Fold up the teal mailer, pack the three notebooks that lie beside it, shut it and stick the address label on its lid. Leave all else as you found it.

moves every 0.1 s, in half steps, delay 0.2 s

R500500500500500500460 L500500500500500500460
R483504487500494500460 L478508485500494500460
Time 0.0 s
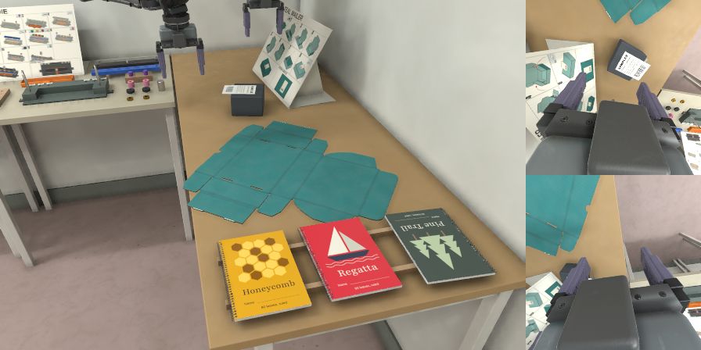C535 R445602517500600500402500478094e372549571 L502589572500600500402500478094e470542654

R456512467500486500460 L444522460500486500460
R439518454502482499500 L423530444498482501500
R437520452501480497460 L417532440499480503500
R437520454499478498460 L415532441499478503460
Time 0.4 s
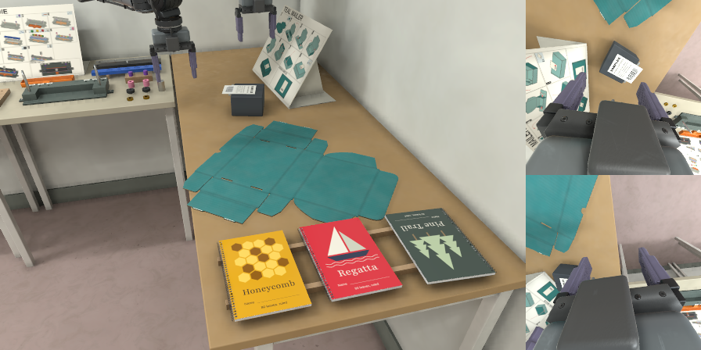C535 R438603512500600500404500472080e371550571 L494593566500600500404500472093e474542653

R437518452500480500460 L415532441499480503460
R438516452500480500460 L415532441499480503460
R438518450499480498470 L417530438497478503460
R437518452500480500500 L416530441499480503460
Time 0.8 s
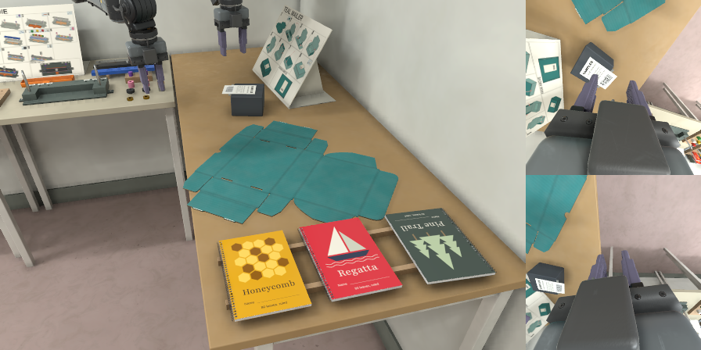C535 R425608502501600501410502457023e367550571 L476600553500600500410499457054e483546644

R437518452500480500500 L416532441499480503460
R438518452501480497500 L417532438499480503470
R437518454502480499500 L416530441499480503500
R439518454500480500500 L416530443499480503500
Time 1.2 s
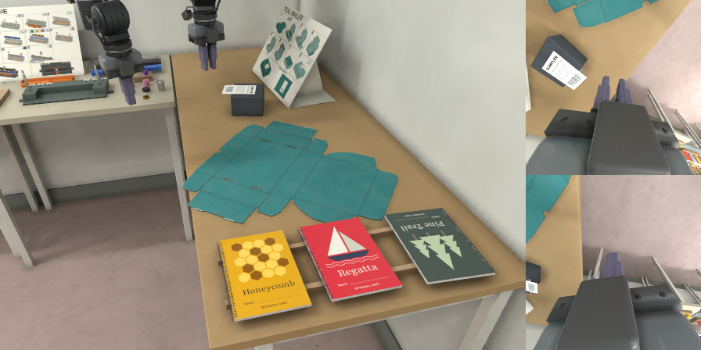C535 R411612491502600501418502443000e365550568 L457607540499600499418498443009e482551628

R438518452499480498500 L418532442499480503500
R437518452500480500500 L416532441498478501500
R438518452500480500500 L418530442498480501500
R456512465500484500500 L440520457499486503500
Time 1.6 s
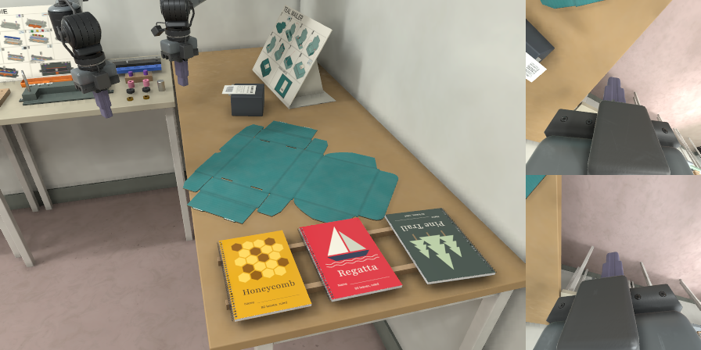C535 R397616480503600503428504431000e363549562 L439614527498600498428497431000e472553612

R480504486 L474508481
L498502501
hold
L500500500
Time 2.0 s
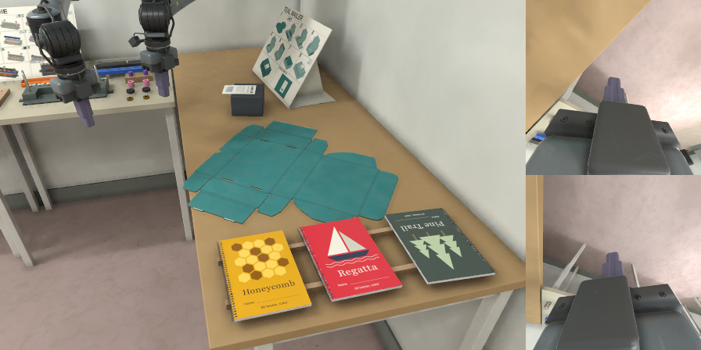C535 R389618474502600503435504425000e360547555 L428618520497600498434496425000e461551602

B502500501
B506500505
B513499510
B520499514
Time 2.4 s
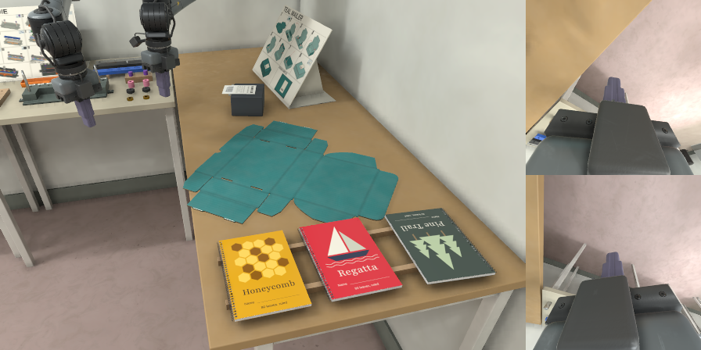C535 R390618474502600503435504424000e360547555 L429618520497600497434496425000e461551602

B526499519
B532499523
B538499527
B544499531
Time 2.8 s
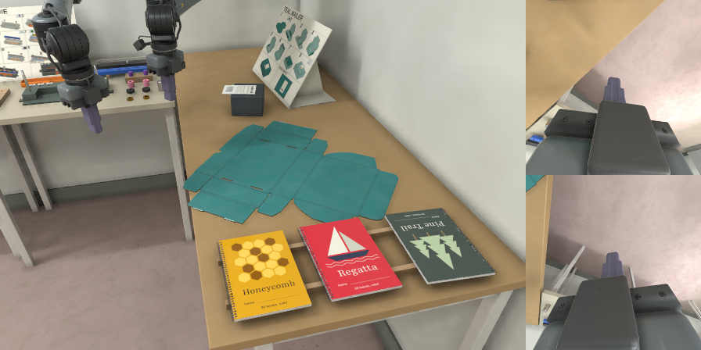C535 R398618464502600503438504421000e363547545 L435618511497600497438496422000e463551596

B549499536
B553499539
B557499541
B560500544
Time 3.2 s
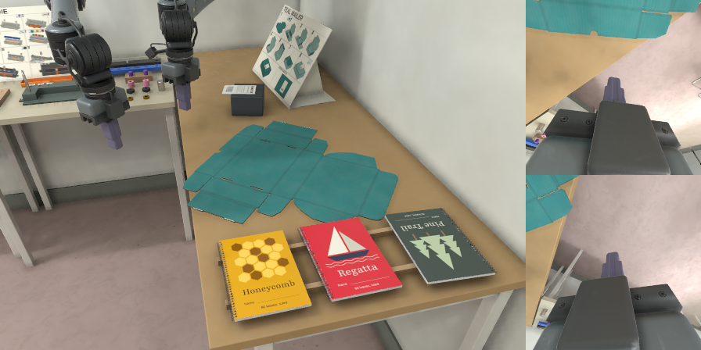C535 R417618443502600503447504415000e374547523 L449618494497600497446496416000e468551583

B563500547
B567500549
B569499550
B570499551
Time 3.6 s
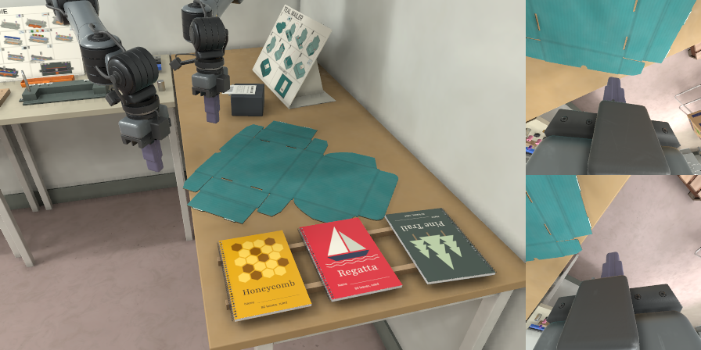C535 R447618420501600503459504409000e392547492 L471618474498600496459496409000e477551565

B571500552
B572500552
B571500551
B570500551
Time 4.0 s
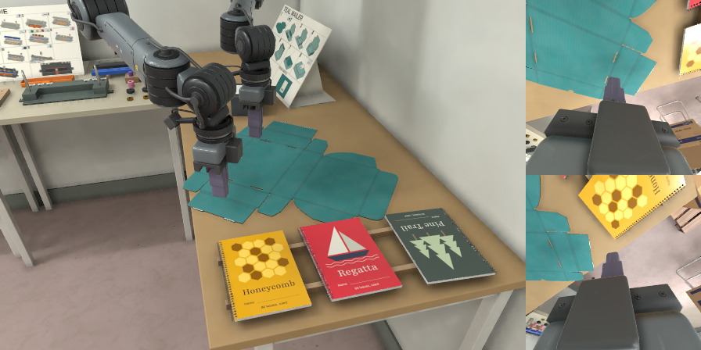C535 R484618397501600504474504403000e418547461 L500618455498600496474496404000e491551546

B569500550
B566500548
B563499546
B561499545
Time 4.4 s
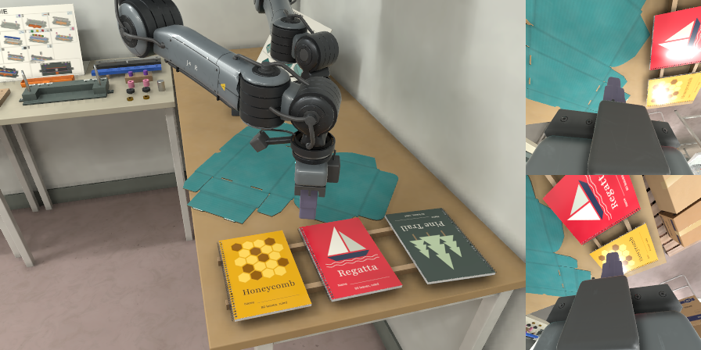C535 R524618381500600504489504401000e450547433 L531618440499600496489496401000e508551529

B557499542
B553499538
B548499535
B543499532
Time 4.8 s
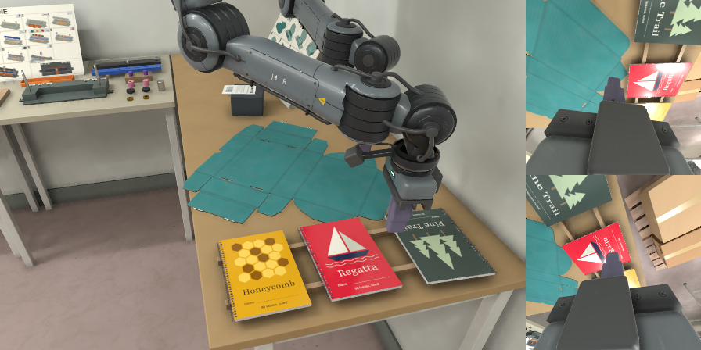C535 R560618372500600504503504400000e480547414 L558618432500600496503496400000e524551516

B538499528
B532499523
B526499519
B520500514
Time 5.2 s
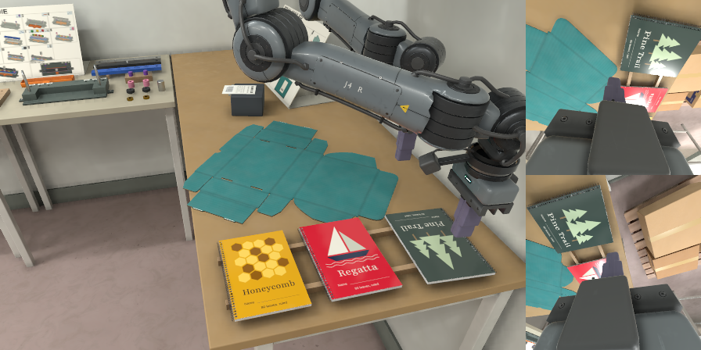C535 R586618369499600504512504401000e503547402 L578618429500600496512496401000e537551509

B513500510
B507500505
hold
hold
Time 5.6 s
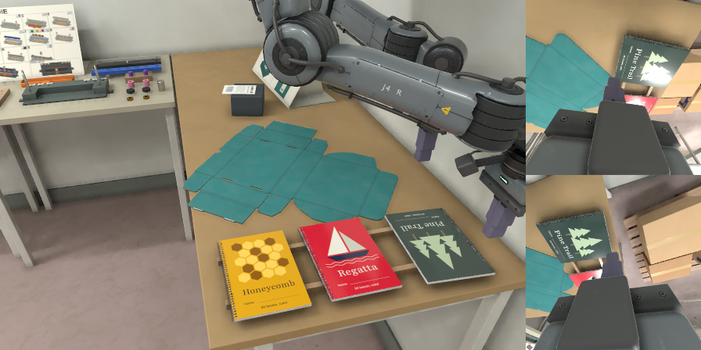C535 R597618369499600504516504401000e515547398 L587618428500600496516496401000e544551506

hold
hold
hold
R500504500 L500504500
R500518500e500518500 L500518500e500518500
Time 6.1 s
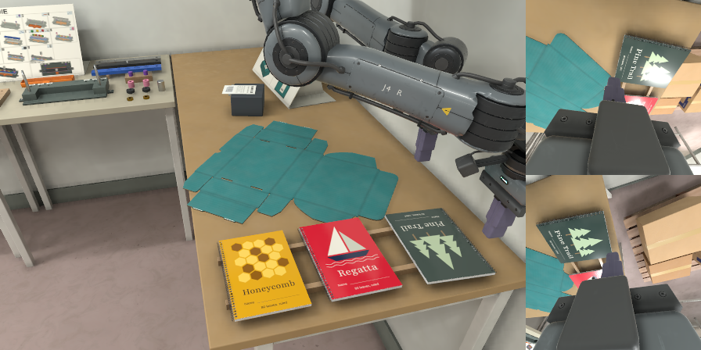C535 R597618369499600504516504401000e515547398 L587618428500600496516496401000e544551506

R500534500e500536500 L500534500e500536500
R499546502e500544500 L499546502e498544499
R500548500e501542498 L500548500e497542498
R501546498e501540498 L498546499e498540499
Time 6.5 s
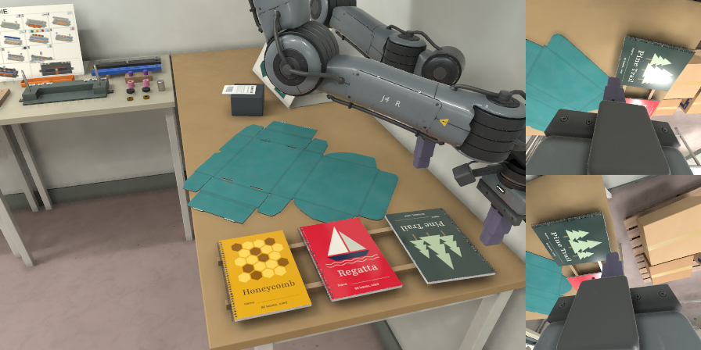C535 R597624369499600504516504401000e515551397 L587624428500600496516496401000e544555506

R500538500e500540500 L498538499e502540501
R500522500e498534503 L500522500e504534505
hold
hold
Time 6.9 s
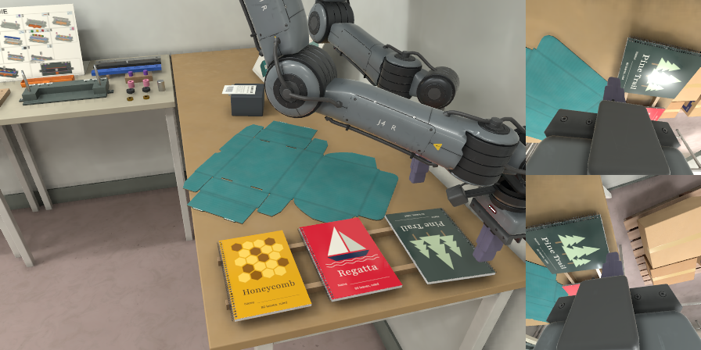C535 R597633369499600504516504401000e515560397 L587633428500600496516496401000e544564505

R500500500
hold
hold
hold
Le504502509
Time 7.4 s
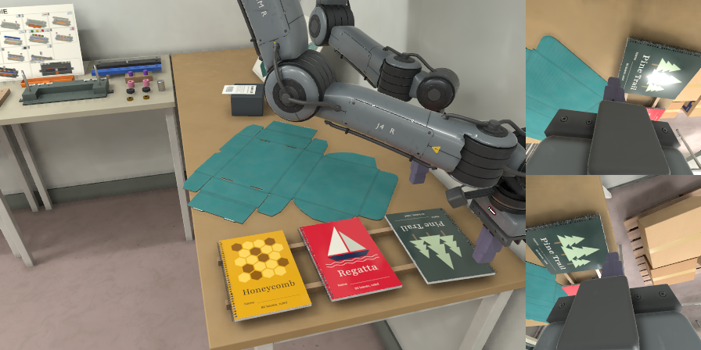C535 R597633369499600504516504401000e515562398 L587633428500600496516496401000e544566506

hold
Le506502513
R498504499 L498504499
R497516498500502500500 L500518500500502500500e501502505
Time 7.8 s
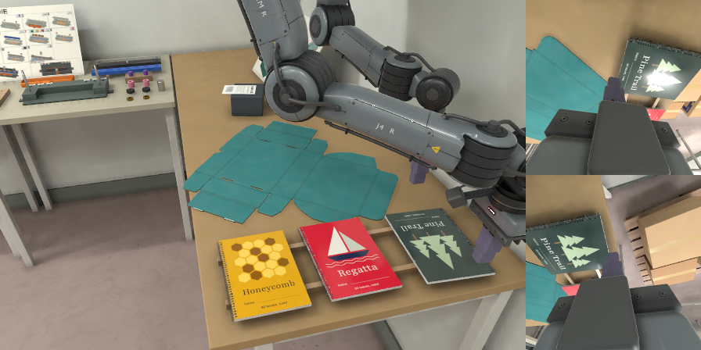C535 R597633369499600504516504401000e515562398 L587633428500600496516496401000e545567507

R495536497500504500500 L499536497
R496564500 L501564498
R497582501 L501580498
R499570502 L499568497
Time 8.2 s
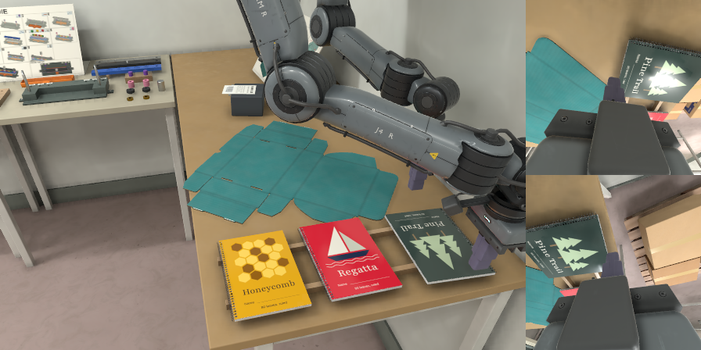C535 R596639369499600504515504401000e515562397 L587639428500600496515496401000e545567508

R501544503 L500546496
R499520509 L503522490
R497506512 L503506488
R498502515 L501500487
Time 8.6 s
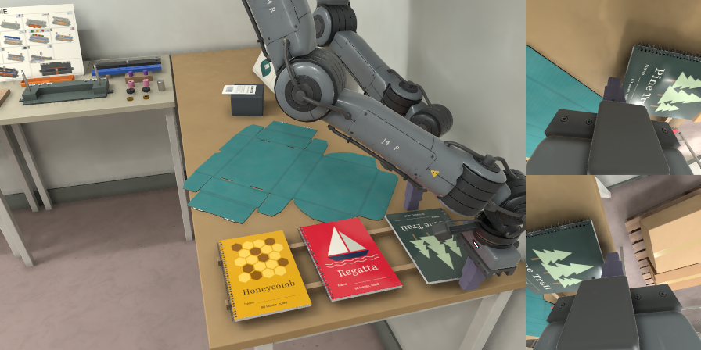C535 R596652369499600504515504401000e519560393 L587652427500600496515496401000e545566502

R498498511 L502498489e511498497
R499494506 L501494494e511500504
R496486507 L497484493e504502509
R476468504502496501500 L473464491498498499500
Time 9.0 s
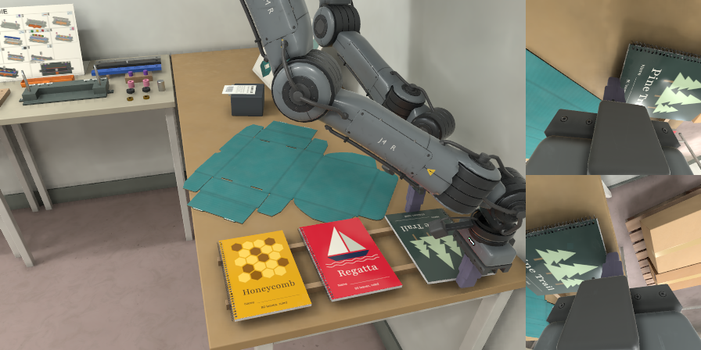C535 R595652371499600503514503401000e518560394 L587653425500600497515497401000e546565500

R452456502502494501500 L445450486498496499500
R427470498502494501500 L419464484498494499500
R413490497502494501500 L404484482497494501500
R406498497502494501500 L399494481497494501500
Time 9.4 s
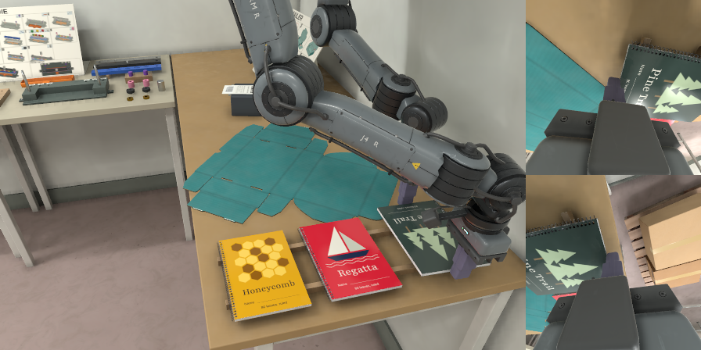C535 R589645370500600503517503402000e510563396 L579645424501600497517497402000e545566504

R415500498502494501500 L407496484
R449502500 L445496486498498499500
L485496491
hold
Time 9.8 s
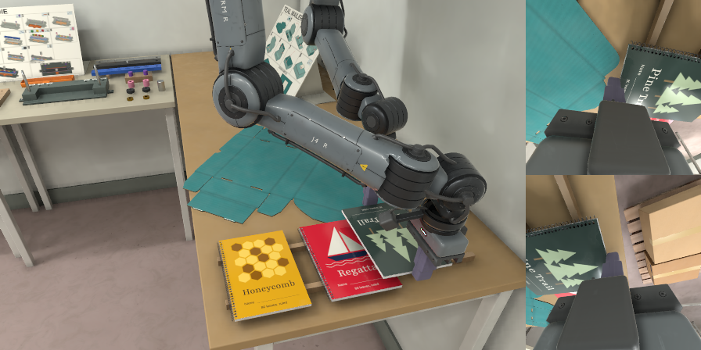C535 R570644369499600503521503402000e494567402 L559645422500600497521497402000e539566507

R499500506
hold
B497498500
B491493500
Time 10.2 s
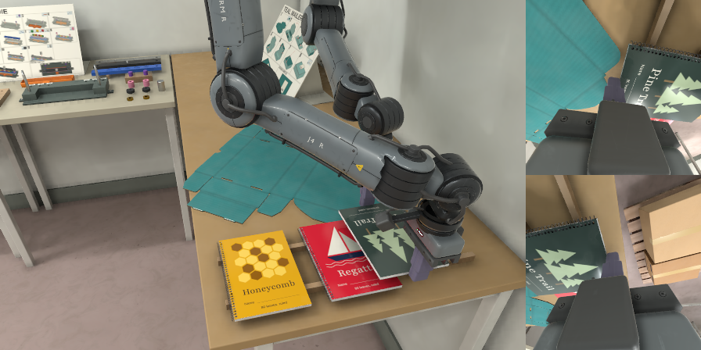C535 R570644368499600503521503402000e493567402 L558645422501600498521497402000e539566507

B482485499
B472477499
B464471499
B458466499
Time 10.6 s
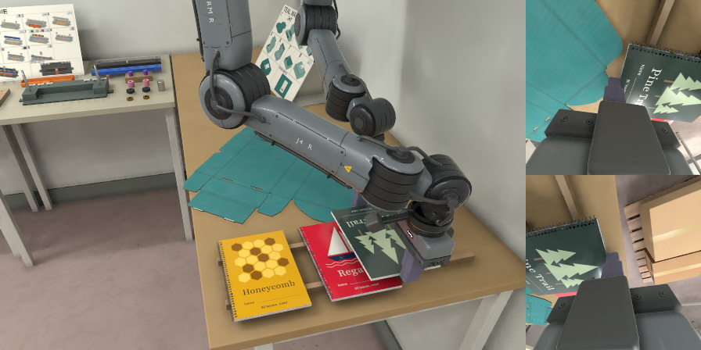C535 R564644367499600503521503402000e488567401 L552645420501600498521497402000e534566506

B454463499
B451461499
B451461499
B453462499
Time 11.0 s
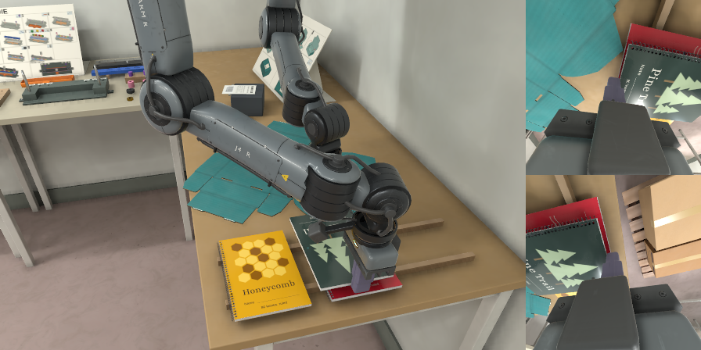C535 R539644362499600503521503402000e465567397 L527645415500600497521497402000e511566501

B458465499
B463470500
B470476500
B478482499
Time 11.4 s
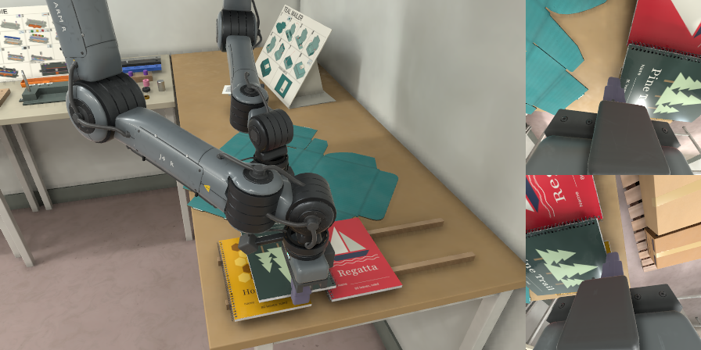C535 R512644356499600503520503402000e438567391 L501645409500600497521497402000e485566495

B488490499
hold
hold
hold
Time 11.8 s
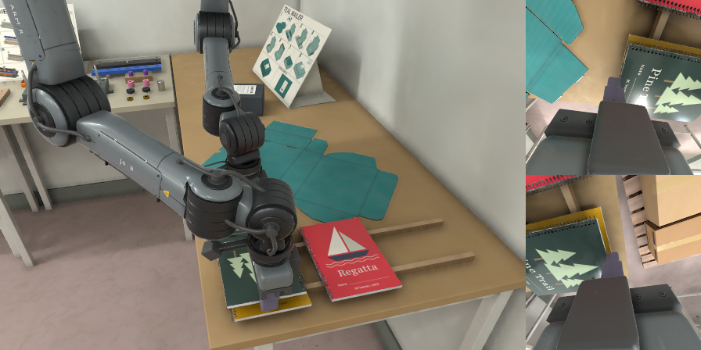C535 R501644354499600503520503402000e425567389 L490645407500600497520497402000e472566493

hold
hold
hold
hold
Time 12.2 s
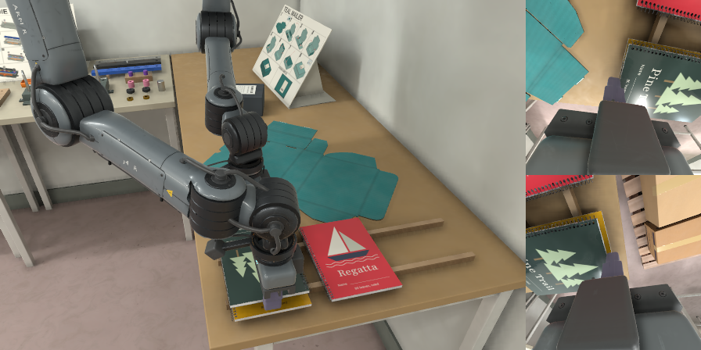C535 R503644354499600503520503402000e426567389 L491645407500600498520497402000e473566493

R499504506 L501500494
R504518505502498501500 L504512493496498500500
R508530502 L506524490
R505528503502498501500 L505524491498498499500
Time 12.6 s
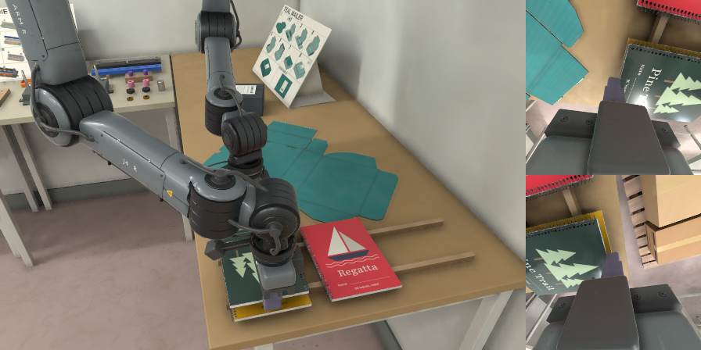C535 R503645354499600503520503402000e426567389 L492645407501600497521497402000e472566493

R502522504 L502518492
R500514500 L502510501
R501504494 L499500509
R504492486 L499490513
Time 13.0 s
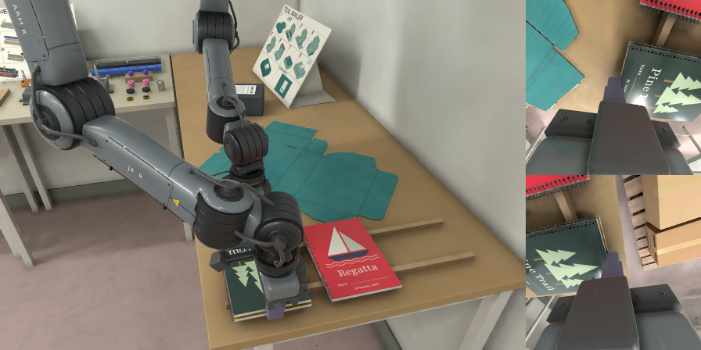C535 R504650354499600503521503402000e427567385 L492651407500600497522497402000e471566490

R505480484 L498480515
R503452490 L497454510
R507432500 L503434506
R534452513 L535450511
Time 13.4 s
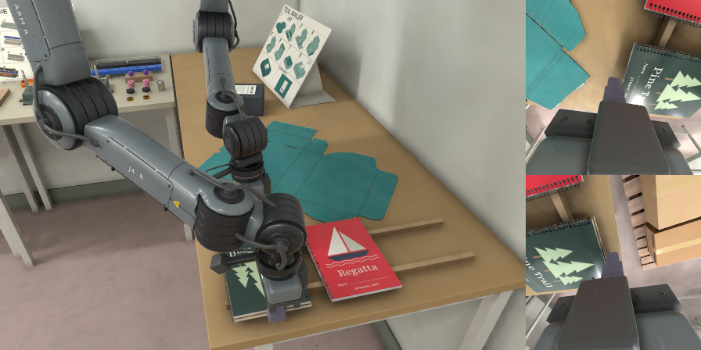C535 R504647351499600503522504402000e429566385 L492647410501600496522496403000e471566494

R566480522 L567480523
R582492527 L583494528
R580496529 L580498529
R579496528 L579496528
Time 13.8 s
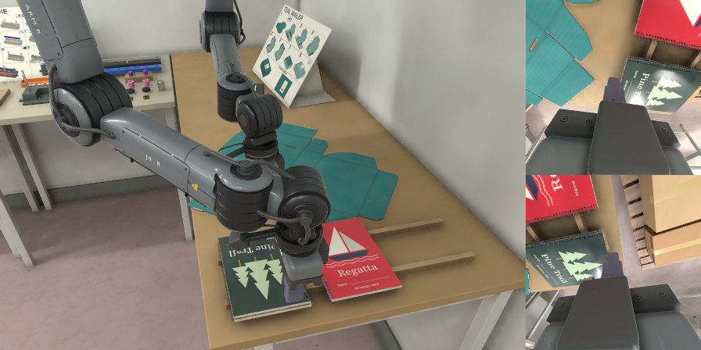C535 R514638354499600503521504402000e434566388 L501638413501600496522496403000e474567499

R579496528 L580496529500502500500
R580494529501500498500 L583496528
R573494527 L575496526
R545496515 L545498515
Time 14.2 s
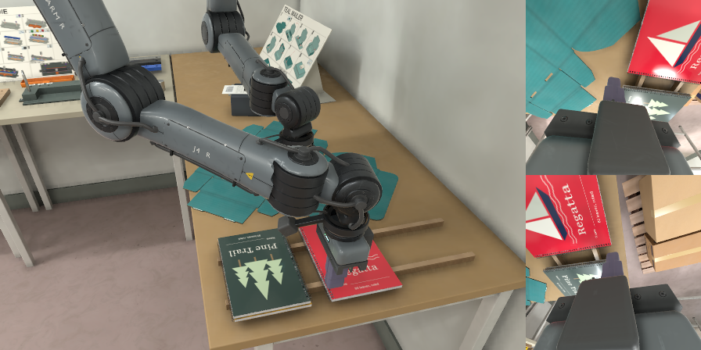C535 R532638361499600504521504402000e448562384 L519637420501600496521496402000e476567500

R514500504 L513500505
hold
hold
B501500500
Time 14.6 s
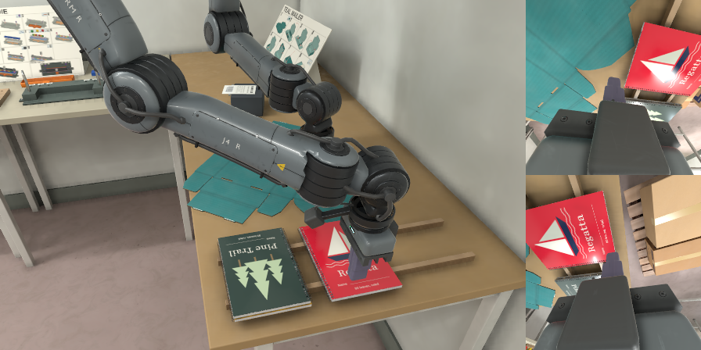C535 R540637364499600504521504402000e457558383 L527637422501600496521496402000e478567498

B509501501
R500500500 B520502502
B525502503
B518502502
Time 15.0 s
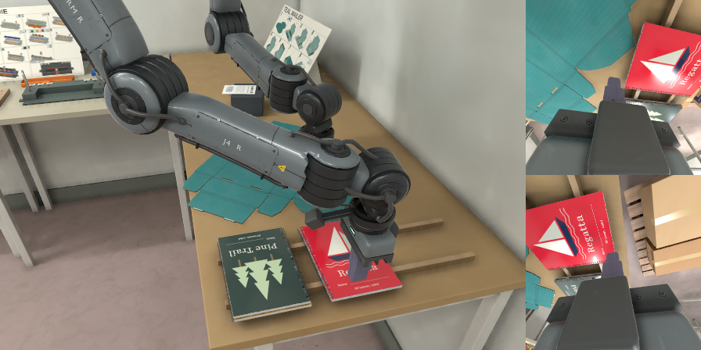C535 R541638363499600504522504402000e458558382 L529637422500600496521496402000e479567498

hold
hold
hold
hold
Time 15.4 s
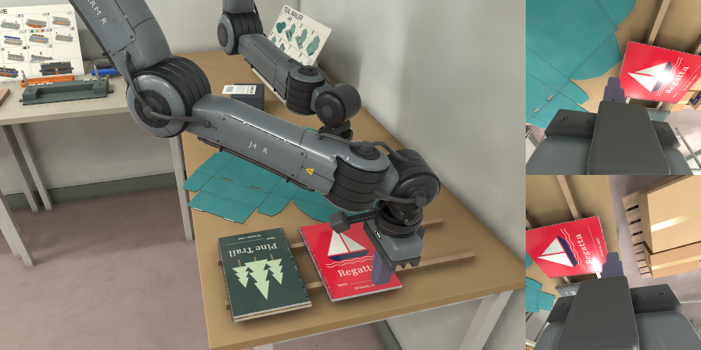C535 R549637361499600504522504403000e466558379 L536637420501600496522496402000e486567496

hold
hold
hold
hold
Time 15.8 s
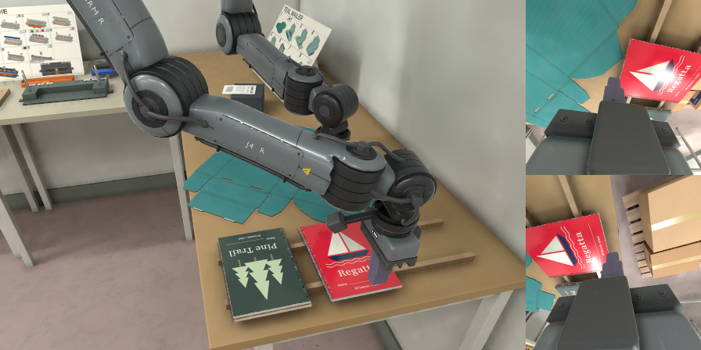C535 R548637361499600504522504403000e465558380 L535637420501600496522496402000e486567496

R503542499 L502542497
R503582499 L501580494
R501574498 L500574493
R500548500 L500548496
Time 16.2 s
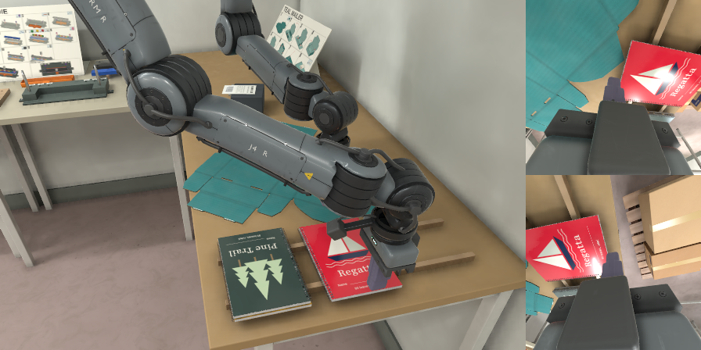C535 R549644361499600504522504403000e467557379 L536644420501600496522496402000e486567494

R499524509 L504522493
R496506514 L504506489
R496500514 L504500486
R498498511 L501498487
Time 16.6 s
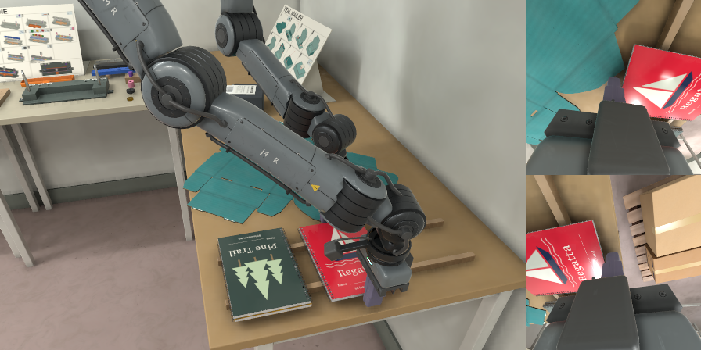C535 R549653362499600504522504403000e473554377 L536653418501600496522496402000e486566489

R499496506 L502494492
R494488506 L499486495
R482466503 L485462491
R463448499 L464444486
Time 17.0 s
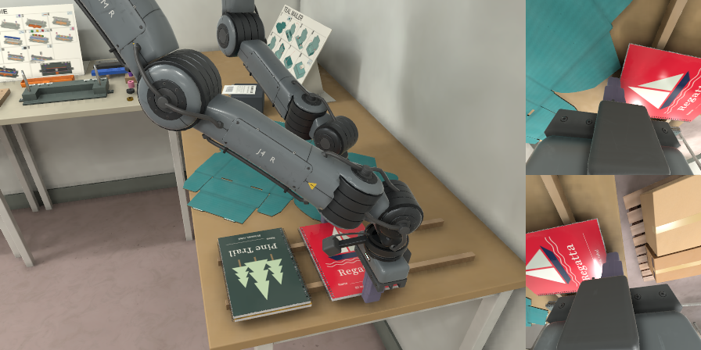C535 R548652363499600503522503402000e471555378 L536652416501600497522497402000e487566487

R435460492 L438454479
R417482487 L418476477
R406496486 L410490474
R407498484 L410494474
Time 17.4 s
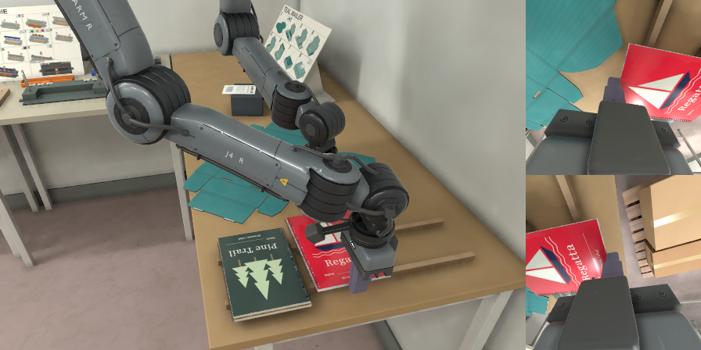C535 R539643361499600503522503402000e458561380 L527644414501600497522497402000e485567492

R409500485 L411494473
R407500484 L410496474
R406502486 L410498474
R414502488 L417498476
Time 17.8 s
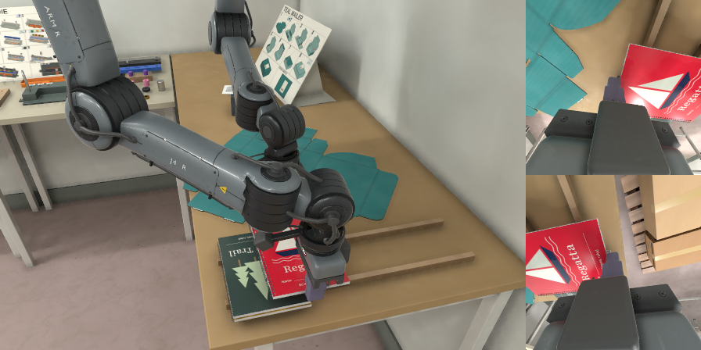C535 R519642357500600503522503402000e441566385 L507643410501600497522497402000e480567494

R446502493 L447496483
hold
hold
hold
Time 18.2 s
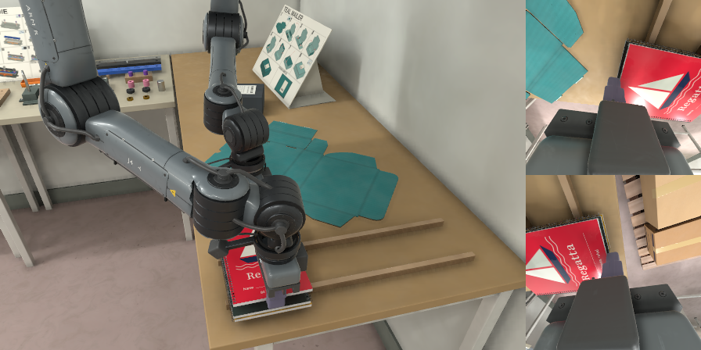C535 R504643354499600503522503402000e428568390 L492643407501600497522497402000e477567493

hold
hold
R500500504
R500502504 L501498494
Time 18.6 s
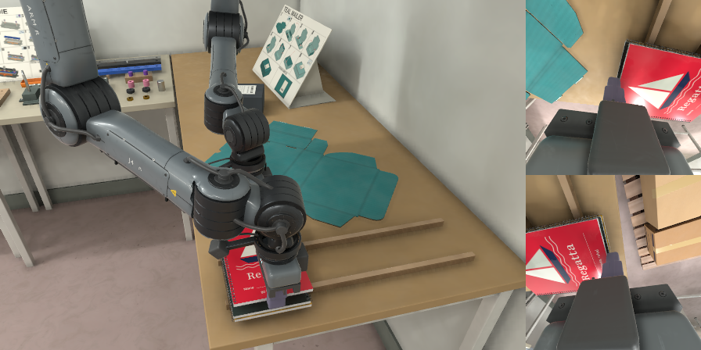C535 R504642354499600503522503402000e428568390 L493643407501600497522497402000e477567493

R497516505 L499512495
R495530504 L497526493
R495530504 L497526493
R501522503 L500518496
R503512499 L502508501
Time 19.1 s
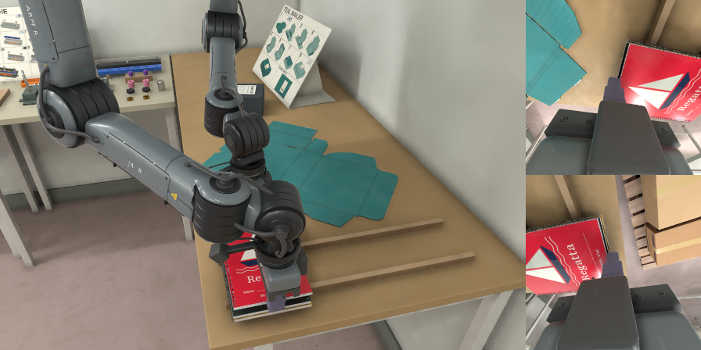C535 R504646354499600503522503402000e428568388 L492646407501600497522497402000e476566492

R502504492 L499500509
R504494486 L496492514
R504480486 L495482516
R503454490 L499456509
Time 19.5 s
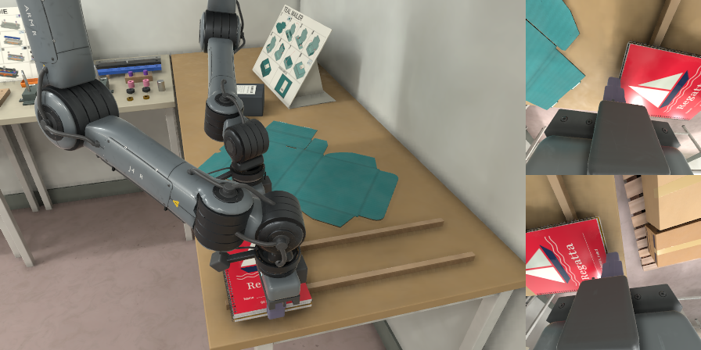C535 R504649353499600504522504403000e429567386 L492649407501600496522496402000e475566492

R505438503500496500540 L499438506500504500540
R522452537500484500540 L499454518500530500540
R544476571500470500540 L495482532501560498540
R553488587498462499540 L494496541503572499540
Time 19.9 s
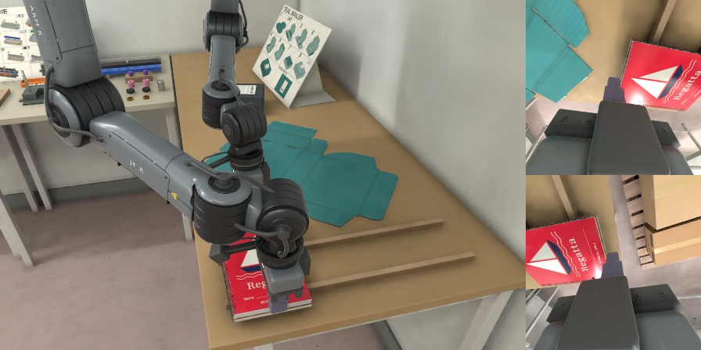C535 R505640351499600504523504403000e431568390 L492640410501600496520496402000e478567497

R555488587498462499540 L495496539503574499540
R555488584498462499540 L495494536501574498531
R554490586498462499533 L495494536501574498500
R553490587498462499500 L496494537500572500500
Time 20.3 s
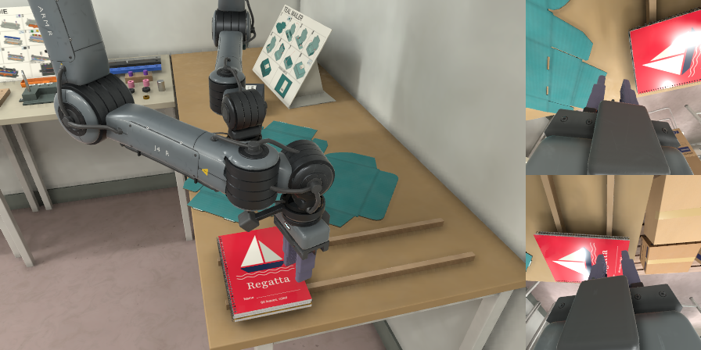C535 R516635369499600502547503412037e434568391 L490637417500600497470497405037e482568507

R554488586500462500500 L495494536500572500500
R554488586501462498500 L494494538501572498500
R555488587501464498500 L496494537501572498500
R554488586498464499500 L496494537503572499500
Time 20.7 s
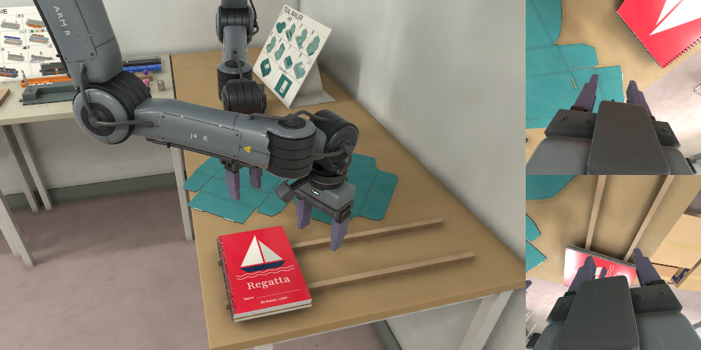C535 R528633388499600501571501430070e443567391 L489635426499600497424498435054e483567516

R552488580498464499500 L494494538503572499500
R531492549500478500500 L494494538501572498500
L495496536500572500500
L493496535502574501500
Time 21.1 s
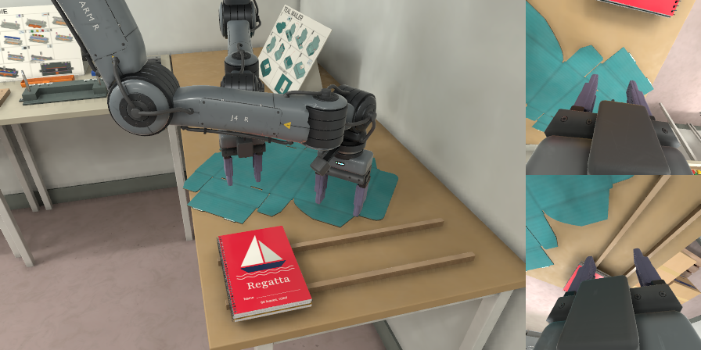C535 R540631406500600499588500452070e456564392 L488634434499600499401499486054e484566524

L494494534501568498500
L498496522501540498500
R502500501
L498500499
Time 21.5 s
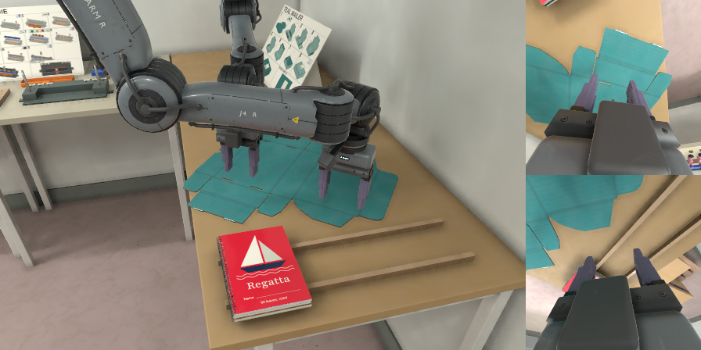C535 R541630408499600500589500455070e457563393 L487633442500600500408500540054e485564531

L500500500500500500500
B499500500
B495504500
B488511500
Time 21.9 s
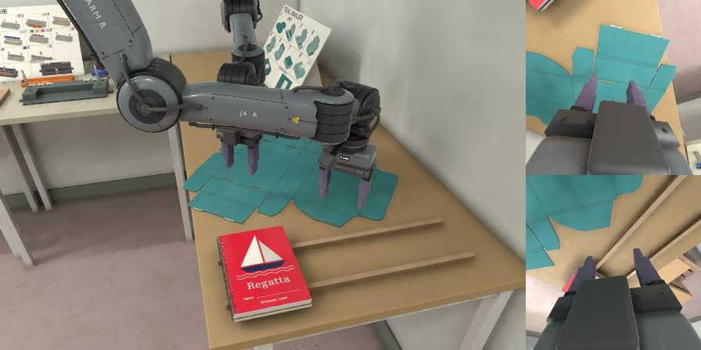C535 R541630408499600500589500455070e457563393 L487633443500600500411500546054e485564531

B479519500
B471526500
B464532500
B458536500
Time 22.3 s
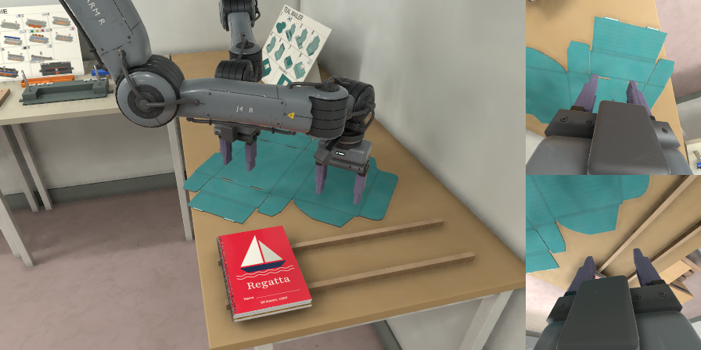C535 R539630414500600500589500455070e455563399 L485633449500600500411500546054e483564538

B454539500
B452542500
B452543500
B453541500
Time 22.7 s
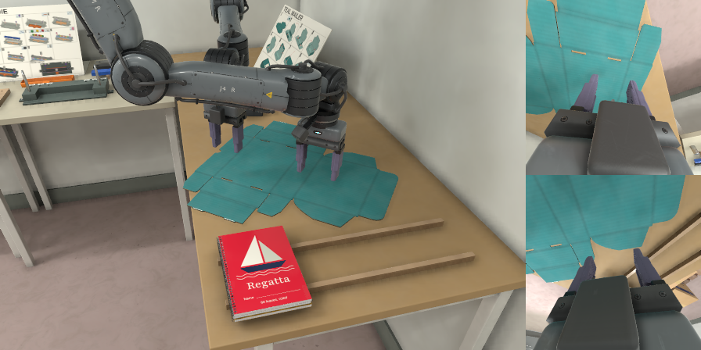C535 R530630436499600500589500455070e446563421 L476633471500600500411500545054e474564560

B456539500
B460535500
B466530500
B472524500
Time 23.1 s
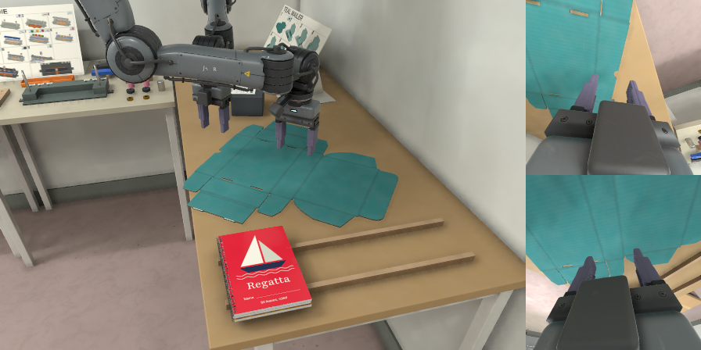C535 R519630463499600500589500455070e436563447 L465633498500600500411500545054e464564586

B480517500
B489510500
hold
L503500495
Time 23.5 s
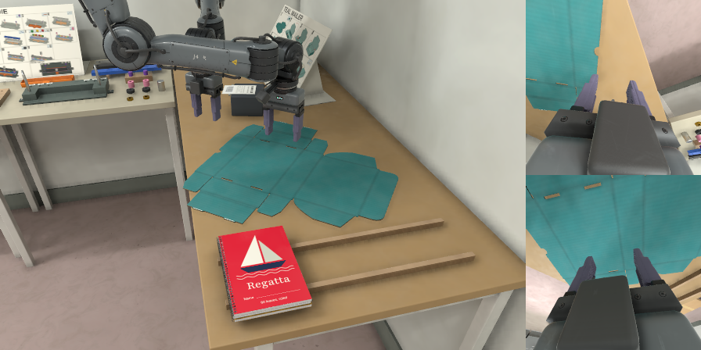C535 R513630479499600500589500455070e429563463 L459633514500600500411500545054e457563601

hold
hold
hold
hold
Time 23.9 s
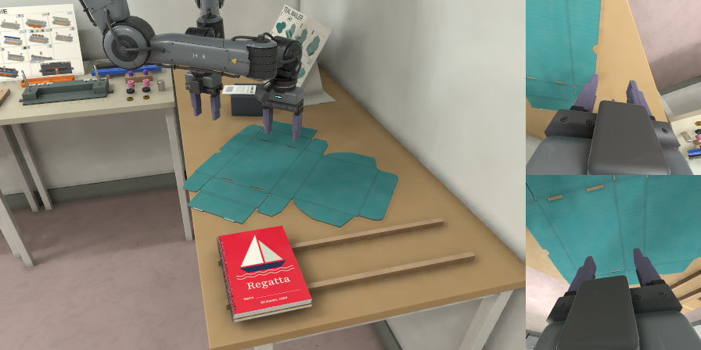C535 R513630479500600500589500455070e429563464 L459633514500600500411500545054e457564602

hold
R502544501 L500538500
R501586503 L500578500
R499600497 L504590500
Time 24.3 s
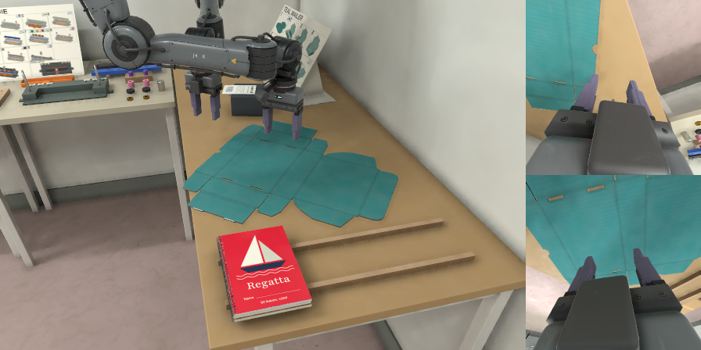C535 R513631480500600500589500455070e429563464 L459634514500600500411500545054e457564602

R501596498 L502584501
R499572497 L500562500
R499542497 L500538500
R498526499 L500522500
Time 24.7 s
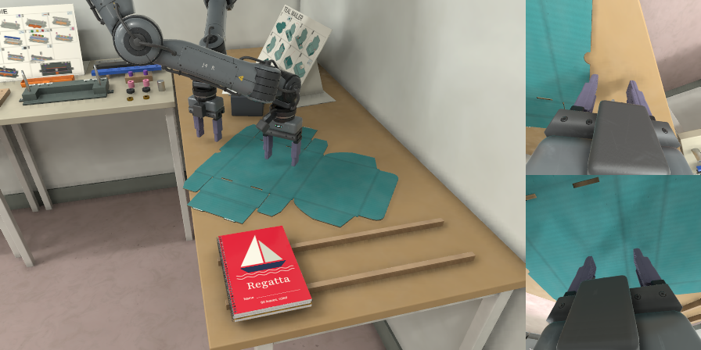C535 R513653480499600500589501455070e436560458 L459653514500600500411500545054e466564598

R500518500 L498514499
R497520501 L500508500
hold
hold
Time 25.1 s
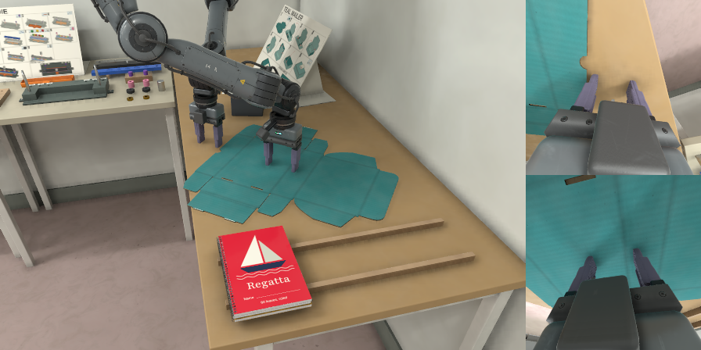C535 R513656479500600500589500455069e438559458 L459656514500600500411500545054e467565596

R497518501 L503506499
L507502497
R496518502 L514500492
R493518503 L521500489
R492518505 L520496491
R490518506 L512488496
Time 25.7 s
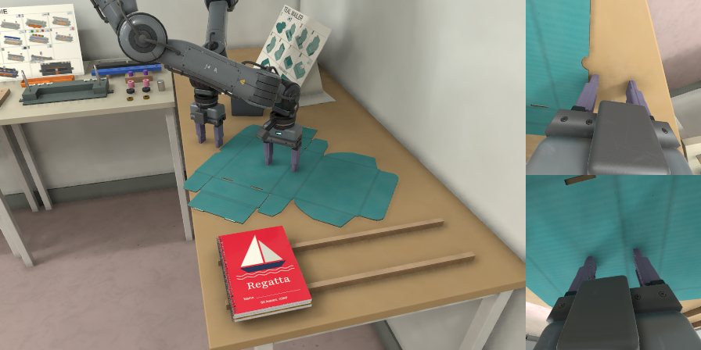C535 R513656479500600500589500455069e438559458 L460656513500600500411500546054e467565596

L513478494
L516470493
L522464490
R492518505 L529458487
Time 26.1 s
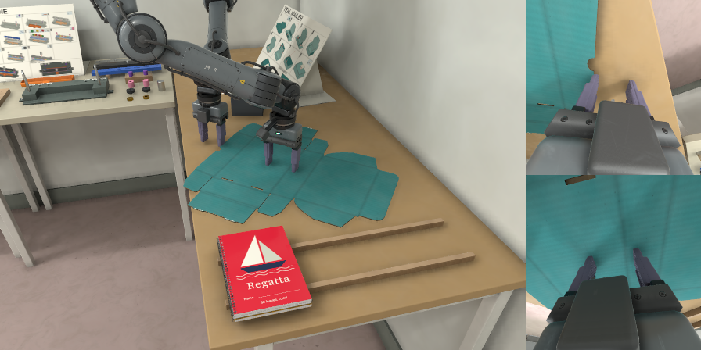C535 R513655479500600500589500455069e438559458 L462654513499600501411499546051e466565595

R493518503 L535456481
R495518501 L537458480
L530456485
L521462489496500495500
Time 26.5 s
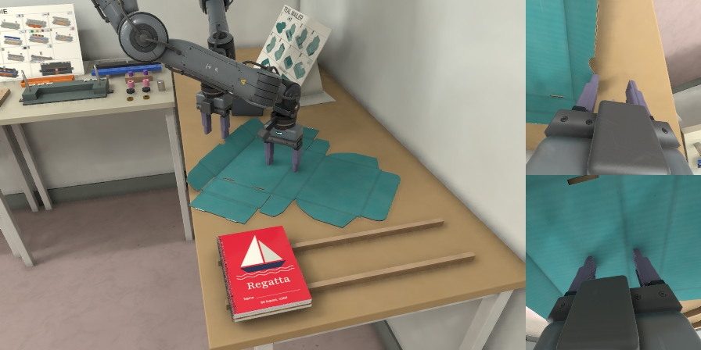C535 R514655479500600500589500455069e438559459 L466646511499600501411499546051e462565596

L513500489492500486500
L519540488488500474500e620484506
L526562492485500470500e621480489
L521566496485500470500e593482469
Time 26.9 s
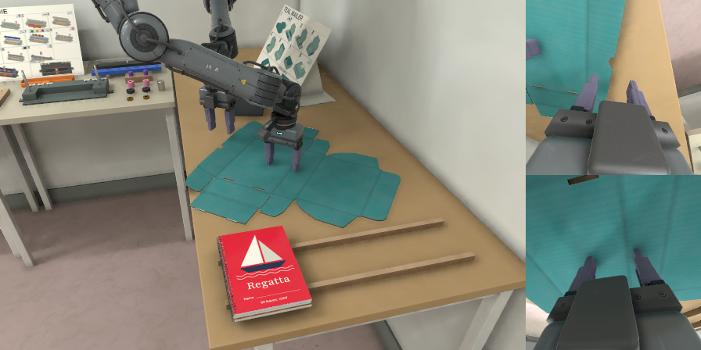C535 R514656479500600500589500455069e439559459 L471643507507600496411508545054e465565596

L523542497489500479500
L519512495495500492500
L515492495502500501500
L511482493503500507500
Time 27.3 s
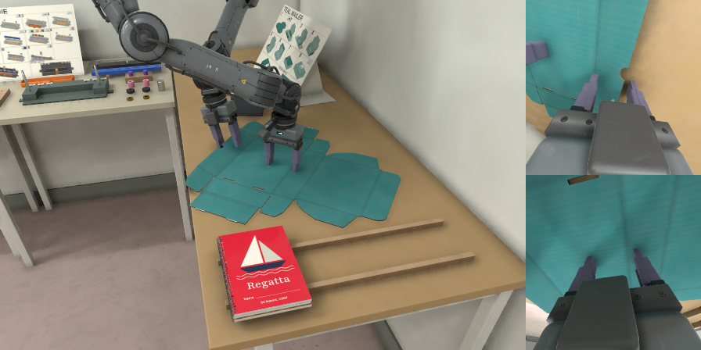C535 R514656479500600500589500455069e439559459 L476653506524596487414527544054e485562591

L511478493506500513500
L514478492511500521460
L523476486512500526460
L530476485513500529460
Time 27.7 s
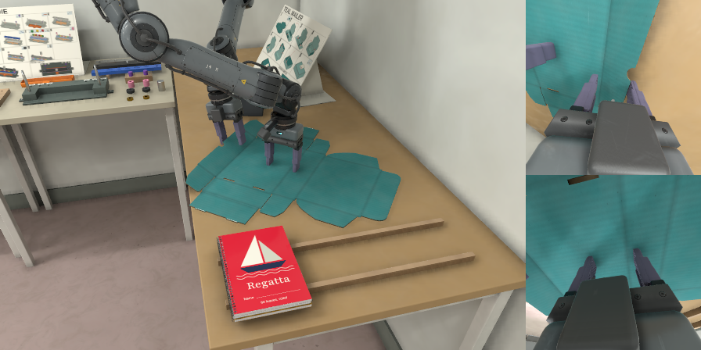C535 R514656479500600500589500455069e439559459 L479650504517598492413519545055e481563593

L525482489509500520500
L515488498505500508460
L508492502
L504492500
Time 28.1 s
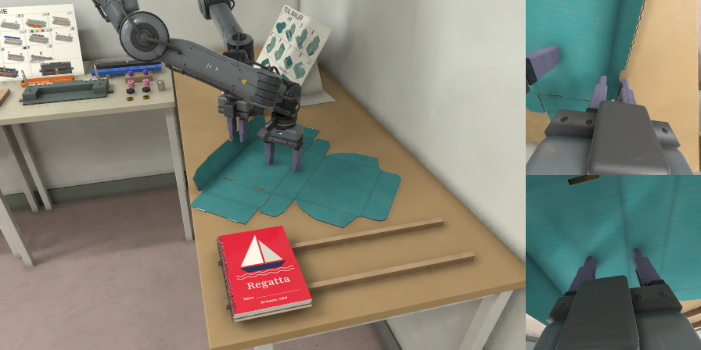C535 R514655479500600500589500455069e439559459 L482645502500600500411500546017e463567586

hold
R490516501500500500460
R490506501500500500460
R490494501499500502460
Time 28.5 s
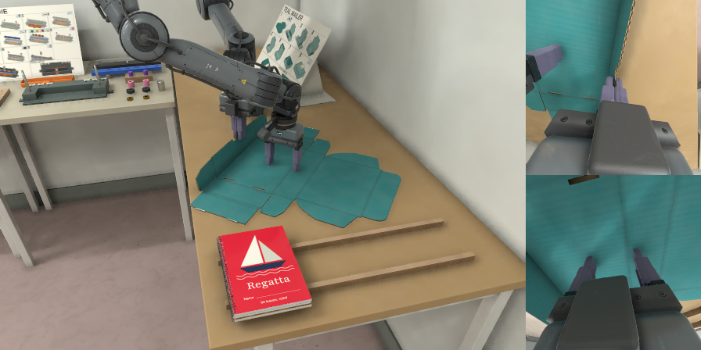C535 R514656479500600500589500455069e439559459 L483644502500600500411500546004e462567585

R493492500 L496500502
hold
R501498498500500500460 L499506502
R500498500500500500460 L499514502
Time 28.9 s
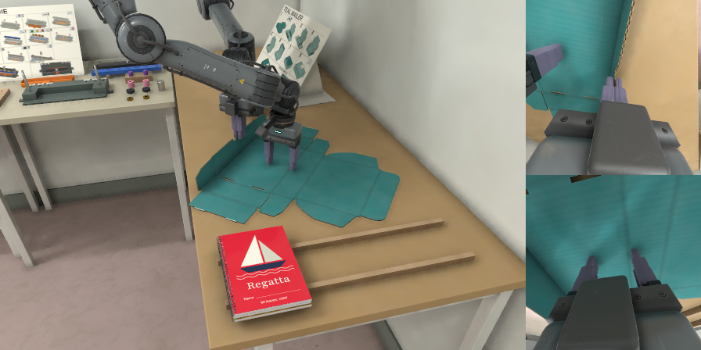C535 R513654479499600500589500455055e437560458 L483644502500600500411501546003e462567585

R499500502500500500466
L496514502
hold
hold
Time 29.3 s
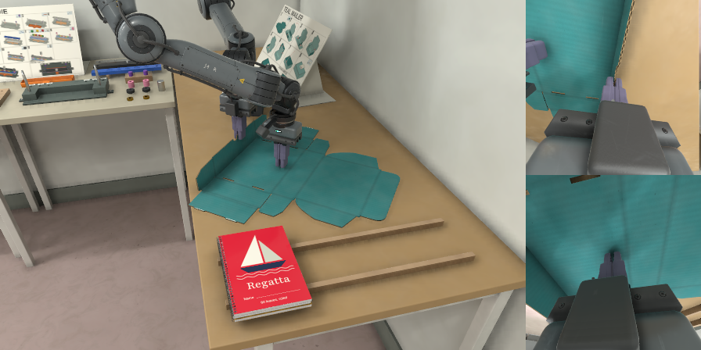C535 R513654479500600500589500455000e437559458 L483644502501600500411501546003e463567585

R479478469
R458456438
R442452426
R439454435
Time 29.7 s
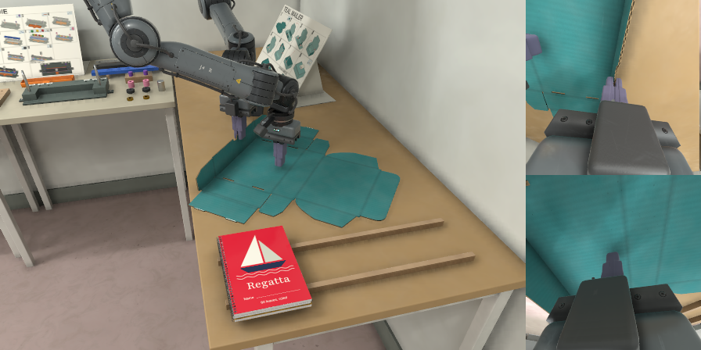C535 R510651475500600500589500455000e434561457 L484644502501600499411501546003e463567585

R425460446
R414464460
R405470476
R401476487
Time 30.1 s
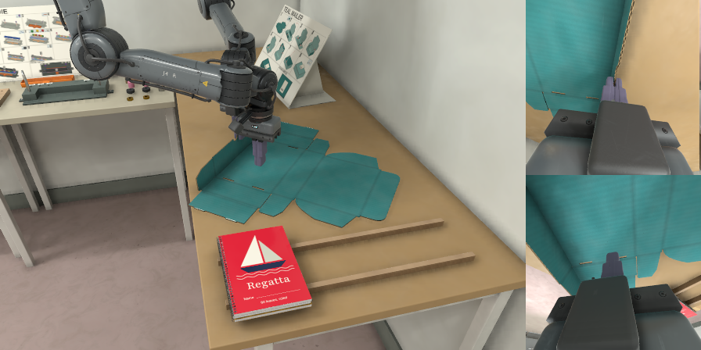C535 R496641462500600500589500455000e416565453 L484644502501600499411501546003e463567585

R397482492
R397488492
R397500490
R404516489
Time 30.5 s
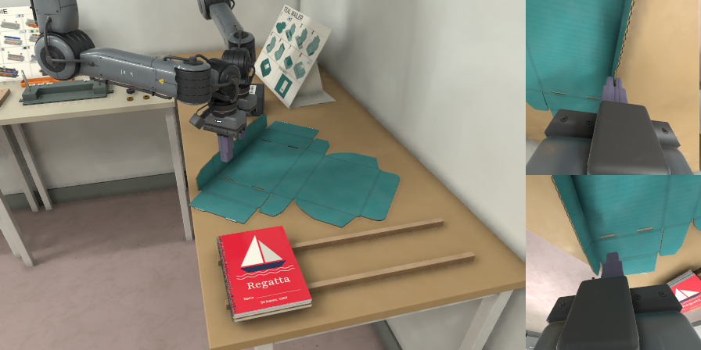C535 R474636459500600500589500455000e395567459 L484644502501600499411501546003e463567585

R431546491e436476432
R460566490e472478418 Le509500496
R492548479e505490449
R525516470
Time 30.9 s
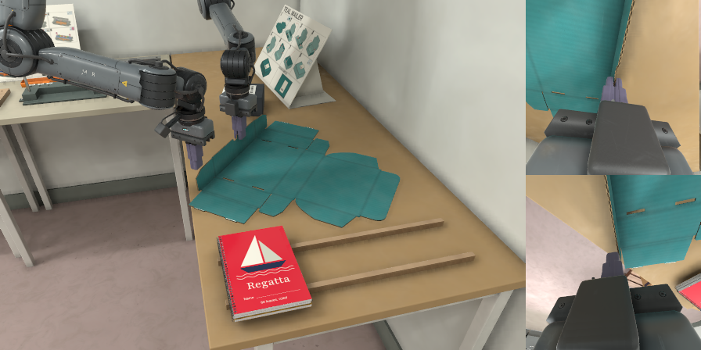C535 R457642457499600499589500455000e377563452 L483644502501600499411501546003e463567586

R557502483
R580500503
R589500527
R582500549
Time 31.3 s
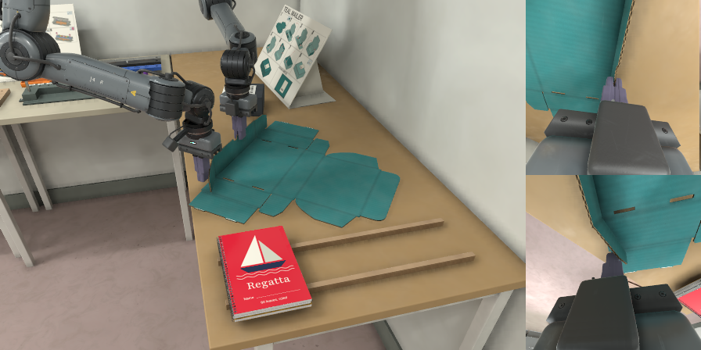C535 R464647453500600499589500455000e382563446 L484644502501600499411501546003e464567585

R557498564
R525498575
R487500576 L493514503
R466500568
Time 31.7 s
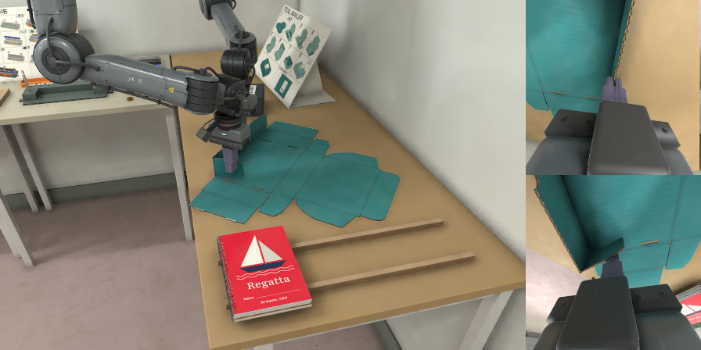C535 R480646465499600499589500455000e398566451 L484644502501600500411501546003e464567585

R466502541
R488500512500506500500
R526498488502528501500
R560494466502554501500
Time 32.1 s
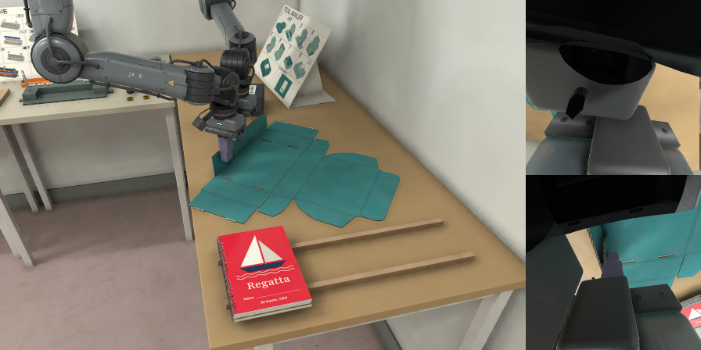C535 R475646476500600499589500454000e396566452 L483644502501600500411501546003e464567585

R575492449500566500500
R567492438500568500500
R552492429500568500500
R539490419498568499500
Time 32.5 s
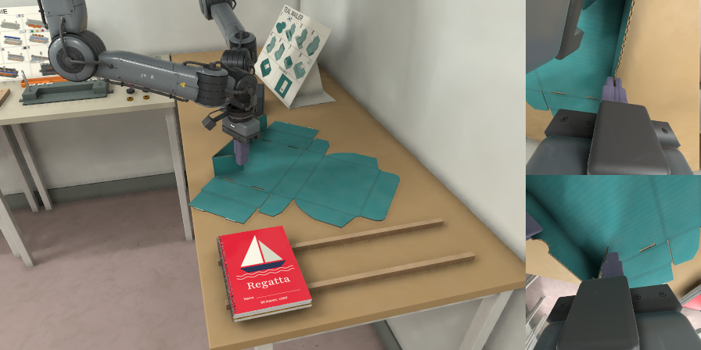C535 R488645468499600500563500423000e402567457 L484644502501600500411501546003e464567585

R525492412498568499500
R517494410498566499500
R512498409500566500500
R509502407500568500500
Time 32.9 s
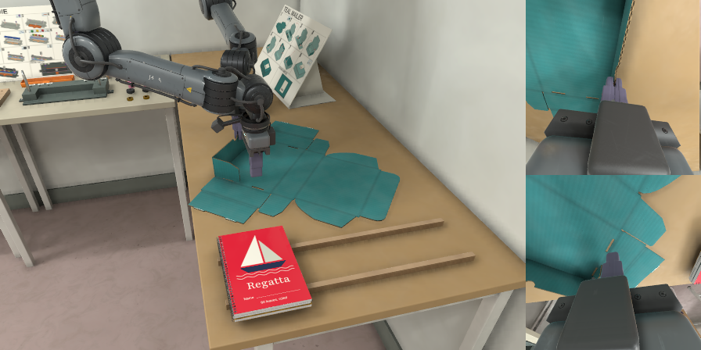C535 R496643450499600500516500401000e409567459 L484644502501600500411501546003e464567585

R508506409498568499500
R505510417497562501500
R503506448497538501500
R501502482
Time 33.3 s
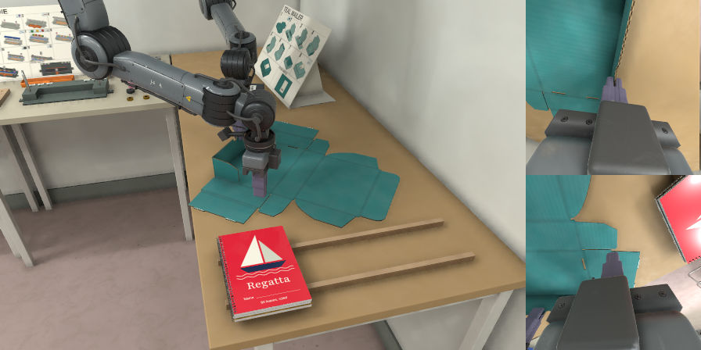C535 R498644430500600500465500406000e415566458 L484644502501600500411501546003e464567585

hold
hold
hold
R497500501
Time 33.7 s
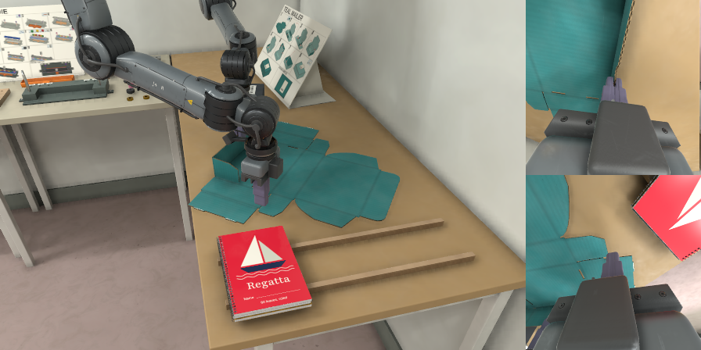C535 R499645425499600500455499411000e417566456 L484644502501600500411501546003e464567585

R498506499
R501532498
R504556498500502500500
R501550498
R500530500
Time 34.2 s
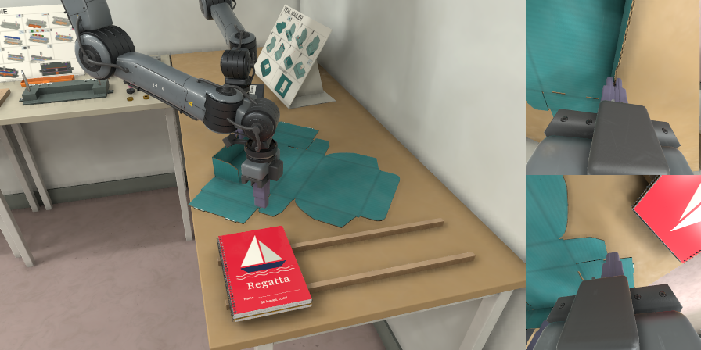C535 R499648425499600500455499411000e418565455 L484644502501600500411501546003e464567585

R501516503
R501508505
R502502508
R504498512
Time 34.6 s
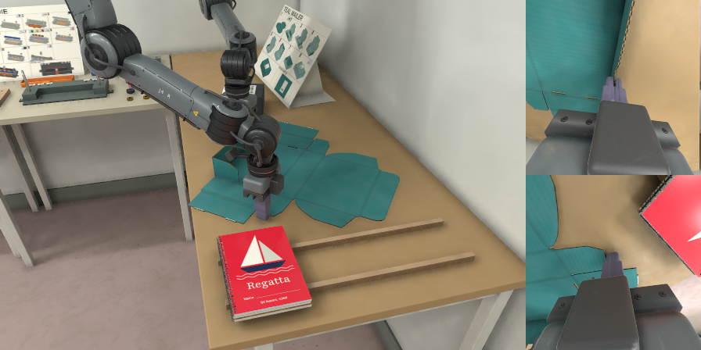C535 R499656425499600499454499411000e422564453 L484644502501600500411501546003e464567585

R503492511
R503486514
R504476516
R506468522
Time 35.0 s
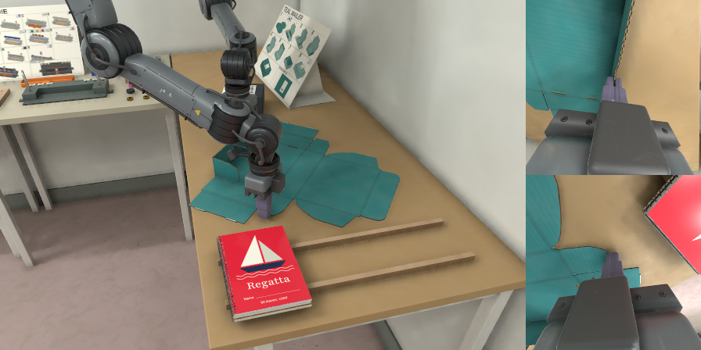C535 R500655426499600499454499411000e422564454 L484644502501600500411501546003e464567585

R509458528
R509460528
R495494504
R481530477
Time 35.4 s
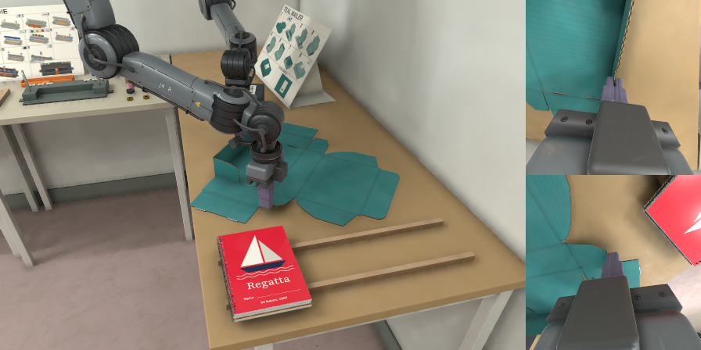C535 R502648429499600498454498411000e420565456 L484644502501600500411500545003e463567585

R481550477
R491550488
R499530502
R504506509
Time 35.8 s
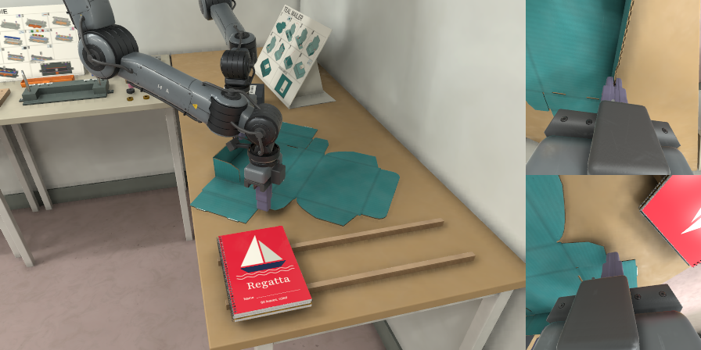C535 R500651426499600499454499411000e420565455 L483644502501600500411501545003e464567585

R506486513
R504472512
R508460519
R514452527
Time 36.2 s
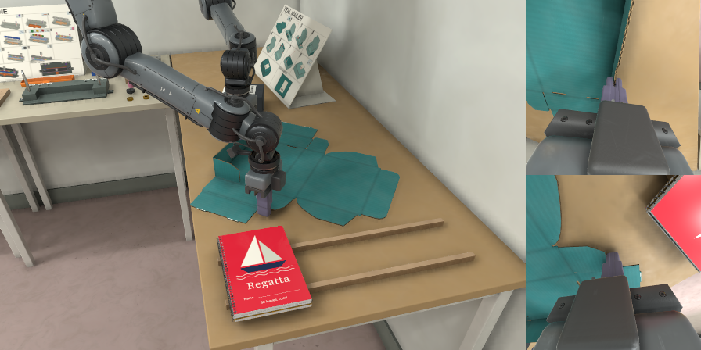C535 R500654428499600499454499411000e421565455 L483644502501600500411501545003e464567585

R520452540
R526460550
R530476560
R530490562503492499500
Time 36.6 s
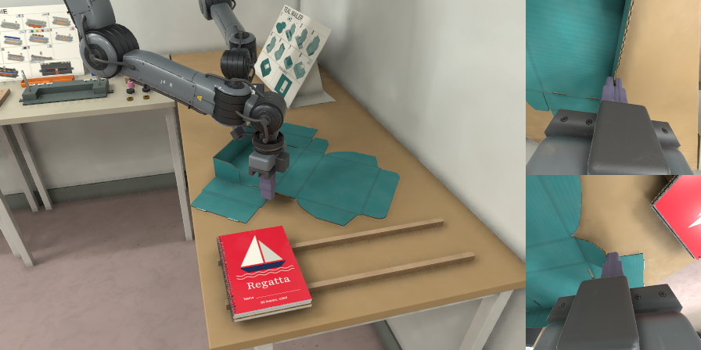C535 R503644433499600499454499411000e419565458 L484644502501600500411501545003e464567585

R522502548502456501500
R516512535500418500500
R515518533500402500500
R516524535500398500500
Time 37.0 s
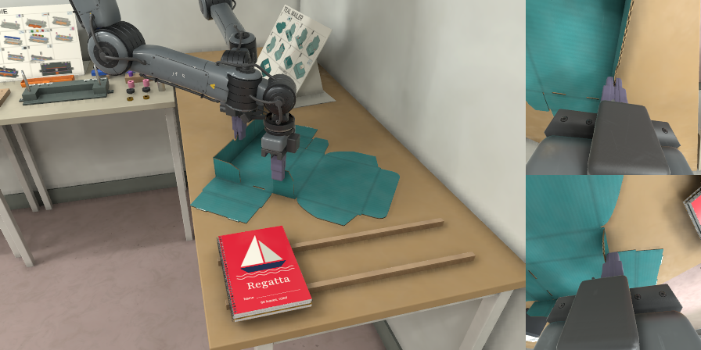C535 R509641445499600500468500405000e423565460 L484644502501600500411501545003e464567585

R515530533502398501500
R513534529502398501500
R511536521503398499500
R504536512502406501500
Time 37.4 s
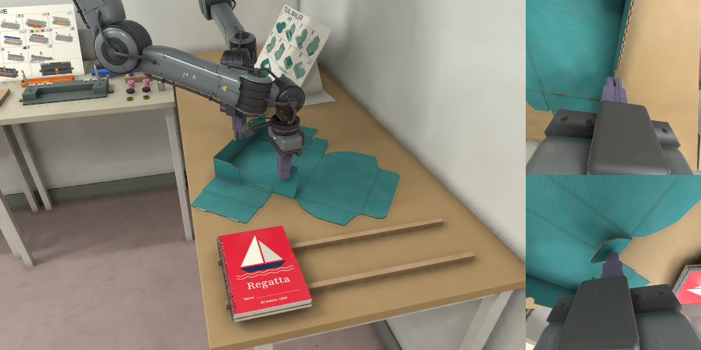C535 R513646452499600499543500410000e429562454 L483644502501600500411501545003e464567585

R501524505502442501500
hold
hold
hold
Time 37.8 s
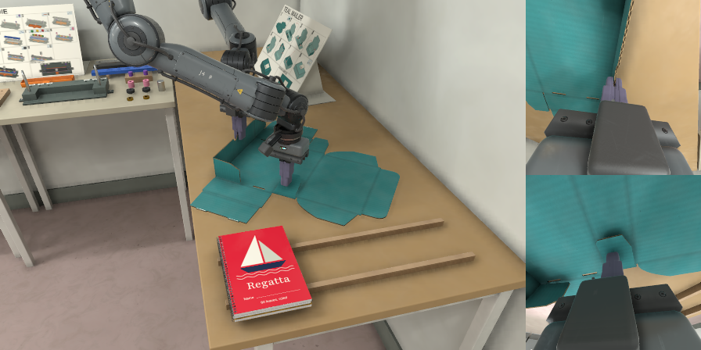C535 R515653456499600500589501454000e438558449 L484644502501600500411501545003e464567585

R501478503500500500540
R502458504500500500540
R499458497500502500540
R494468490500500500540
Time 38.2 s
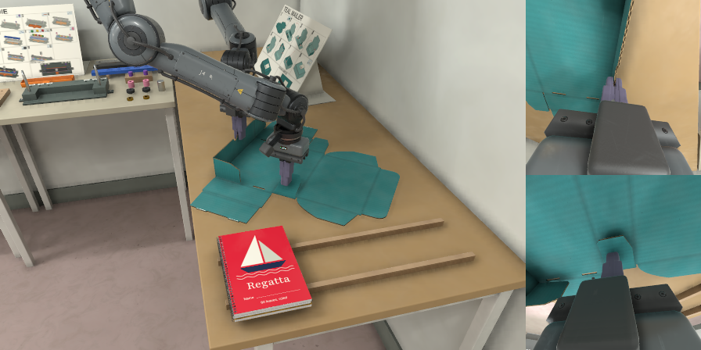C535 R515651456499600500589501455000e437558449 L483644502501600500411501545003e464567585

R492480486500500500540
R492490486500500500540
R490500482500500500540
R488506477500500500540
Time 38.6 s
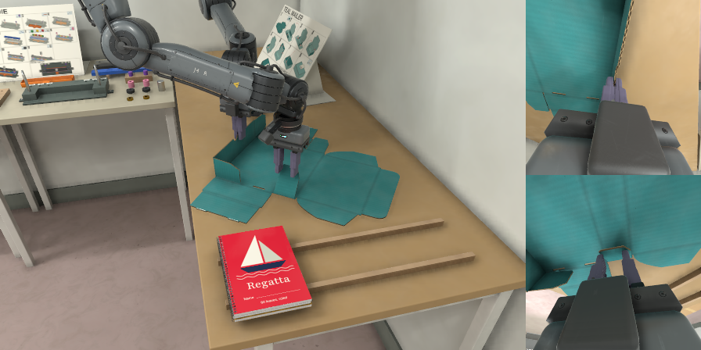C535 R515644454500600500589500454038e434559449 L483644502501600500411501545003e464567585

R481516473500500500526
R478522475
R473522486499498502500
R475516499500496500500
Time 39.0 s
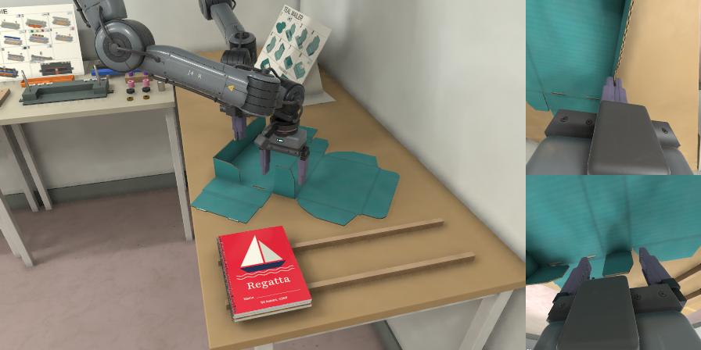C535 R512645450500600500589500454093e431560446 L483644502501600500411501545003e464567585

R478498506
R479478508
R476472513
R470474515
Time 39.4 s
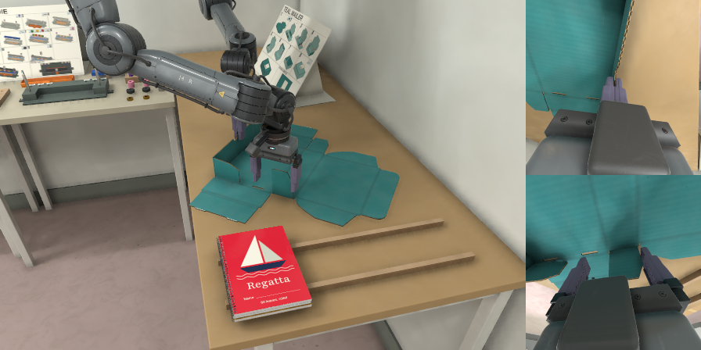C535 R507647448500600500590500456094e427561445 L483644502501600500411501545003e464567585

R464478518 L497510501500498500500
R458482519 L497510501
R454486522503500507500
R452490525504500512500
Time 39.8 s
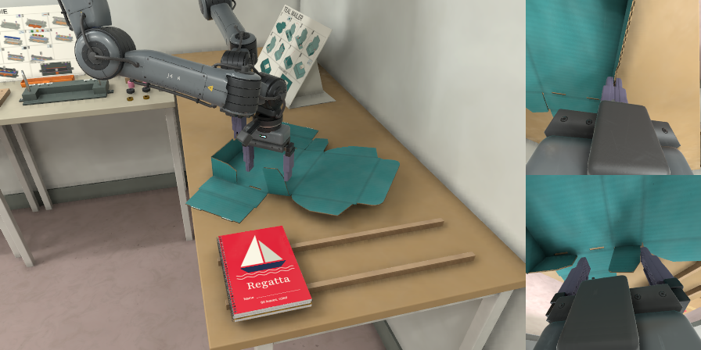C535 R502641451501600500590499456094e420564448 L483644502500600500412500547003e463567585

R452498525504500512500
R454502522506500510500
R462504517
R468510518
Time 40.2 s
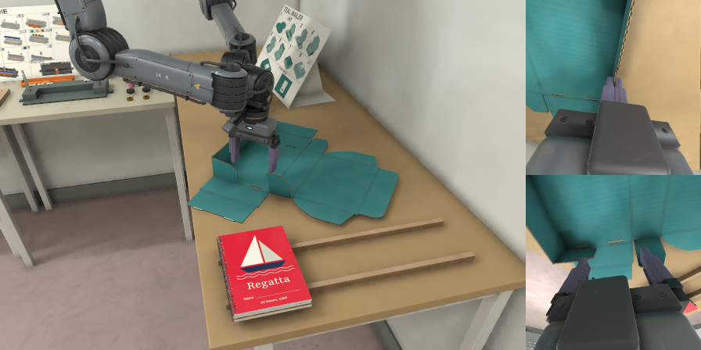C535 R493638455496600502590504456093e414566456 L483645502501600500411500546003e464567585

R475514511497500498500
R481518508497500493500
R488518504498500492500
R496516502497500493500
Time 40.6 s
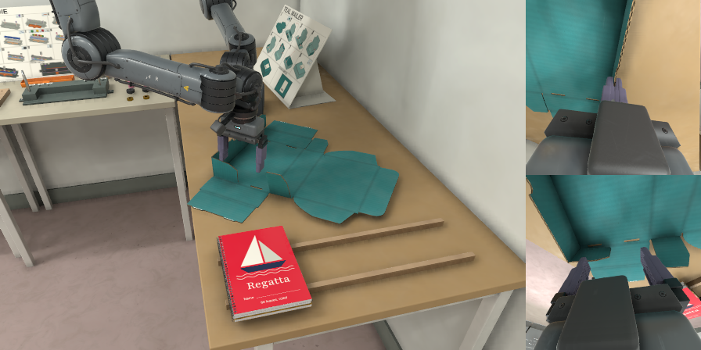C535 R486640459494600502590506456093e408567458 L483645502501600500411501546003e464567585

R499512502498500496500
R495512504
hold
hold
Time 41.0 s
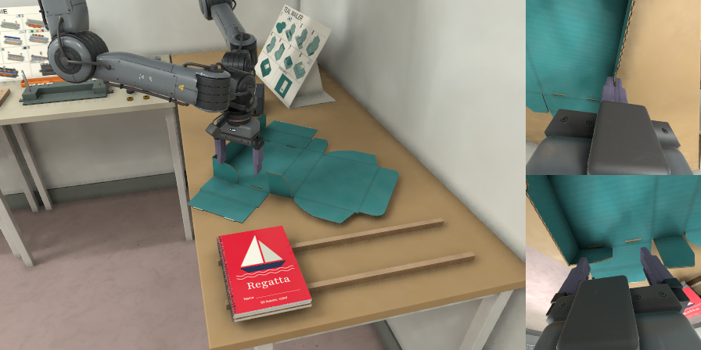C535 R485642459498600500590502456093e405567453 L483645502500600500411500546003e464567585

R496484502 L496508502
R502458497 L496512502
R529450478
R556460461
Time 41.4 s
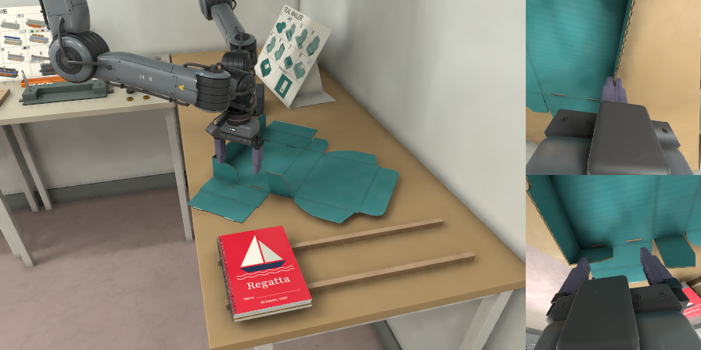C535 R484640460498600501590502456093e404567455 L483645502500600500411500546003e464567585

R572476454498502499500
R575492456
R570510460
R560530466
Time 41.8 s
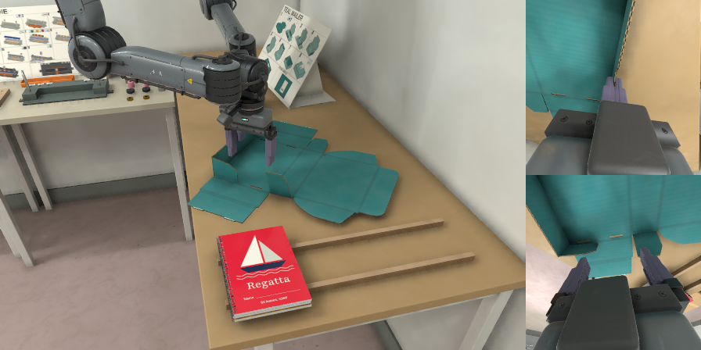C535 R495632453499600500590501456093e414567459 L483645502501600500411501546003e464567585

R533556480500502500500
R506572494
R486554503
R481518508
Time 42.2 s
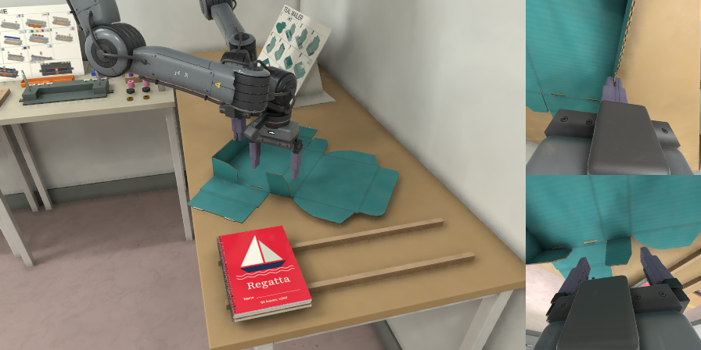C535 R507639446499600500589501455093e427562447 L483645502500600500411500546003e464567585

R479492511
R477478512
R473476514
R469480517
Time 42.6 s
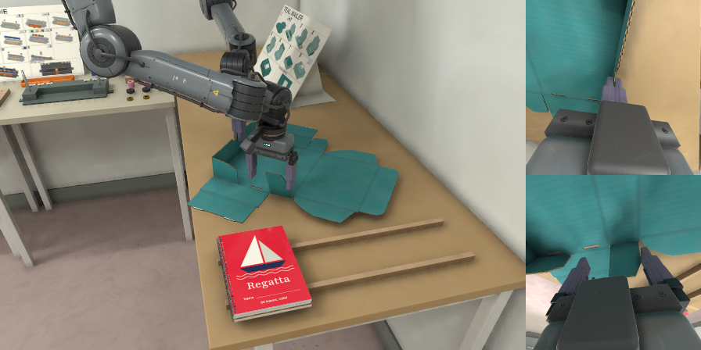C535 R504644447499600500589500455094e424562445 L483645502501600500411501546003e464567585

R477490512
hold
hold
hold
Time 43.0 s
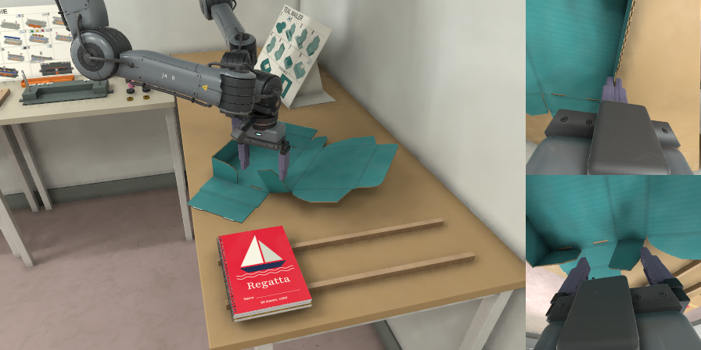C535 R500639449500600499589499455094e418564448 L483645502500600500411500546003e464567585

R477498512
R460492520501502503500
R450496529503502507500
R450500529506500510500
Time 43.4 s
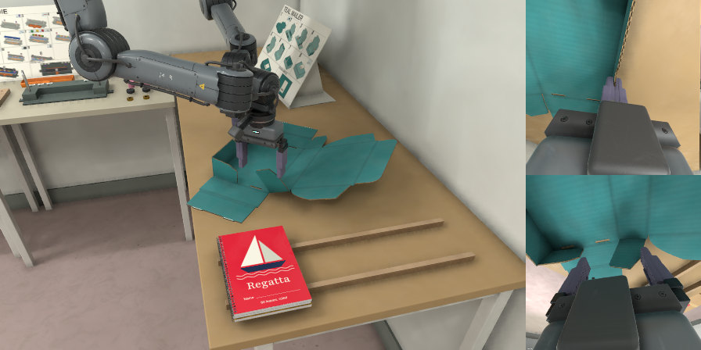C535 R498638450501600499589499454094e417565449 L483645502500600500411500546003e464567585

R451504527507500511500
R458508524507500511500
R472510516
R487508506
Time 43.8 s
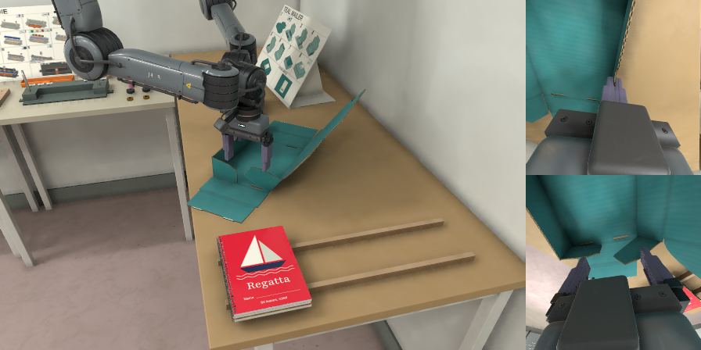C535 R489637456496600502589504454094e411567458 L483645502500600500411500546003e464567585

hold
hold
R483512509
R471518513501502503500
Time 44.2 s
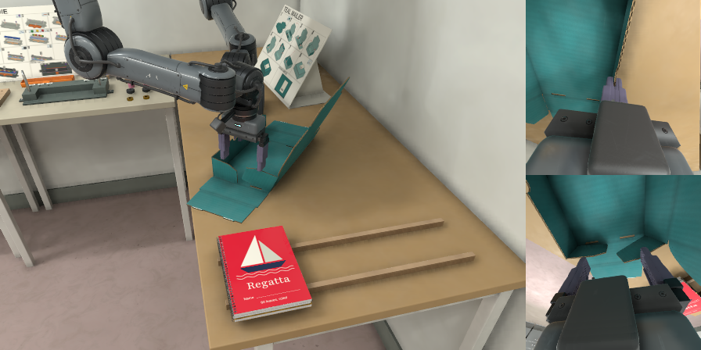C535 R487637457495600503589506454094e410567460 L483645502500600500411500546003e464567585

R469524512500502500500
R479524508498500496500
R486524503496500495500
R493522503499500495500
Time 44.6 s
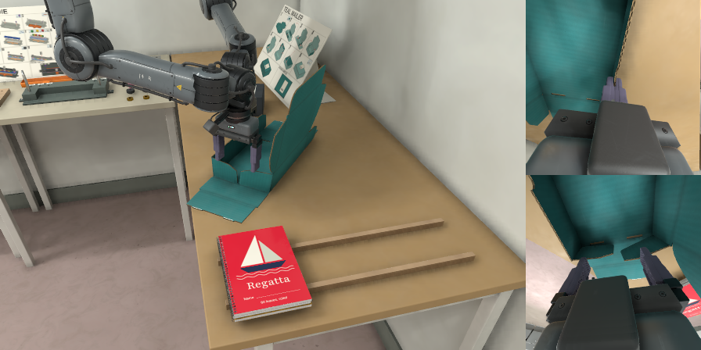C535 R483640459496600501588504453093e405567458 L483645502500600500411500546003e464567585

R497518501
hold
hold
L499506502500498500540
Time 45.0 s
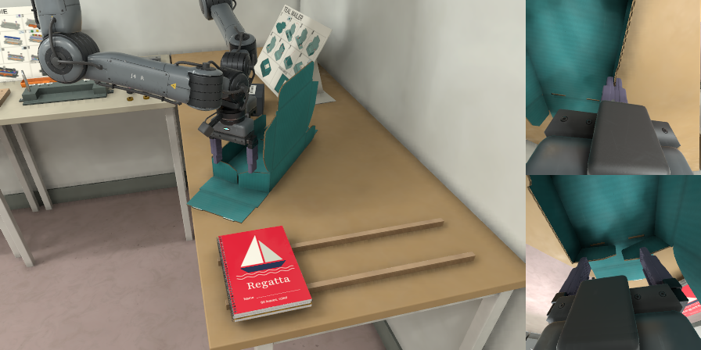C535 R482641459500600500588499453091e401566451 L483645502500600500411500546003e464567585

R497514501 L499502502500498500540
L499500502500498500540
L499500502500500500540
L503500507500500500540
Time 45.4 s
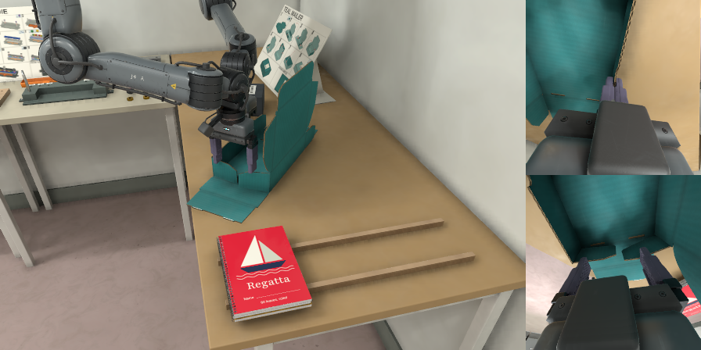C535 R482641459500600500588500453092e401567452 L483645502500600500411500546012e464567585

L510500518500500500540
L527500540500500500540
L544500559500500500538
L553500564
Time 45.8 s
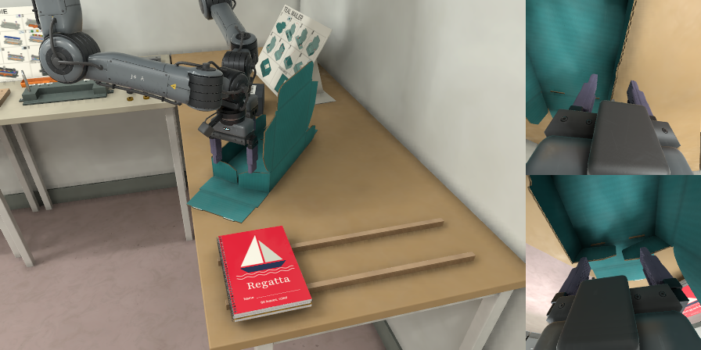C535 R482641459500600500588500453092e401567452 L485645505500600500411500546063e464567586

L554500565
L556502562
L559504561
L560504559
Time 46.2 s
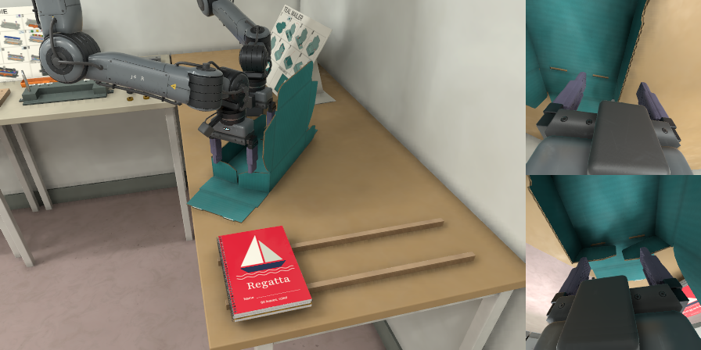C535 R482641459500600500588500453092e401567452 L496645519500600500411500546094e462566594

L559504554
L547502526
L539500493
L536500463
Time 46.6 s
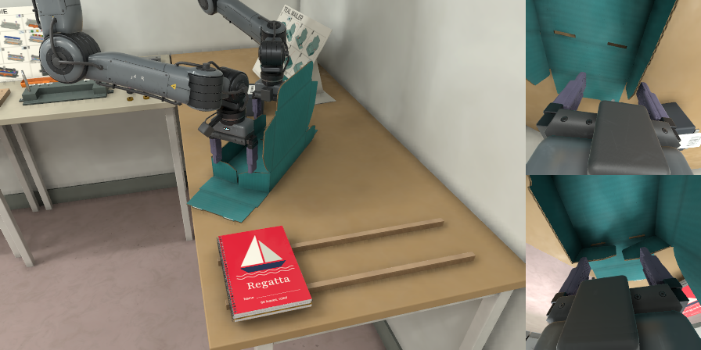C535 R482641459500600500588500453092e401567452 L509646531500600500411500546094e462565597

L537500445
L524500428
L506500424
L480498432
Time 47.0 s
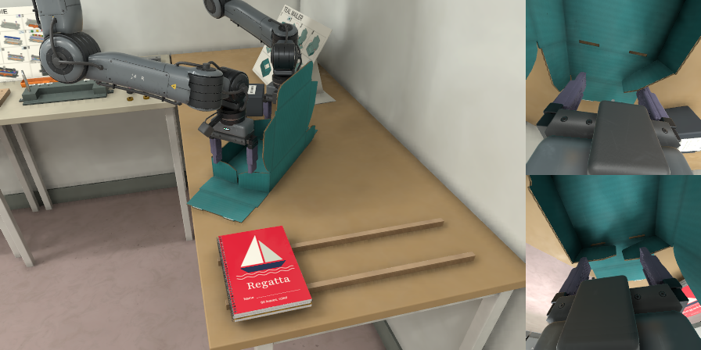C535 R482641459500600500588500453092e401567452 L517646522500600500411500546094e468566590

L460498446
L442500468
L437500488
L455502501
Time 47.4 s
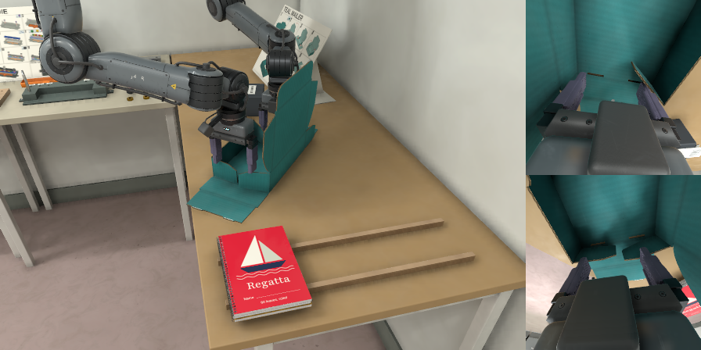C535 R482641459500600500588500453092e401567452 L511646508500600500411500546094e471567581

L486502508
L524500533
L554500562
L568500573
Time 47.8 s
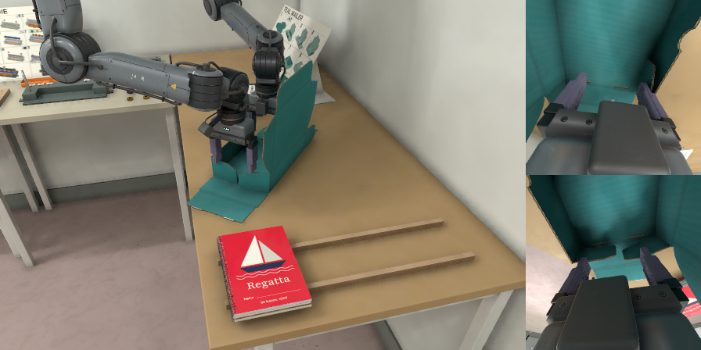C535 R482641459500600500588500453092e401567452 L504646508501600500411501546094e468567583

L568502573
L568502573
L570500565
L578498533
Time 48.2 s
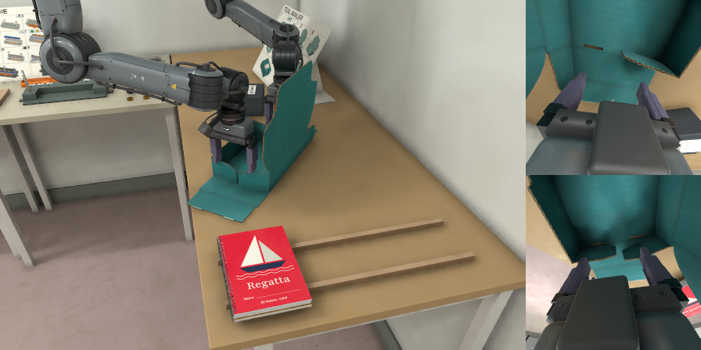C535 R482641459500600500588500453092e401567452 L519646524500600500411500546094e469566588

L577500500
L541498471
L489500463
R497514501 L449502481
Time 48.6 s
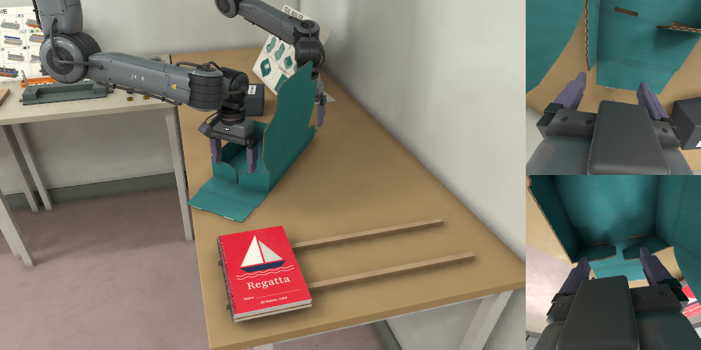C535 R482641459500600500588500453092e401567452 L535646529500600500411500546094e478565587

L431500506
L425500501
L426500479
L434500458
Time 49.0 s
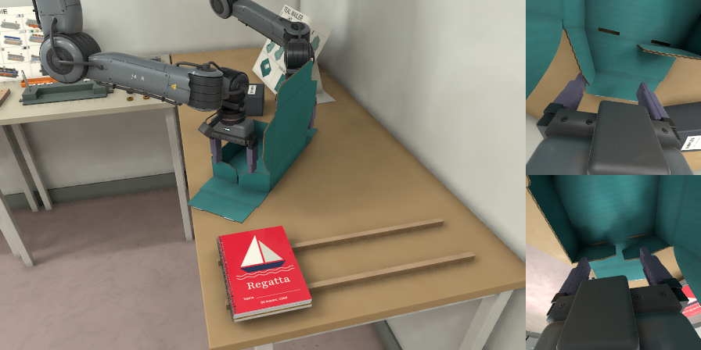C535 R482641459500600500588500453092e401567452 L524646526500600500411500545094e473566587

L445500448
L461500440
L478500436
L504500430
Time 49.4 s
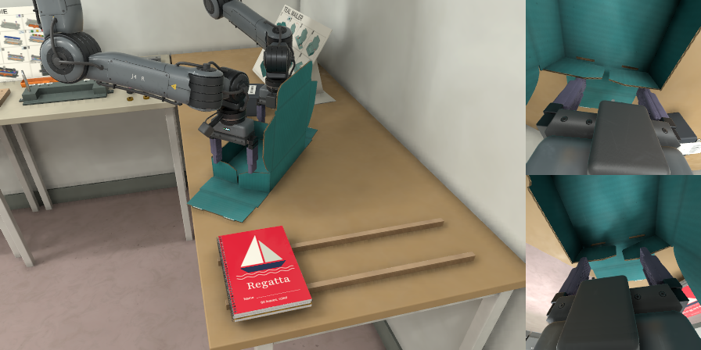C535 R482641459500600500588500453092e401567452 L510646516501600500411500545094e468566588

L522500436
L524498461
L511500486
hold
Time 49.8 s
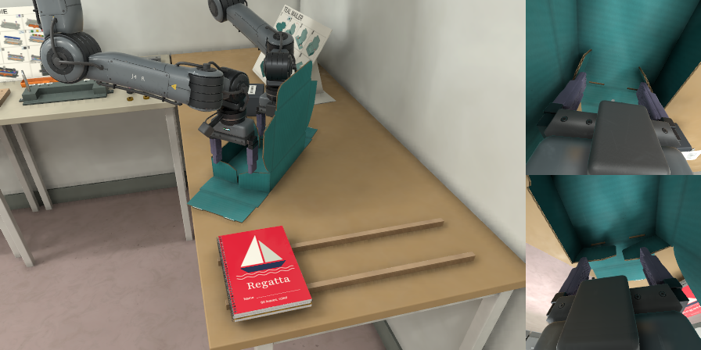C535 R482641459500600500588500453092e401567452 L512646503500600500411500546094e473566578

L502500501
hold
hold
L507500546500500500490
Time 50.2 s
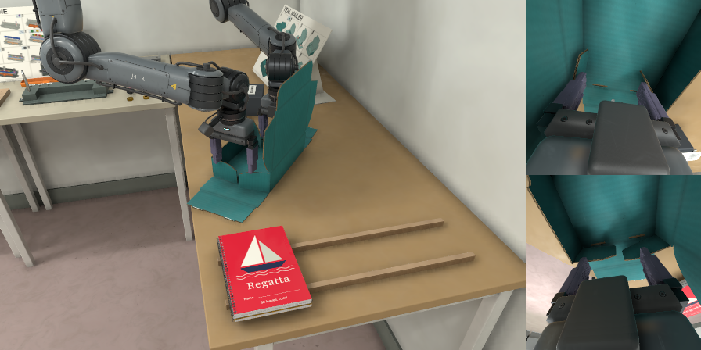C535 R482641459500600500588500453092e401567452 L512646502500600500411500546094e474566575

L518500590500500500490
L533500608500498500460e472500558
L544498594500492500460
L542498574500456500460
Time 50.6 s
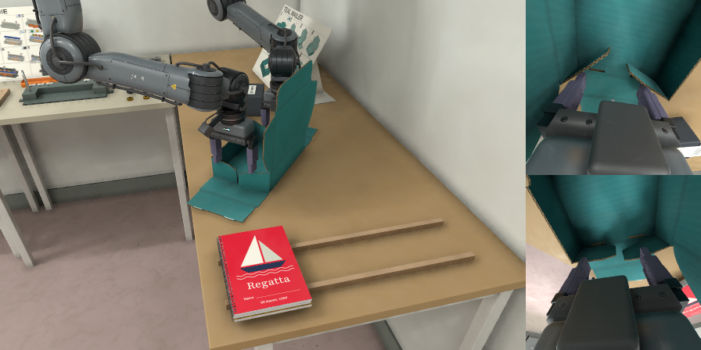C535 R482641459500600500588500453092e401567452 L515646514500600500411500546094e472566582

L537500559500418500460
L528504551500402500460
L529504550502398501460
L530508551502398501460
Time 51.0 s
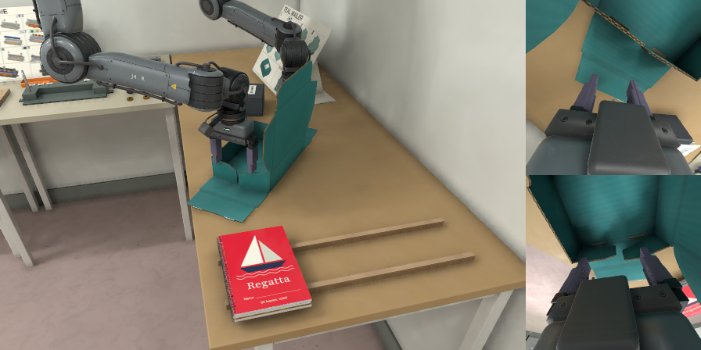C535 R482641459500600500588500453092e401567452 L524646530500600499400500505053e465567587

L530516548501398498468
L524528545501398498500
L518536536500408500500
L508534519500444500500
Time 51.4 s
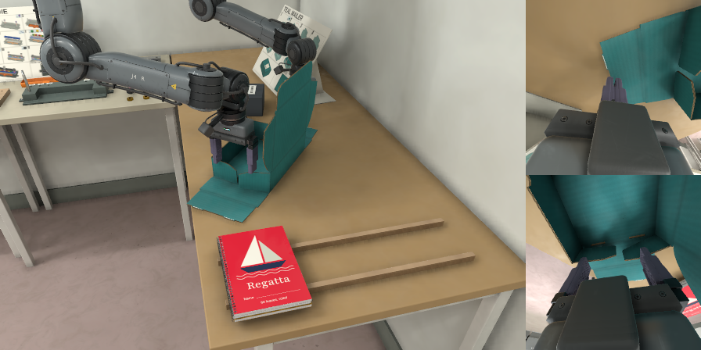C535 R482641459500600500588500453092e401567452 L530649541500600500426500432000e458567585

L502526504501480498500
L499516497
L498510496
L494504490
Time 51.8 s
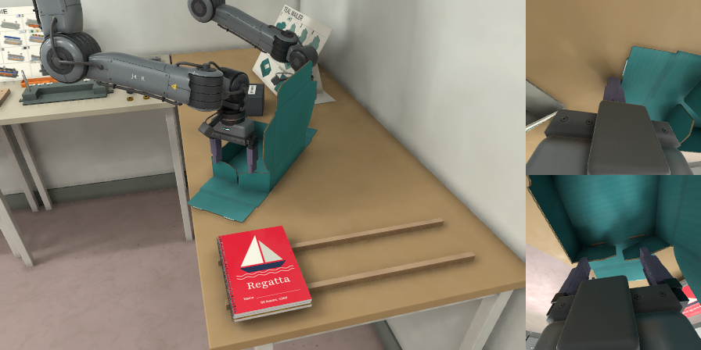C535 R482641459500600500588500453092e401567452 L532656544500600500455500411000e457568582

L491500483500502500500
L492492486
R499514502500500500500 L492482486
L491474483
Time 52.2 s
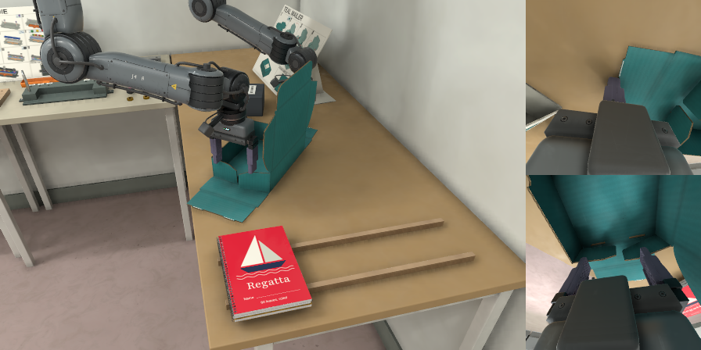C535 R482641459500600500588500453092e401567452 L531656543501600501455501411000e458568583

L489468479
L485460475
L482458468
L479460462
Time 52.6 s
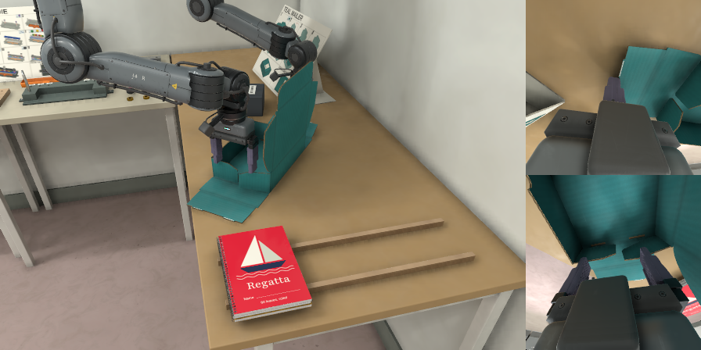C535 R482641459500600499588500453092e401567452 L531649541501600501455501411000e456567583

L479468464
L497500498
L514532534
L519552542
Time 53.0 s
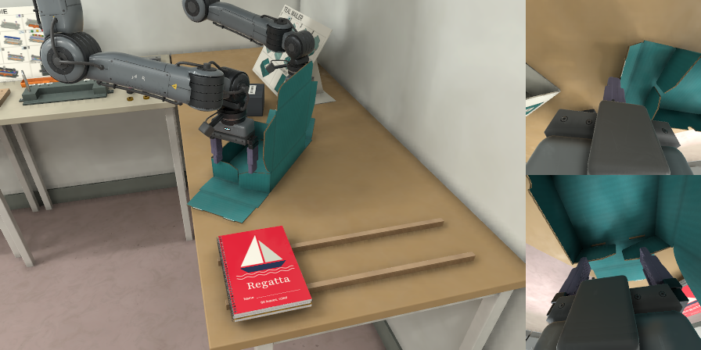C535 R482641459500600500588500453092e401567452 L528642535501600500454501411000e453567582

L514556532
L509546517
L501534505
L495518492
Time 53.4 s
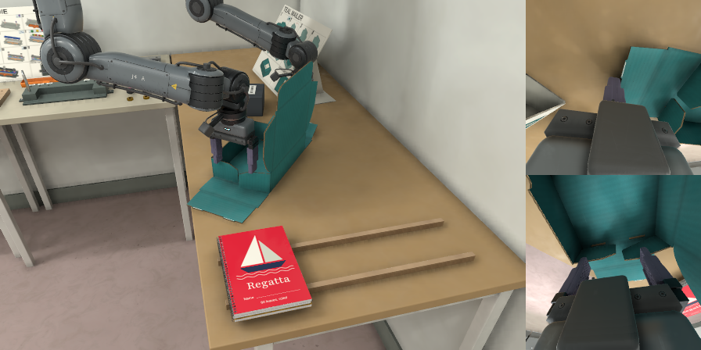C535 R482641459500600500588500453092e401567452 L531652543500600500454500411000e455568582

L492498486
L489466479
L485438475
L479432464
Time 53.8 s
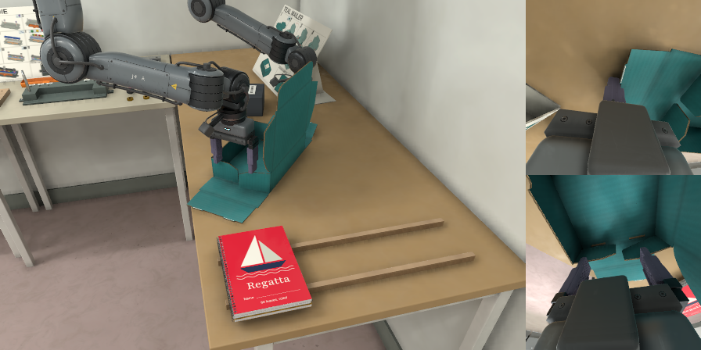C535 R482641459500600500588500453092e401567452 L531654541500600500454500411000e457568582

L477438461500500500530
L478446459
L479454462
R498514503 L483464466
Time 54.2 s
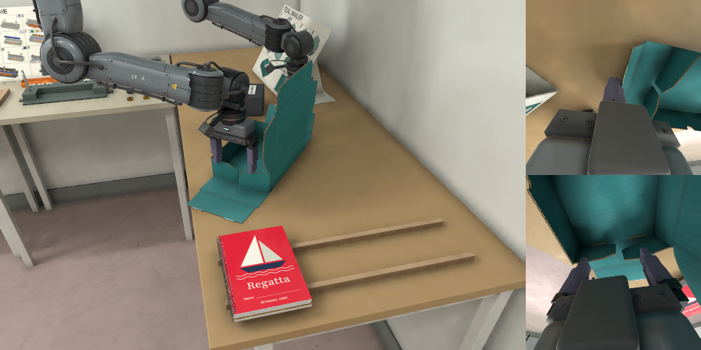C535 R482641459500600500588500453092e401567452 L527640533500600500454500411000e452567582

L486472473
L491484483
hold
hold
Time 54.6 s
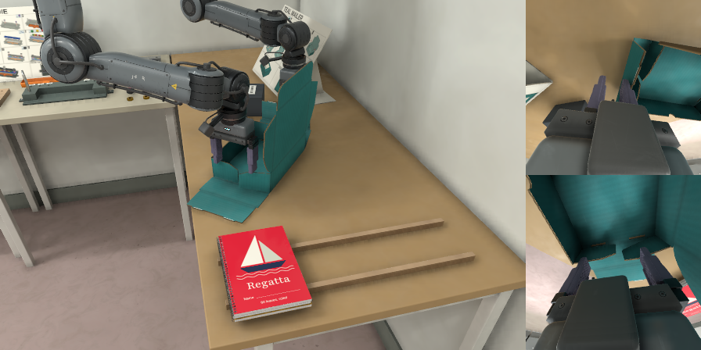C535 R482641459500600500588500453092e401567452 L523633526500600500454500411029e451567581

hold
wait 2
R497512501 L501502494492500486511
R497510501 L502504489486500473538
L497504486485500467500
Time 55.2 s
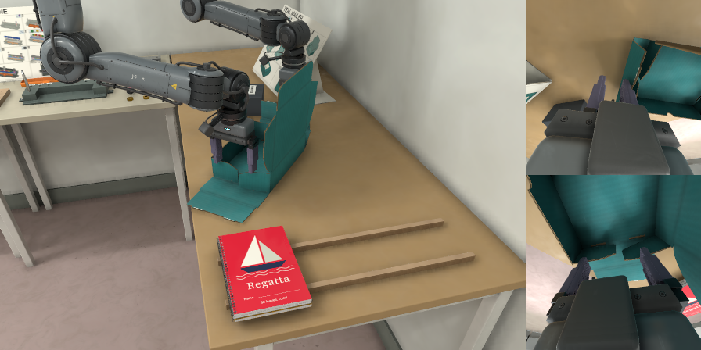C535 R482641459500600500588500453092e401567452 L523632526502600499454500411029e451567581

L489500479482500468500
L485500475483500469500
R496510502 L481504473484500472500
L479510469484500472500
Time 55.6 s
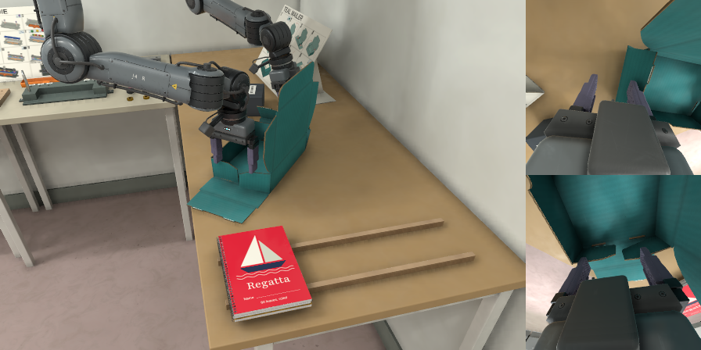C535 R482641459500600500588500453093e401567452 L522632522525596487454500411063e452565597

L477516465483500474500e538490523
L476520470469500482500e502492520
L479522476455498489467e472490527
L483522485453496493500
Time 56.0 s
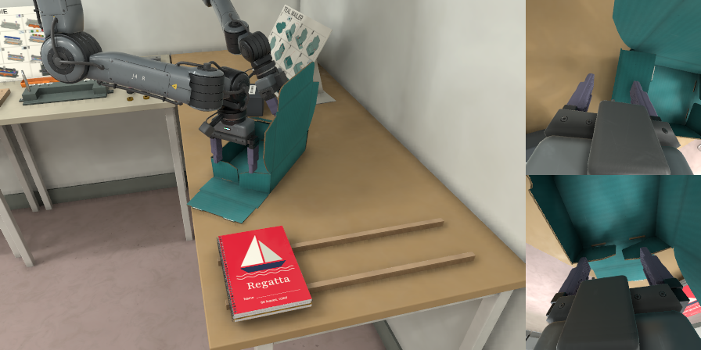C535 R482641459500600500588500453093e401567452 L518634514545586474455496411067e461561608

L489520491456496495500
L491514495465496493500
L492508498475494495500
L491506495488496497500
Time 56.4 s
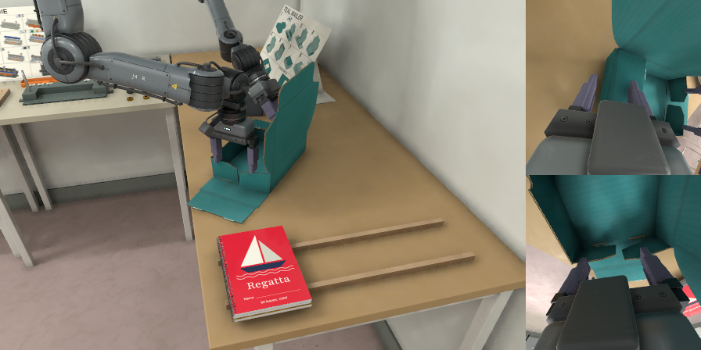C535 R482641459500600500588500453093e401567453 L515638511551569448457469416050e456560613

L496510495499500497500
L498520496513500494500
L497530498525500489500
L496534500526500488500
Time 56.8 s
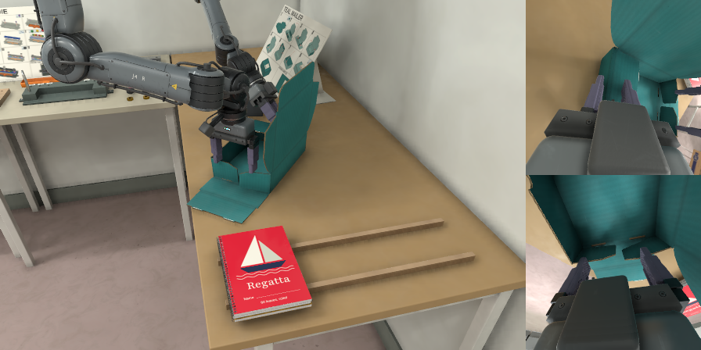C535 R482641459500600500588500453093e401567453 L514639509554563444457464417035e453560612

L499534502522500490500
L498534503515500495500
L500532504509500496500
L501524505519500492500
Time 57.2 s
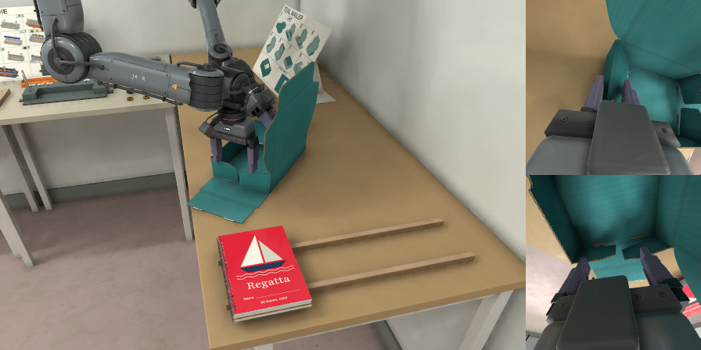C535 R482641459500600500588500453093e401567453 L514645508559566454455480413035e451563605

L501516505529498487465
L501510505533498485500
L500504507532500486500
L501500505519500492500
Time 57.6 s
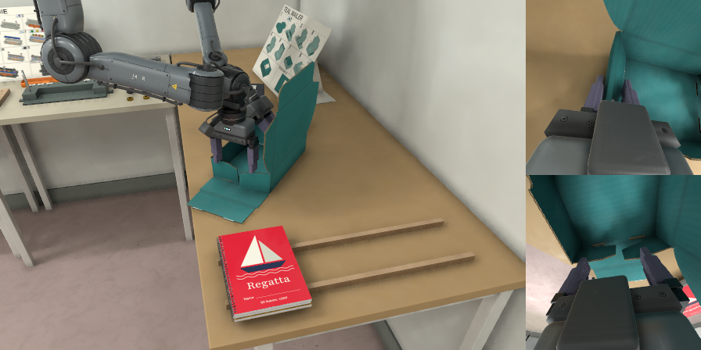C535 R482641459500600500588500453093e401567453 L514649508565567464454497411035e450565598

L503502507
hold
L504504509504496500500
L504504509501496503500
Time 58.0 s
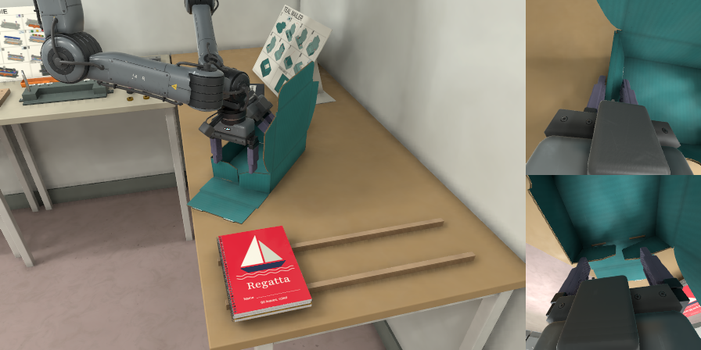C535 R482641459500600500588500453093e401567453 L514648509567567469453506412028e450566594

L506504510498498503500
L506502510498498503500
L504500509498496503500e508498507
hold
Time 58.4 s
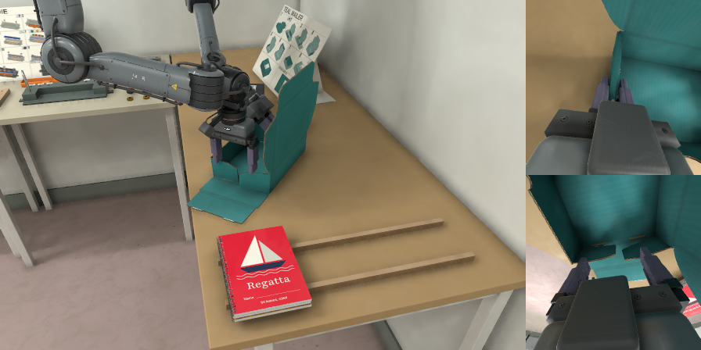C535 R482641459500600500588500453093e401567453 L514649509565568465453500412018e450565597

L501502505503498499500
hold
hold
L501500505503500499510
L501500505503500499507
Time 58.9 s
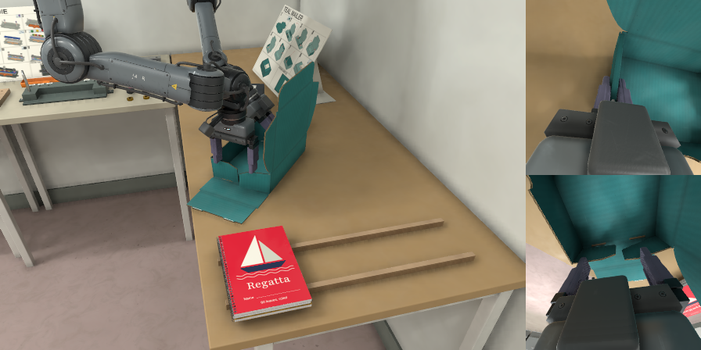C535 R482641459500600500588500453093e401567453 L514649510564568465454498411015e451565598

hold
hold
hold
hold
hold
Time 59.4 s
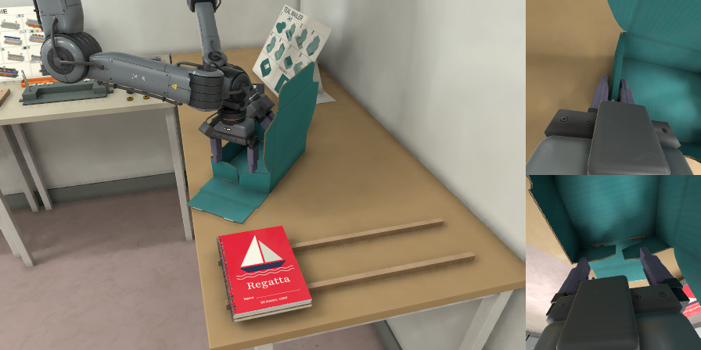C535 R482641459500600500588500453093e401567453 L515649511565568466454499411022e451565598

hold
L498502499503500499478
L496502495510500494500
L497504493518500490500
L495504492514500492500
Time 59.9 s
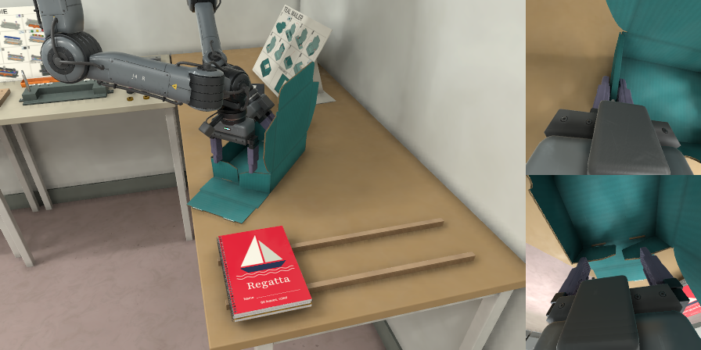C535 R482641459500600500588500453093e401567453 L515649510565568466454500411015e451565598

L496504495
L497504498503498499500
L498504499499498502500
L498502499496498502500
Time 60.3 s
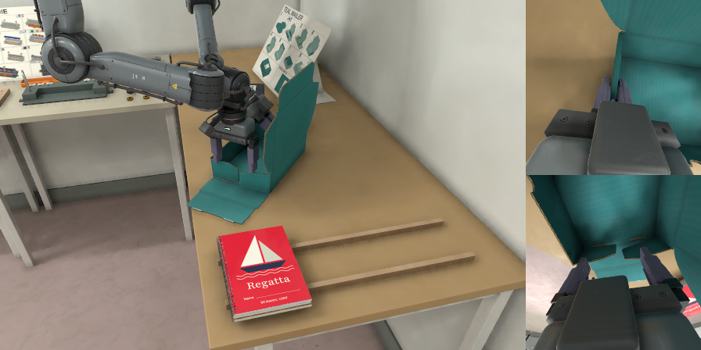C535 R482641459500600500588500453093e401567453 L515649510568568471454508412015e451565594

L499502502493498503500
L501502503492498505500
L501500505492498505500
hold
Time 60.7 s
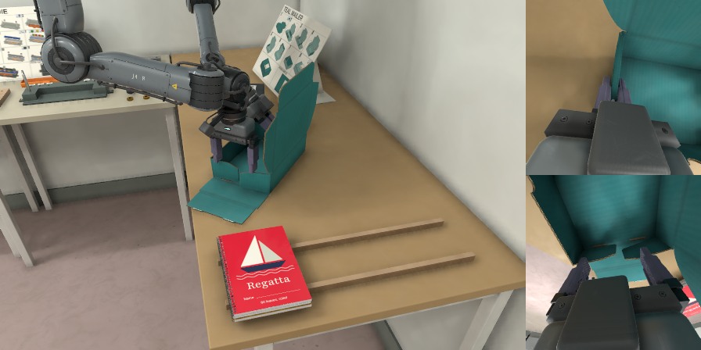C535 R482641459500600500588500453093e401567453 L515649510566568468454503411013e451565596

hold
L503508507497500501508
L503514507
L504520509
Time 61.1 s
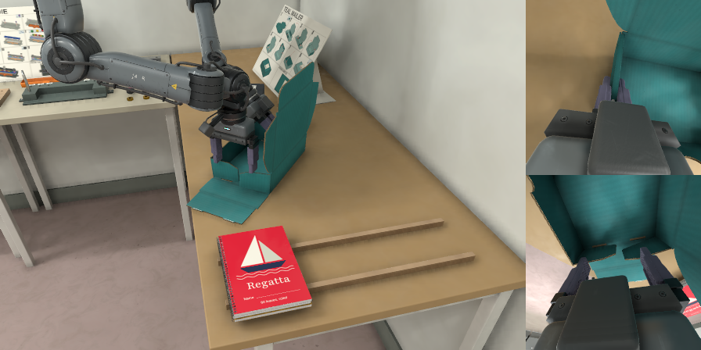C535 R482641459500600500588500453093e401567453 L514649510565568466454500411013e451565597

L504526509
L502528508
L502524508501500498510
L504522509
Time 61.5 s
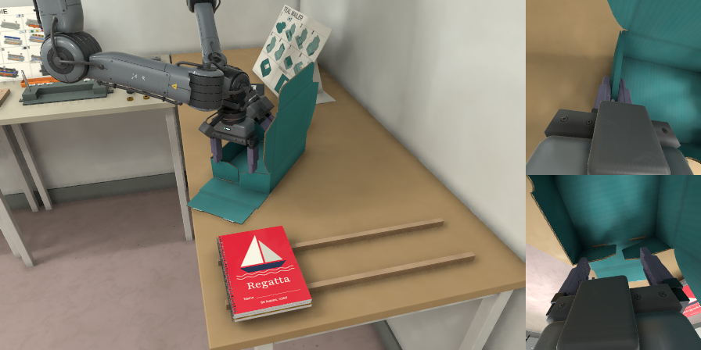C535 R482641459500600500588500453093e401567453 L514650510564568465454498411014e451565597

hold
hold
L505518508
L505518508497500493492
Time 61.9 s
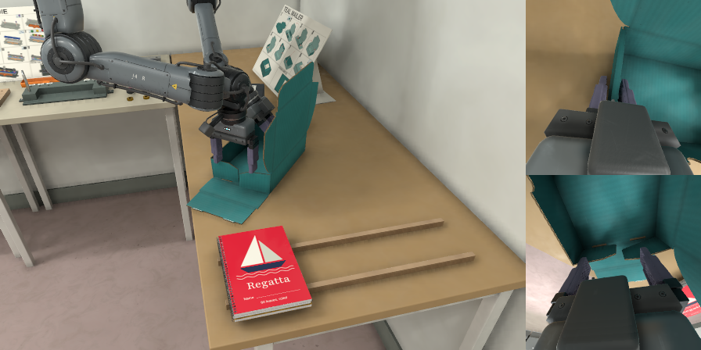C535 R482641459500600500588500453092e401567453 L514651510563570466454499411024e451565597

hold
hold
hold
hold
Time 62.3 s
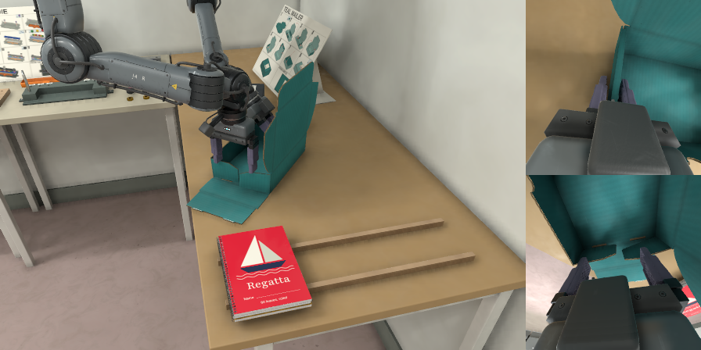C535 R482641459500600500588500453092e401567453 L514651510562571467454498411024e451565597

hold
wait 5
R497500501500500500460 L505502508498500492519
R498488499500500500460 L505490508
R503472488500498500460 L504482505
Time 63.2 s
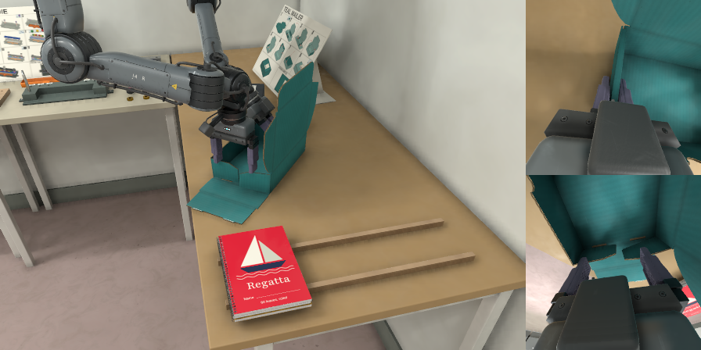C535 R482641459500600500588500453092e401567453 L514651510562571467454499411016e451565597

R502464473500504500460 L504476500498500496500
R492478455498536499460 L504460498507500511500
R482494445497566501460 L501446498516500528500
R480502439499578502460 L492446498518500536500e515498509
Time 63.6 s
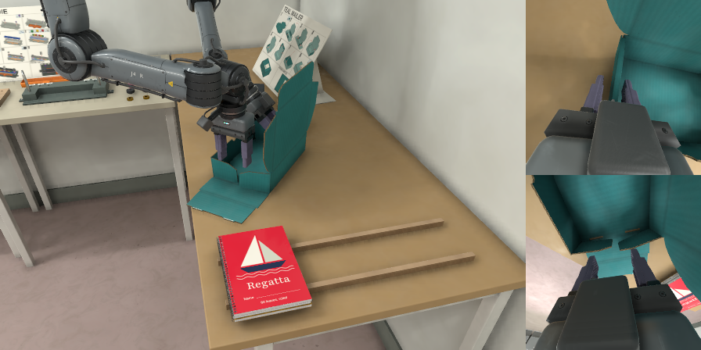C535 R482635455500600500586500449054e402568459 L515646511563570467455499411035e451565599

R482502440500580500460 L485456498520500537500
R479502441500580500473 L479464492520500537500
R478504440498582499500 L474472482520500537500
R478510440498582499500 L475484471521500538500
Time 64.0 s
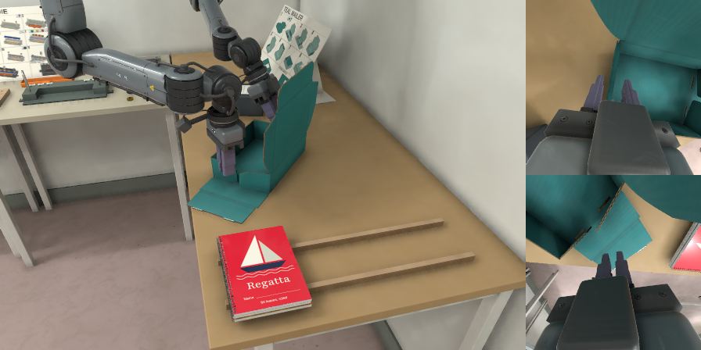C535 R477635442499600500542501409005e398568463 L513635511542588479455500411035e453564600

R478514443498580499500 L476496462520500540500
R478524447499578502500 L478502459520500540500
R478530454499574502500 L479510462518500536514
R488520474498546499500 L488540477510500522500
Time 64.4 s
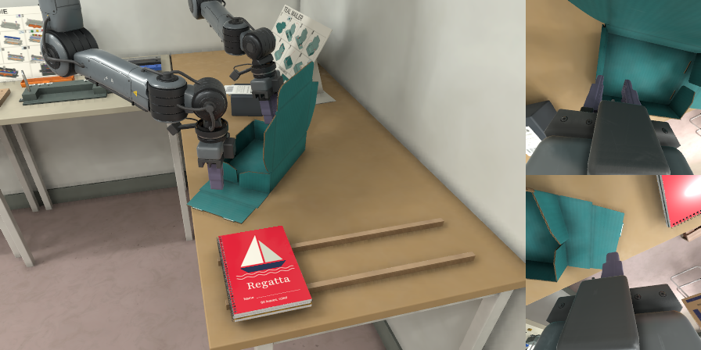C535 R473637429500600500481500402000e395568465 L507632504514599493454500411035e455567587

R495508492 L495576492
L496592502502500501500
L499588502
R501500498500500500500 L503570499
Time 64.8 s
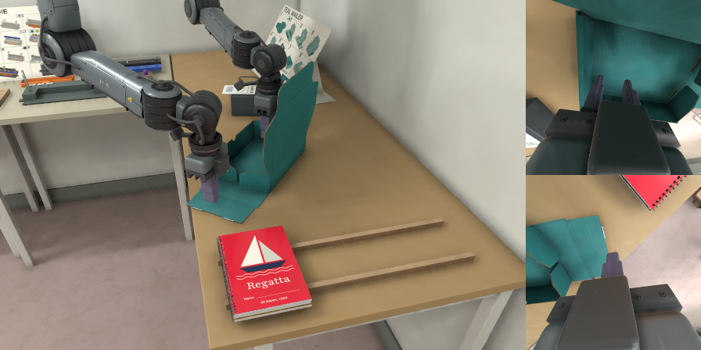C535 R470641424499600500454500411000e394568464 L505644500500600500454500411037e455568572

L502548501
L500524500
hold
hold
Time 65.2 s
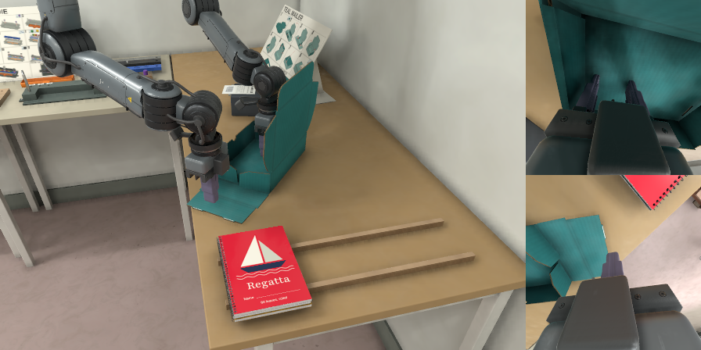C535 R470641424499600500454500411000e394567464 L505655500500600500454500411049e454567566

hold
hold
R499498497
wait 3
R500542496
R501582494
R499570495
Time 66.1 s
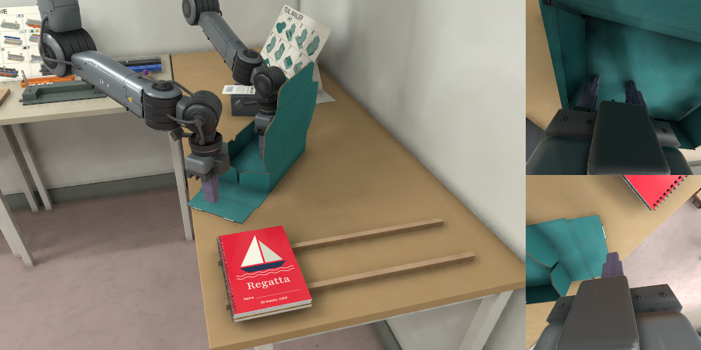C535 R470641424499600500454500411000e394568464 L505655500500600500454500411049e454567566

R500538500
R501518503
R502508504
R507504509
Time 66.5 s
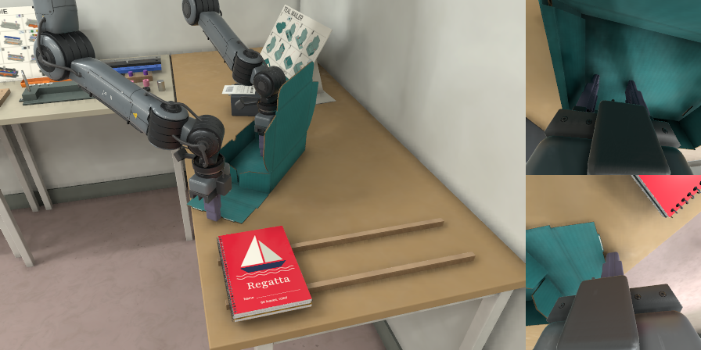C535 R470655424499600500454500411000e395567457 L505655500500600500454500411049e454567566

R508500514
R506490510
R506480510
R506472513
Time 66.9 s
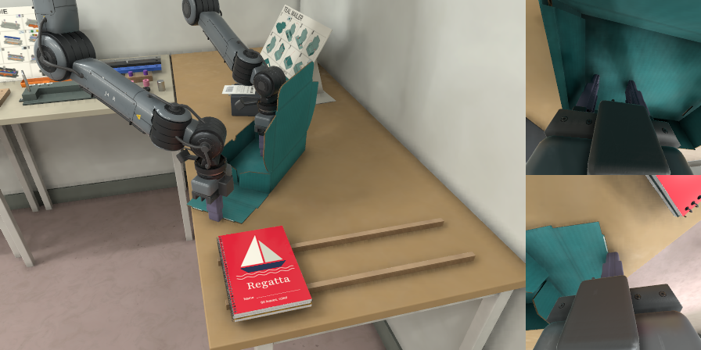C535 R471656425499600500454499411000e395567457 L505655500500600500454500411049e454567566

R509466517
R512460523
R515458530
R518460536
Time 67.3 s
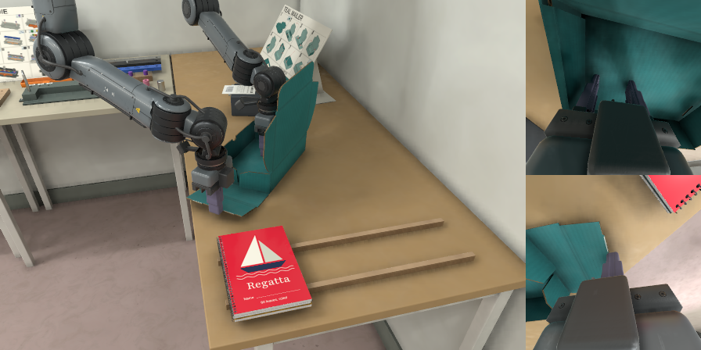C535 R472650426499600499454499411000e394567459 L505655500500600500454500411049e454567566

R517468534
R501498503
R483532466
R478550459
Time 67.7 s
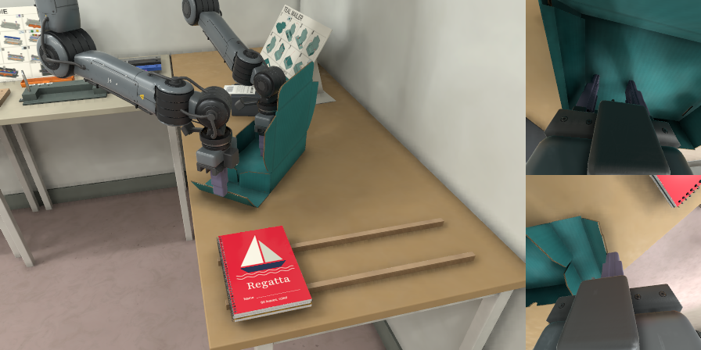C535 R475641432499600499454499411000e394568464 L505655500500600500454500411049e454567566

R482554468
R490546482e503498472
R499534495
R503518507
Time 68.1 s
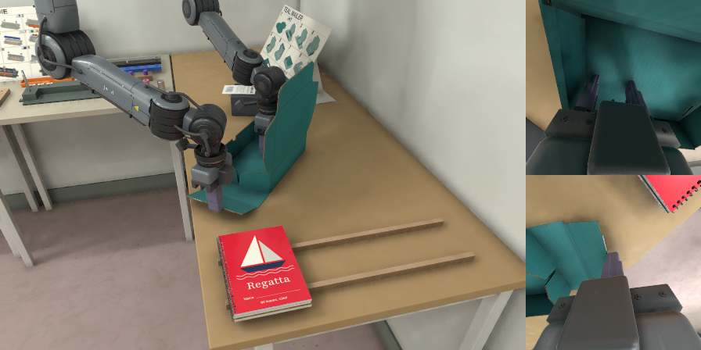C535 R471651425499600500454500411000e394567460 L505655500500600500454500411049e454567566

R507498516
R510466518
R515438525
R519432535
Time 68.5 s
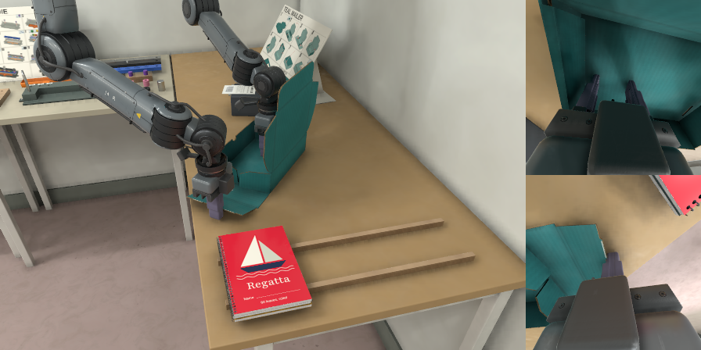C535 R472655426499600500454500411000e395567457 L505655500500600500454500411049e454567566

R520438540500500500530
R522446541
R520452537
R517462534
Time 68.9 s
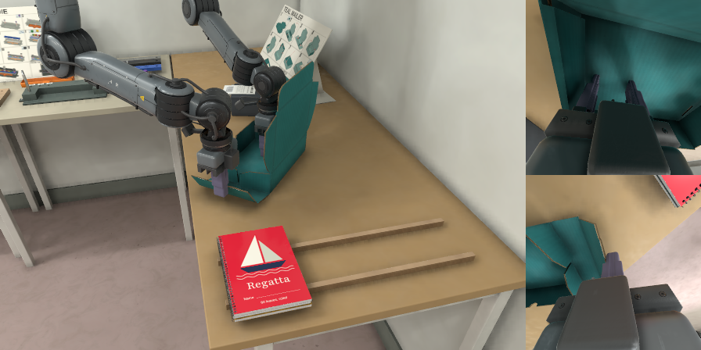C535 R476641433500600500454500411000e394568464 L505655500500600500455500411049e454567566

R516472528
R509486517
R503496507
hold
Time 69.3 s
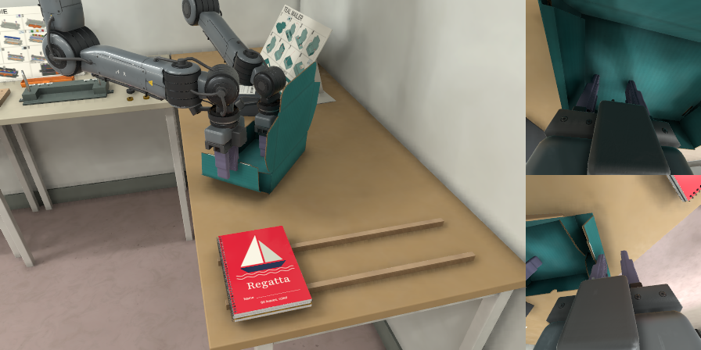C535 R479633441499600500454499411029e395568467 L505655500500600500455500411049e454567566

hold
R504502500492500486511 L499514502
R511504502486500473538 L499512502
R511502509485500467500 L499512502
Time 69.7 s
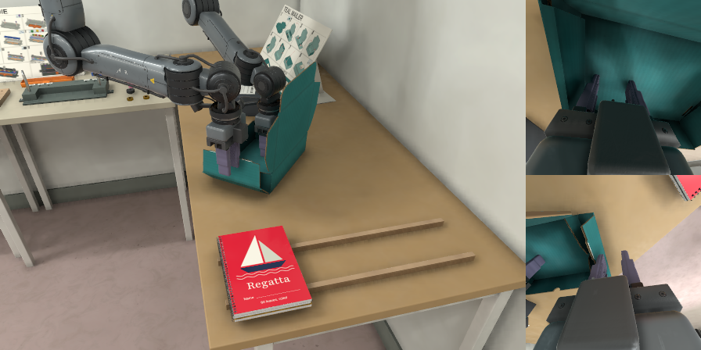C535 R480632441499600500454499411029e395568468 L505655500500600500455500411049e454567566

R515498521483500466500
R513500529485500467500
R512504531487500471500
R513510536487498471500
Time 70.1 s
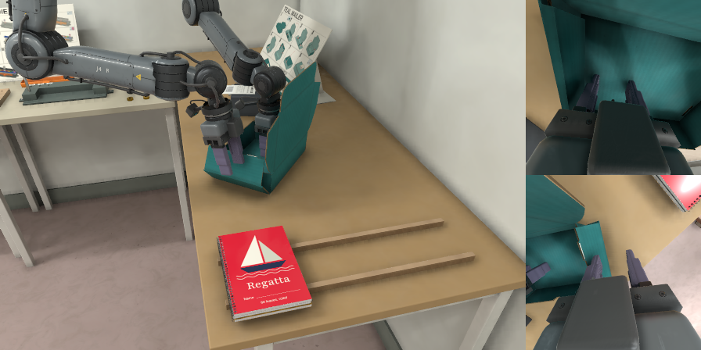C535 R483632444522597488454499411053e382564451 L505655500500600500455500411049e454567566

R515516537490498471500
R511520532503502464500e499490478
R509522531517502456467
R504522521521504457500
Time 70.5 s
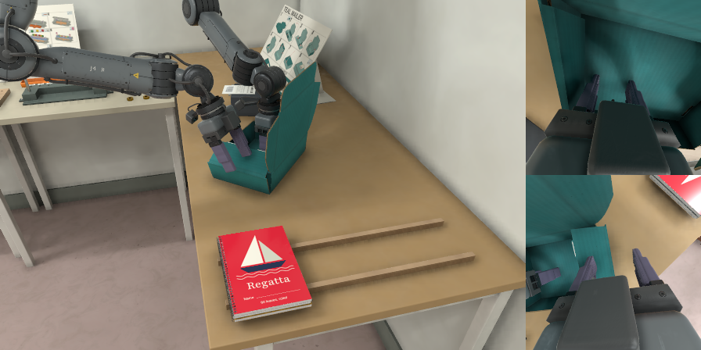C535 R486634451543588479454501411067e382558432 L505655500500600500455500411049e454567566

R502518513519504460500
R501512510515504467500
R501508510510506476500
R502506508504504489500
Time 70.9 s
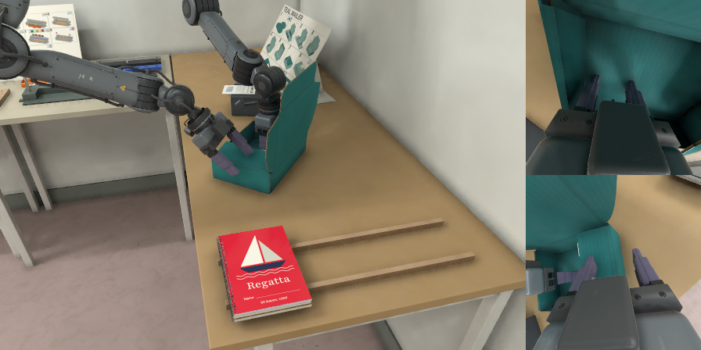C535 R488637456569571488456528415066e376557433 L505655500500600500455500411049e454567566

R503508507498500499500
R502518504487500506500
R501530503478500513500
R501534503475500515500
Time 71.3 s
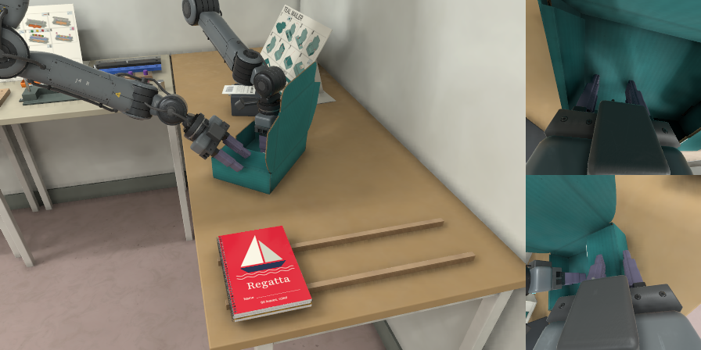C535 R488638458577563489457537417034e375558436 L505655500500600500455500411049e454567566

R500534500478500513500
R498532499486500508500
R498530496491500507500
R498524496484500511500
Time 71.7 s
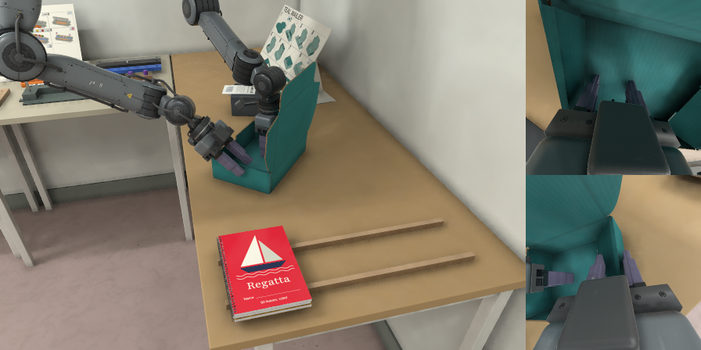C535 R489644459572567479455520413035e379562443 L505655500500600500455500411049e454567566

R499516495472500516465e531514526
R499508495468502518500e536514529
R497502493471502518500
R497500493482500510500
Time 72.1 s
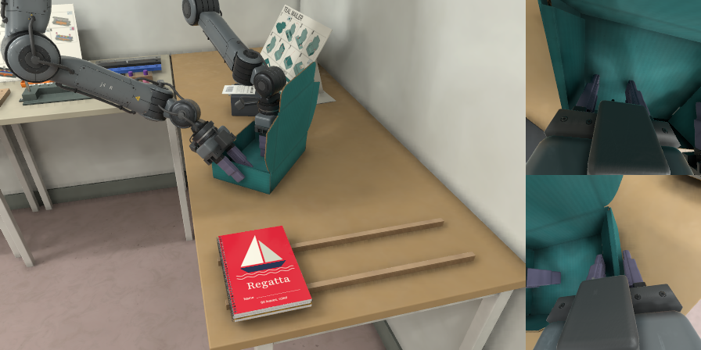C535 R489648459567568471455506411034e384564447 L505655500500600500455500411049e454567566

R498502492493500503500
hold
R497502493499502502500
R498502492503502499500
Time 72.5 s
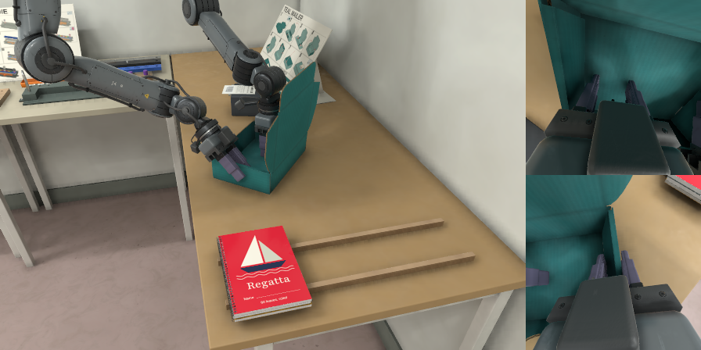C535 R488648459563568462455492411028e388565450 L505655500500600500455500411049e454567566

R498500492504502498500
R498500492504502498500
R497500493503502499500
R499502495502502501500
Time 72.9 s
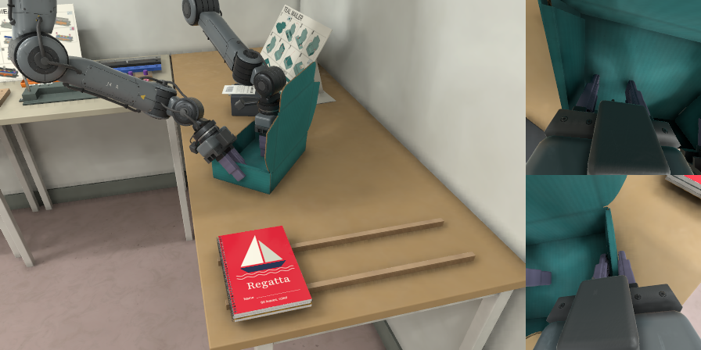C535 R488648458565568466455498411018e385564448 L505655500500600500455500411049e454567566

hold
hold
hold
R499508497497500501507
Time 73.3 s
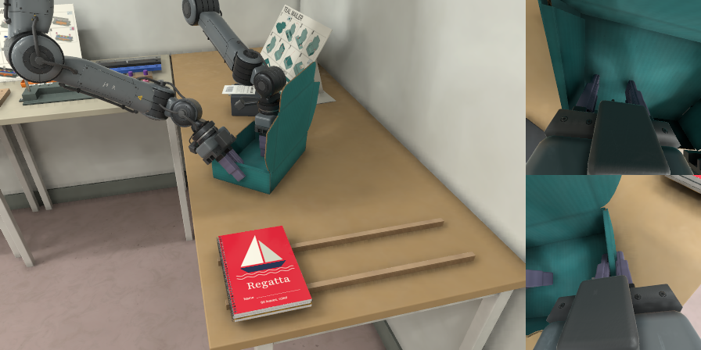C535 R488648457565569467454501411013e384564447 L505655500500600500455500411049e454567566

R499514495
R499520495
R499526495500500500500
R499526495
R499522495498500499510
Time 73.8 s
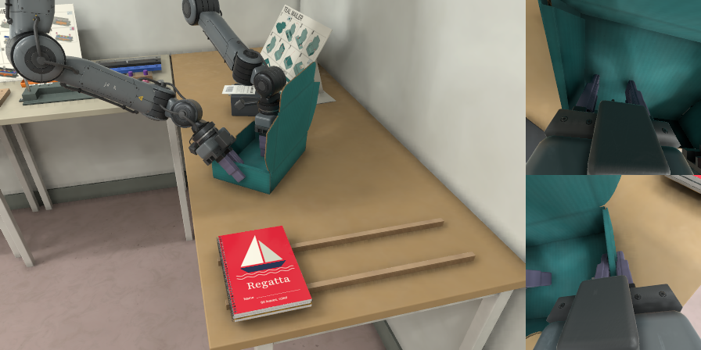C535 R488649457565568467454501411014e385564448 L505655500500600500454500411049e454567565

R499520495497500498503
hold
hold
hold
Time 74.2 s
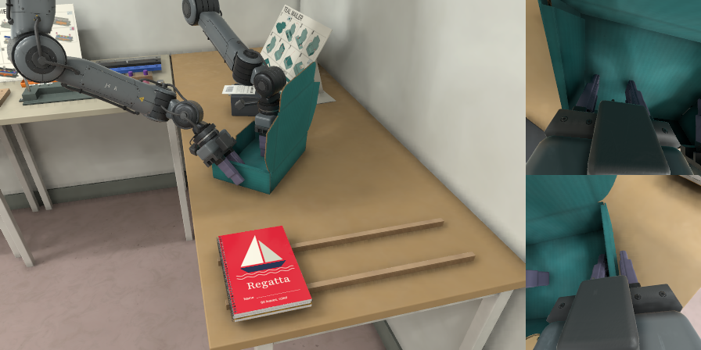C535 R487651457563570468454501411024e385564448 L505655500500600500454500411049e454567566

hold
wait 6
R500506496496500495504
R502498497
R504492500490500497500
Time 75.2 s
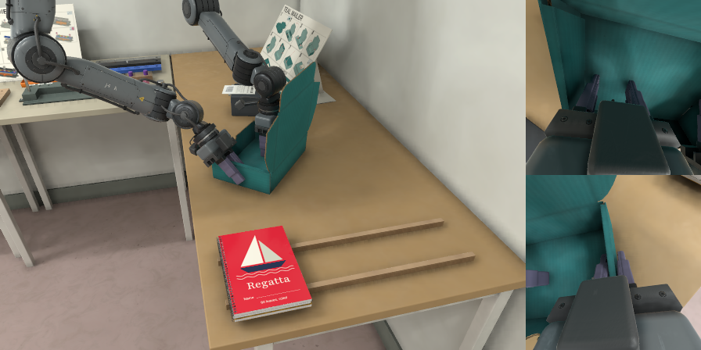C535 R487651457563571468454501411017e385564448 L505655500500600500454500411049e454567566

R505490503484498500483
R506494506485498502500
R504498505489500503500
R504496505495500501500
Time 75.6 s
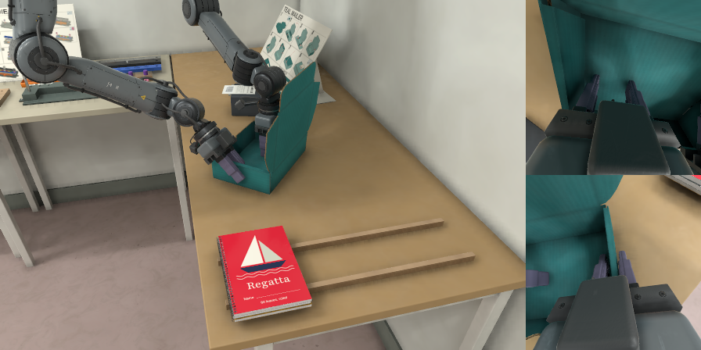C535 R488649458563569464454496411021e386565449 L505655500500600500454500411049e454567566

R502496504
R503498507501500498500
R502498504501500498500
R501498503505500496500
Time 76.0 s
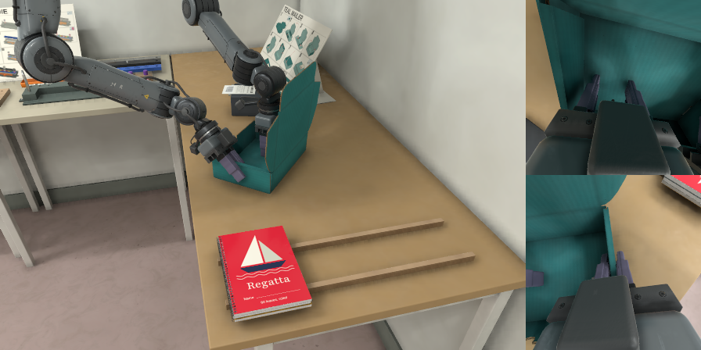C535 R488649457562568461455491411015e387565451 L505655500500600500454500411048e454567566

R500496500508500495500
R498496499508500495500
R498496496508500495500
R498498496508500495500
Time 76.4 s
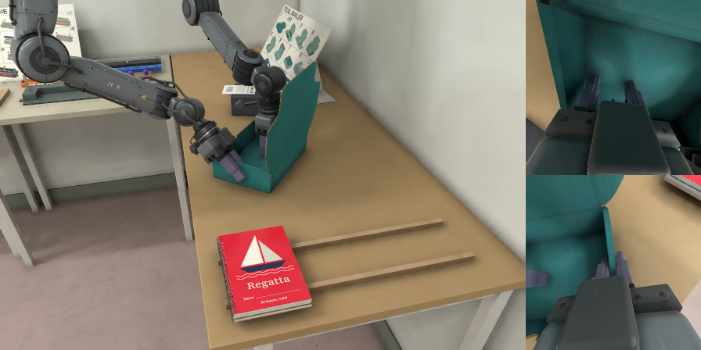C535 R488649457564569465454496411013e386565449 L505655500500600500454500411048e454567566

R497496493508500495500
R497496493507500497500
hold
hold
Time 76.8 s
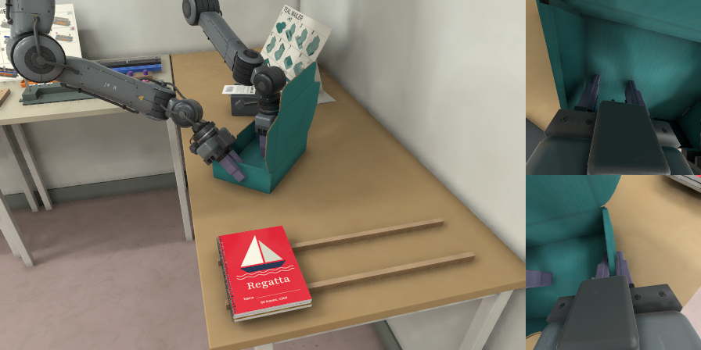C535 R488649457565568467454502411013e384564448 L505655499500600500454500411048e454567565

R498504496500500500508
R498510496497500501500
R498516496
R498522496
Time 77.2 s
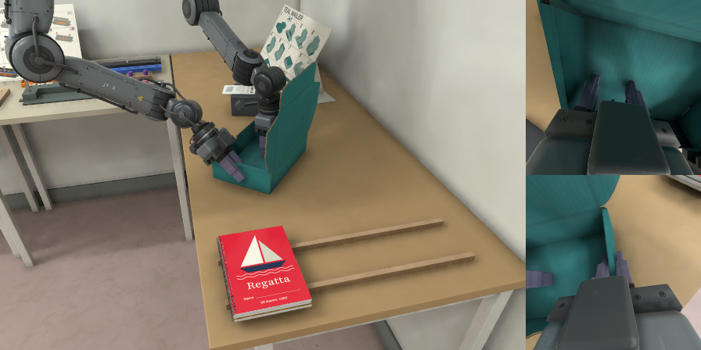C535 R488649457565568467454502411013e384564448 L505655499500600500454500411049e454567565

R498522496
R498520496500498500510
hold
hold
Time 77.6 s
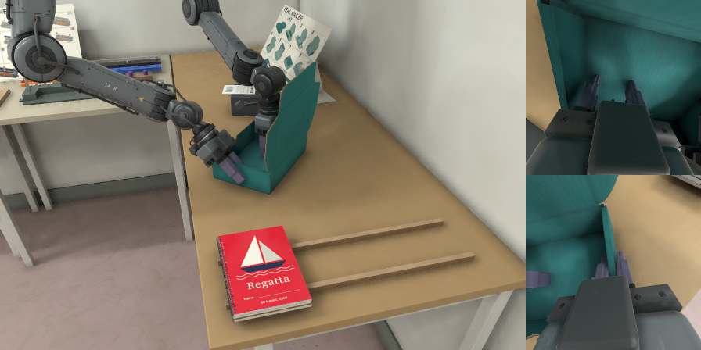C535 R488650457565569467454502411014e385564449 L505655499500600500454500411049e454567565

R499516495
R499516495496500495500
R499516495496500495492
Re511502502
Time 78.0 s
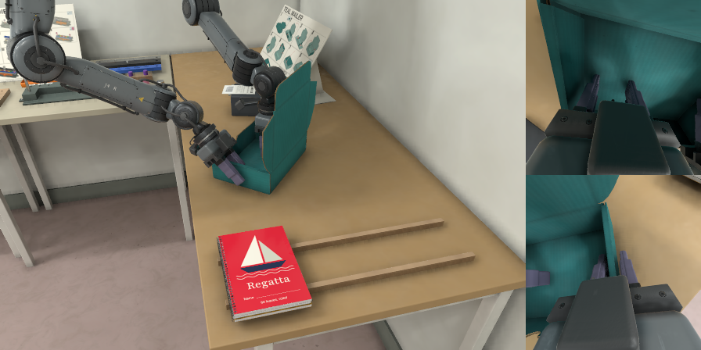C535 R488651457564571469454502411024e385564448 L505655499500600500454500411049e454567565

hold
hold
hold
R499514495
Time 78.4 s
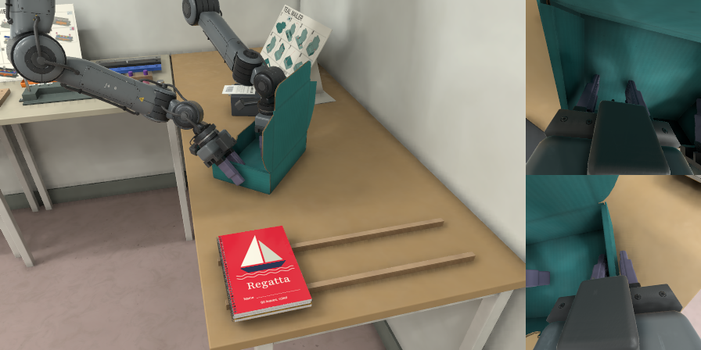C535 R488651457563571469454502411024e385564447 L505655499500600500454500411049e454567565

hold
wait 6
R499500495496500495519
R499486495
R500480496
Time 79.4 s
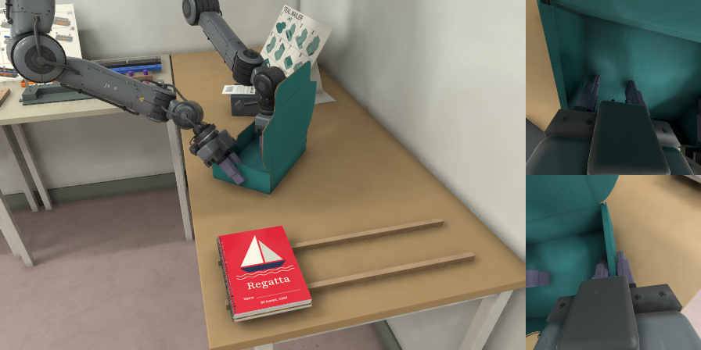C535 R488651457563571469454502411016e385564447 L505655499500600500454500411049e454567565

R499476497498500499500
R499462497503500514500
R499442495511500528513 L499506506500500500481
R486432485515498533500 L499474506
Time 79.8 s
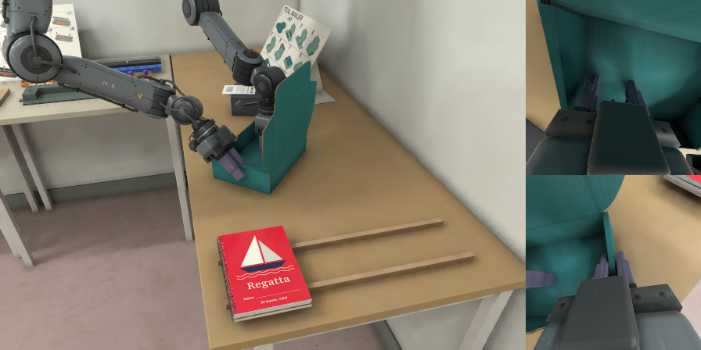C535 R488646457563571468454501411017e384564446 L505655499500600500454500411049e454567565

R463438476515496533500 L497434505497498501500
R442462461517496531500 L492414498497496501500
R429484448518496529500 L481416496499496502500
R423496445518496529500 L462432489
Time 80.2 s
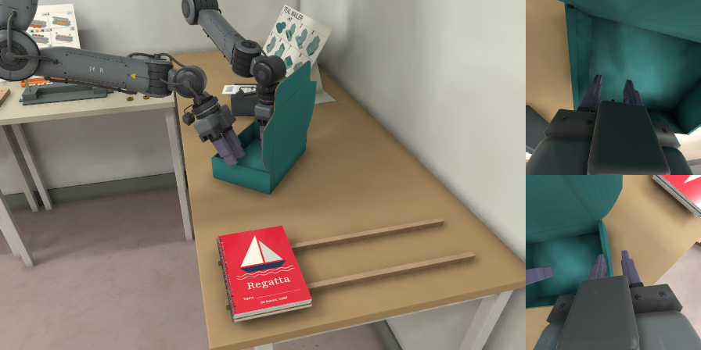C535 R482633453544587478455500410030e379560438 L505646500500600499455499411035e453568569

R424502448516496528500 L441454486499498502500
R424504448515496530500 L427474482499498502500
R423504445515498530500 L420490478499498502500
R425504446516498528500 L420500478499496502500
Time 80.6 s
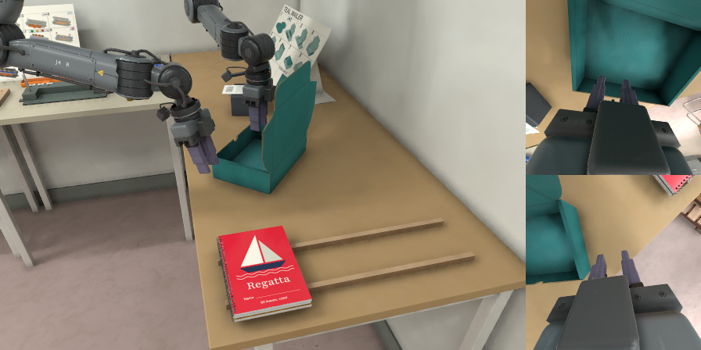C535 R466631440525596490458502409030e366558447 L495633497499600498457498410030e454568576

R426504449516496528500 L422504479497496501500
R443506466512496523500 L439504485
R476506490507498511500 L470502491
R497502498
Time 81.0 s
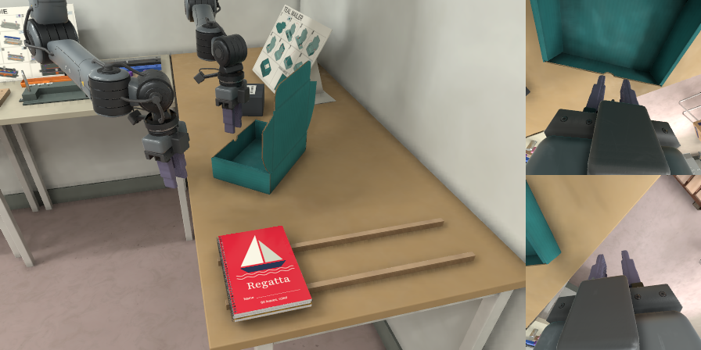C535 R449632429505600502459503409030e381565476 L478633492499600496459496409030e453568578

hold
hold
hold
hold
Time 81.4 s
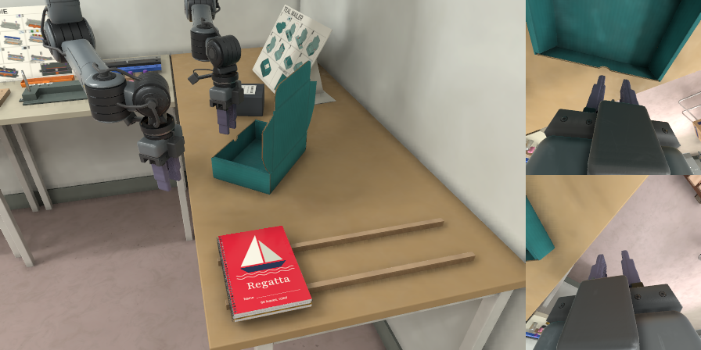C535 R447632428502600503459504409030e389566481 L476633492499600496459496409030e452568578

R503500502
R503502502
hold
L500500500
hold
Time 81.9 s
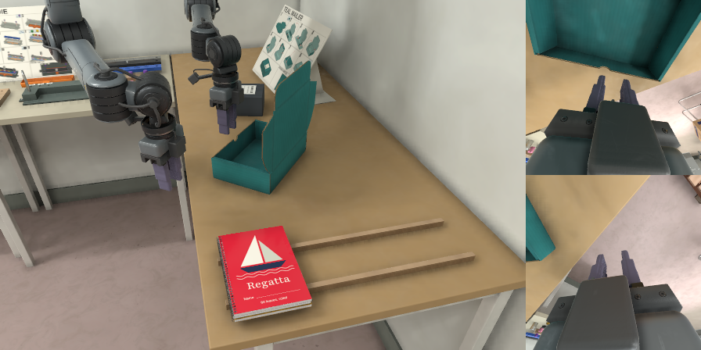C535 R448632428502600503459504409030e389566480 L476633492499600496459496409030e452568578

B501499500
B503494499
B509485497
B515473495
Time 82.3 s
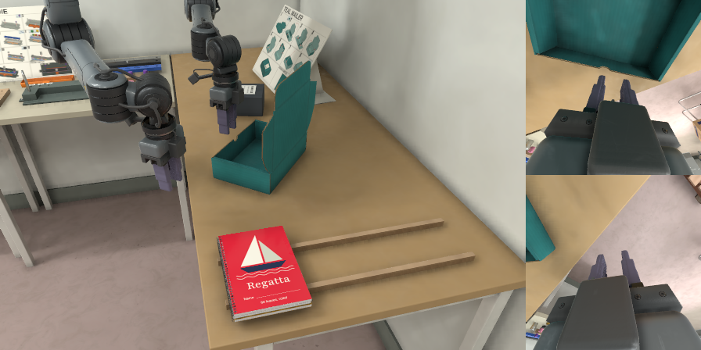C535 R448632428502600504459504409030e389566480 L476633492499600496459496409030e452568578

B521462493
B525454492
B528450491
B529448491
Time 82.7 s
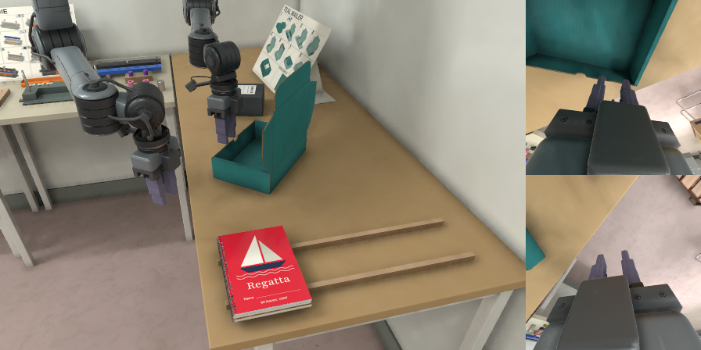C535 R447632412502600503458504409030e388566468 L476633476499600496458496410030e453568565

B529448491
B527452491
B523458492
B518467494
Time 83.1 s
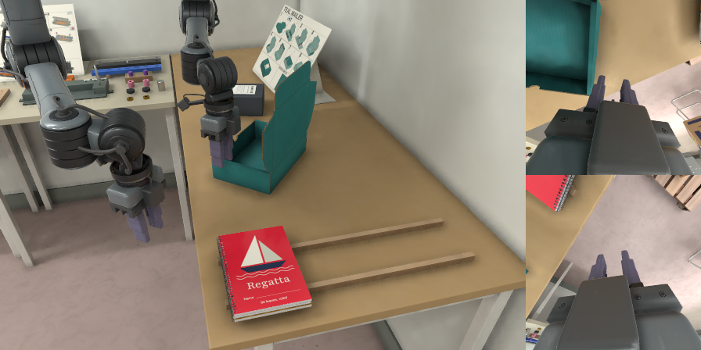C535 R444632385502600503455504411030e388566443 L475633447499600496455496411030e455568538

B512478496
B506490498
hold
hold
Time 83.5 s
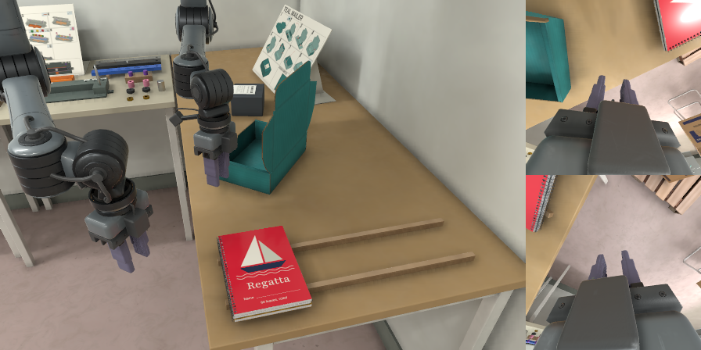C535 R442632369502600503454504411030e387566426 L474633431498600496454496412030e456568520

hold
hold
hold
hold
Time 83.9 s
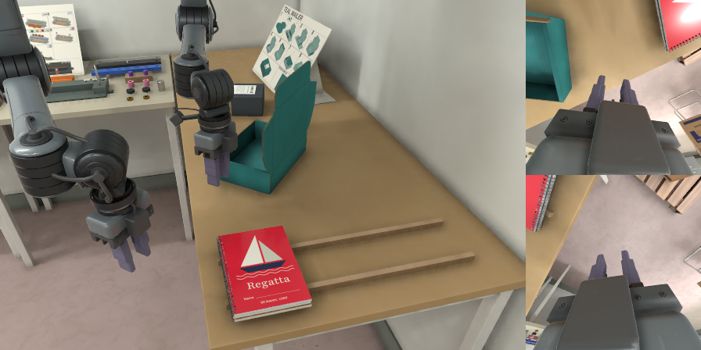C535 R442632370502600503454504411030e387566426 L474633432498600496454496412030e456568519

hold
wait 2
Le505500512
hold
R513500496500496500500 L504500500500496500500
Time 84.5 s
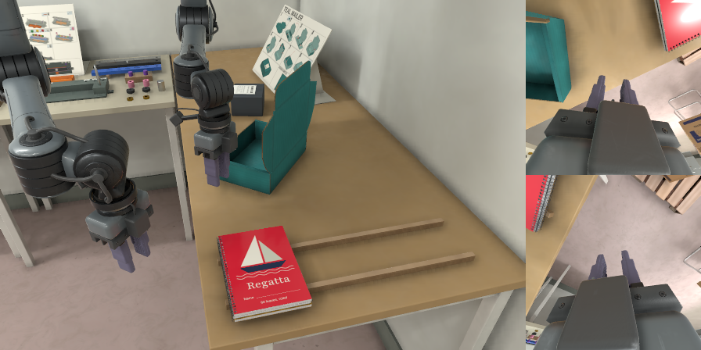C535 R442632370502600503454504411030e387566425 L474633432498600496454496412030e456568519

R549502480500484500500 L512502486500484500500
R582502468500474500500 L524504476500474500500e507500479
R598500463500470500500e556508435 L530502473500470500500
R598502467500470500500e556504430 L526502475500470500500
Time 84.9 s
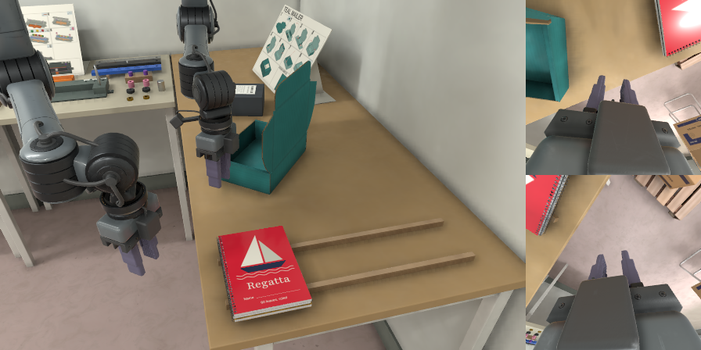C535 R449633367502600504461504408030e390567422 L476633430499600497461496408030e457568519

R593504467500470500500 L522502475500470500500
R594502463500470500500 L525502473500470500500
R597500465500470500500 L528502472498470499500
R598502467498470499500 L525504473500470500500
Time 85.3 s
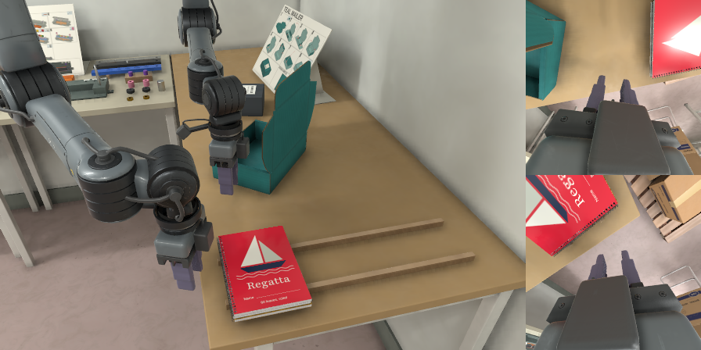C535 R471634360500600504484504401030e403568406 L482634424500600496483496401030e458568513

R595502468499470497500 L524504474500470500500
R595502468501470498500 L524502472500470500500
R597502469501470498500 L524502472500470500500
R584502472500474500500 L524502474500474500500
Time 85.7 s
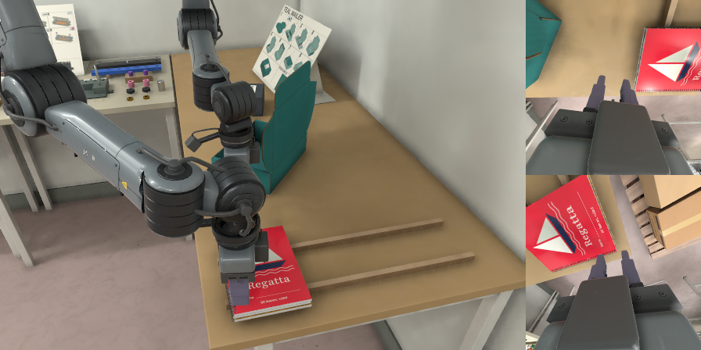C535 R492634352499600504507504400030e417562387 L487635418500600496507496400030e460567505

R544500484500486500500 L514502487500486500500
R510500498
hold
hold
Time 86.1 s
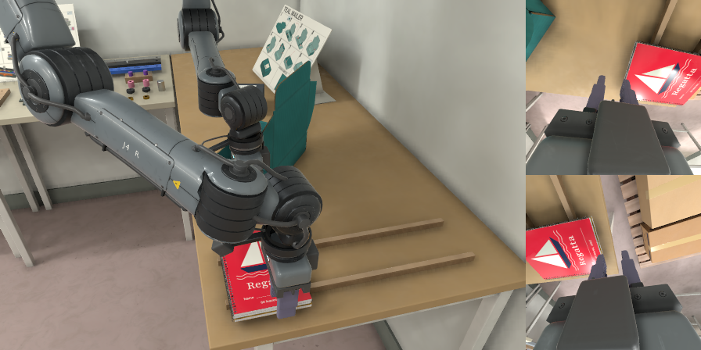C535 R506634347499600504522504403030e433552375 L492635414501600496522496402030e461566498

R501500498
hold
L498500499
hold
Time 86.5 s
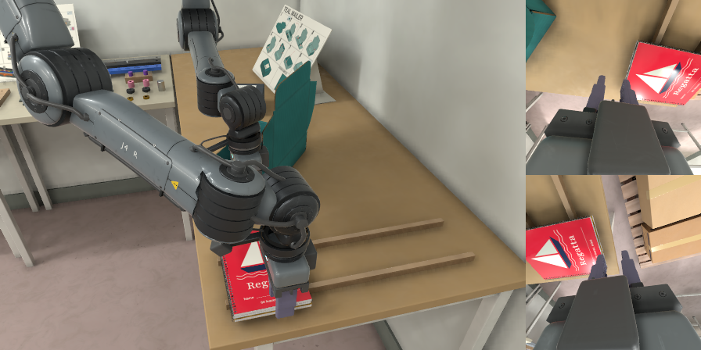C535 R506634347499600504522504402030e432552375 L491635414501600496522496402030e461566498

R499500502
R496500503
hold
hold
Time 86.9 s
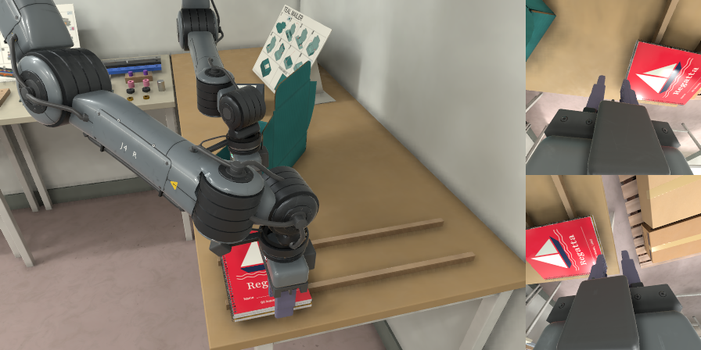C535 R506634348499600504522504402030e432552376 L491635414501600496521496402030e461566498

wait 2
Le504502509
hold
Le511502514
L500500500500498500500
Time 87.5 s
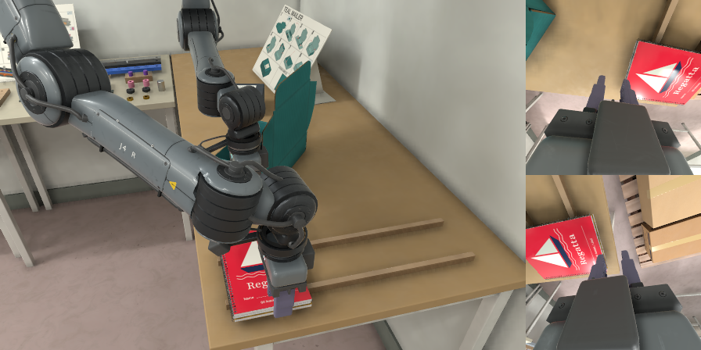C535 R505634348499600504522504402030e432553376 L491635414501600496521496402030e461566499

Le511502513
R499520497 L497520501
R498554495 L497554505
R497576494 L495576504
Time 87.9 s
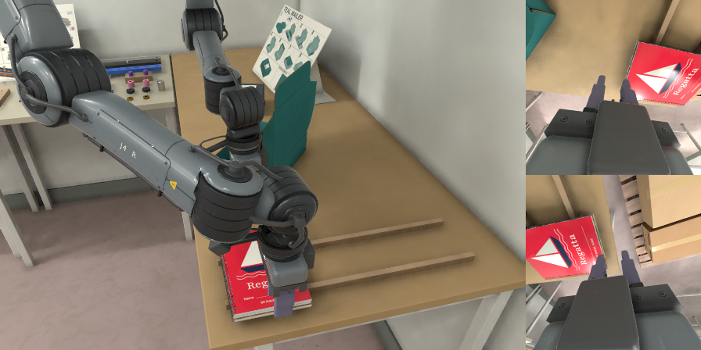C535 R505634348499600504522504402030e432553376 L491635414501600496522496403030e463566501

R497578496 L497578501
R500558504 L502558492
R498526517 L505526482
R495506522 L503504477e515494481
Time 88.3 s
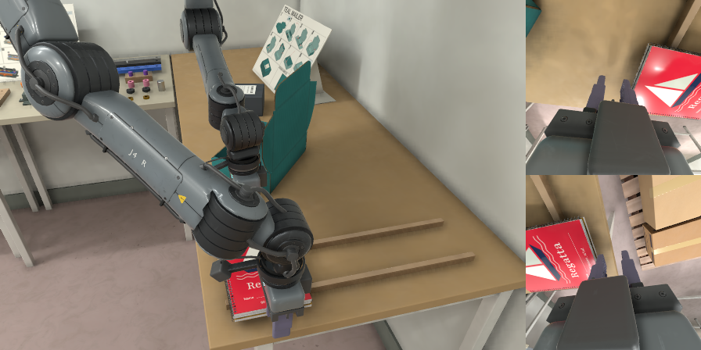C535 R505649347499600504522505402030e437549374 L490649414501600497522496403030e463566498

R494502517 L504498484e515496488
R496498512 L504496493e507498495
R497494510500498500500 L503492495
R485478512502504501500e464518500 L498474499498506499500
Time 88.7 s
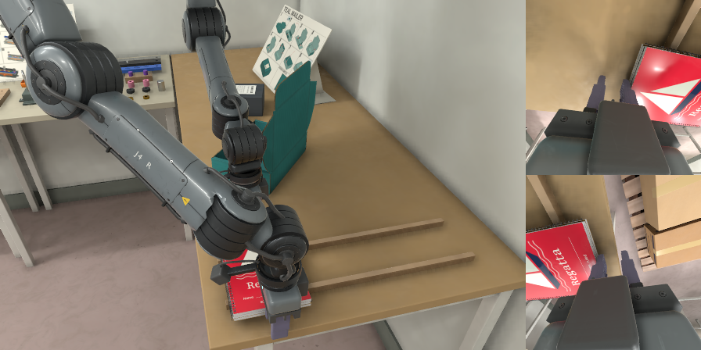C535 R504652350499600504521504402028e437550376 L491653411501600497522497402029e465564493

R459454522503514499500e427536505 L490448511496514498500
R432444532503520499500e403550531 L477438522496520500500
R408454547502522501500e398556562 L463450537497524501500
R397470555502524501500 L456464547498526499500
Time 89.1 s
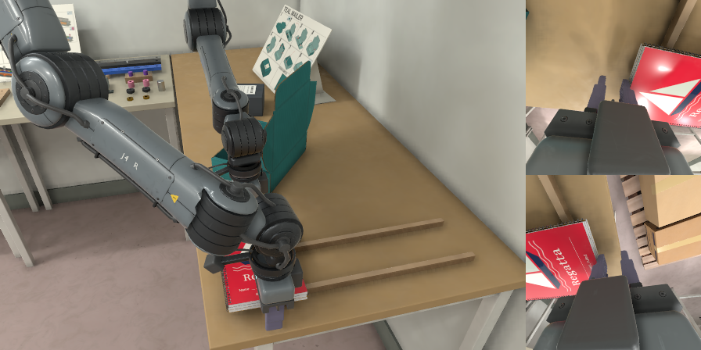C535 R501647352500600503516503401028e428555376 L490648413501600497517497402028e465566498

R392480561502526501500 L450472549497528501500
R391486563504526502500 L448478548497526501500
R394488569504526502500 L449482550497526501500
R400490577502526501500 L455484556497526501500
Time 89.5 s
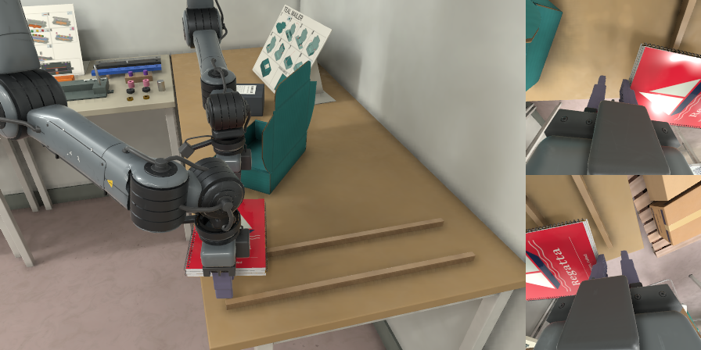C535 R479639362501600502498502400028e405565392 L481640424500600497498497400028e461568512

R412492587503526499500 L467486564497526501500
R431492595503526499500 L484486570497526501500
R463494602503524499500 L512488576498526499500
R490496607502524501500 L539492577498526499500
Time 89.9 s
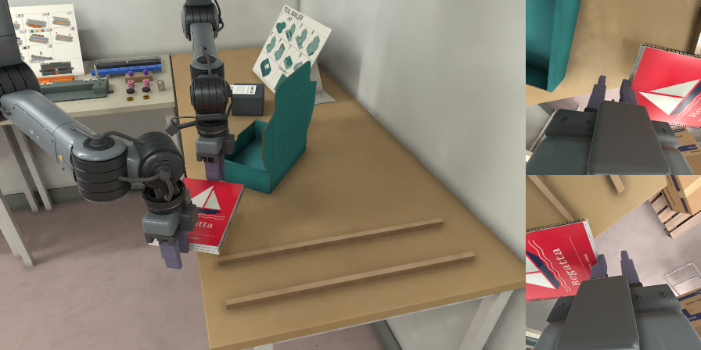C535 R458636377501600502478503403028e385567412 L472637438499600497478497402028e459567527

R510498607503526499500 L559494573497526501500
R524500607503522499500 L563496573497524501500
R538500605503512499500 L557496581
R551498605 L553496588
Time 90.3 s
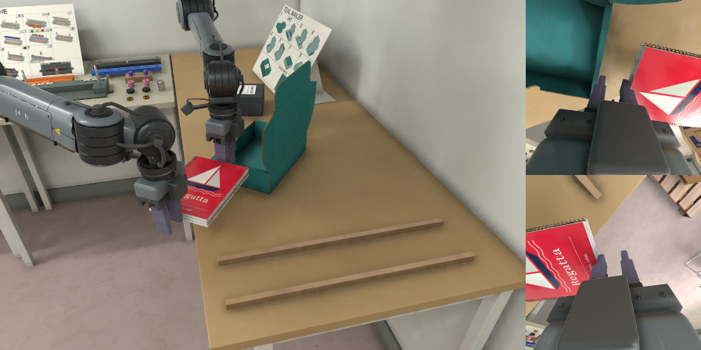C535 R453635399501600502459502409028e370563413 L479636455499600497459497409028e452564541

R553498606 L551498594
R554498604 L549498593e436484489
R555498603 L549496593e441490470
R557496604 L551496594
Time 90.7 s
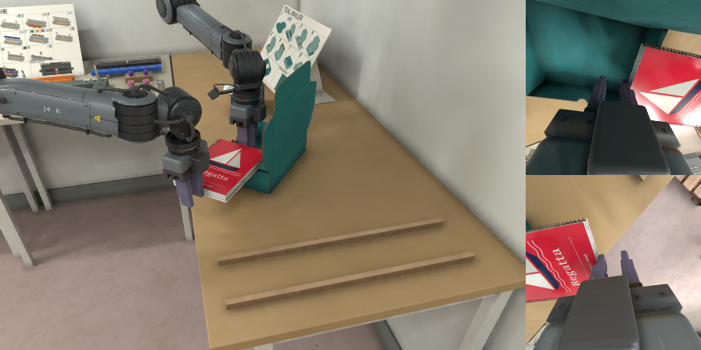C535 R462636420501600502453502412028e376565406 L491636475498600497454497411028e438560545

R554496604 L550498595
R554496604 L548500595
R555496603 L548498595e507518425
R550496591 L541498582
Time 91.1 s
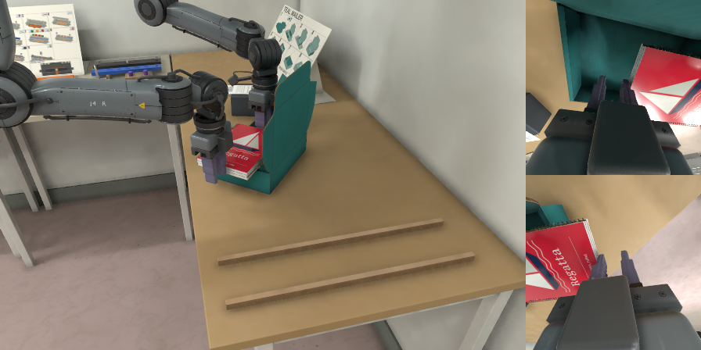C535 R473636442501600502453502412028e391567407 L503636496499600497454496411029e428559535

R530496556 L522498545
hold
L497500494
hold
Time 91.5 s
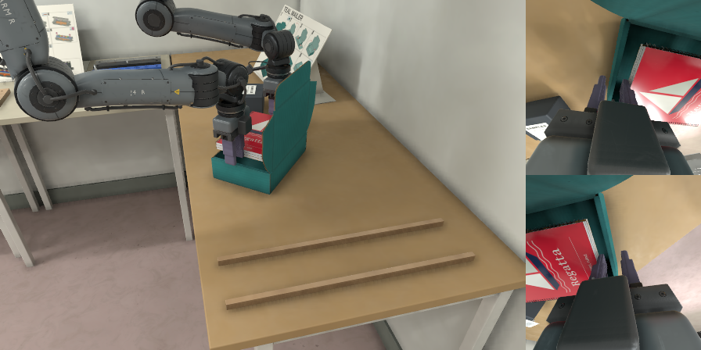C535 R482636459501600502454502411028e405568412 L511635514499600497454497411028e430562523

hold
L497500496
hold
hold
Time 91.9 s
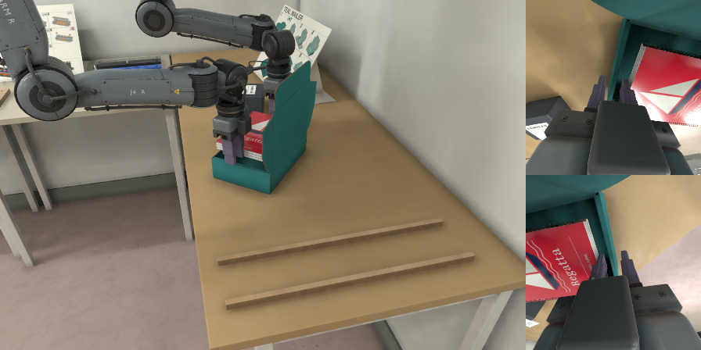C535 R482636459501600502454502411028e405568413 L511635513499600497454497411028e431562523

hold
R515498501 L509502491
R522504496 L516506486
R521510498 L515512488
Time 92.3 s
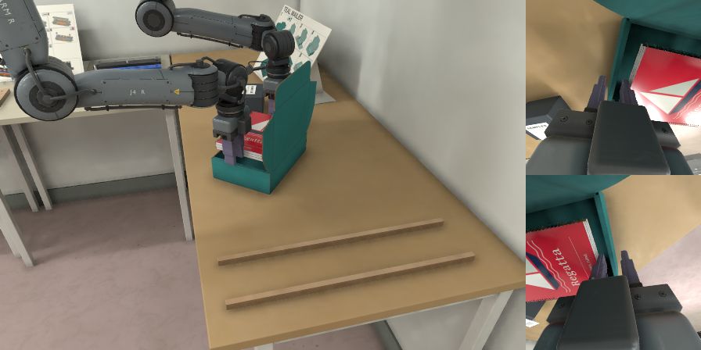C535 R482636458501600502454503411028e405568413 L511636513499600497454497411028e430562524

R510520503 L506522492
R506534505 L500538496
R506546505e523496490 L501550494
R509550505 L504554493
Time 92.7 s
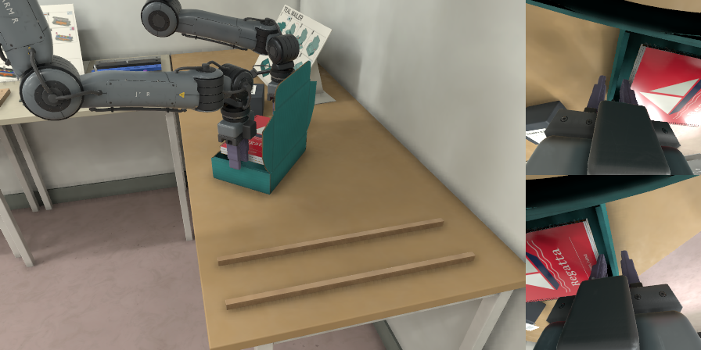C535 R485639457501600502454502411028e407567413 L514639512499600497454497411028e434563528

R511548501 L504550493
R510540503 L504542493
R509530505 L503532495
R507518504 L501520494
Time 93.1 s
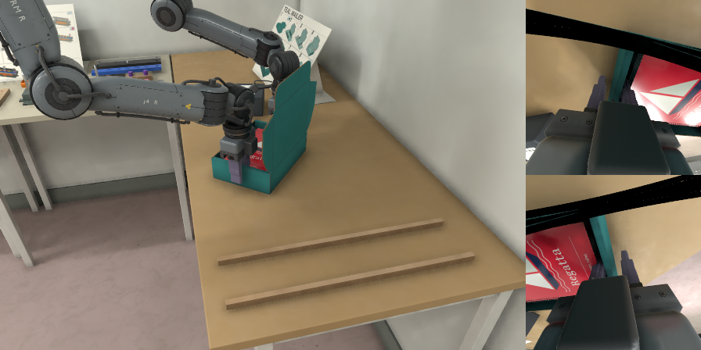C535 R485650457501600502454502411028e412567411 L515650512498600497454497411029e439562538

R505508503 L500510496
R502502501496500503500 L503502499505502496500
R499496497491500504500 L504496505510502494500
R499488497492498503500 L503488506508500497500
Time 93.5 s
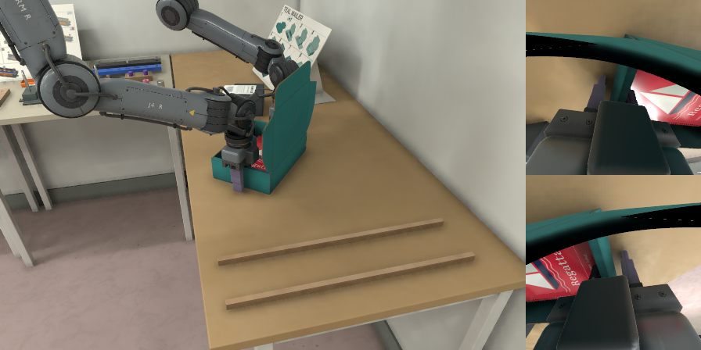C535 R486655456501600502454503411028e415566411 L515655511499600497454497411029e442562540

R500474496 L501474503
R499442497 L501442498
R499412502 L498412499
R497400501 L496398503
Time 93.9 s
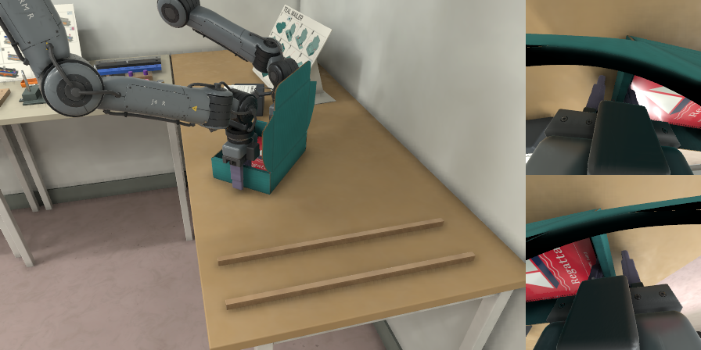C535 R486652456499600497454497411030e416566412 L516653512501600502454503411030e442561544

R493406501 L494406503500500500500
R496442500 L494444503
R498482499 L496482503
hold
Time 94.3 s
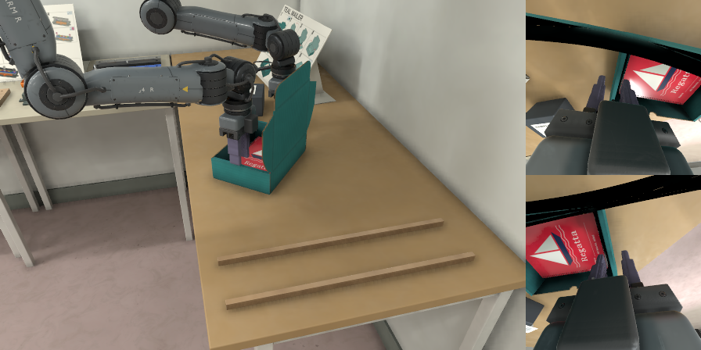C535 R485632456499600498454498411030e408567413 L515632512502600502454502411030e431562526

hold
hold
hold
hold
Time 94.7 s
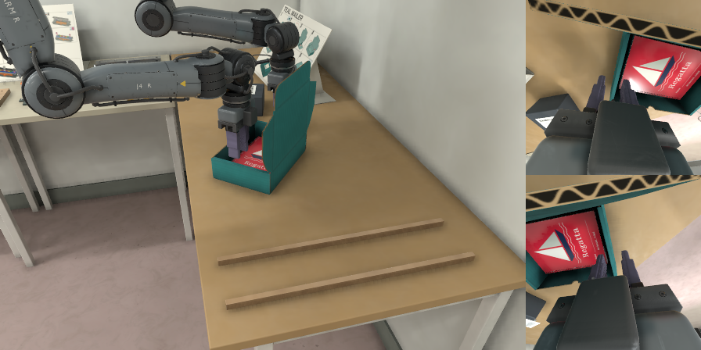C535 R485630456499600497454497411030e407567414 L515630513501600502454502411030e431562523

hold
B498502500
B492508501
B483517503
R498500508 B474525505
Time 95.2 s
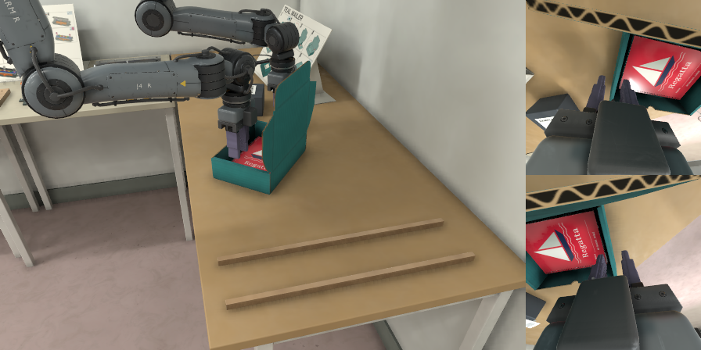C535 R485630456499600497454497411030e407567414 L515630513501600502454502411030e430562523

B467532506
B461537507
B457541507
B455543507
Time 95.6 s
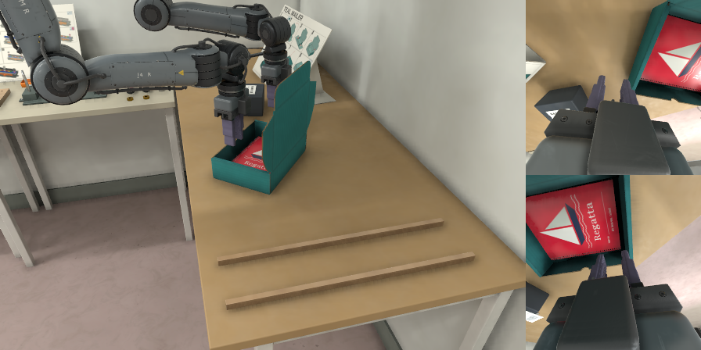C535 R480630474499600497456497410030e404567428 L509630531501600502455502411030e426562538

B455543508
B457542508
B460539507
B464534506
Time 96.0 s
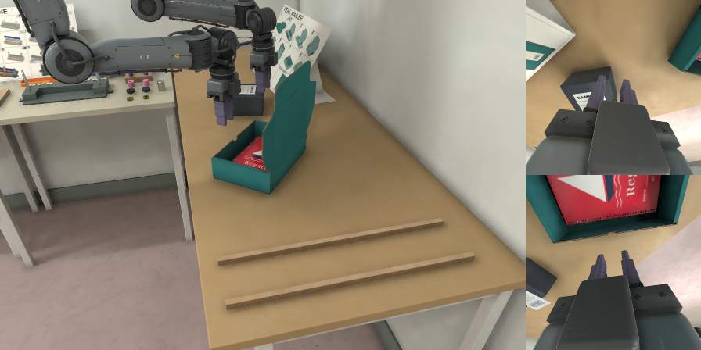C535 R473630502499600497458497409030e398567454 L500630560501600502457503410030e417562564

B471528505
B478521504
B487513502
hold
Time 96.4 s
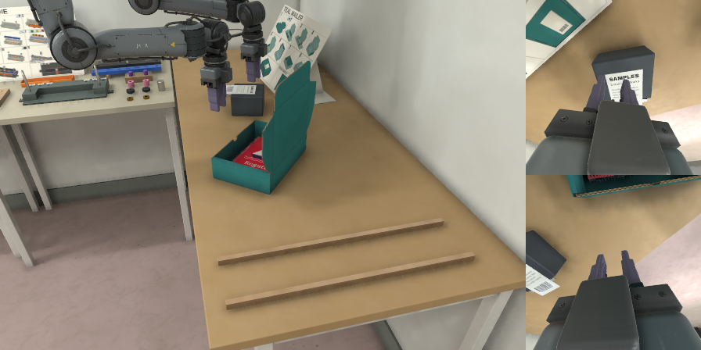C535 R466630524499600497460497409030e392567475 L493630582501600502459502409030e409562585

hold
hold
hold
hold
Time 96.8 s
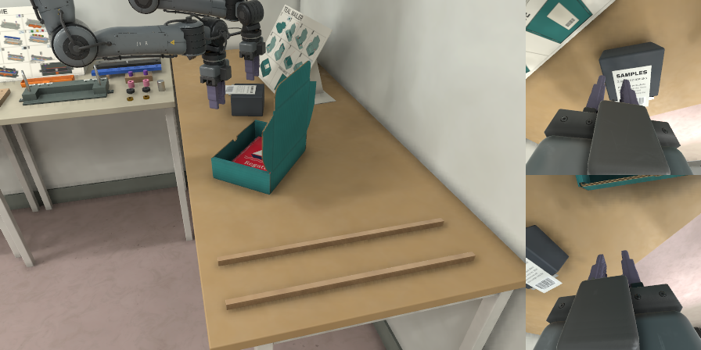C535 R466630526499600497460497409030e391567479 L492630584501600502459502409030e408562590

hold
hold
hold
Le488496497
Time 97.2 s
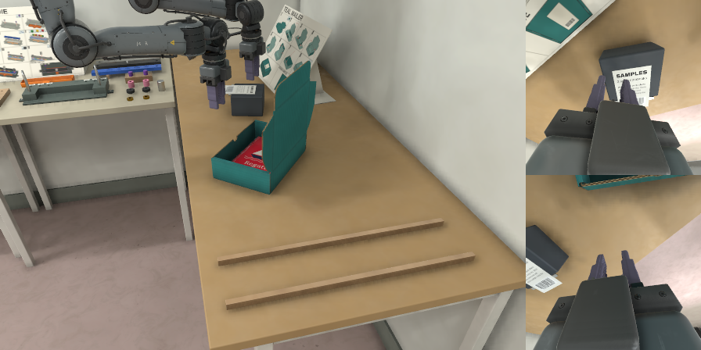C535 R466630526499600497460497409030e391567479 L492630584501600502459502409030e408562590

hold
Le484492500
hold
Le486494503
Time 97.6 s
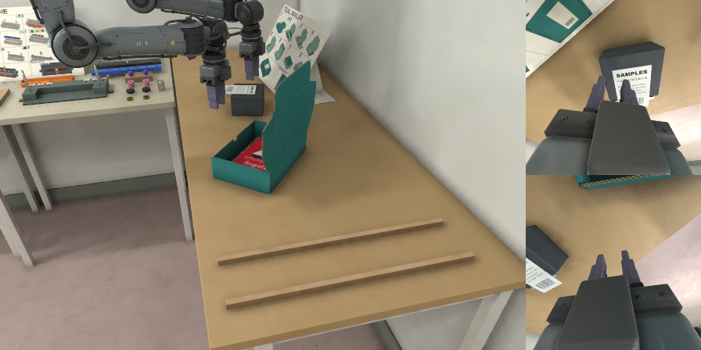C535 R466630526499600497460497409030e391567479 L492630584501600502459502409030e406561589

hold
hold
Le492496505
hold
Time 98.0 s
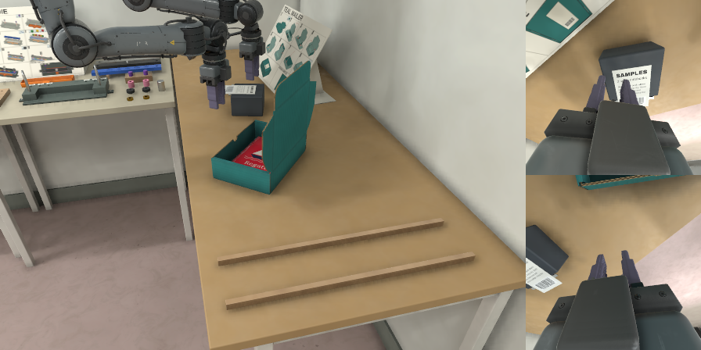C535 R466630526499600497460497409030e391567479 L492630584501600502459502409030e403560589

hold
hold
hold
hold
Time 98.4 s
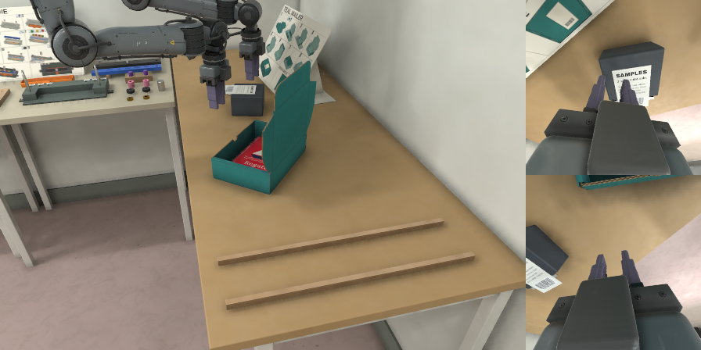C535 R466630526499600497460497409030e391567479 L492630584501600502459502409030e402560589

Re493502496
hold
R504498498500496500470 L502498497500502500516
R541488482497482498500 L514486473500514500500
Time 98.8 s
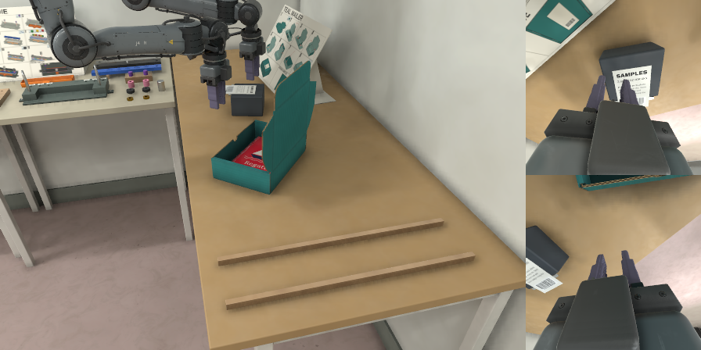C535 R466630526499600497460497409030e390567479 L492630584501600502459502409030e402560589

R576478466493468496500 L525474450500526500500e529510529
R592472459493460496500 L533470441499532502500e541514529
R590470458493458496500 L530470438499534502500e545514518
R585470451493458496500 L530470438500532500500e547514507
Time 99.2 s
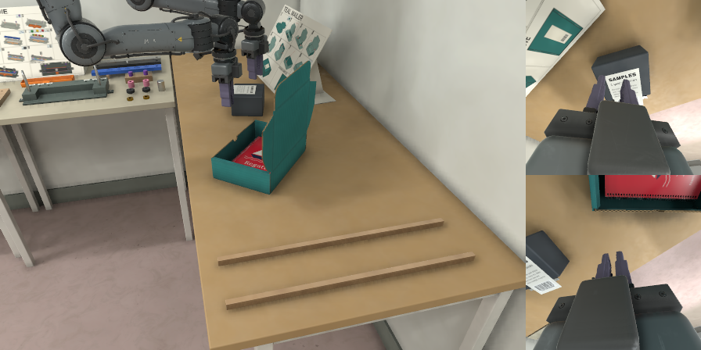C535 R477627521502600494476495403005e396567479 L496626577501600502447502415035e405561593

R576466443492458493500 L531470439500532500500e549516496
R555462430492460493500e515496474 L530470438499534502500e549516487
R530460418493460496500 L530470438499532502500
R499460411493458496500 L530472438499532502500
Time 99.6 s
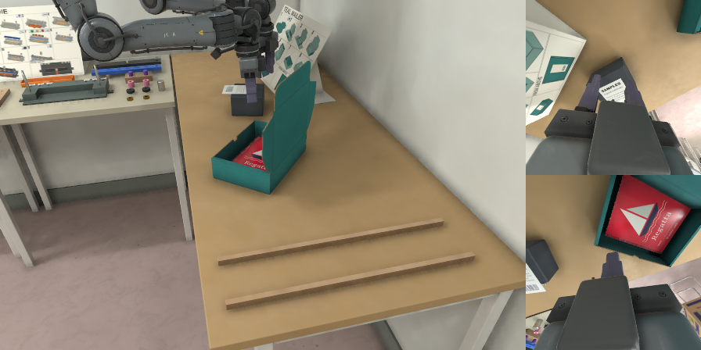C535 R495619509508599490508490401000e408564477 L503619563501600502427502431046e416564595

R480460409491458495500 L531470437499532502500
R465462410491460495500 L528470437499532502500
R459462413491460495500 L531470439499532502500
R457464416493458496500 L531472439499532502500
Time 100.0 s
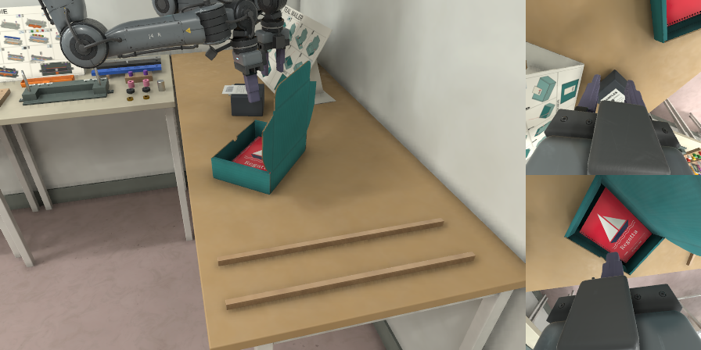C535 R494610490515598489538484409000e402565471 L509613549500600501413501451046e427567590

R465460421492460498500 L531472439500532500500
R503444453490468497500 L531472439500534500500
R548428486489474496500 L533472441499534502500
R571420502489476496500e569488494 L538472439497532501500
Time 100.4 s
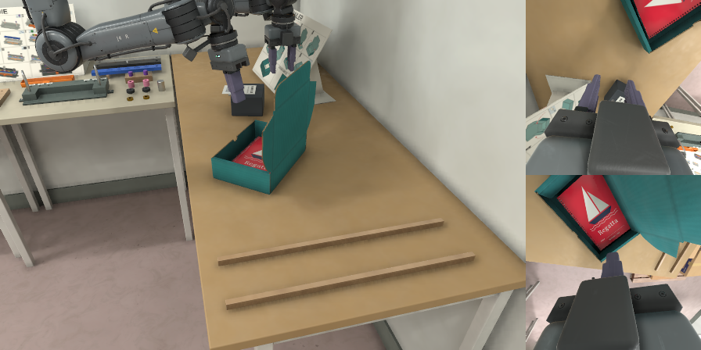C535 R486601472522597489563477426000e389567472 L516606536500600501403500475046e438568582

R573422502489476496500e571486482 L538476439498532499500
R577436499489476496500 L538482439500532500500
R588452496489476496500 L544488442499532502500
R598478491489478496500 L549492445499532502500
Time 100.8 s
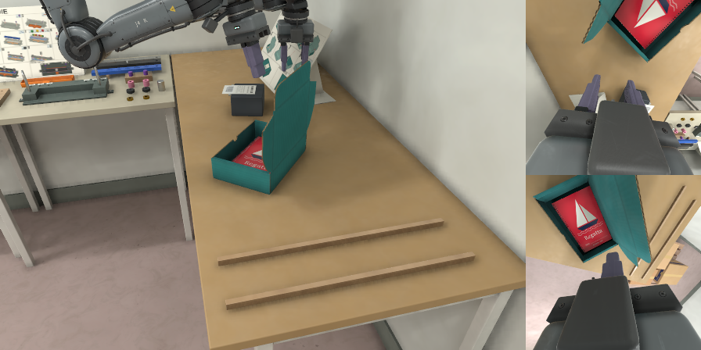C535 R501584472528595485575469441000e402565473 L524601522499600501400499500046e449566572

R594498486489478496500 L544498449500530500500
R557504490 L527502470500518500500
L508502491
hold
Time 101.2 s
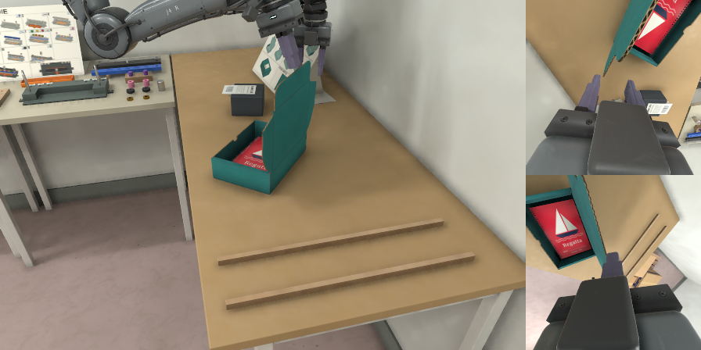C535 R521580469533593482582463457000e419559467 L534600511499600501403498523046e461562562

L499500502498500499500
R501500498
hold
R500502500
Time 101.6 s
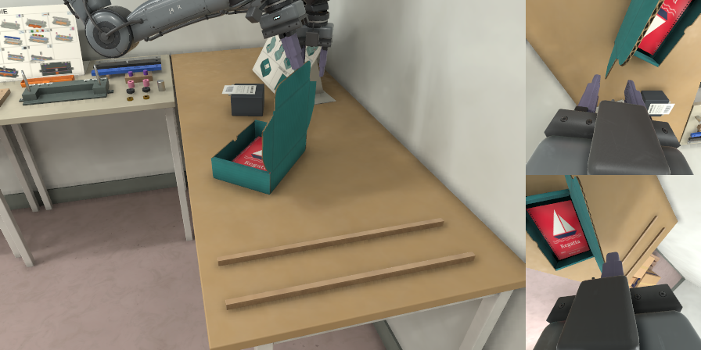C535 R521580469533593483582463457000e421558467 L534600511499600500403499524046e463561561

hold
R500504500 L501516498500500500460
R500510500 L500542496500500500460
R499514497 L499548497500500500460
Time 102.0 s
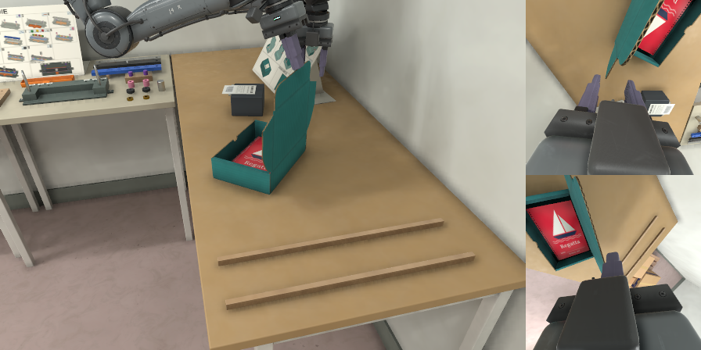C535 R521580469533593483582463457000e421558466 L534600511499600500403499524046e463561561

R499516497 L498530499
R500516500 L500510500
R500516500 L500502500500500500463
R488512505
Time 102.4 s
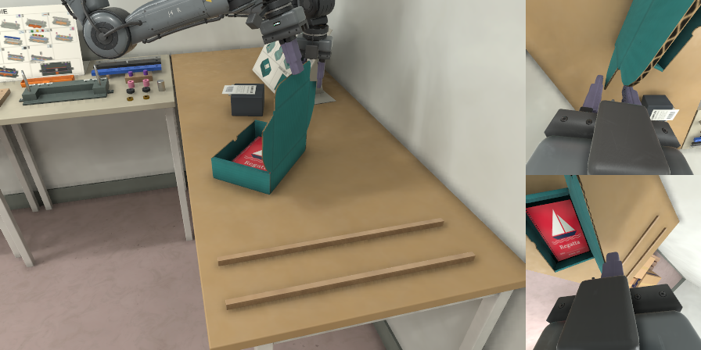C535 R521584469533593483582463457000e420558465 L534608510499600500403499524030e463561563

R465506516
R452510525
R452522525
R460536520
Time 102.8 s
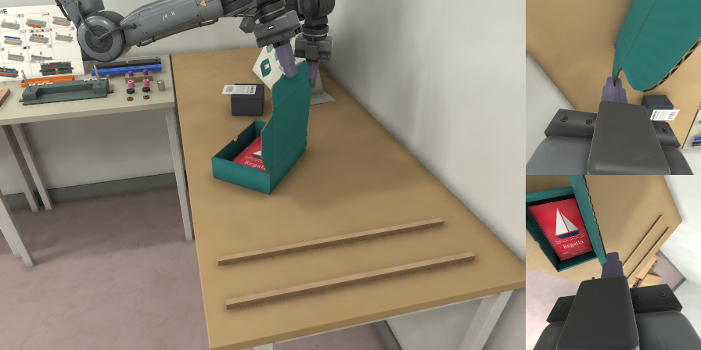C535 R516586471534593483582462457000e416560465 L534608510499600500403499524002e463561563

R467546516
R479554508
R489564503
R499562497 L500500500500500500520
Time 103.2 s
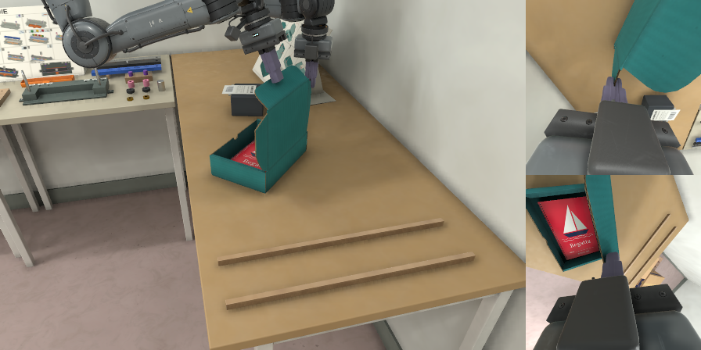C535 R509592476534592483582462457000e408563463 L534608510499600500403499525002e463561563

R506546494
R502506497501500503500
R487454502505502508500
R475430492507506511500 L499500502
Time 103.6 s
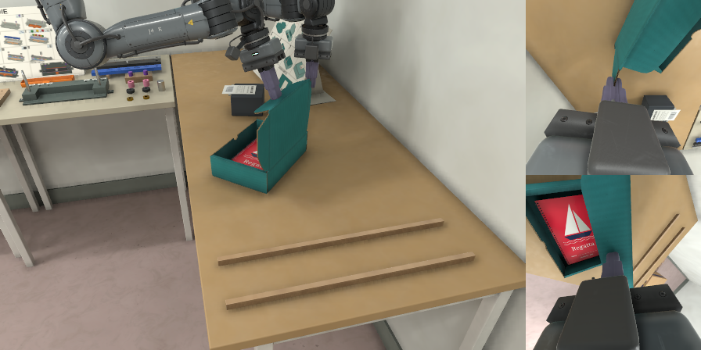C535 R509602475533593483582463457000e407562458 L534608510499600500403499525002e463561563

R467434466506506513500
R463452436506504513500 L503500514
R463474418506506513500 L510498538
R464492411506506513500 L520498544500506500478
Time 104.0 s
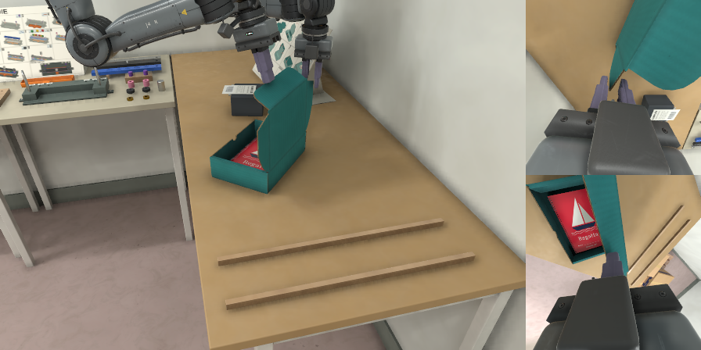C535 R503588471525596487583471453000e406564471 L534608511499600500403499525022e463561563

R467500411506506513500 L532496524499516497500
R473508408506506513500 L530494501499518497500
R481516407506504513500 L515498498
R490532415506504513500 L503500499
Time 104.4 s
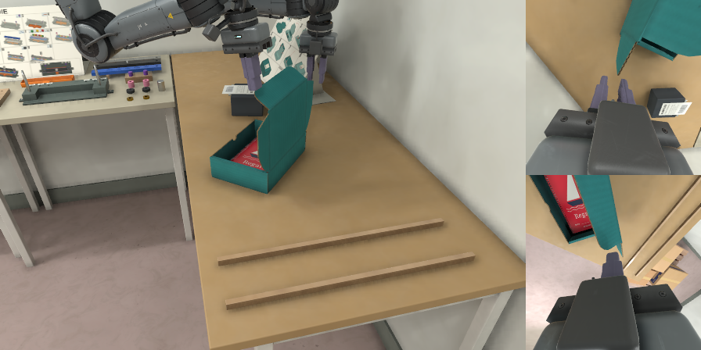C535 R496587451515598491583482448000e408564479 L539607517500600500405500532022e463562565

R504552426507506511500
R513568447507506511500
R513582475506506513500
R509570493504504509500
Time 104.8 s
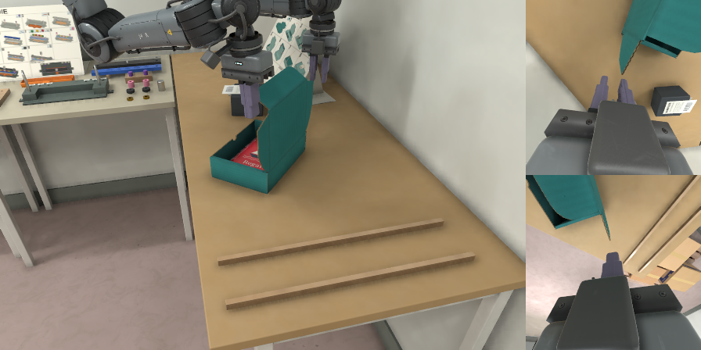C535 R495596434506600497583494444000e413562473 L540607517500600500406500534014e465561565

R503534499
hold
R499498502500500500500
hold
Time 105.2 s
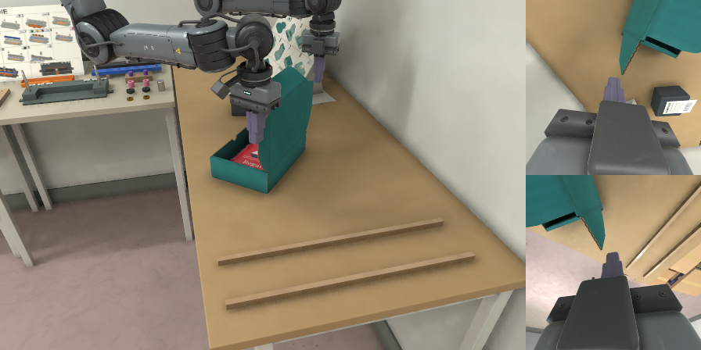C535 R496607432500600500581500442000e415560466 L540607517500600500406500534000e465561565

R500500500
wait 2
R503500499
hold
R501500498
hold
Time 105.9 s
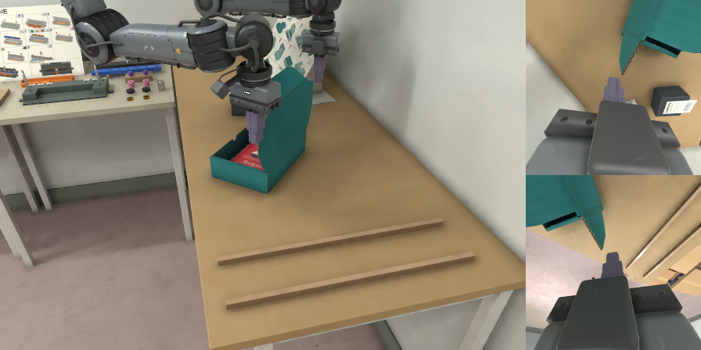C535 R496607432500600500582500442000e415560466 L540607517500600500406500534000e465561565

hold
R486500508500502500500 L495500504500504500500
R476500516500504500500 L490500506
R485502517 L486502501500502500500
R503500514 L489502491
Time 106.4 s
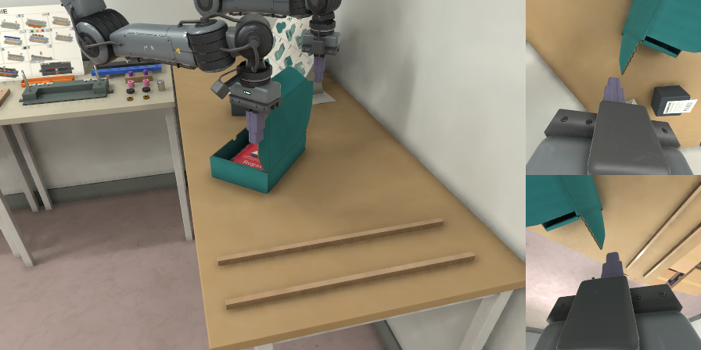C535 R496607432500600500581500442000e414561467 L540607517500600500406500535000e464561565

R510498515 L489500487
R503502518 L486500489
R492504518 L479504497
R484502519 L477502503
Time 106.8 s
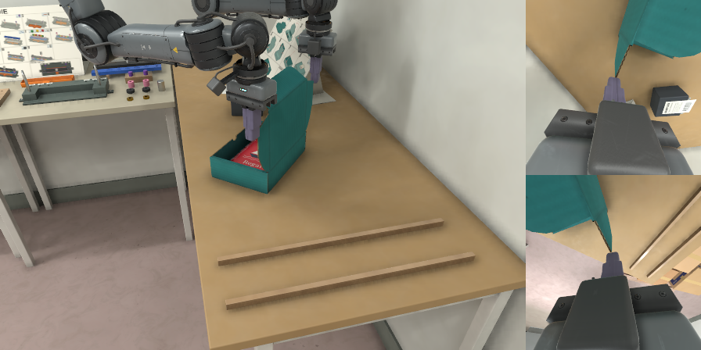C535 R495607436500600500581500441000e413562469 L537607516500600500407500536000e463562565

R481504524 L472504500
R483504529 L470504496
R486504536 L464506490
R487506541 L459506487
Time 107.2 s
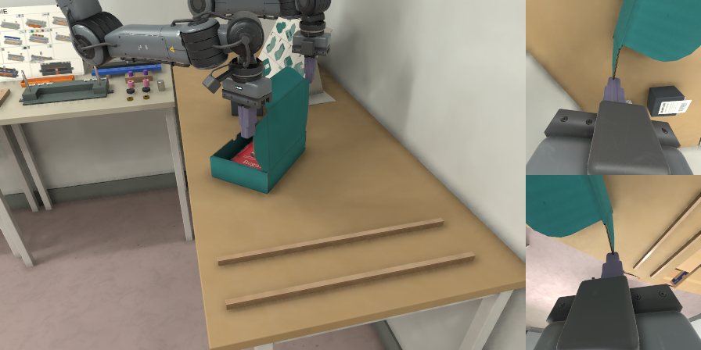C535 R491607439500600499580500440000e410563471 L533607517501600501406500535000e459563566

R491506543 L459506483
R499508546 L459508476
R511508548 L466508463
R517506538501500498536 L478506463499500502536
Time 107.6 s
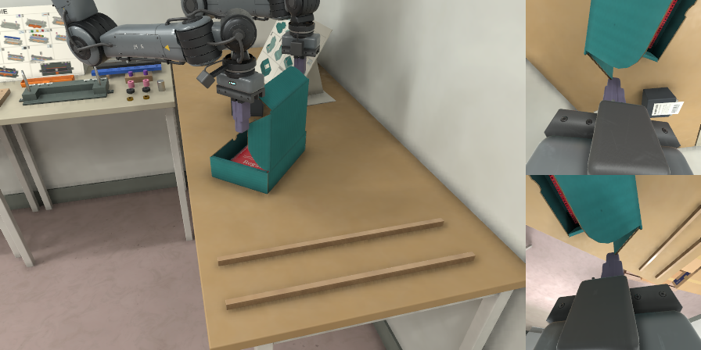C535 R488608446500600499580499440000e405565475 L526608515500600500407500535000e454565568

R503504483 L517502507
R488500426500492500500 L555500549498508499500
R521502414500456500500 L583502528498546499500
R561502432500424500500 L590502486499576497500
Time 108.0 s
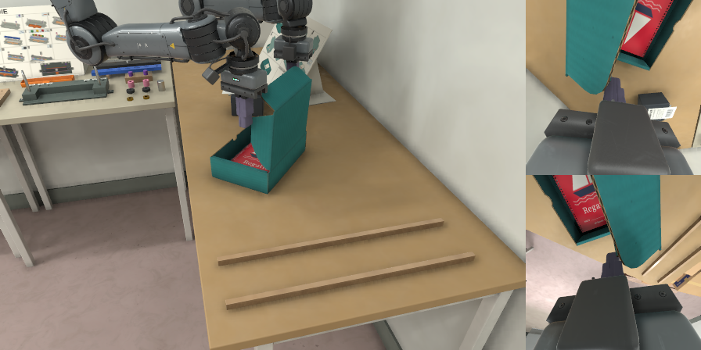C535 R489609451501600499580499440000e405565476 L523609512500600500406500535000e453565567

R554498460498442499500 L562498474499556497500
R517498487 L520500491500520500500
hold
hold
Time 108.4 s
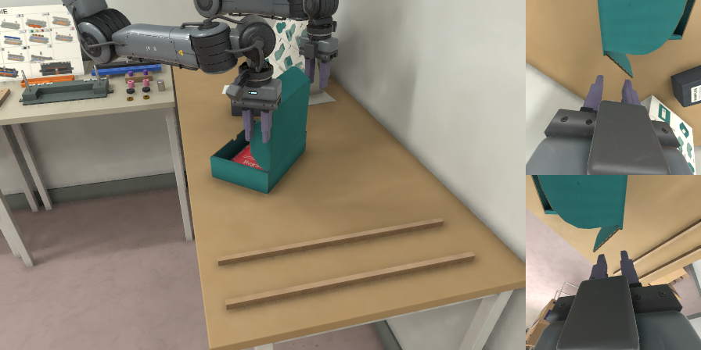C535 R498608436501600499597499476034e416560467 L540609512501600499427502568036e465561563

hold
L502500501
hold
hold
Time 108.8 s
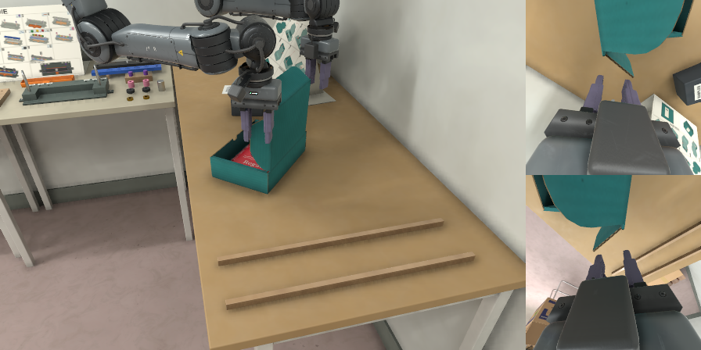C535 R497609436501600499597499477036e416560467 L539609513501600499428501569036e466560563

hold
R519502516502500501500 L497500477502500501500
R533502531502500504500 L491502457502500504500
R525498533 L483500462
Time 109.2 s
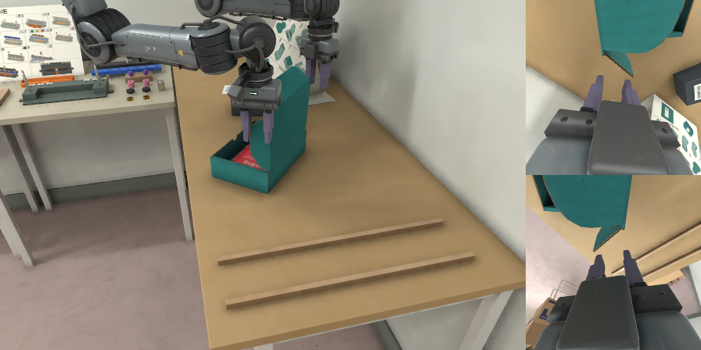C535 R497609437501600499597499476036e415561467 L539609512501600500428501569036e466560563

R503498534 L471498478
R495504544 L461502479
R502504548 L462502473498500499500
R487506541497500493500 L459506490495500492500
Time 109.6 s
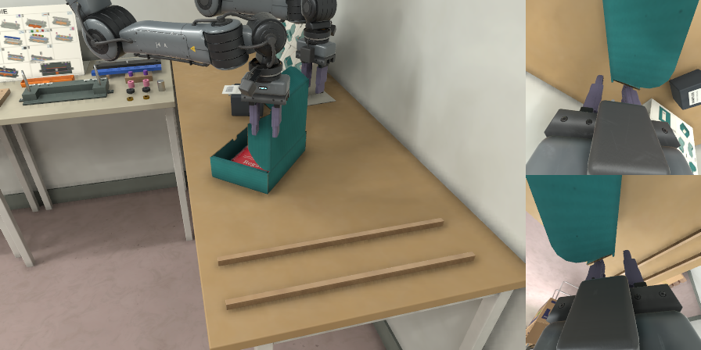C535 R501609445499600500597501476036e418559468 L534609505499600500428499569036e466559560

R457512537492500486500 L446514517494500487500
R436526537491500480500 L434526533491500483500
R437536535490500478500 L436534534487500478500
R441542533488500477500 L441542533485500477500
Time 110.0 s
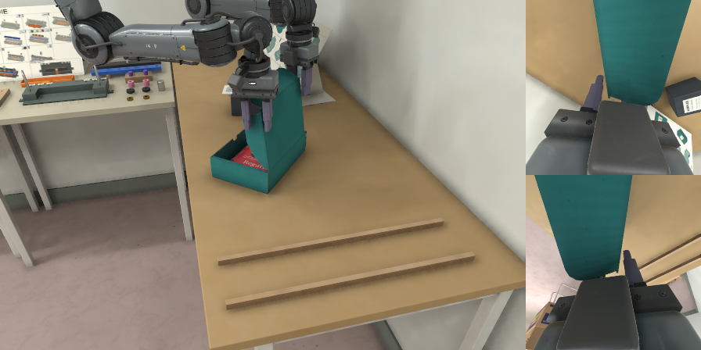C535 R495611453506600496597493477036e410563472 L524611506506600497428506569036e458563565

R442548531488500477500 L441550533487500478500
R444556527490500478500 L446558533487500478500
R450558522491498480500 L456560532490498482540
R468540511493500489500 L478540533495474504540
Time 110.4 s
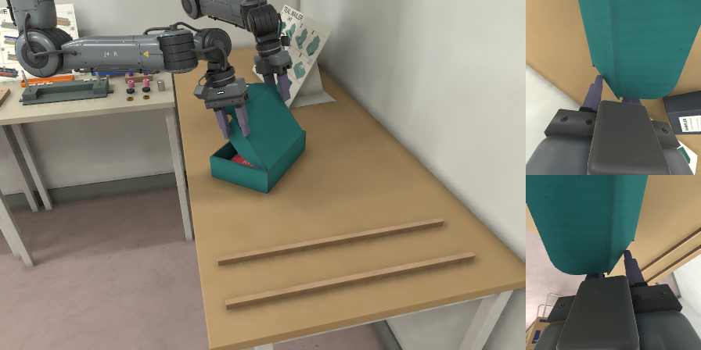C535 R483620460524596487594474478038e385566460 L512620512524596487431526567038e450567591

R487516502498500496500 L499518530500452528540
L508518514507464535540
L513526501513488529540
L518528492513500524534
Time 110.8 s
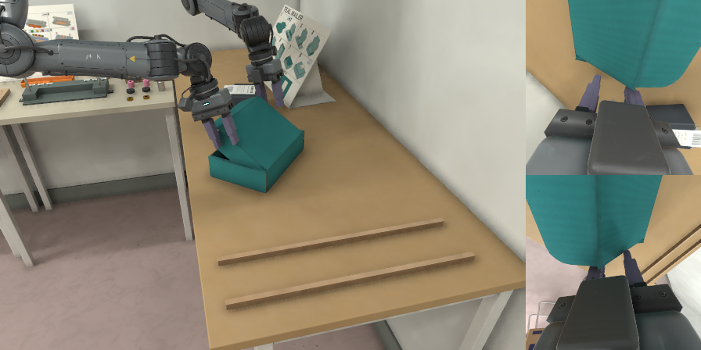C535 R478627462532593483591465480036e377560440 L508628519519598489416522550052e448566600

L515528490515502523500
L505530491510502515500
R498500499501500503523 L501532494
R493490496 L498536499
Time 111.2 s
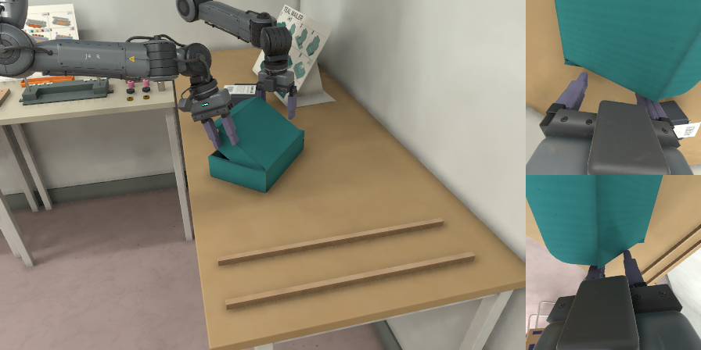C535 R478627461532593483592465480036e377560440 L511634517501600499414501550094e448567581

R491478492 L498532499
R487456506502506504500 L498518499
R485436526508512507500 L497516498
R489436547510516511500
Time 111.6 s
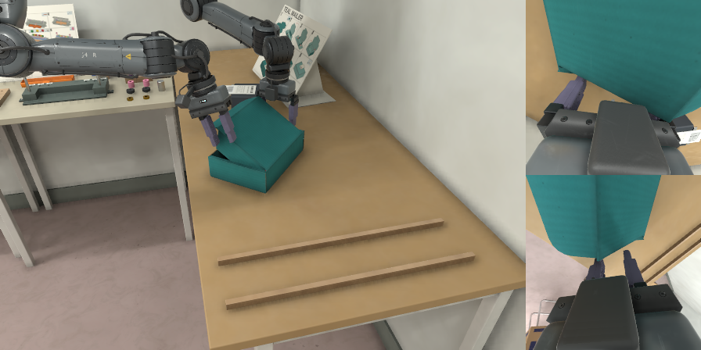C535 R476623461530594483592467479043e375561442 L511640516500600500414500550093e451567580

R499448557510518511500
R516470567510516511500
R528492575510516511500 L498516499
R536512577510516511500
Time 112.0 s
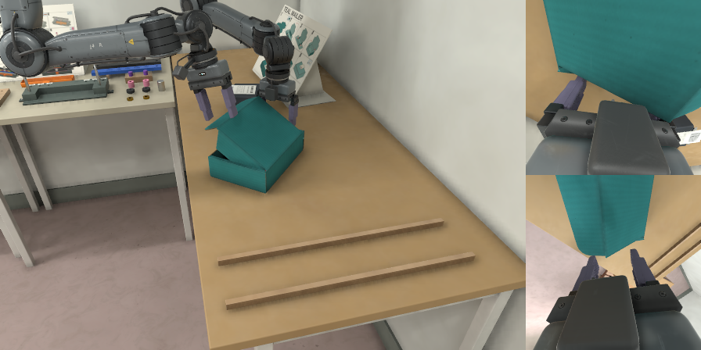C535 R475611472522597488591475465059e375566461 L511640516500600500414500550093e451567580

R534524569510516511500
R521518543506510506500
R508506514
hold
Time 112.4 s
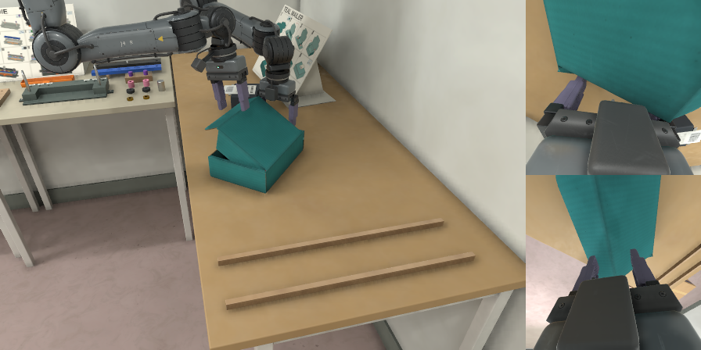C535 R482614488513599493587485454059e387568471 L511640516500600500414500550093e451567580

R499498497502500501500
hold
hold
hold
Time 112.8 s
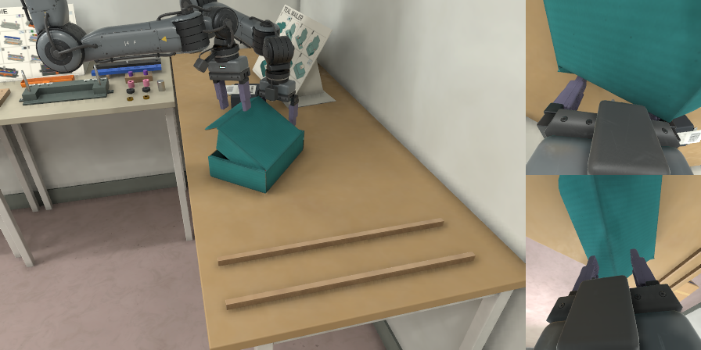C535 R482614488512599494587486453059e389568472 L511640516500600500414500550093e451567580

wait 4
R494510499 L498506496500498500500
R488522500 L498500496500494500500
R485526502 L498506496
R487526502 L498514496
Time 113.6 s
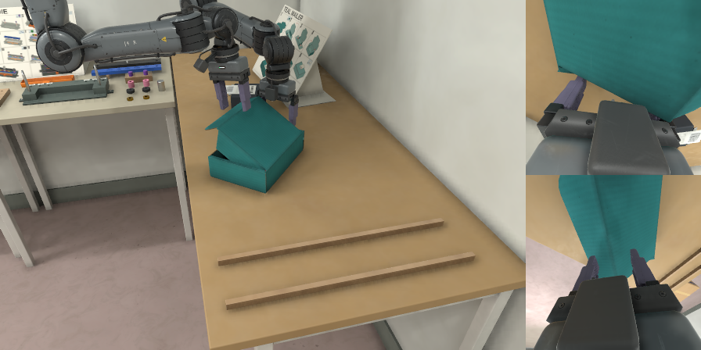C535 R482615488512599494587486453059e388568472 L511640516500600499414500550093e451567579

R497526498
R508528495
R518528490
R525526485
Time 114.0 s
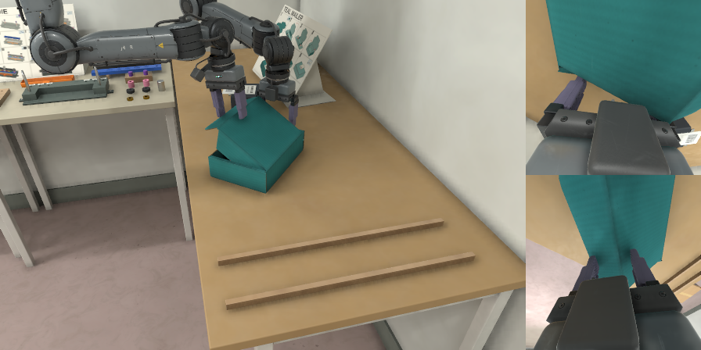C535 R480621489512599494587486453059e387567469 L511640516500600499412500548093e451567579

R533522480499500497500
R538518479497500493500
R524518487490500485500
R505522496487500478500
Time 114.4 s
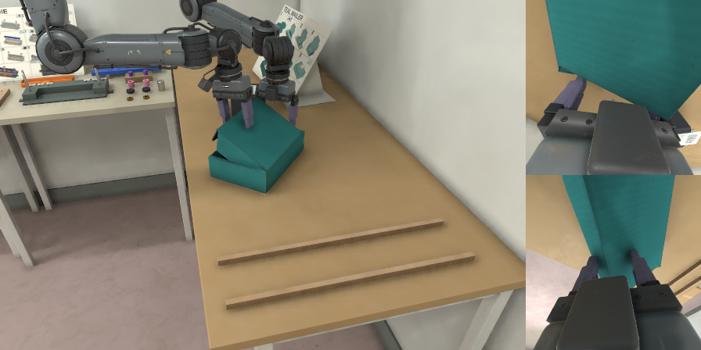C535 R485627486513599494587486453060e392567467 L511640516500600499412500548093e451567579

R491528499491500483500
R487530502
R484530504502500504500
R480526507505500512500
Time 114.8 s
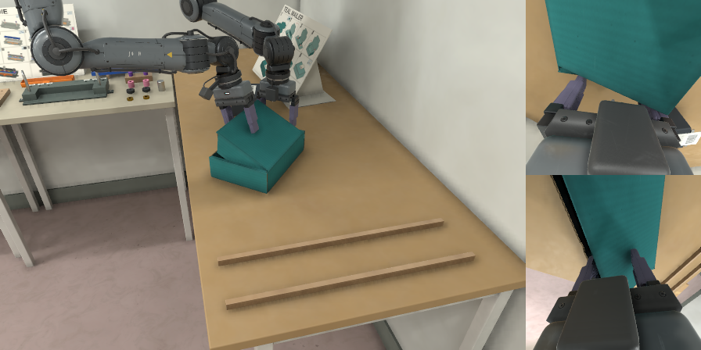C535 R487631485524596487585473455061e393565455 L511640515500600499412500548093e451567579

R477524507510500522500
R474522508515500530507
R477522507515500530500
R484522507512500526500
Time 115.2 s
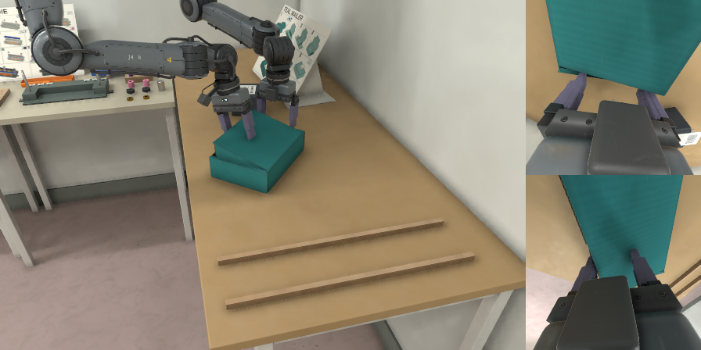C535 R484636487518598491587480454062e392566459 L511640515500600499412500548093e451567579

R490520506509500517500
R493514503505500508500
R496508500502500504500
hold
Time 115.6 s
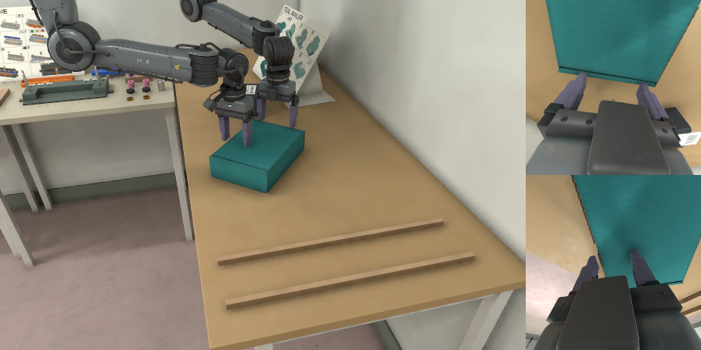C535 R482640488500600500588500453060e396567472 L511640515500600499412500548093e451567579

hold
R496486500 L486474515497496482460
R496470500 L475438522492490470460
R497474505 L477448519494494478460e469498568
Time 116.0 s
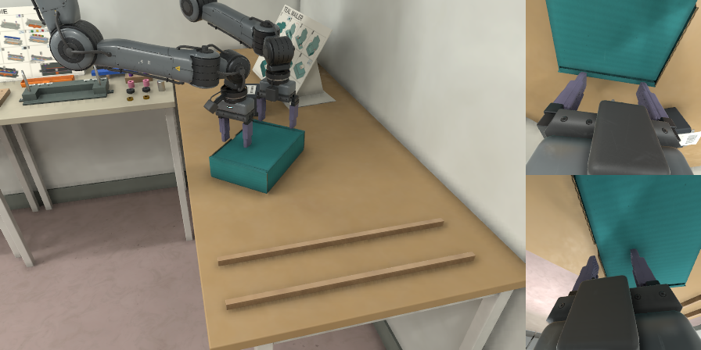C535 R482640488499600501588501453060e396567472 L511640515500600499412500548093e451567579

L495480504498498492500e479498520
Le484500495
L498500499500500500460
L498500503500500500460e487502490
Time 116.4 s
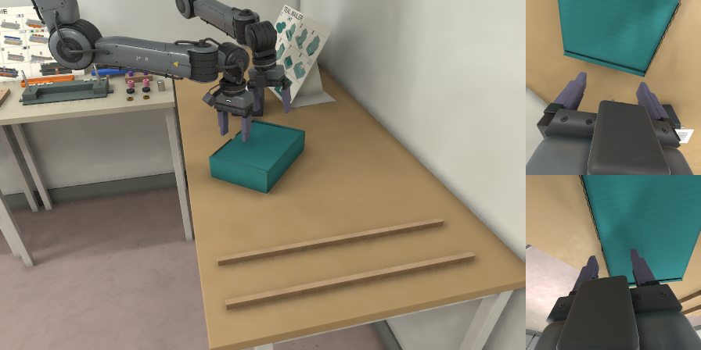C535 R481636488499600501588501453059e395567474 L508631519514599496411515544087e445567592

L502500501500500500470e486502485
Le490502482
Le492500482
Le493500480
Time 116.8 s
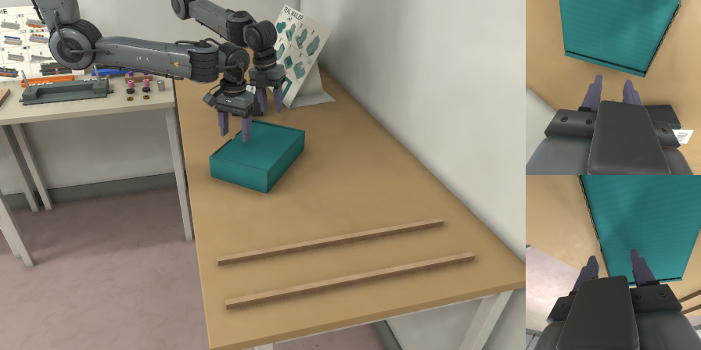C535 R481636488499600501588502453059e395567474 L508631519514599495411515544033e441568589

Le494500475
Le493500473
L500500500501500498500e492500470
R515492495498500499468 L490494513500498493500e481500496
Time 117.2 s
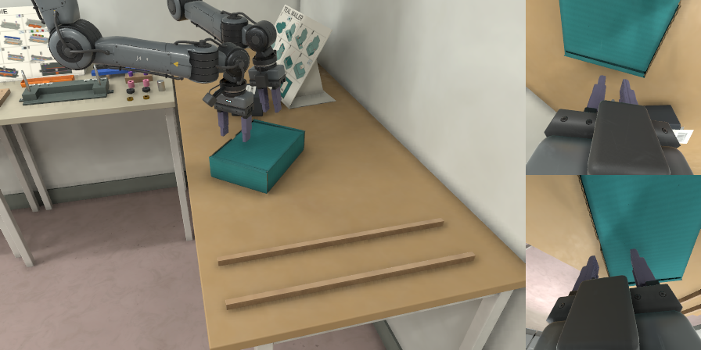C535 R481636488499600501588502453059e395567474 L508631519514599495411514544028e439568584

R545474483496500495500 L463480539496492479500
R572460473496500491500 L442474566492488467500
R583456470496500491500 L429482576489488463500
R582454467496500491500 L426490574490488462500
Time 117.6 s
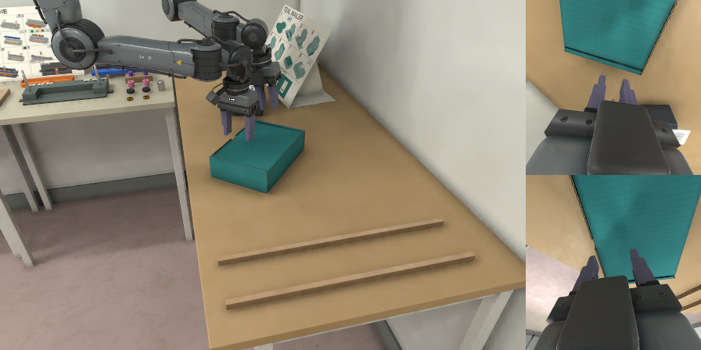C535 R485633486500600499588499453059e398566473 L504629522522597494411522541028e434568587

R583454466494500490500 L427494575490486462500e401448600
R568462471495500492500 L429496576487486462500e412438594
R536480486 L427498575487488462500
R508496498499500497500 L426500577490488462500
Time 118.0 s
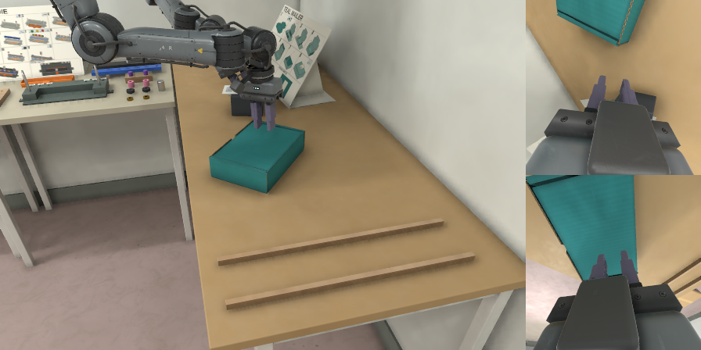C535 R504623479507600496588492453027e412562471 L488626539549587491418549530028e412560610

L426502577490488462500
L428502574487488462500
L432500576488488461500
L430500575490486462500
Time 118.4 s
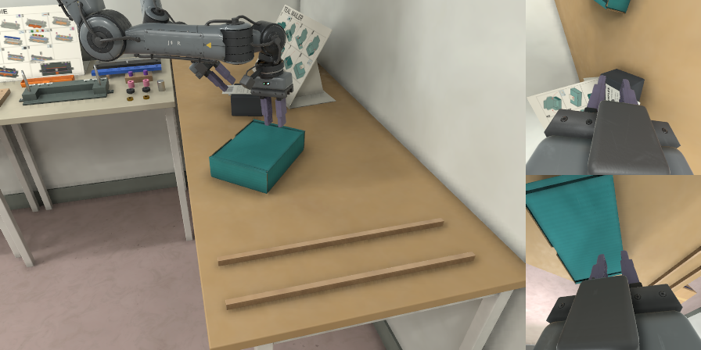C535 R508621477510599495588489453027e415561470 L472625556572569490433572518028e399546626

L428502574489486463500
L440500562491490469500
L469498533497496482500
hold
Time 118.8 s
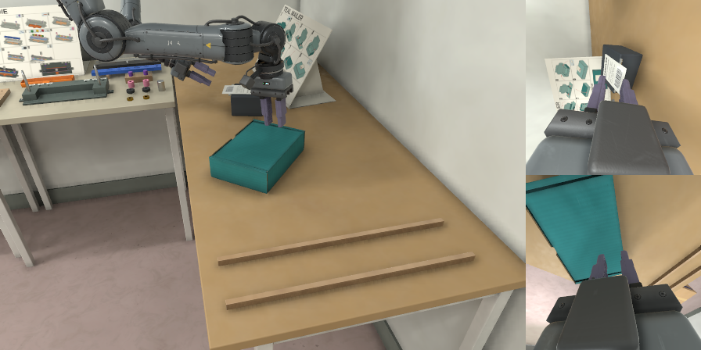C535 R508621477510599495588489453027e415561469 L456626573589545493456589505028e390539626

hold
hold
hold
L500500500
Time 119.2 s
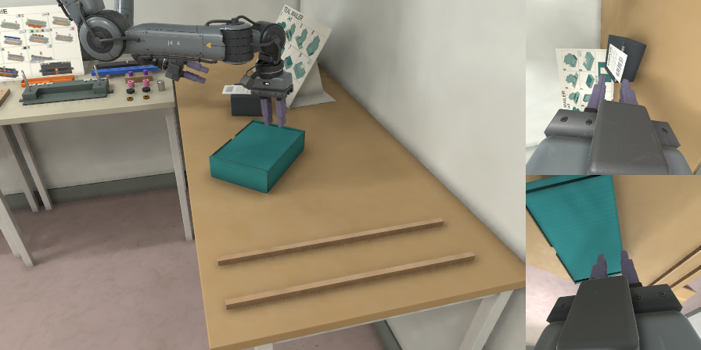C535 R508621477510599495588489453027e415561469 L453625577593537494463593503028e387538624

hold
hold
R502500501
hold
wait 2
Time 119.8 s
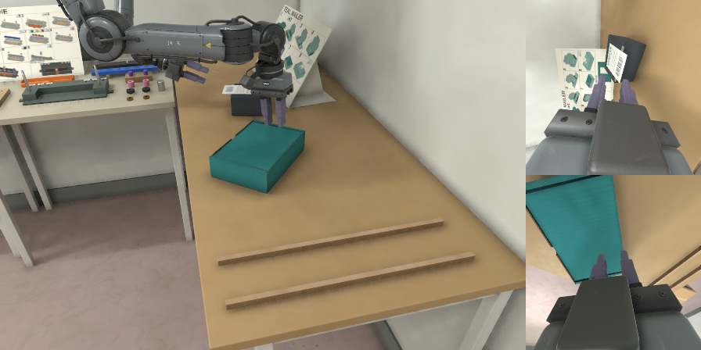C535 R508621477510599495588489453027e415561469 L452625577593537494463593503028e387538624

L534528497
L569552497
L575548496498500499500
L558532497499500502472
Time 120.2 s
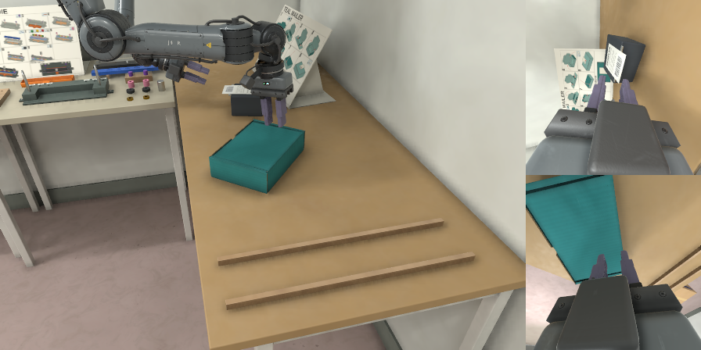C535 R508621477510599495588489453027e415561469 L455628577592538494463593503028e389540623

L540520498
L531512500500500500500
L517504499
L504498500
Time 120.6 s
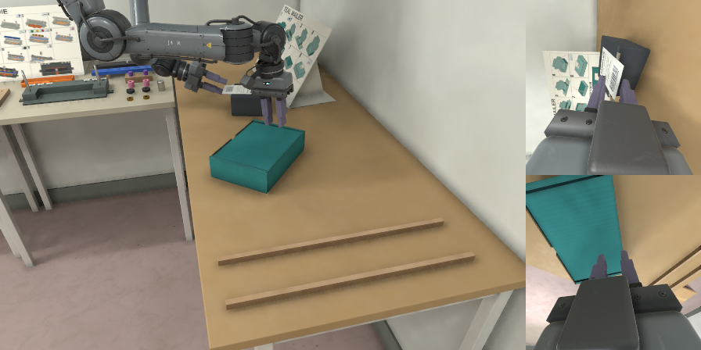C535 R509621477510599495588489453027e415561469 L469636576593537494463593502028e396547620

L499494502
L497500501
hold
L496498500
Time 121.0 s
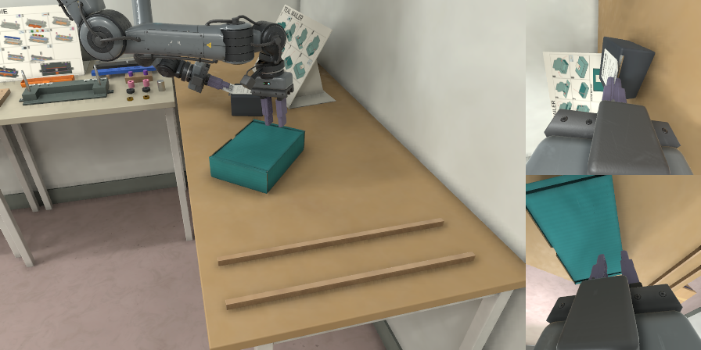C535 R509621477510599495588489453027e415561469 L471636576593537494464593502000e397548620

L492486502
L486470501
L480456502
L482444499
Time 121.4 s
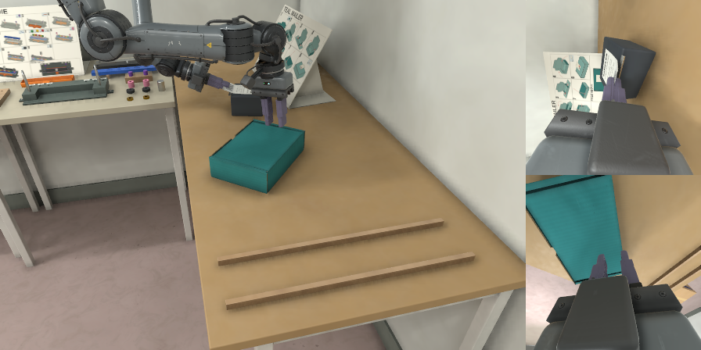C535 R509621477510599495588489453027e415561469 L471634576593537494463593502000e396547621

L498436480500506500500
L517438459500510500500
L542458437500512500500
L559482421500512500500
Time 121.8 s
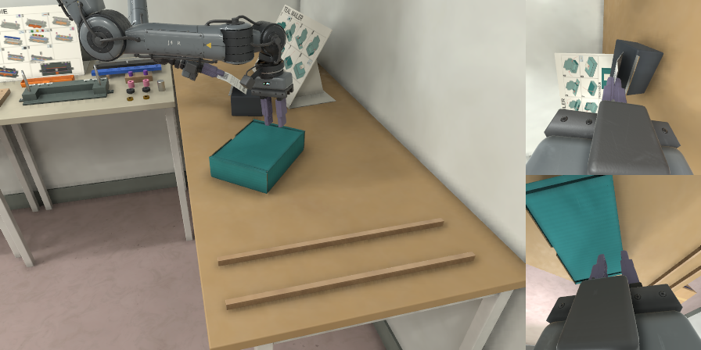C535 R508621477510599495588489453027e415561469 L468623574592538492462593503000e394541628

L566494416499512497500
L566500416498514499500e547546472
L564502415500514500500e550544471
L564502415500512500500
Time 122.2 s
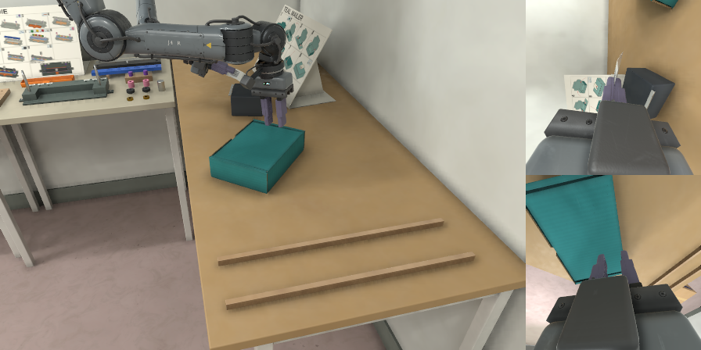C535 R509621477510599495588489453027e415561469 L479617559592537484463593506000e400546627

L559504412500512500500
L554506409500514500500
L546506406499514502500
L537504403500512500500
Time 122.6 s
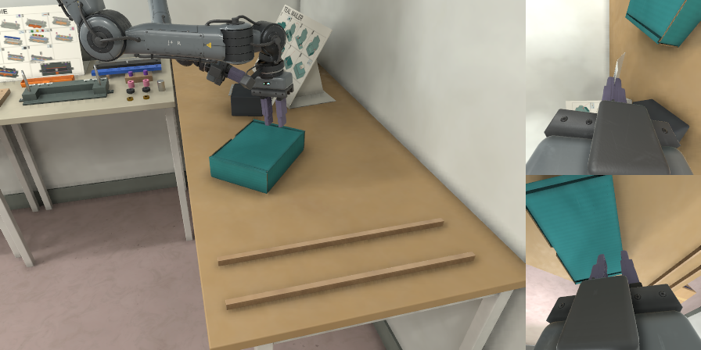C535 R509621477510599495588489453027e415561469 L493617539590537475465593510000e410556618

L521506398500512500500
L501508396502514501500
L483508399501512503500
L469510400499512502500
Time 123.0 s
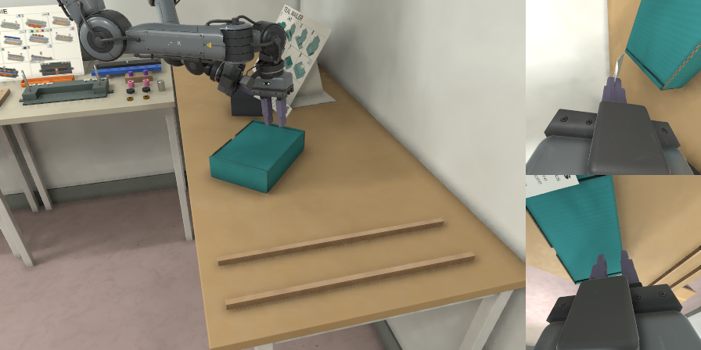C535 R509621477510599495588489453027e415561469 L501619518587537467466593513000e418563605

L461510400500514500500
L463508410500512500500
L476504446
L491502483500502500500
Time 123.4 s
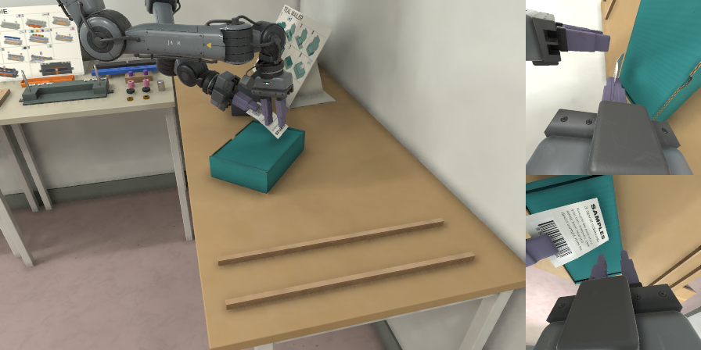C535 R509621477510599495588489453027e415561469 L496621495583537459467593517000e419565590

hold
hold
R506502506 L497510501
R509506512 L496522502
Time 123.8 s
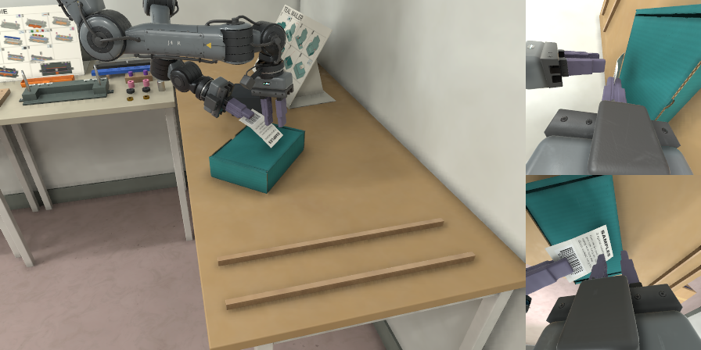C535 R509621477510599495588489453027e415561469 L493621488582537456467593518000e419566585

R507504509500498500500 L498528503
R502504504 L496530502
R500516500 L491530504
R500532500 L487532506
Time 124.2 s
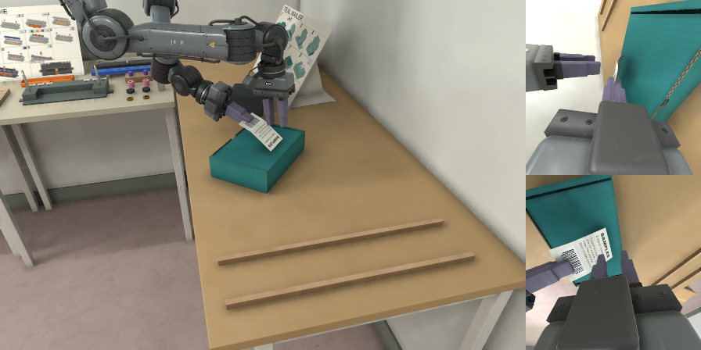C535 R510622479510599495588489454027e417560470 L492625489582537456467593518000e419566584

R500546500 L487532506
R500554500 L491528504
R500552500 L495516504
R500544500
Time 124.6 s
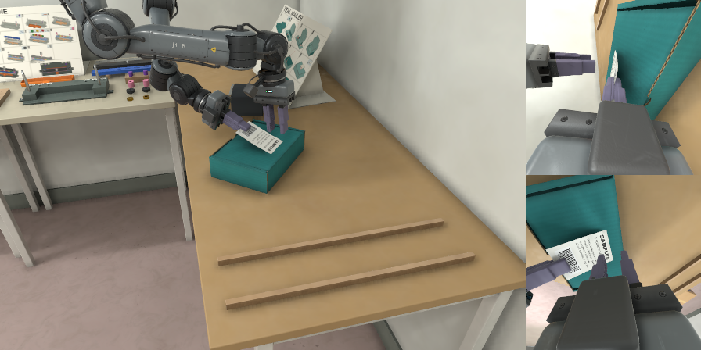C535 R510628479510599495588489454027e418559468 L490632490582537456467593517000e419566581

R500536500
R500528500 L500500500500500500514
R502514501
hold
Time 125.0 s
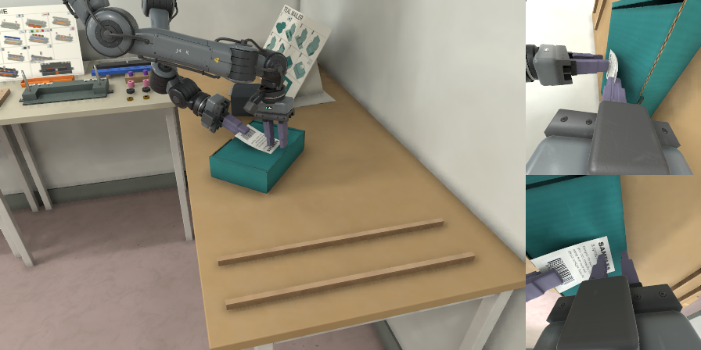C535 R510638479510599495588489454027e420558467 L489634490582537456467593518000e419565581

hold
hold
hold
hold
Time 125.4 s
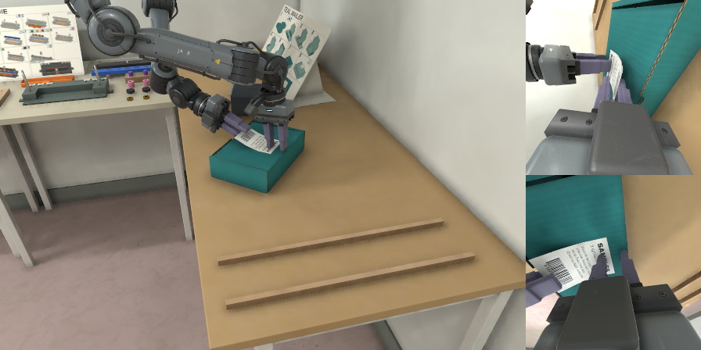C535 R510639479509599495588490454028e421558467 L489635490582537456467593517014e419565580

hold
L498498503
L484494511
R499504502 L464488521501500503500
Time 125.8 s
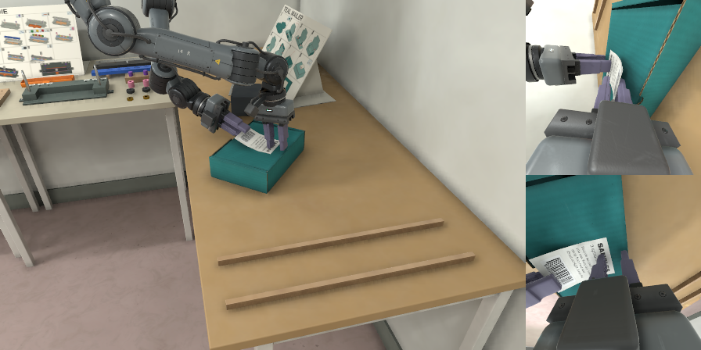C535 R510639479509599495588490454028e421558467 L489634490582537456467593517014e419565581

R499488502 L445478537509500517500
R492470505500500500500 L436470553517500531540
R467460520502500504500 L453466572520500537540
R439466531504500509500 L482466585520500537540
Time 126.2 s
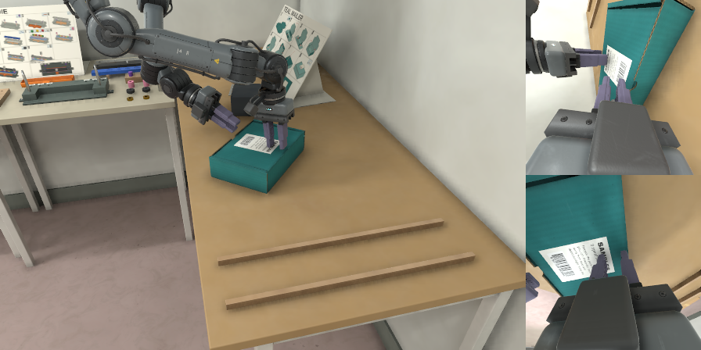C535 R510637479509599495588490454027e420558467 L480631496578546458459589522014e414564588

R429484537506500513500 L502468594520500537540
R436504534507500511500 L511468595520500537536
R460526520503500507500 L517468594521500538500
R482542508 L516472586519500535500
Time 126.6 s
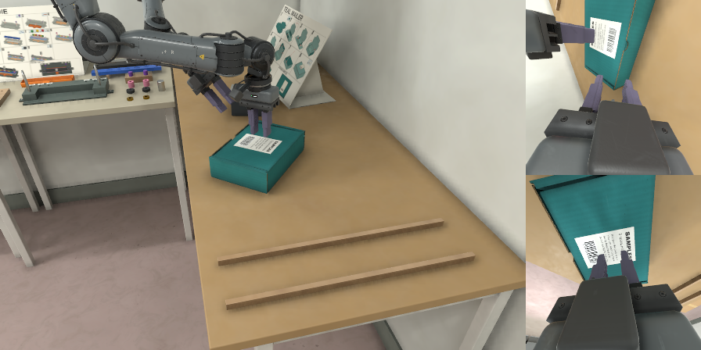C535 R497632486502600499589498454027e411563472 L476623515560573467436569534045e408559606

R497540501 L513484552511500521500
R500532500 L506496517
R497518498
R497506498
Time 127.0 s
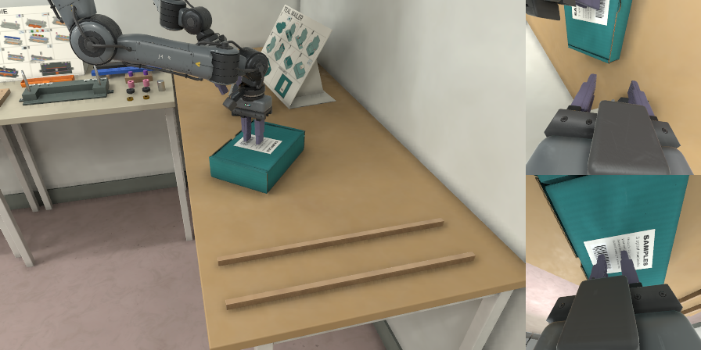C535 R494640488501600500589499454027e408564472 L478618530544586475424550541059e410557616

R497484498
R493456496501500503533
R479438488
R460436477
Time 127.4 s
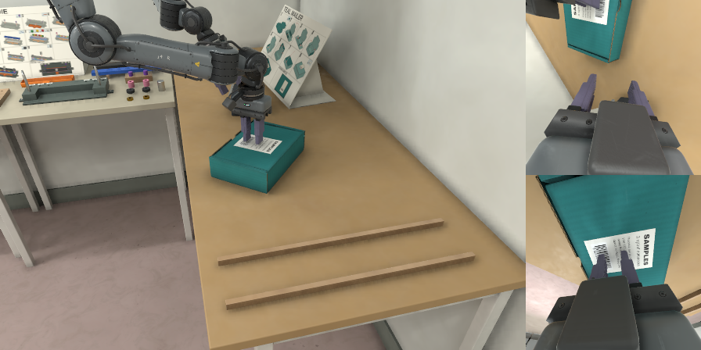C535 R493638487500600500589499454027e408564472 L478619530544586476424550541059e410557615

R440448464500502500500
R429456458
R425462453
R425464453
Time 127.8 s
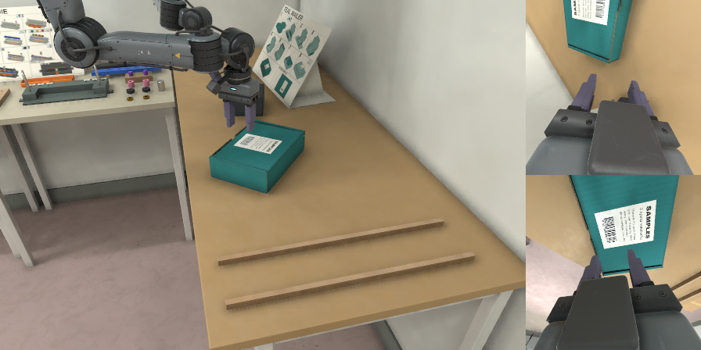C535 R483625482501600500588500453057e397566477 L479619530544586476424551541059e410557615

R426464456
R431466459
R457478474
R486492489
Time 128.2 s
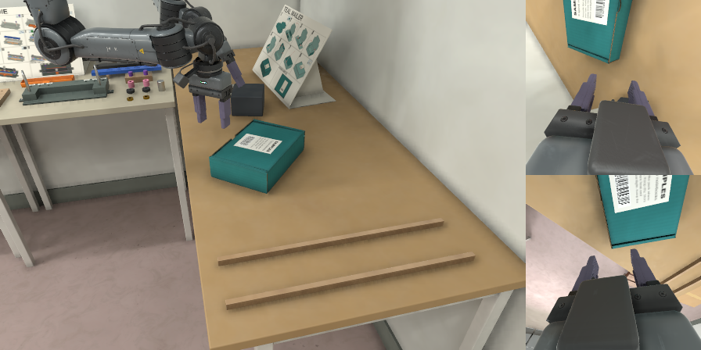C535 R467616472501600500588500453060e383567485 L478619530544586476424551541059e410557615

R501500498
L500500500
hold
hold
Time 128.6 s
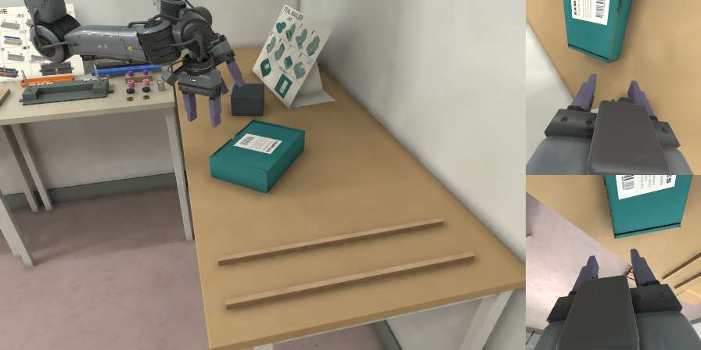C535 R463615469500600500588500453060e379567489 L479619530544586476424551541059e410557615

hold
hold
hold
hold
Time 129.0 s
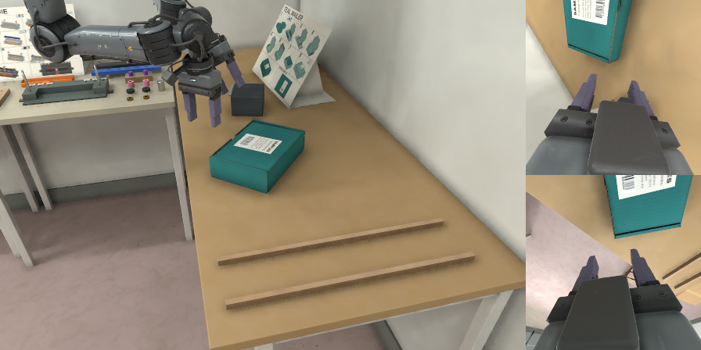C535 R463615469500600500588500453060e379567488 L478619530544586476424551541059e410557615

hold
hold
hold
hold
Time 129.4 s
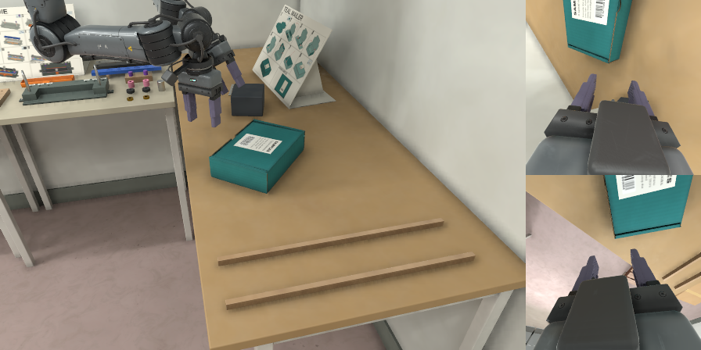C535 R463615469500600500588500453060e379567488 L478619530544586476424551541059e410557615

done
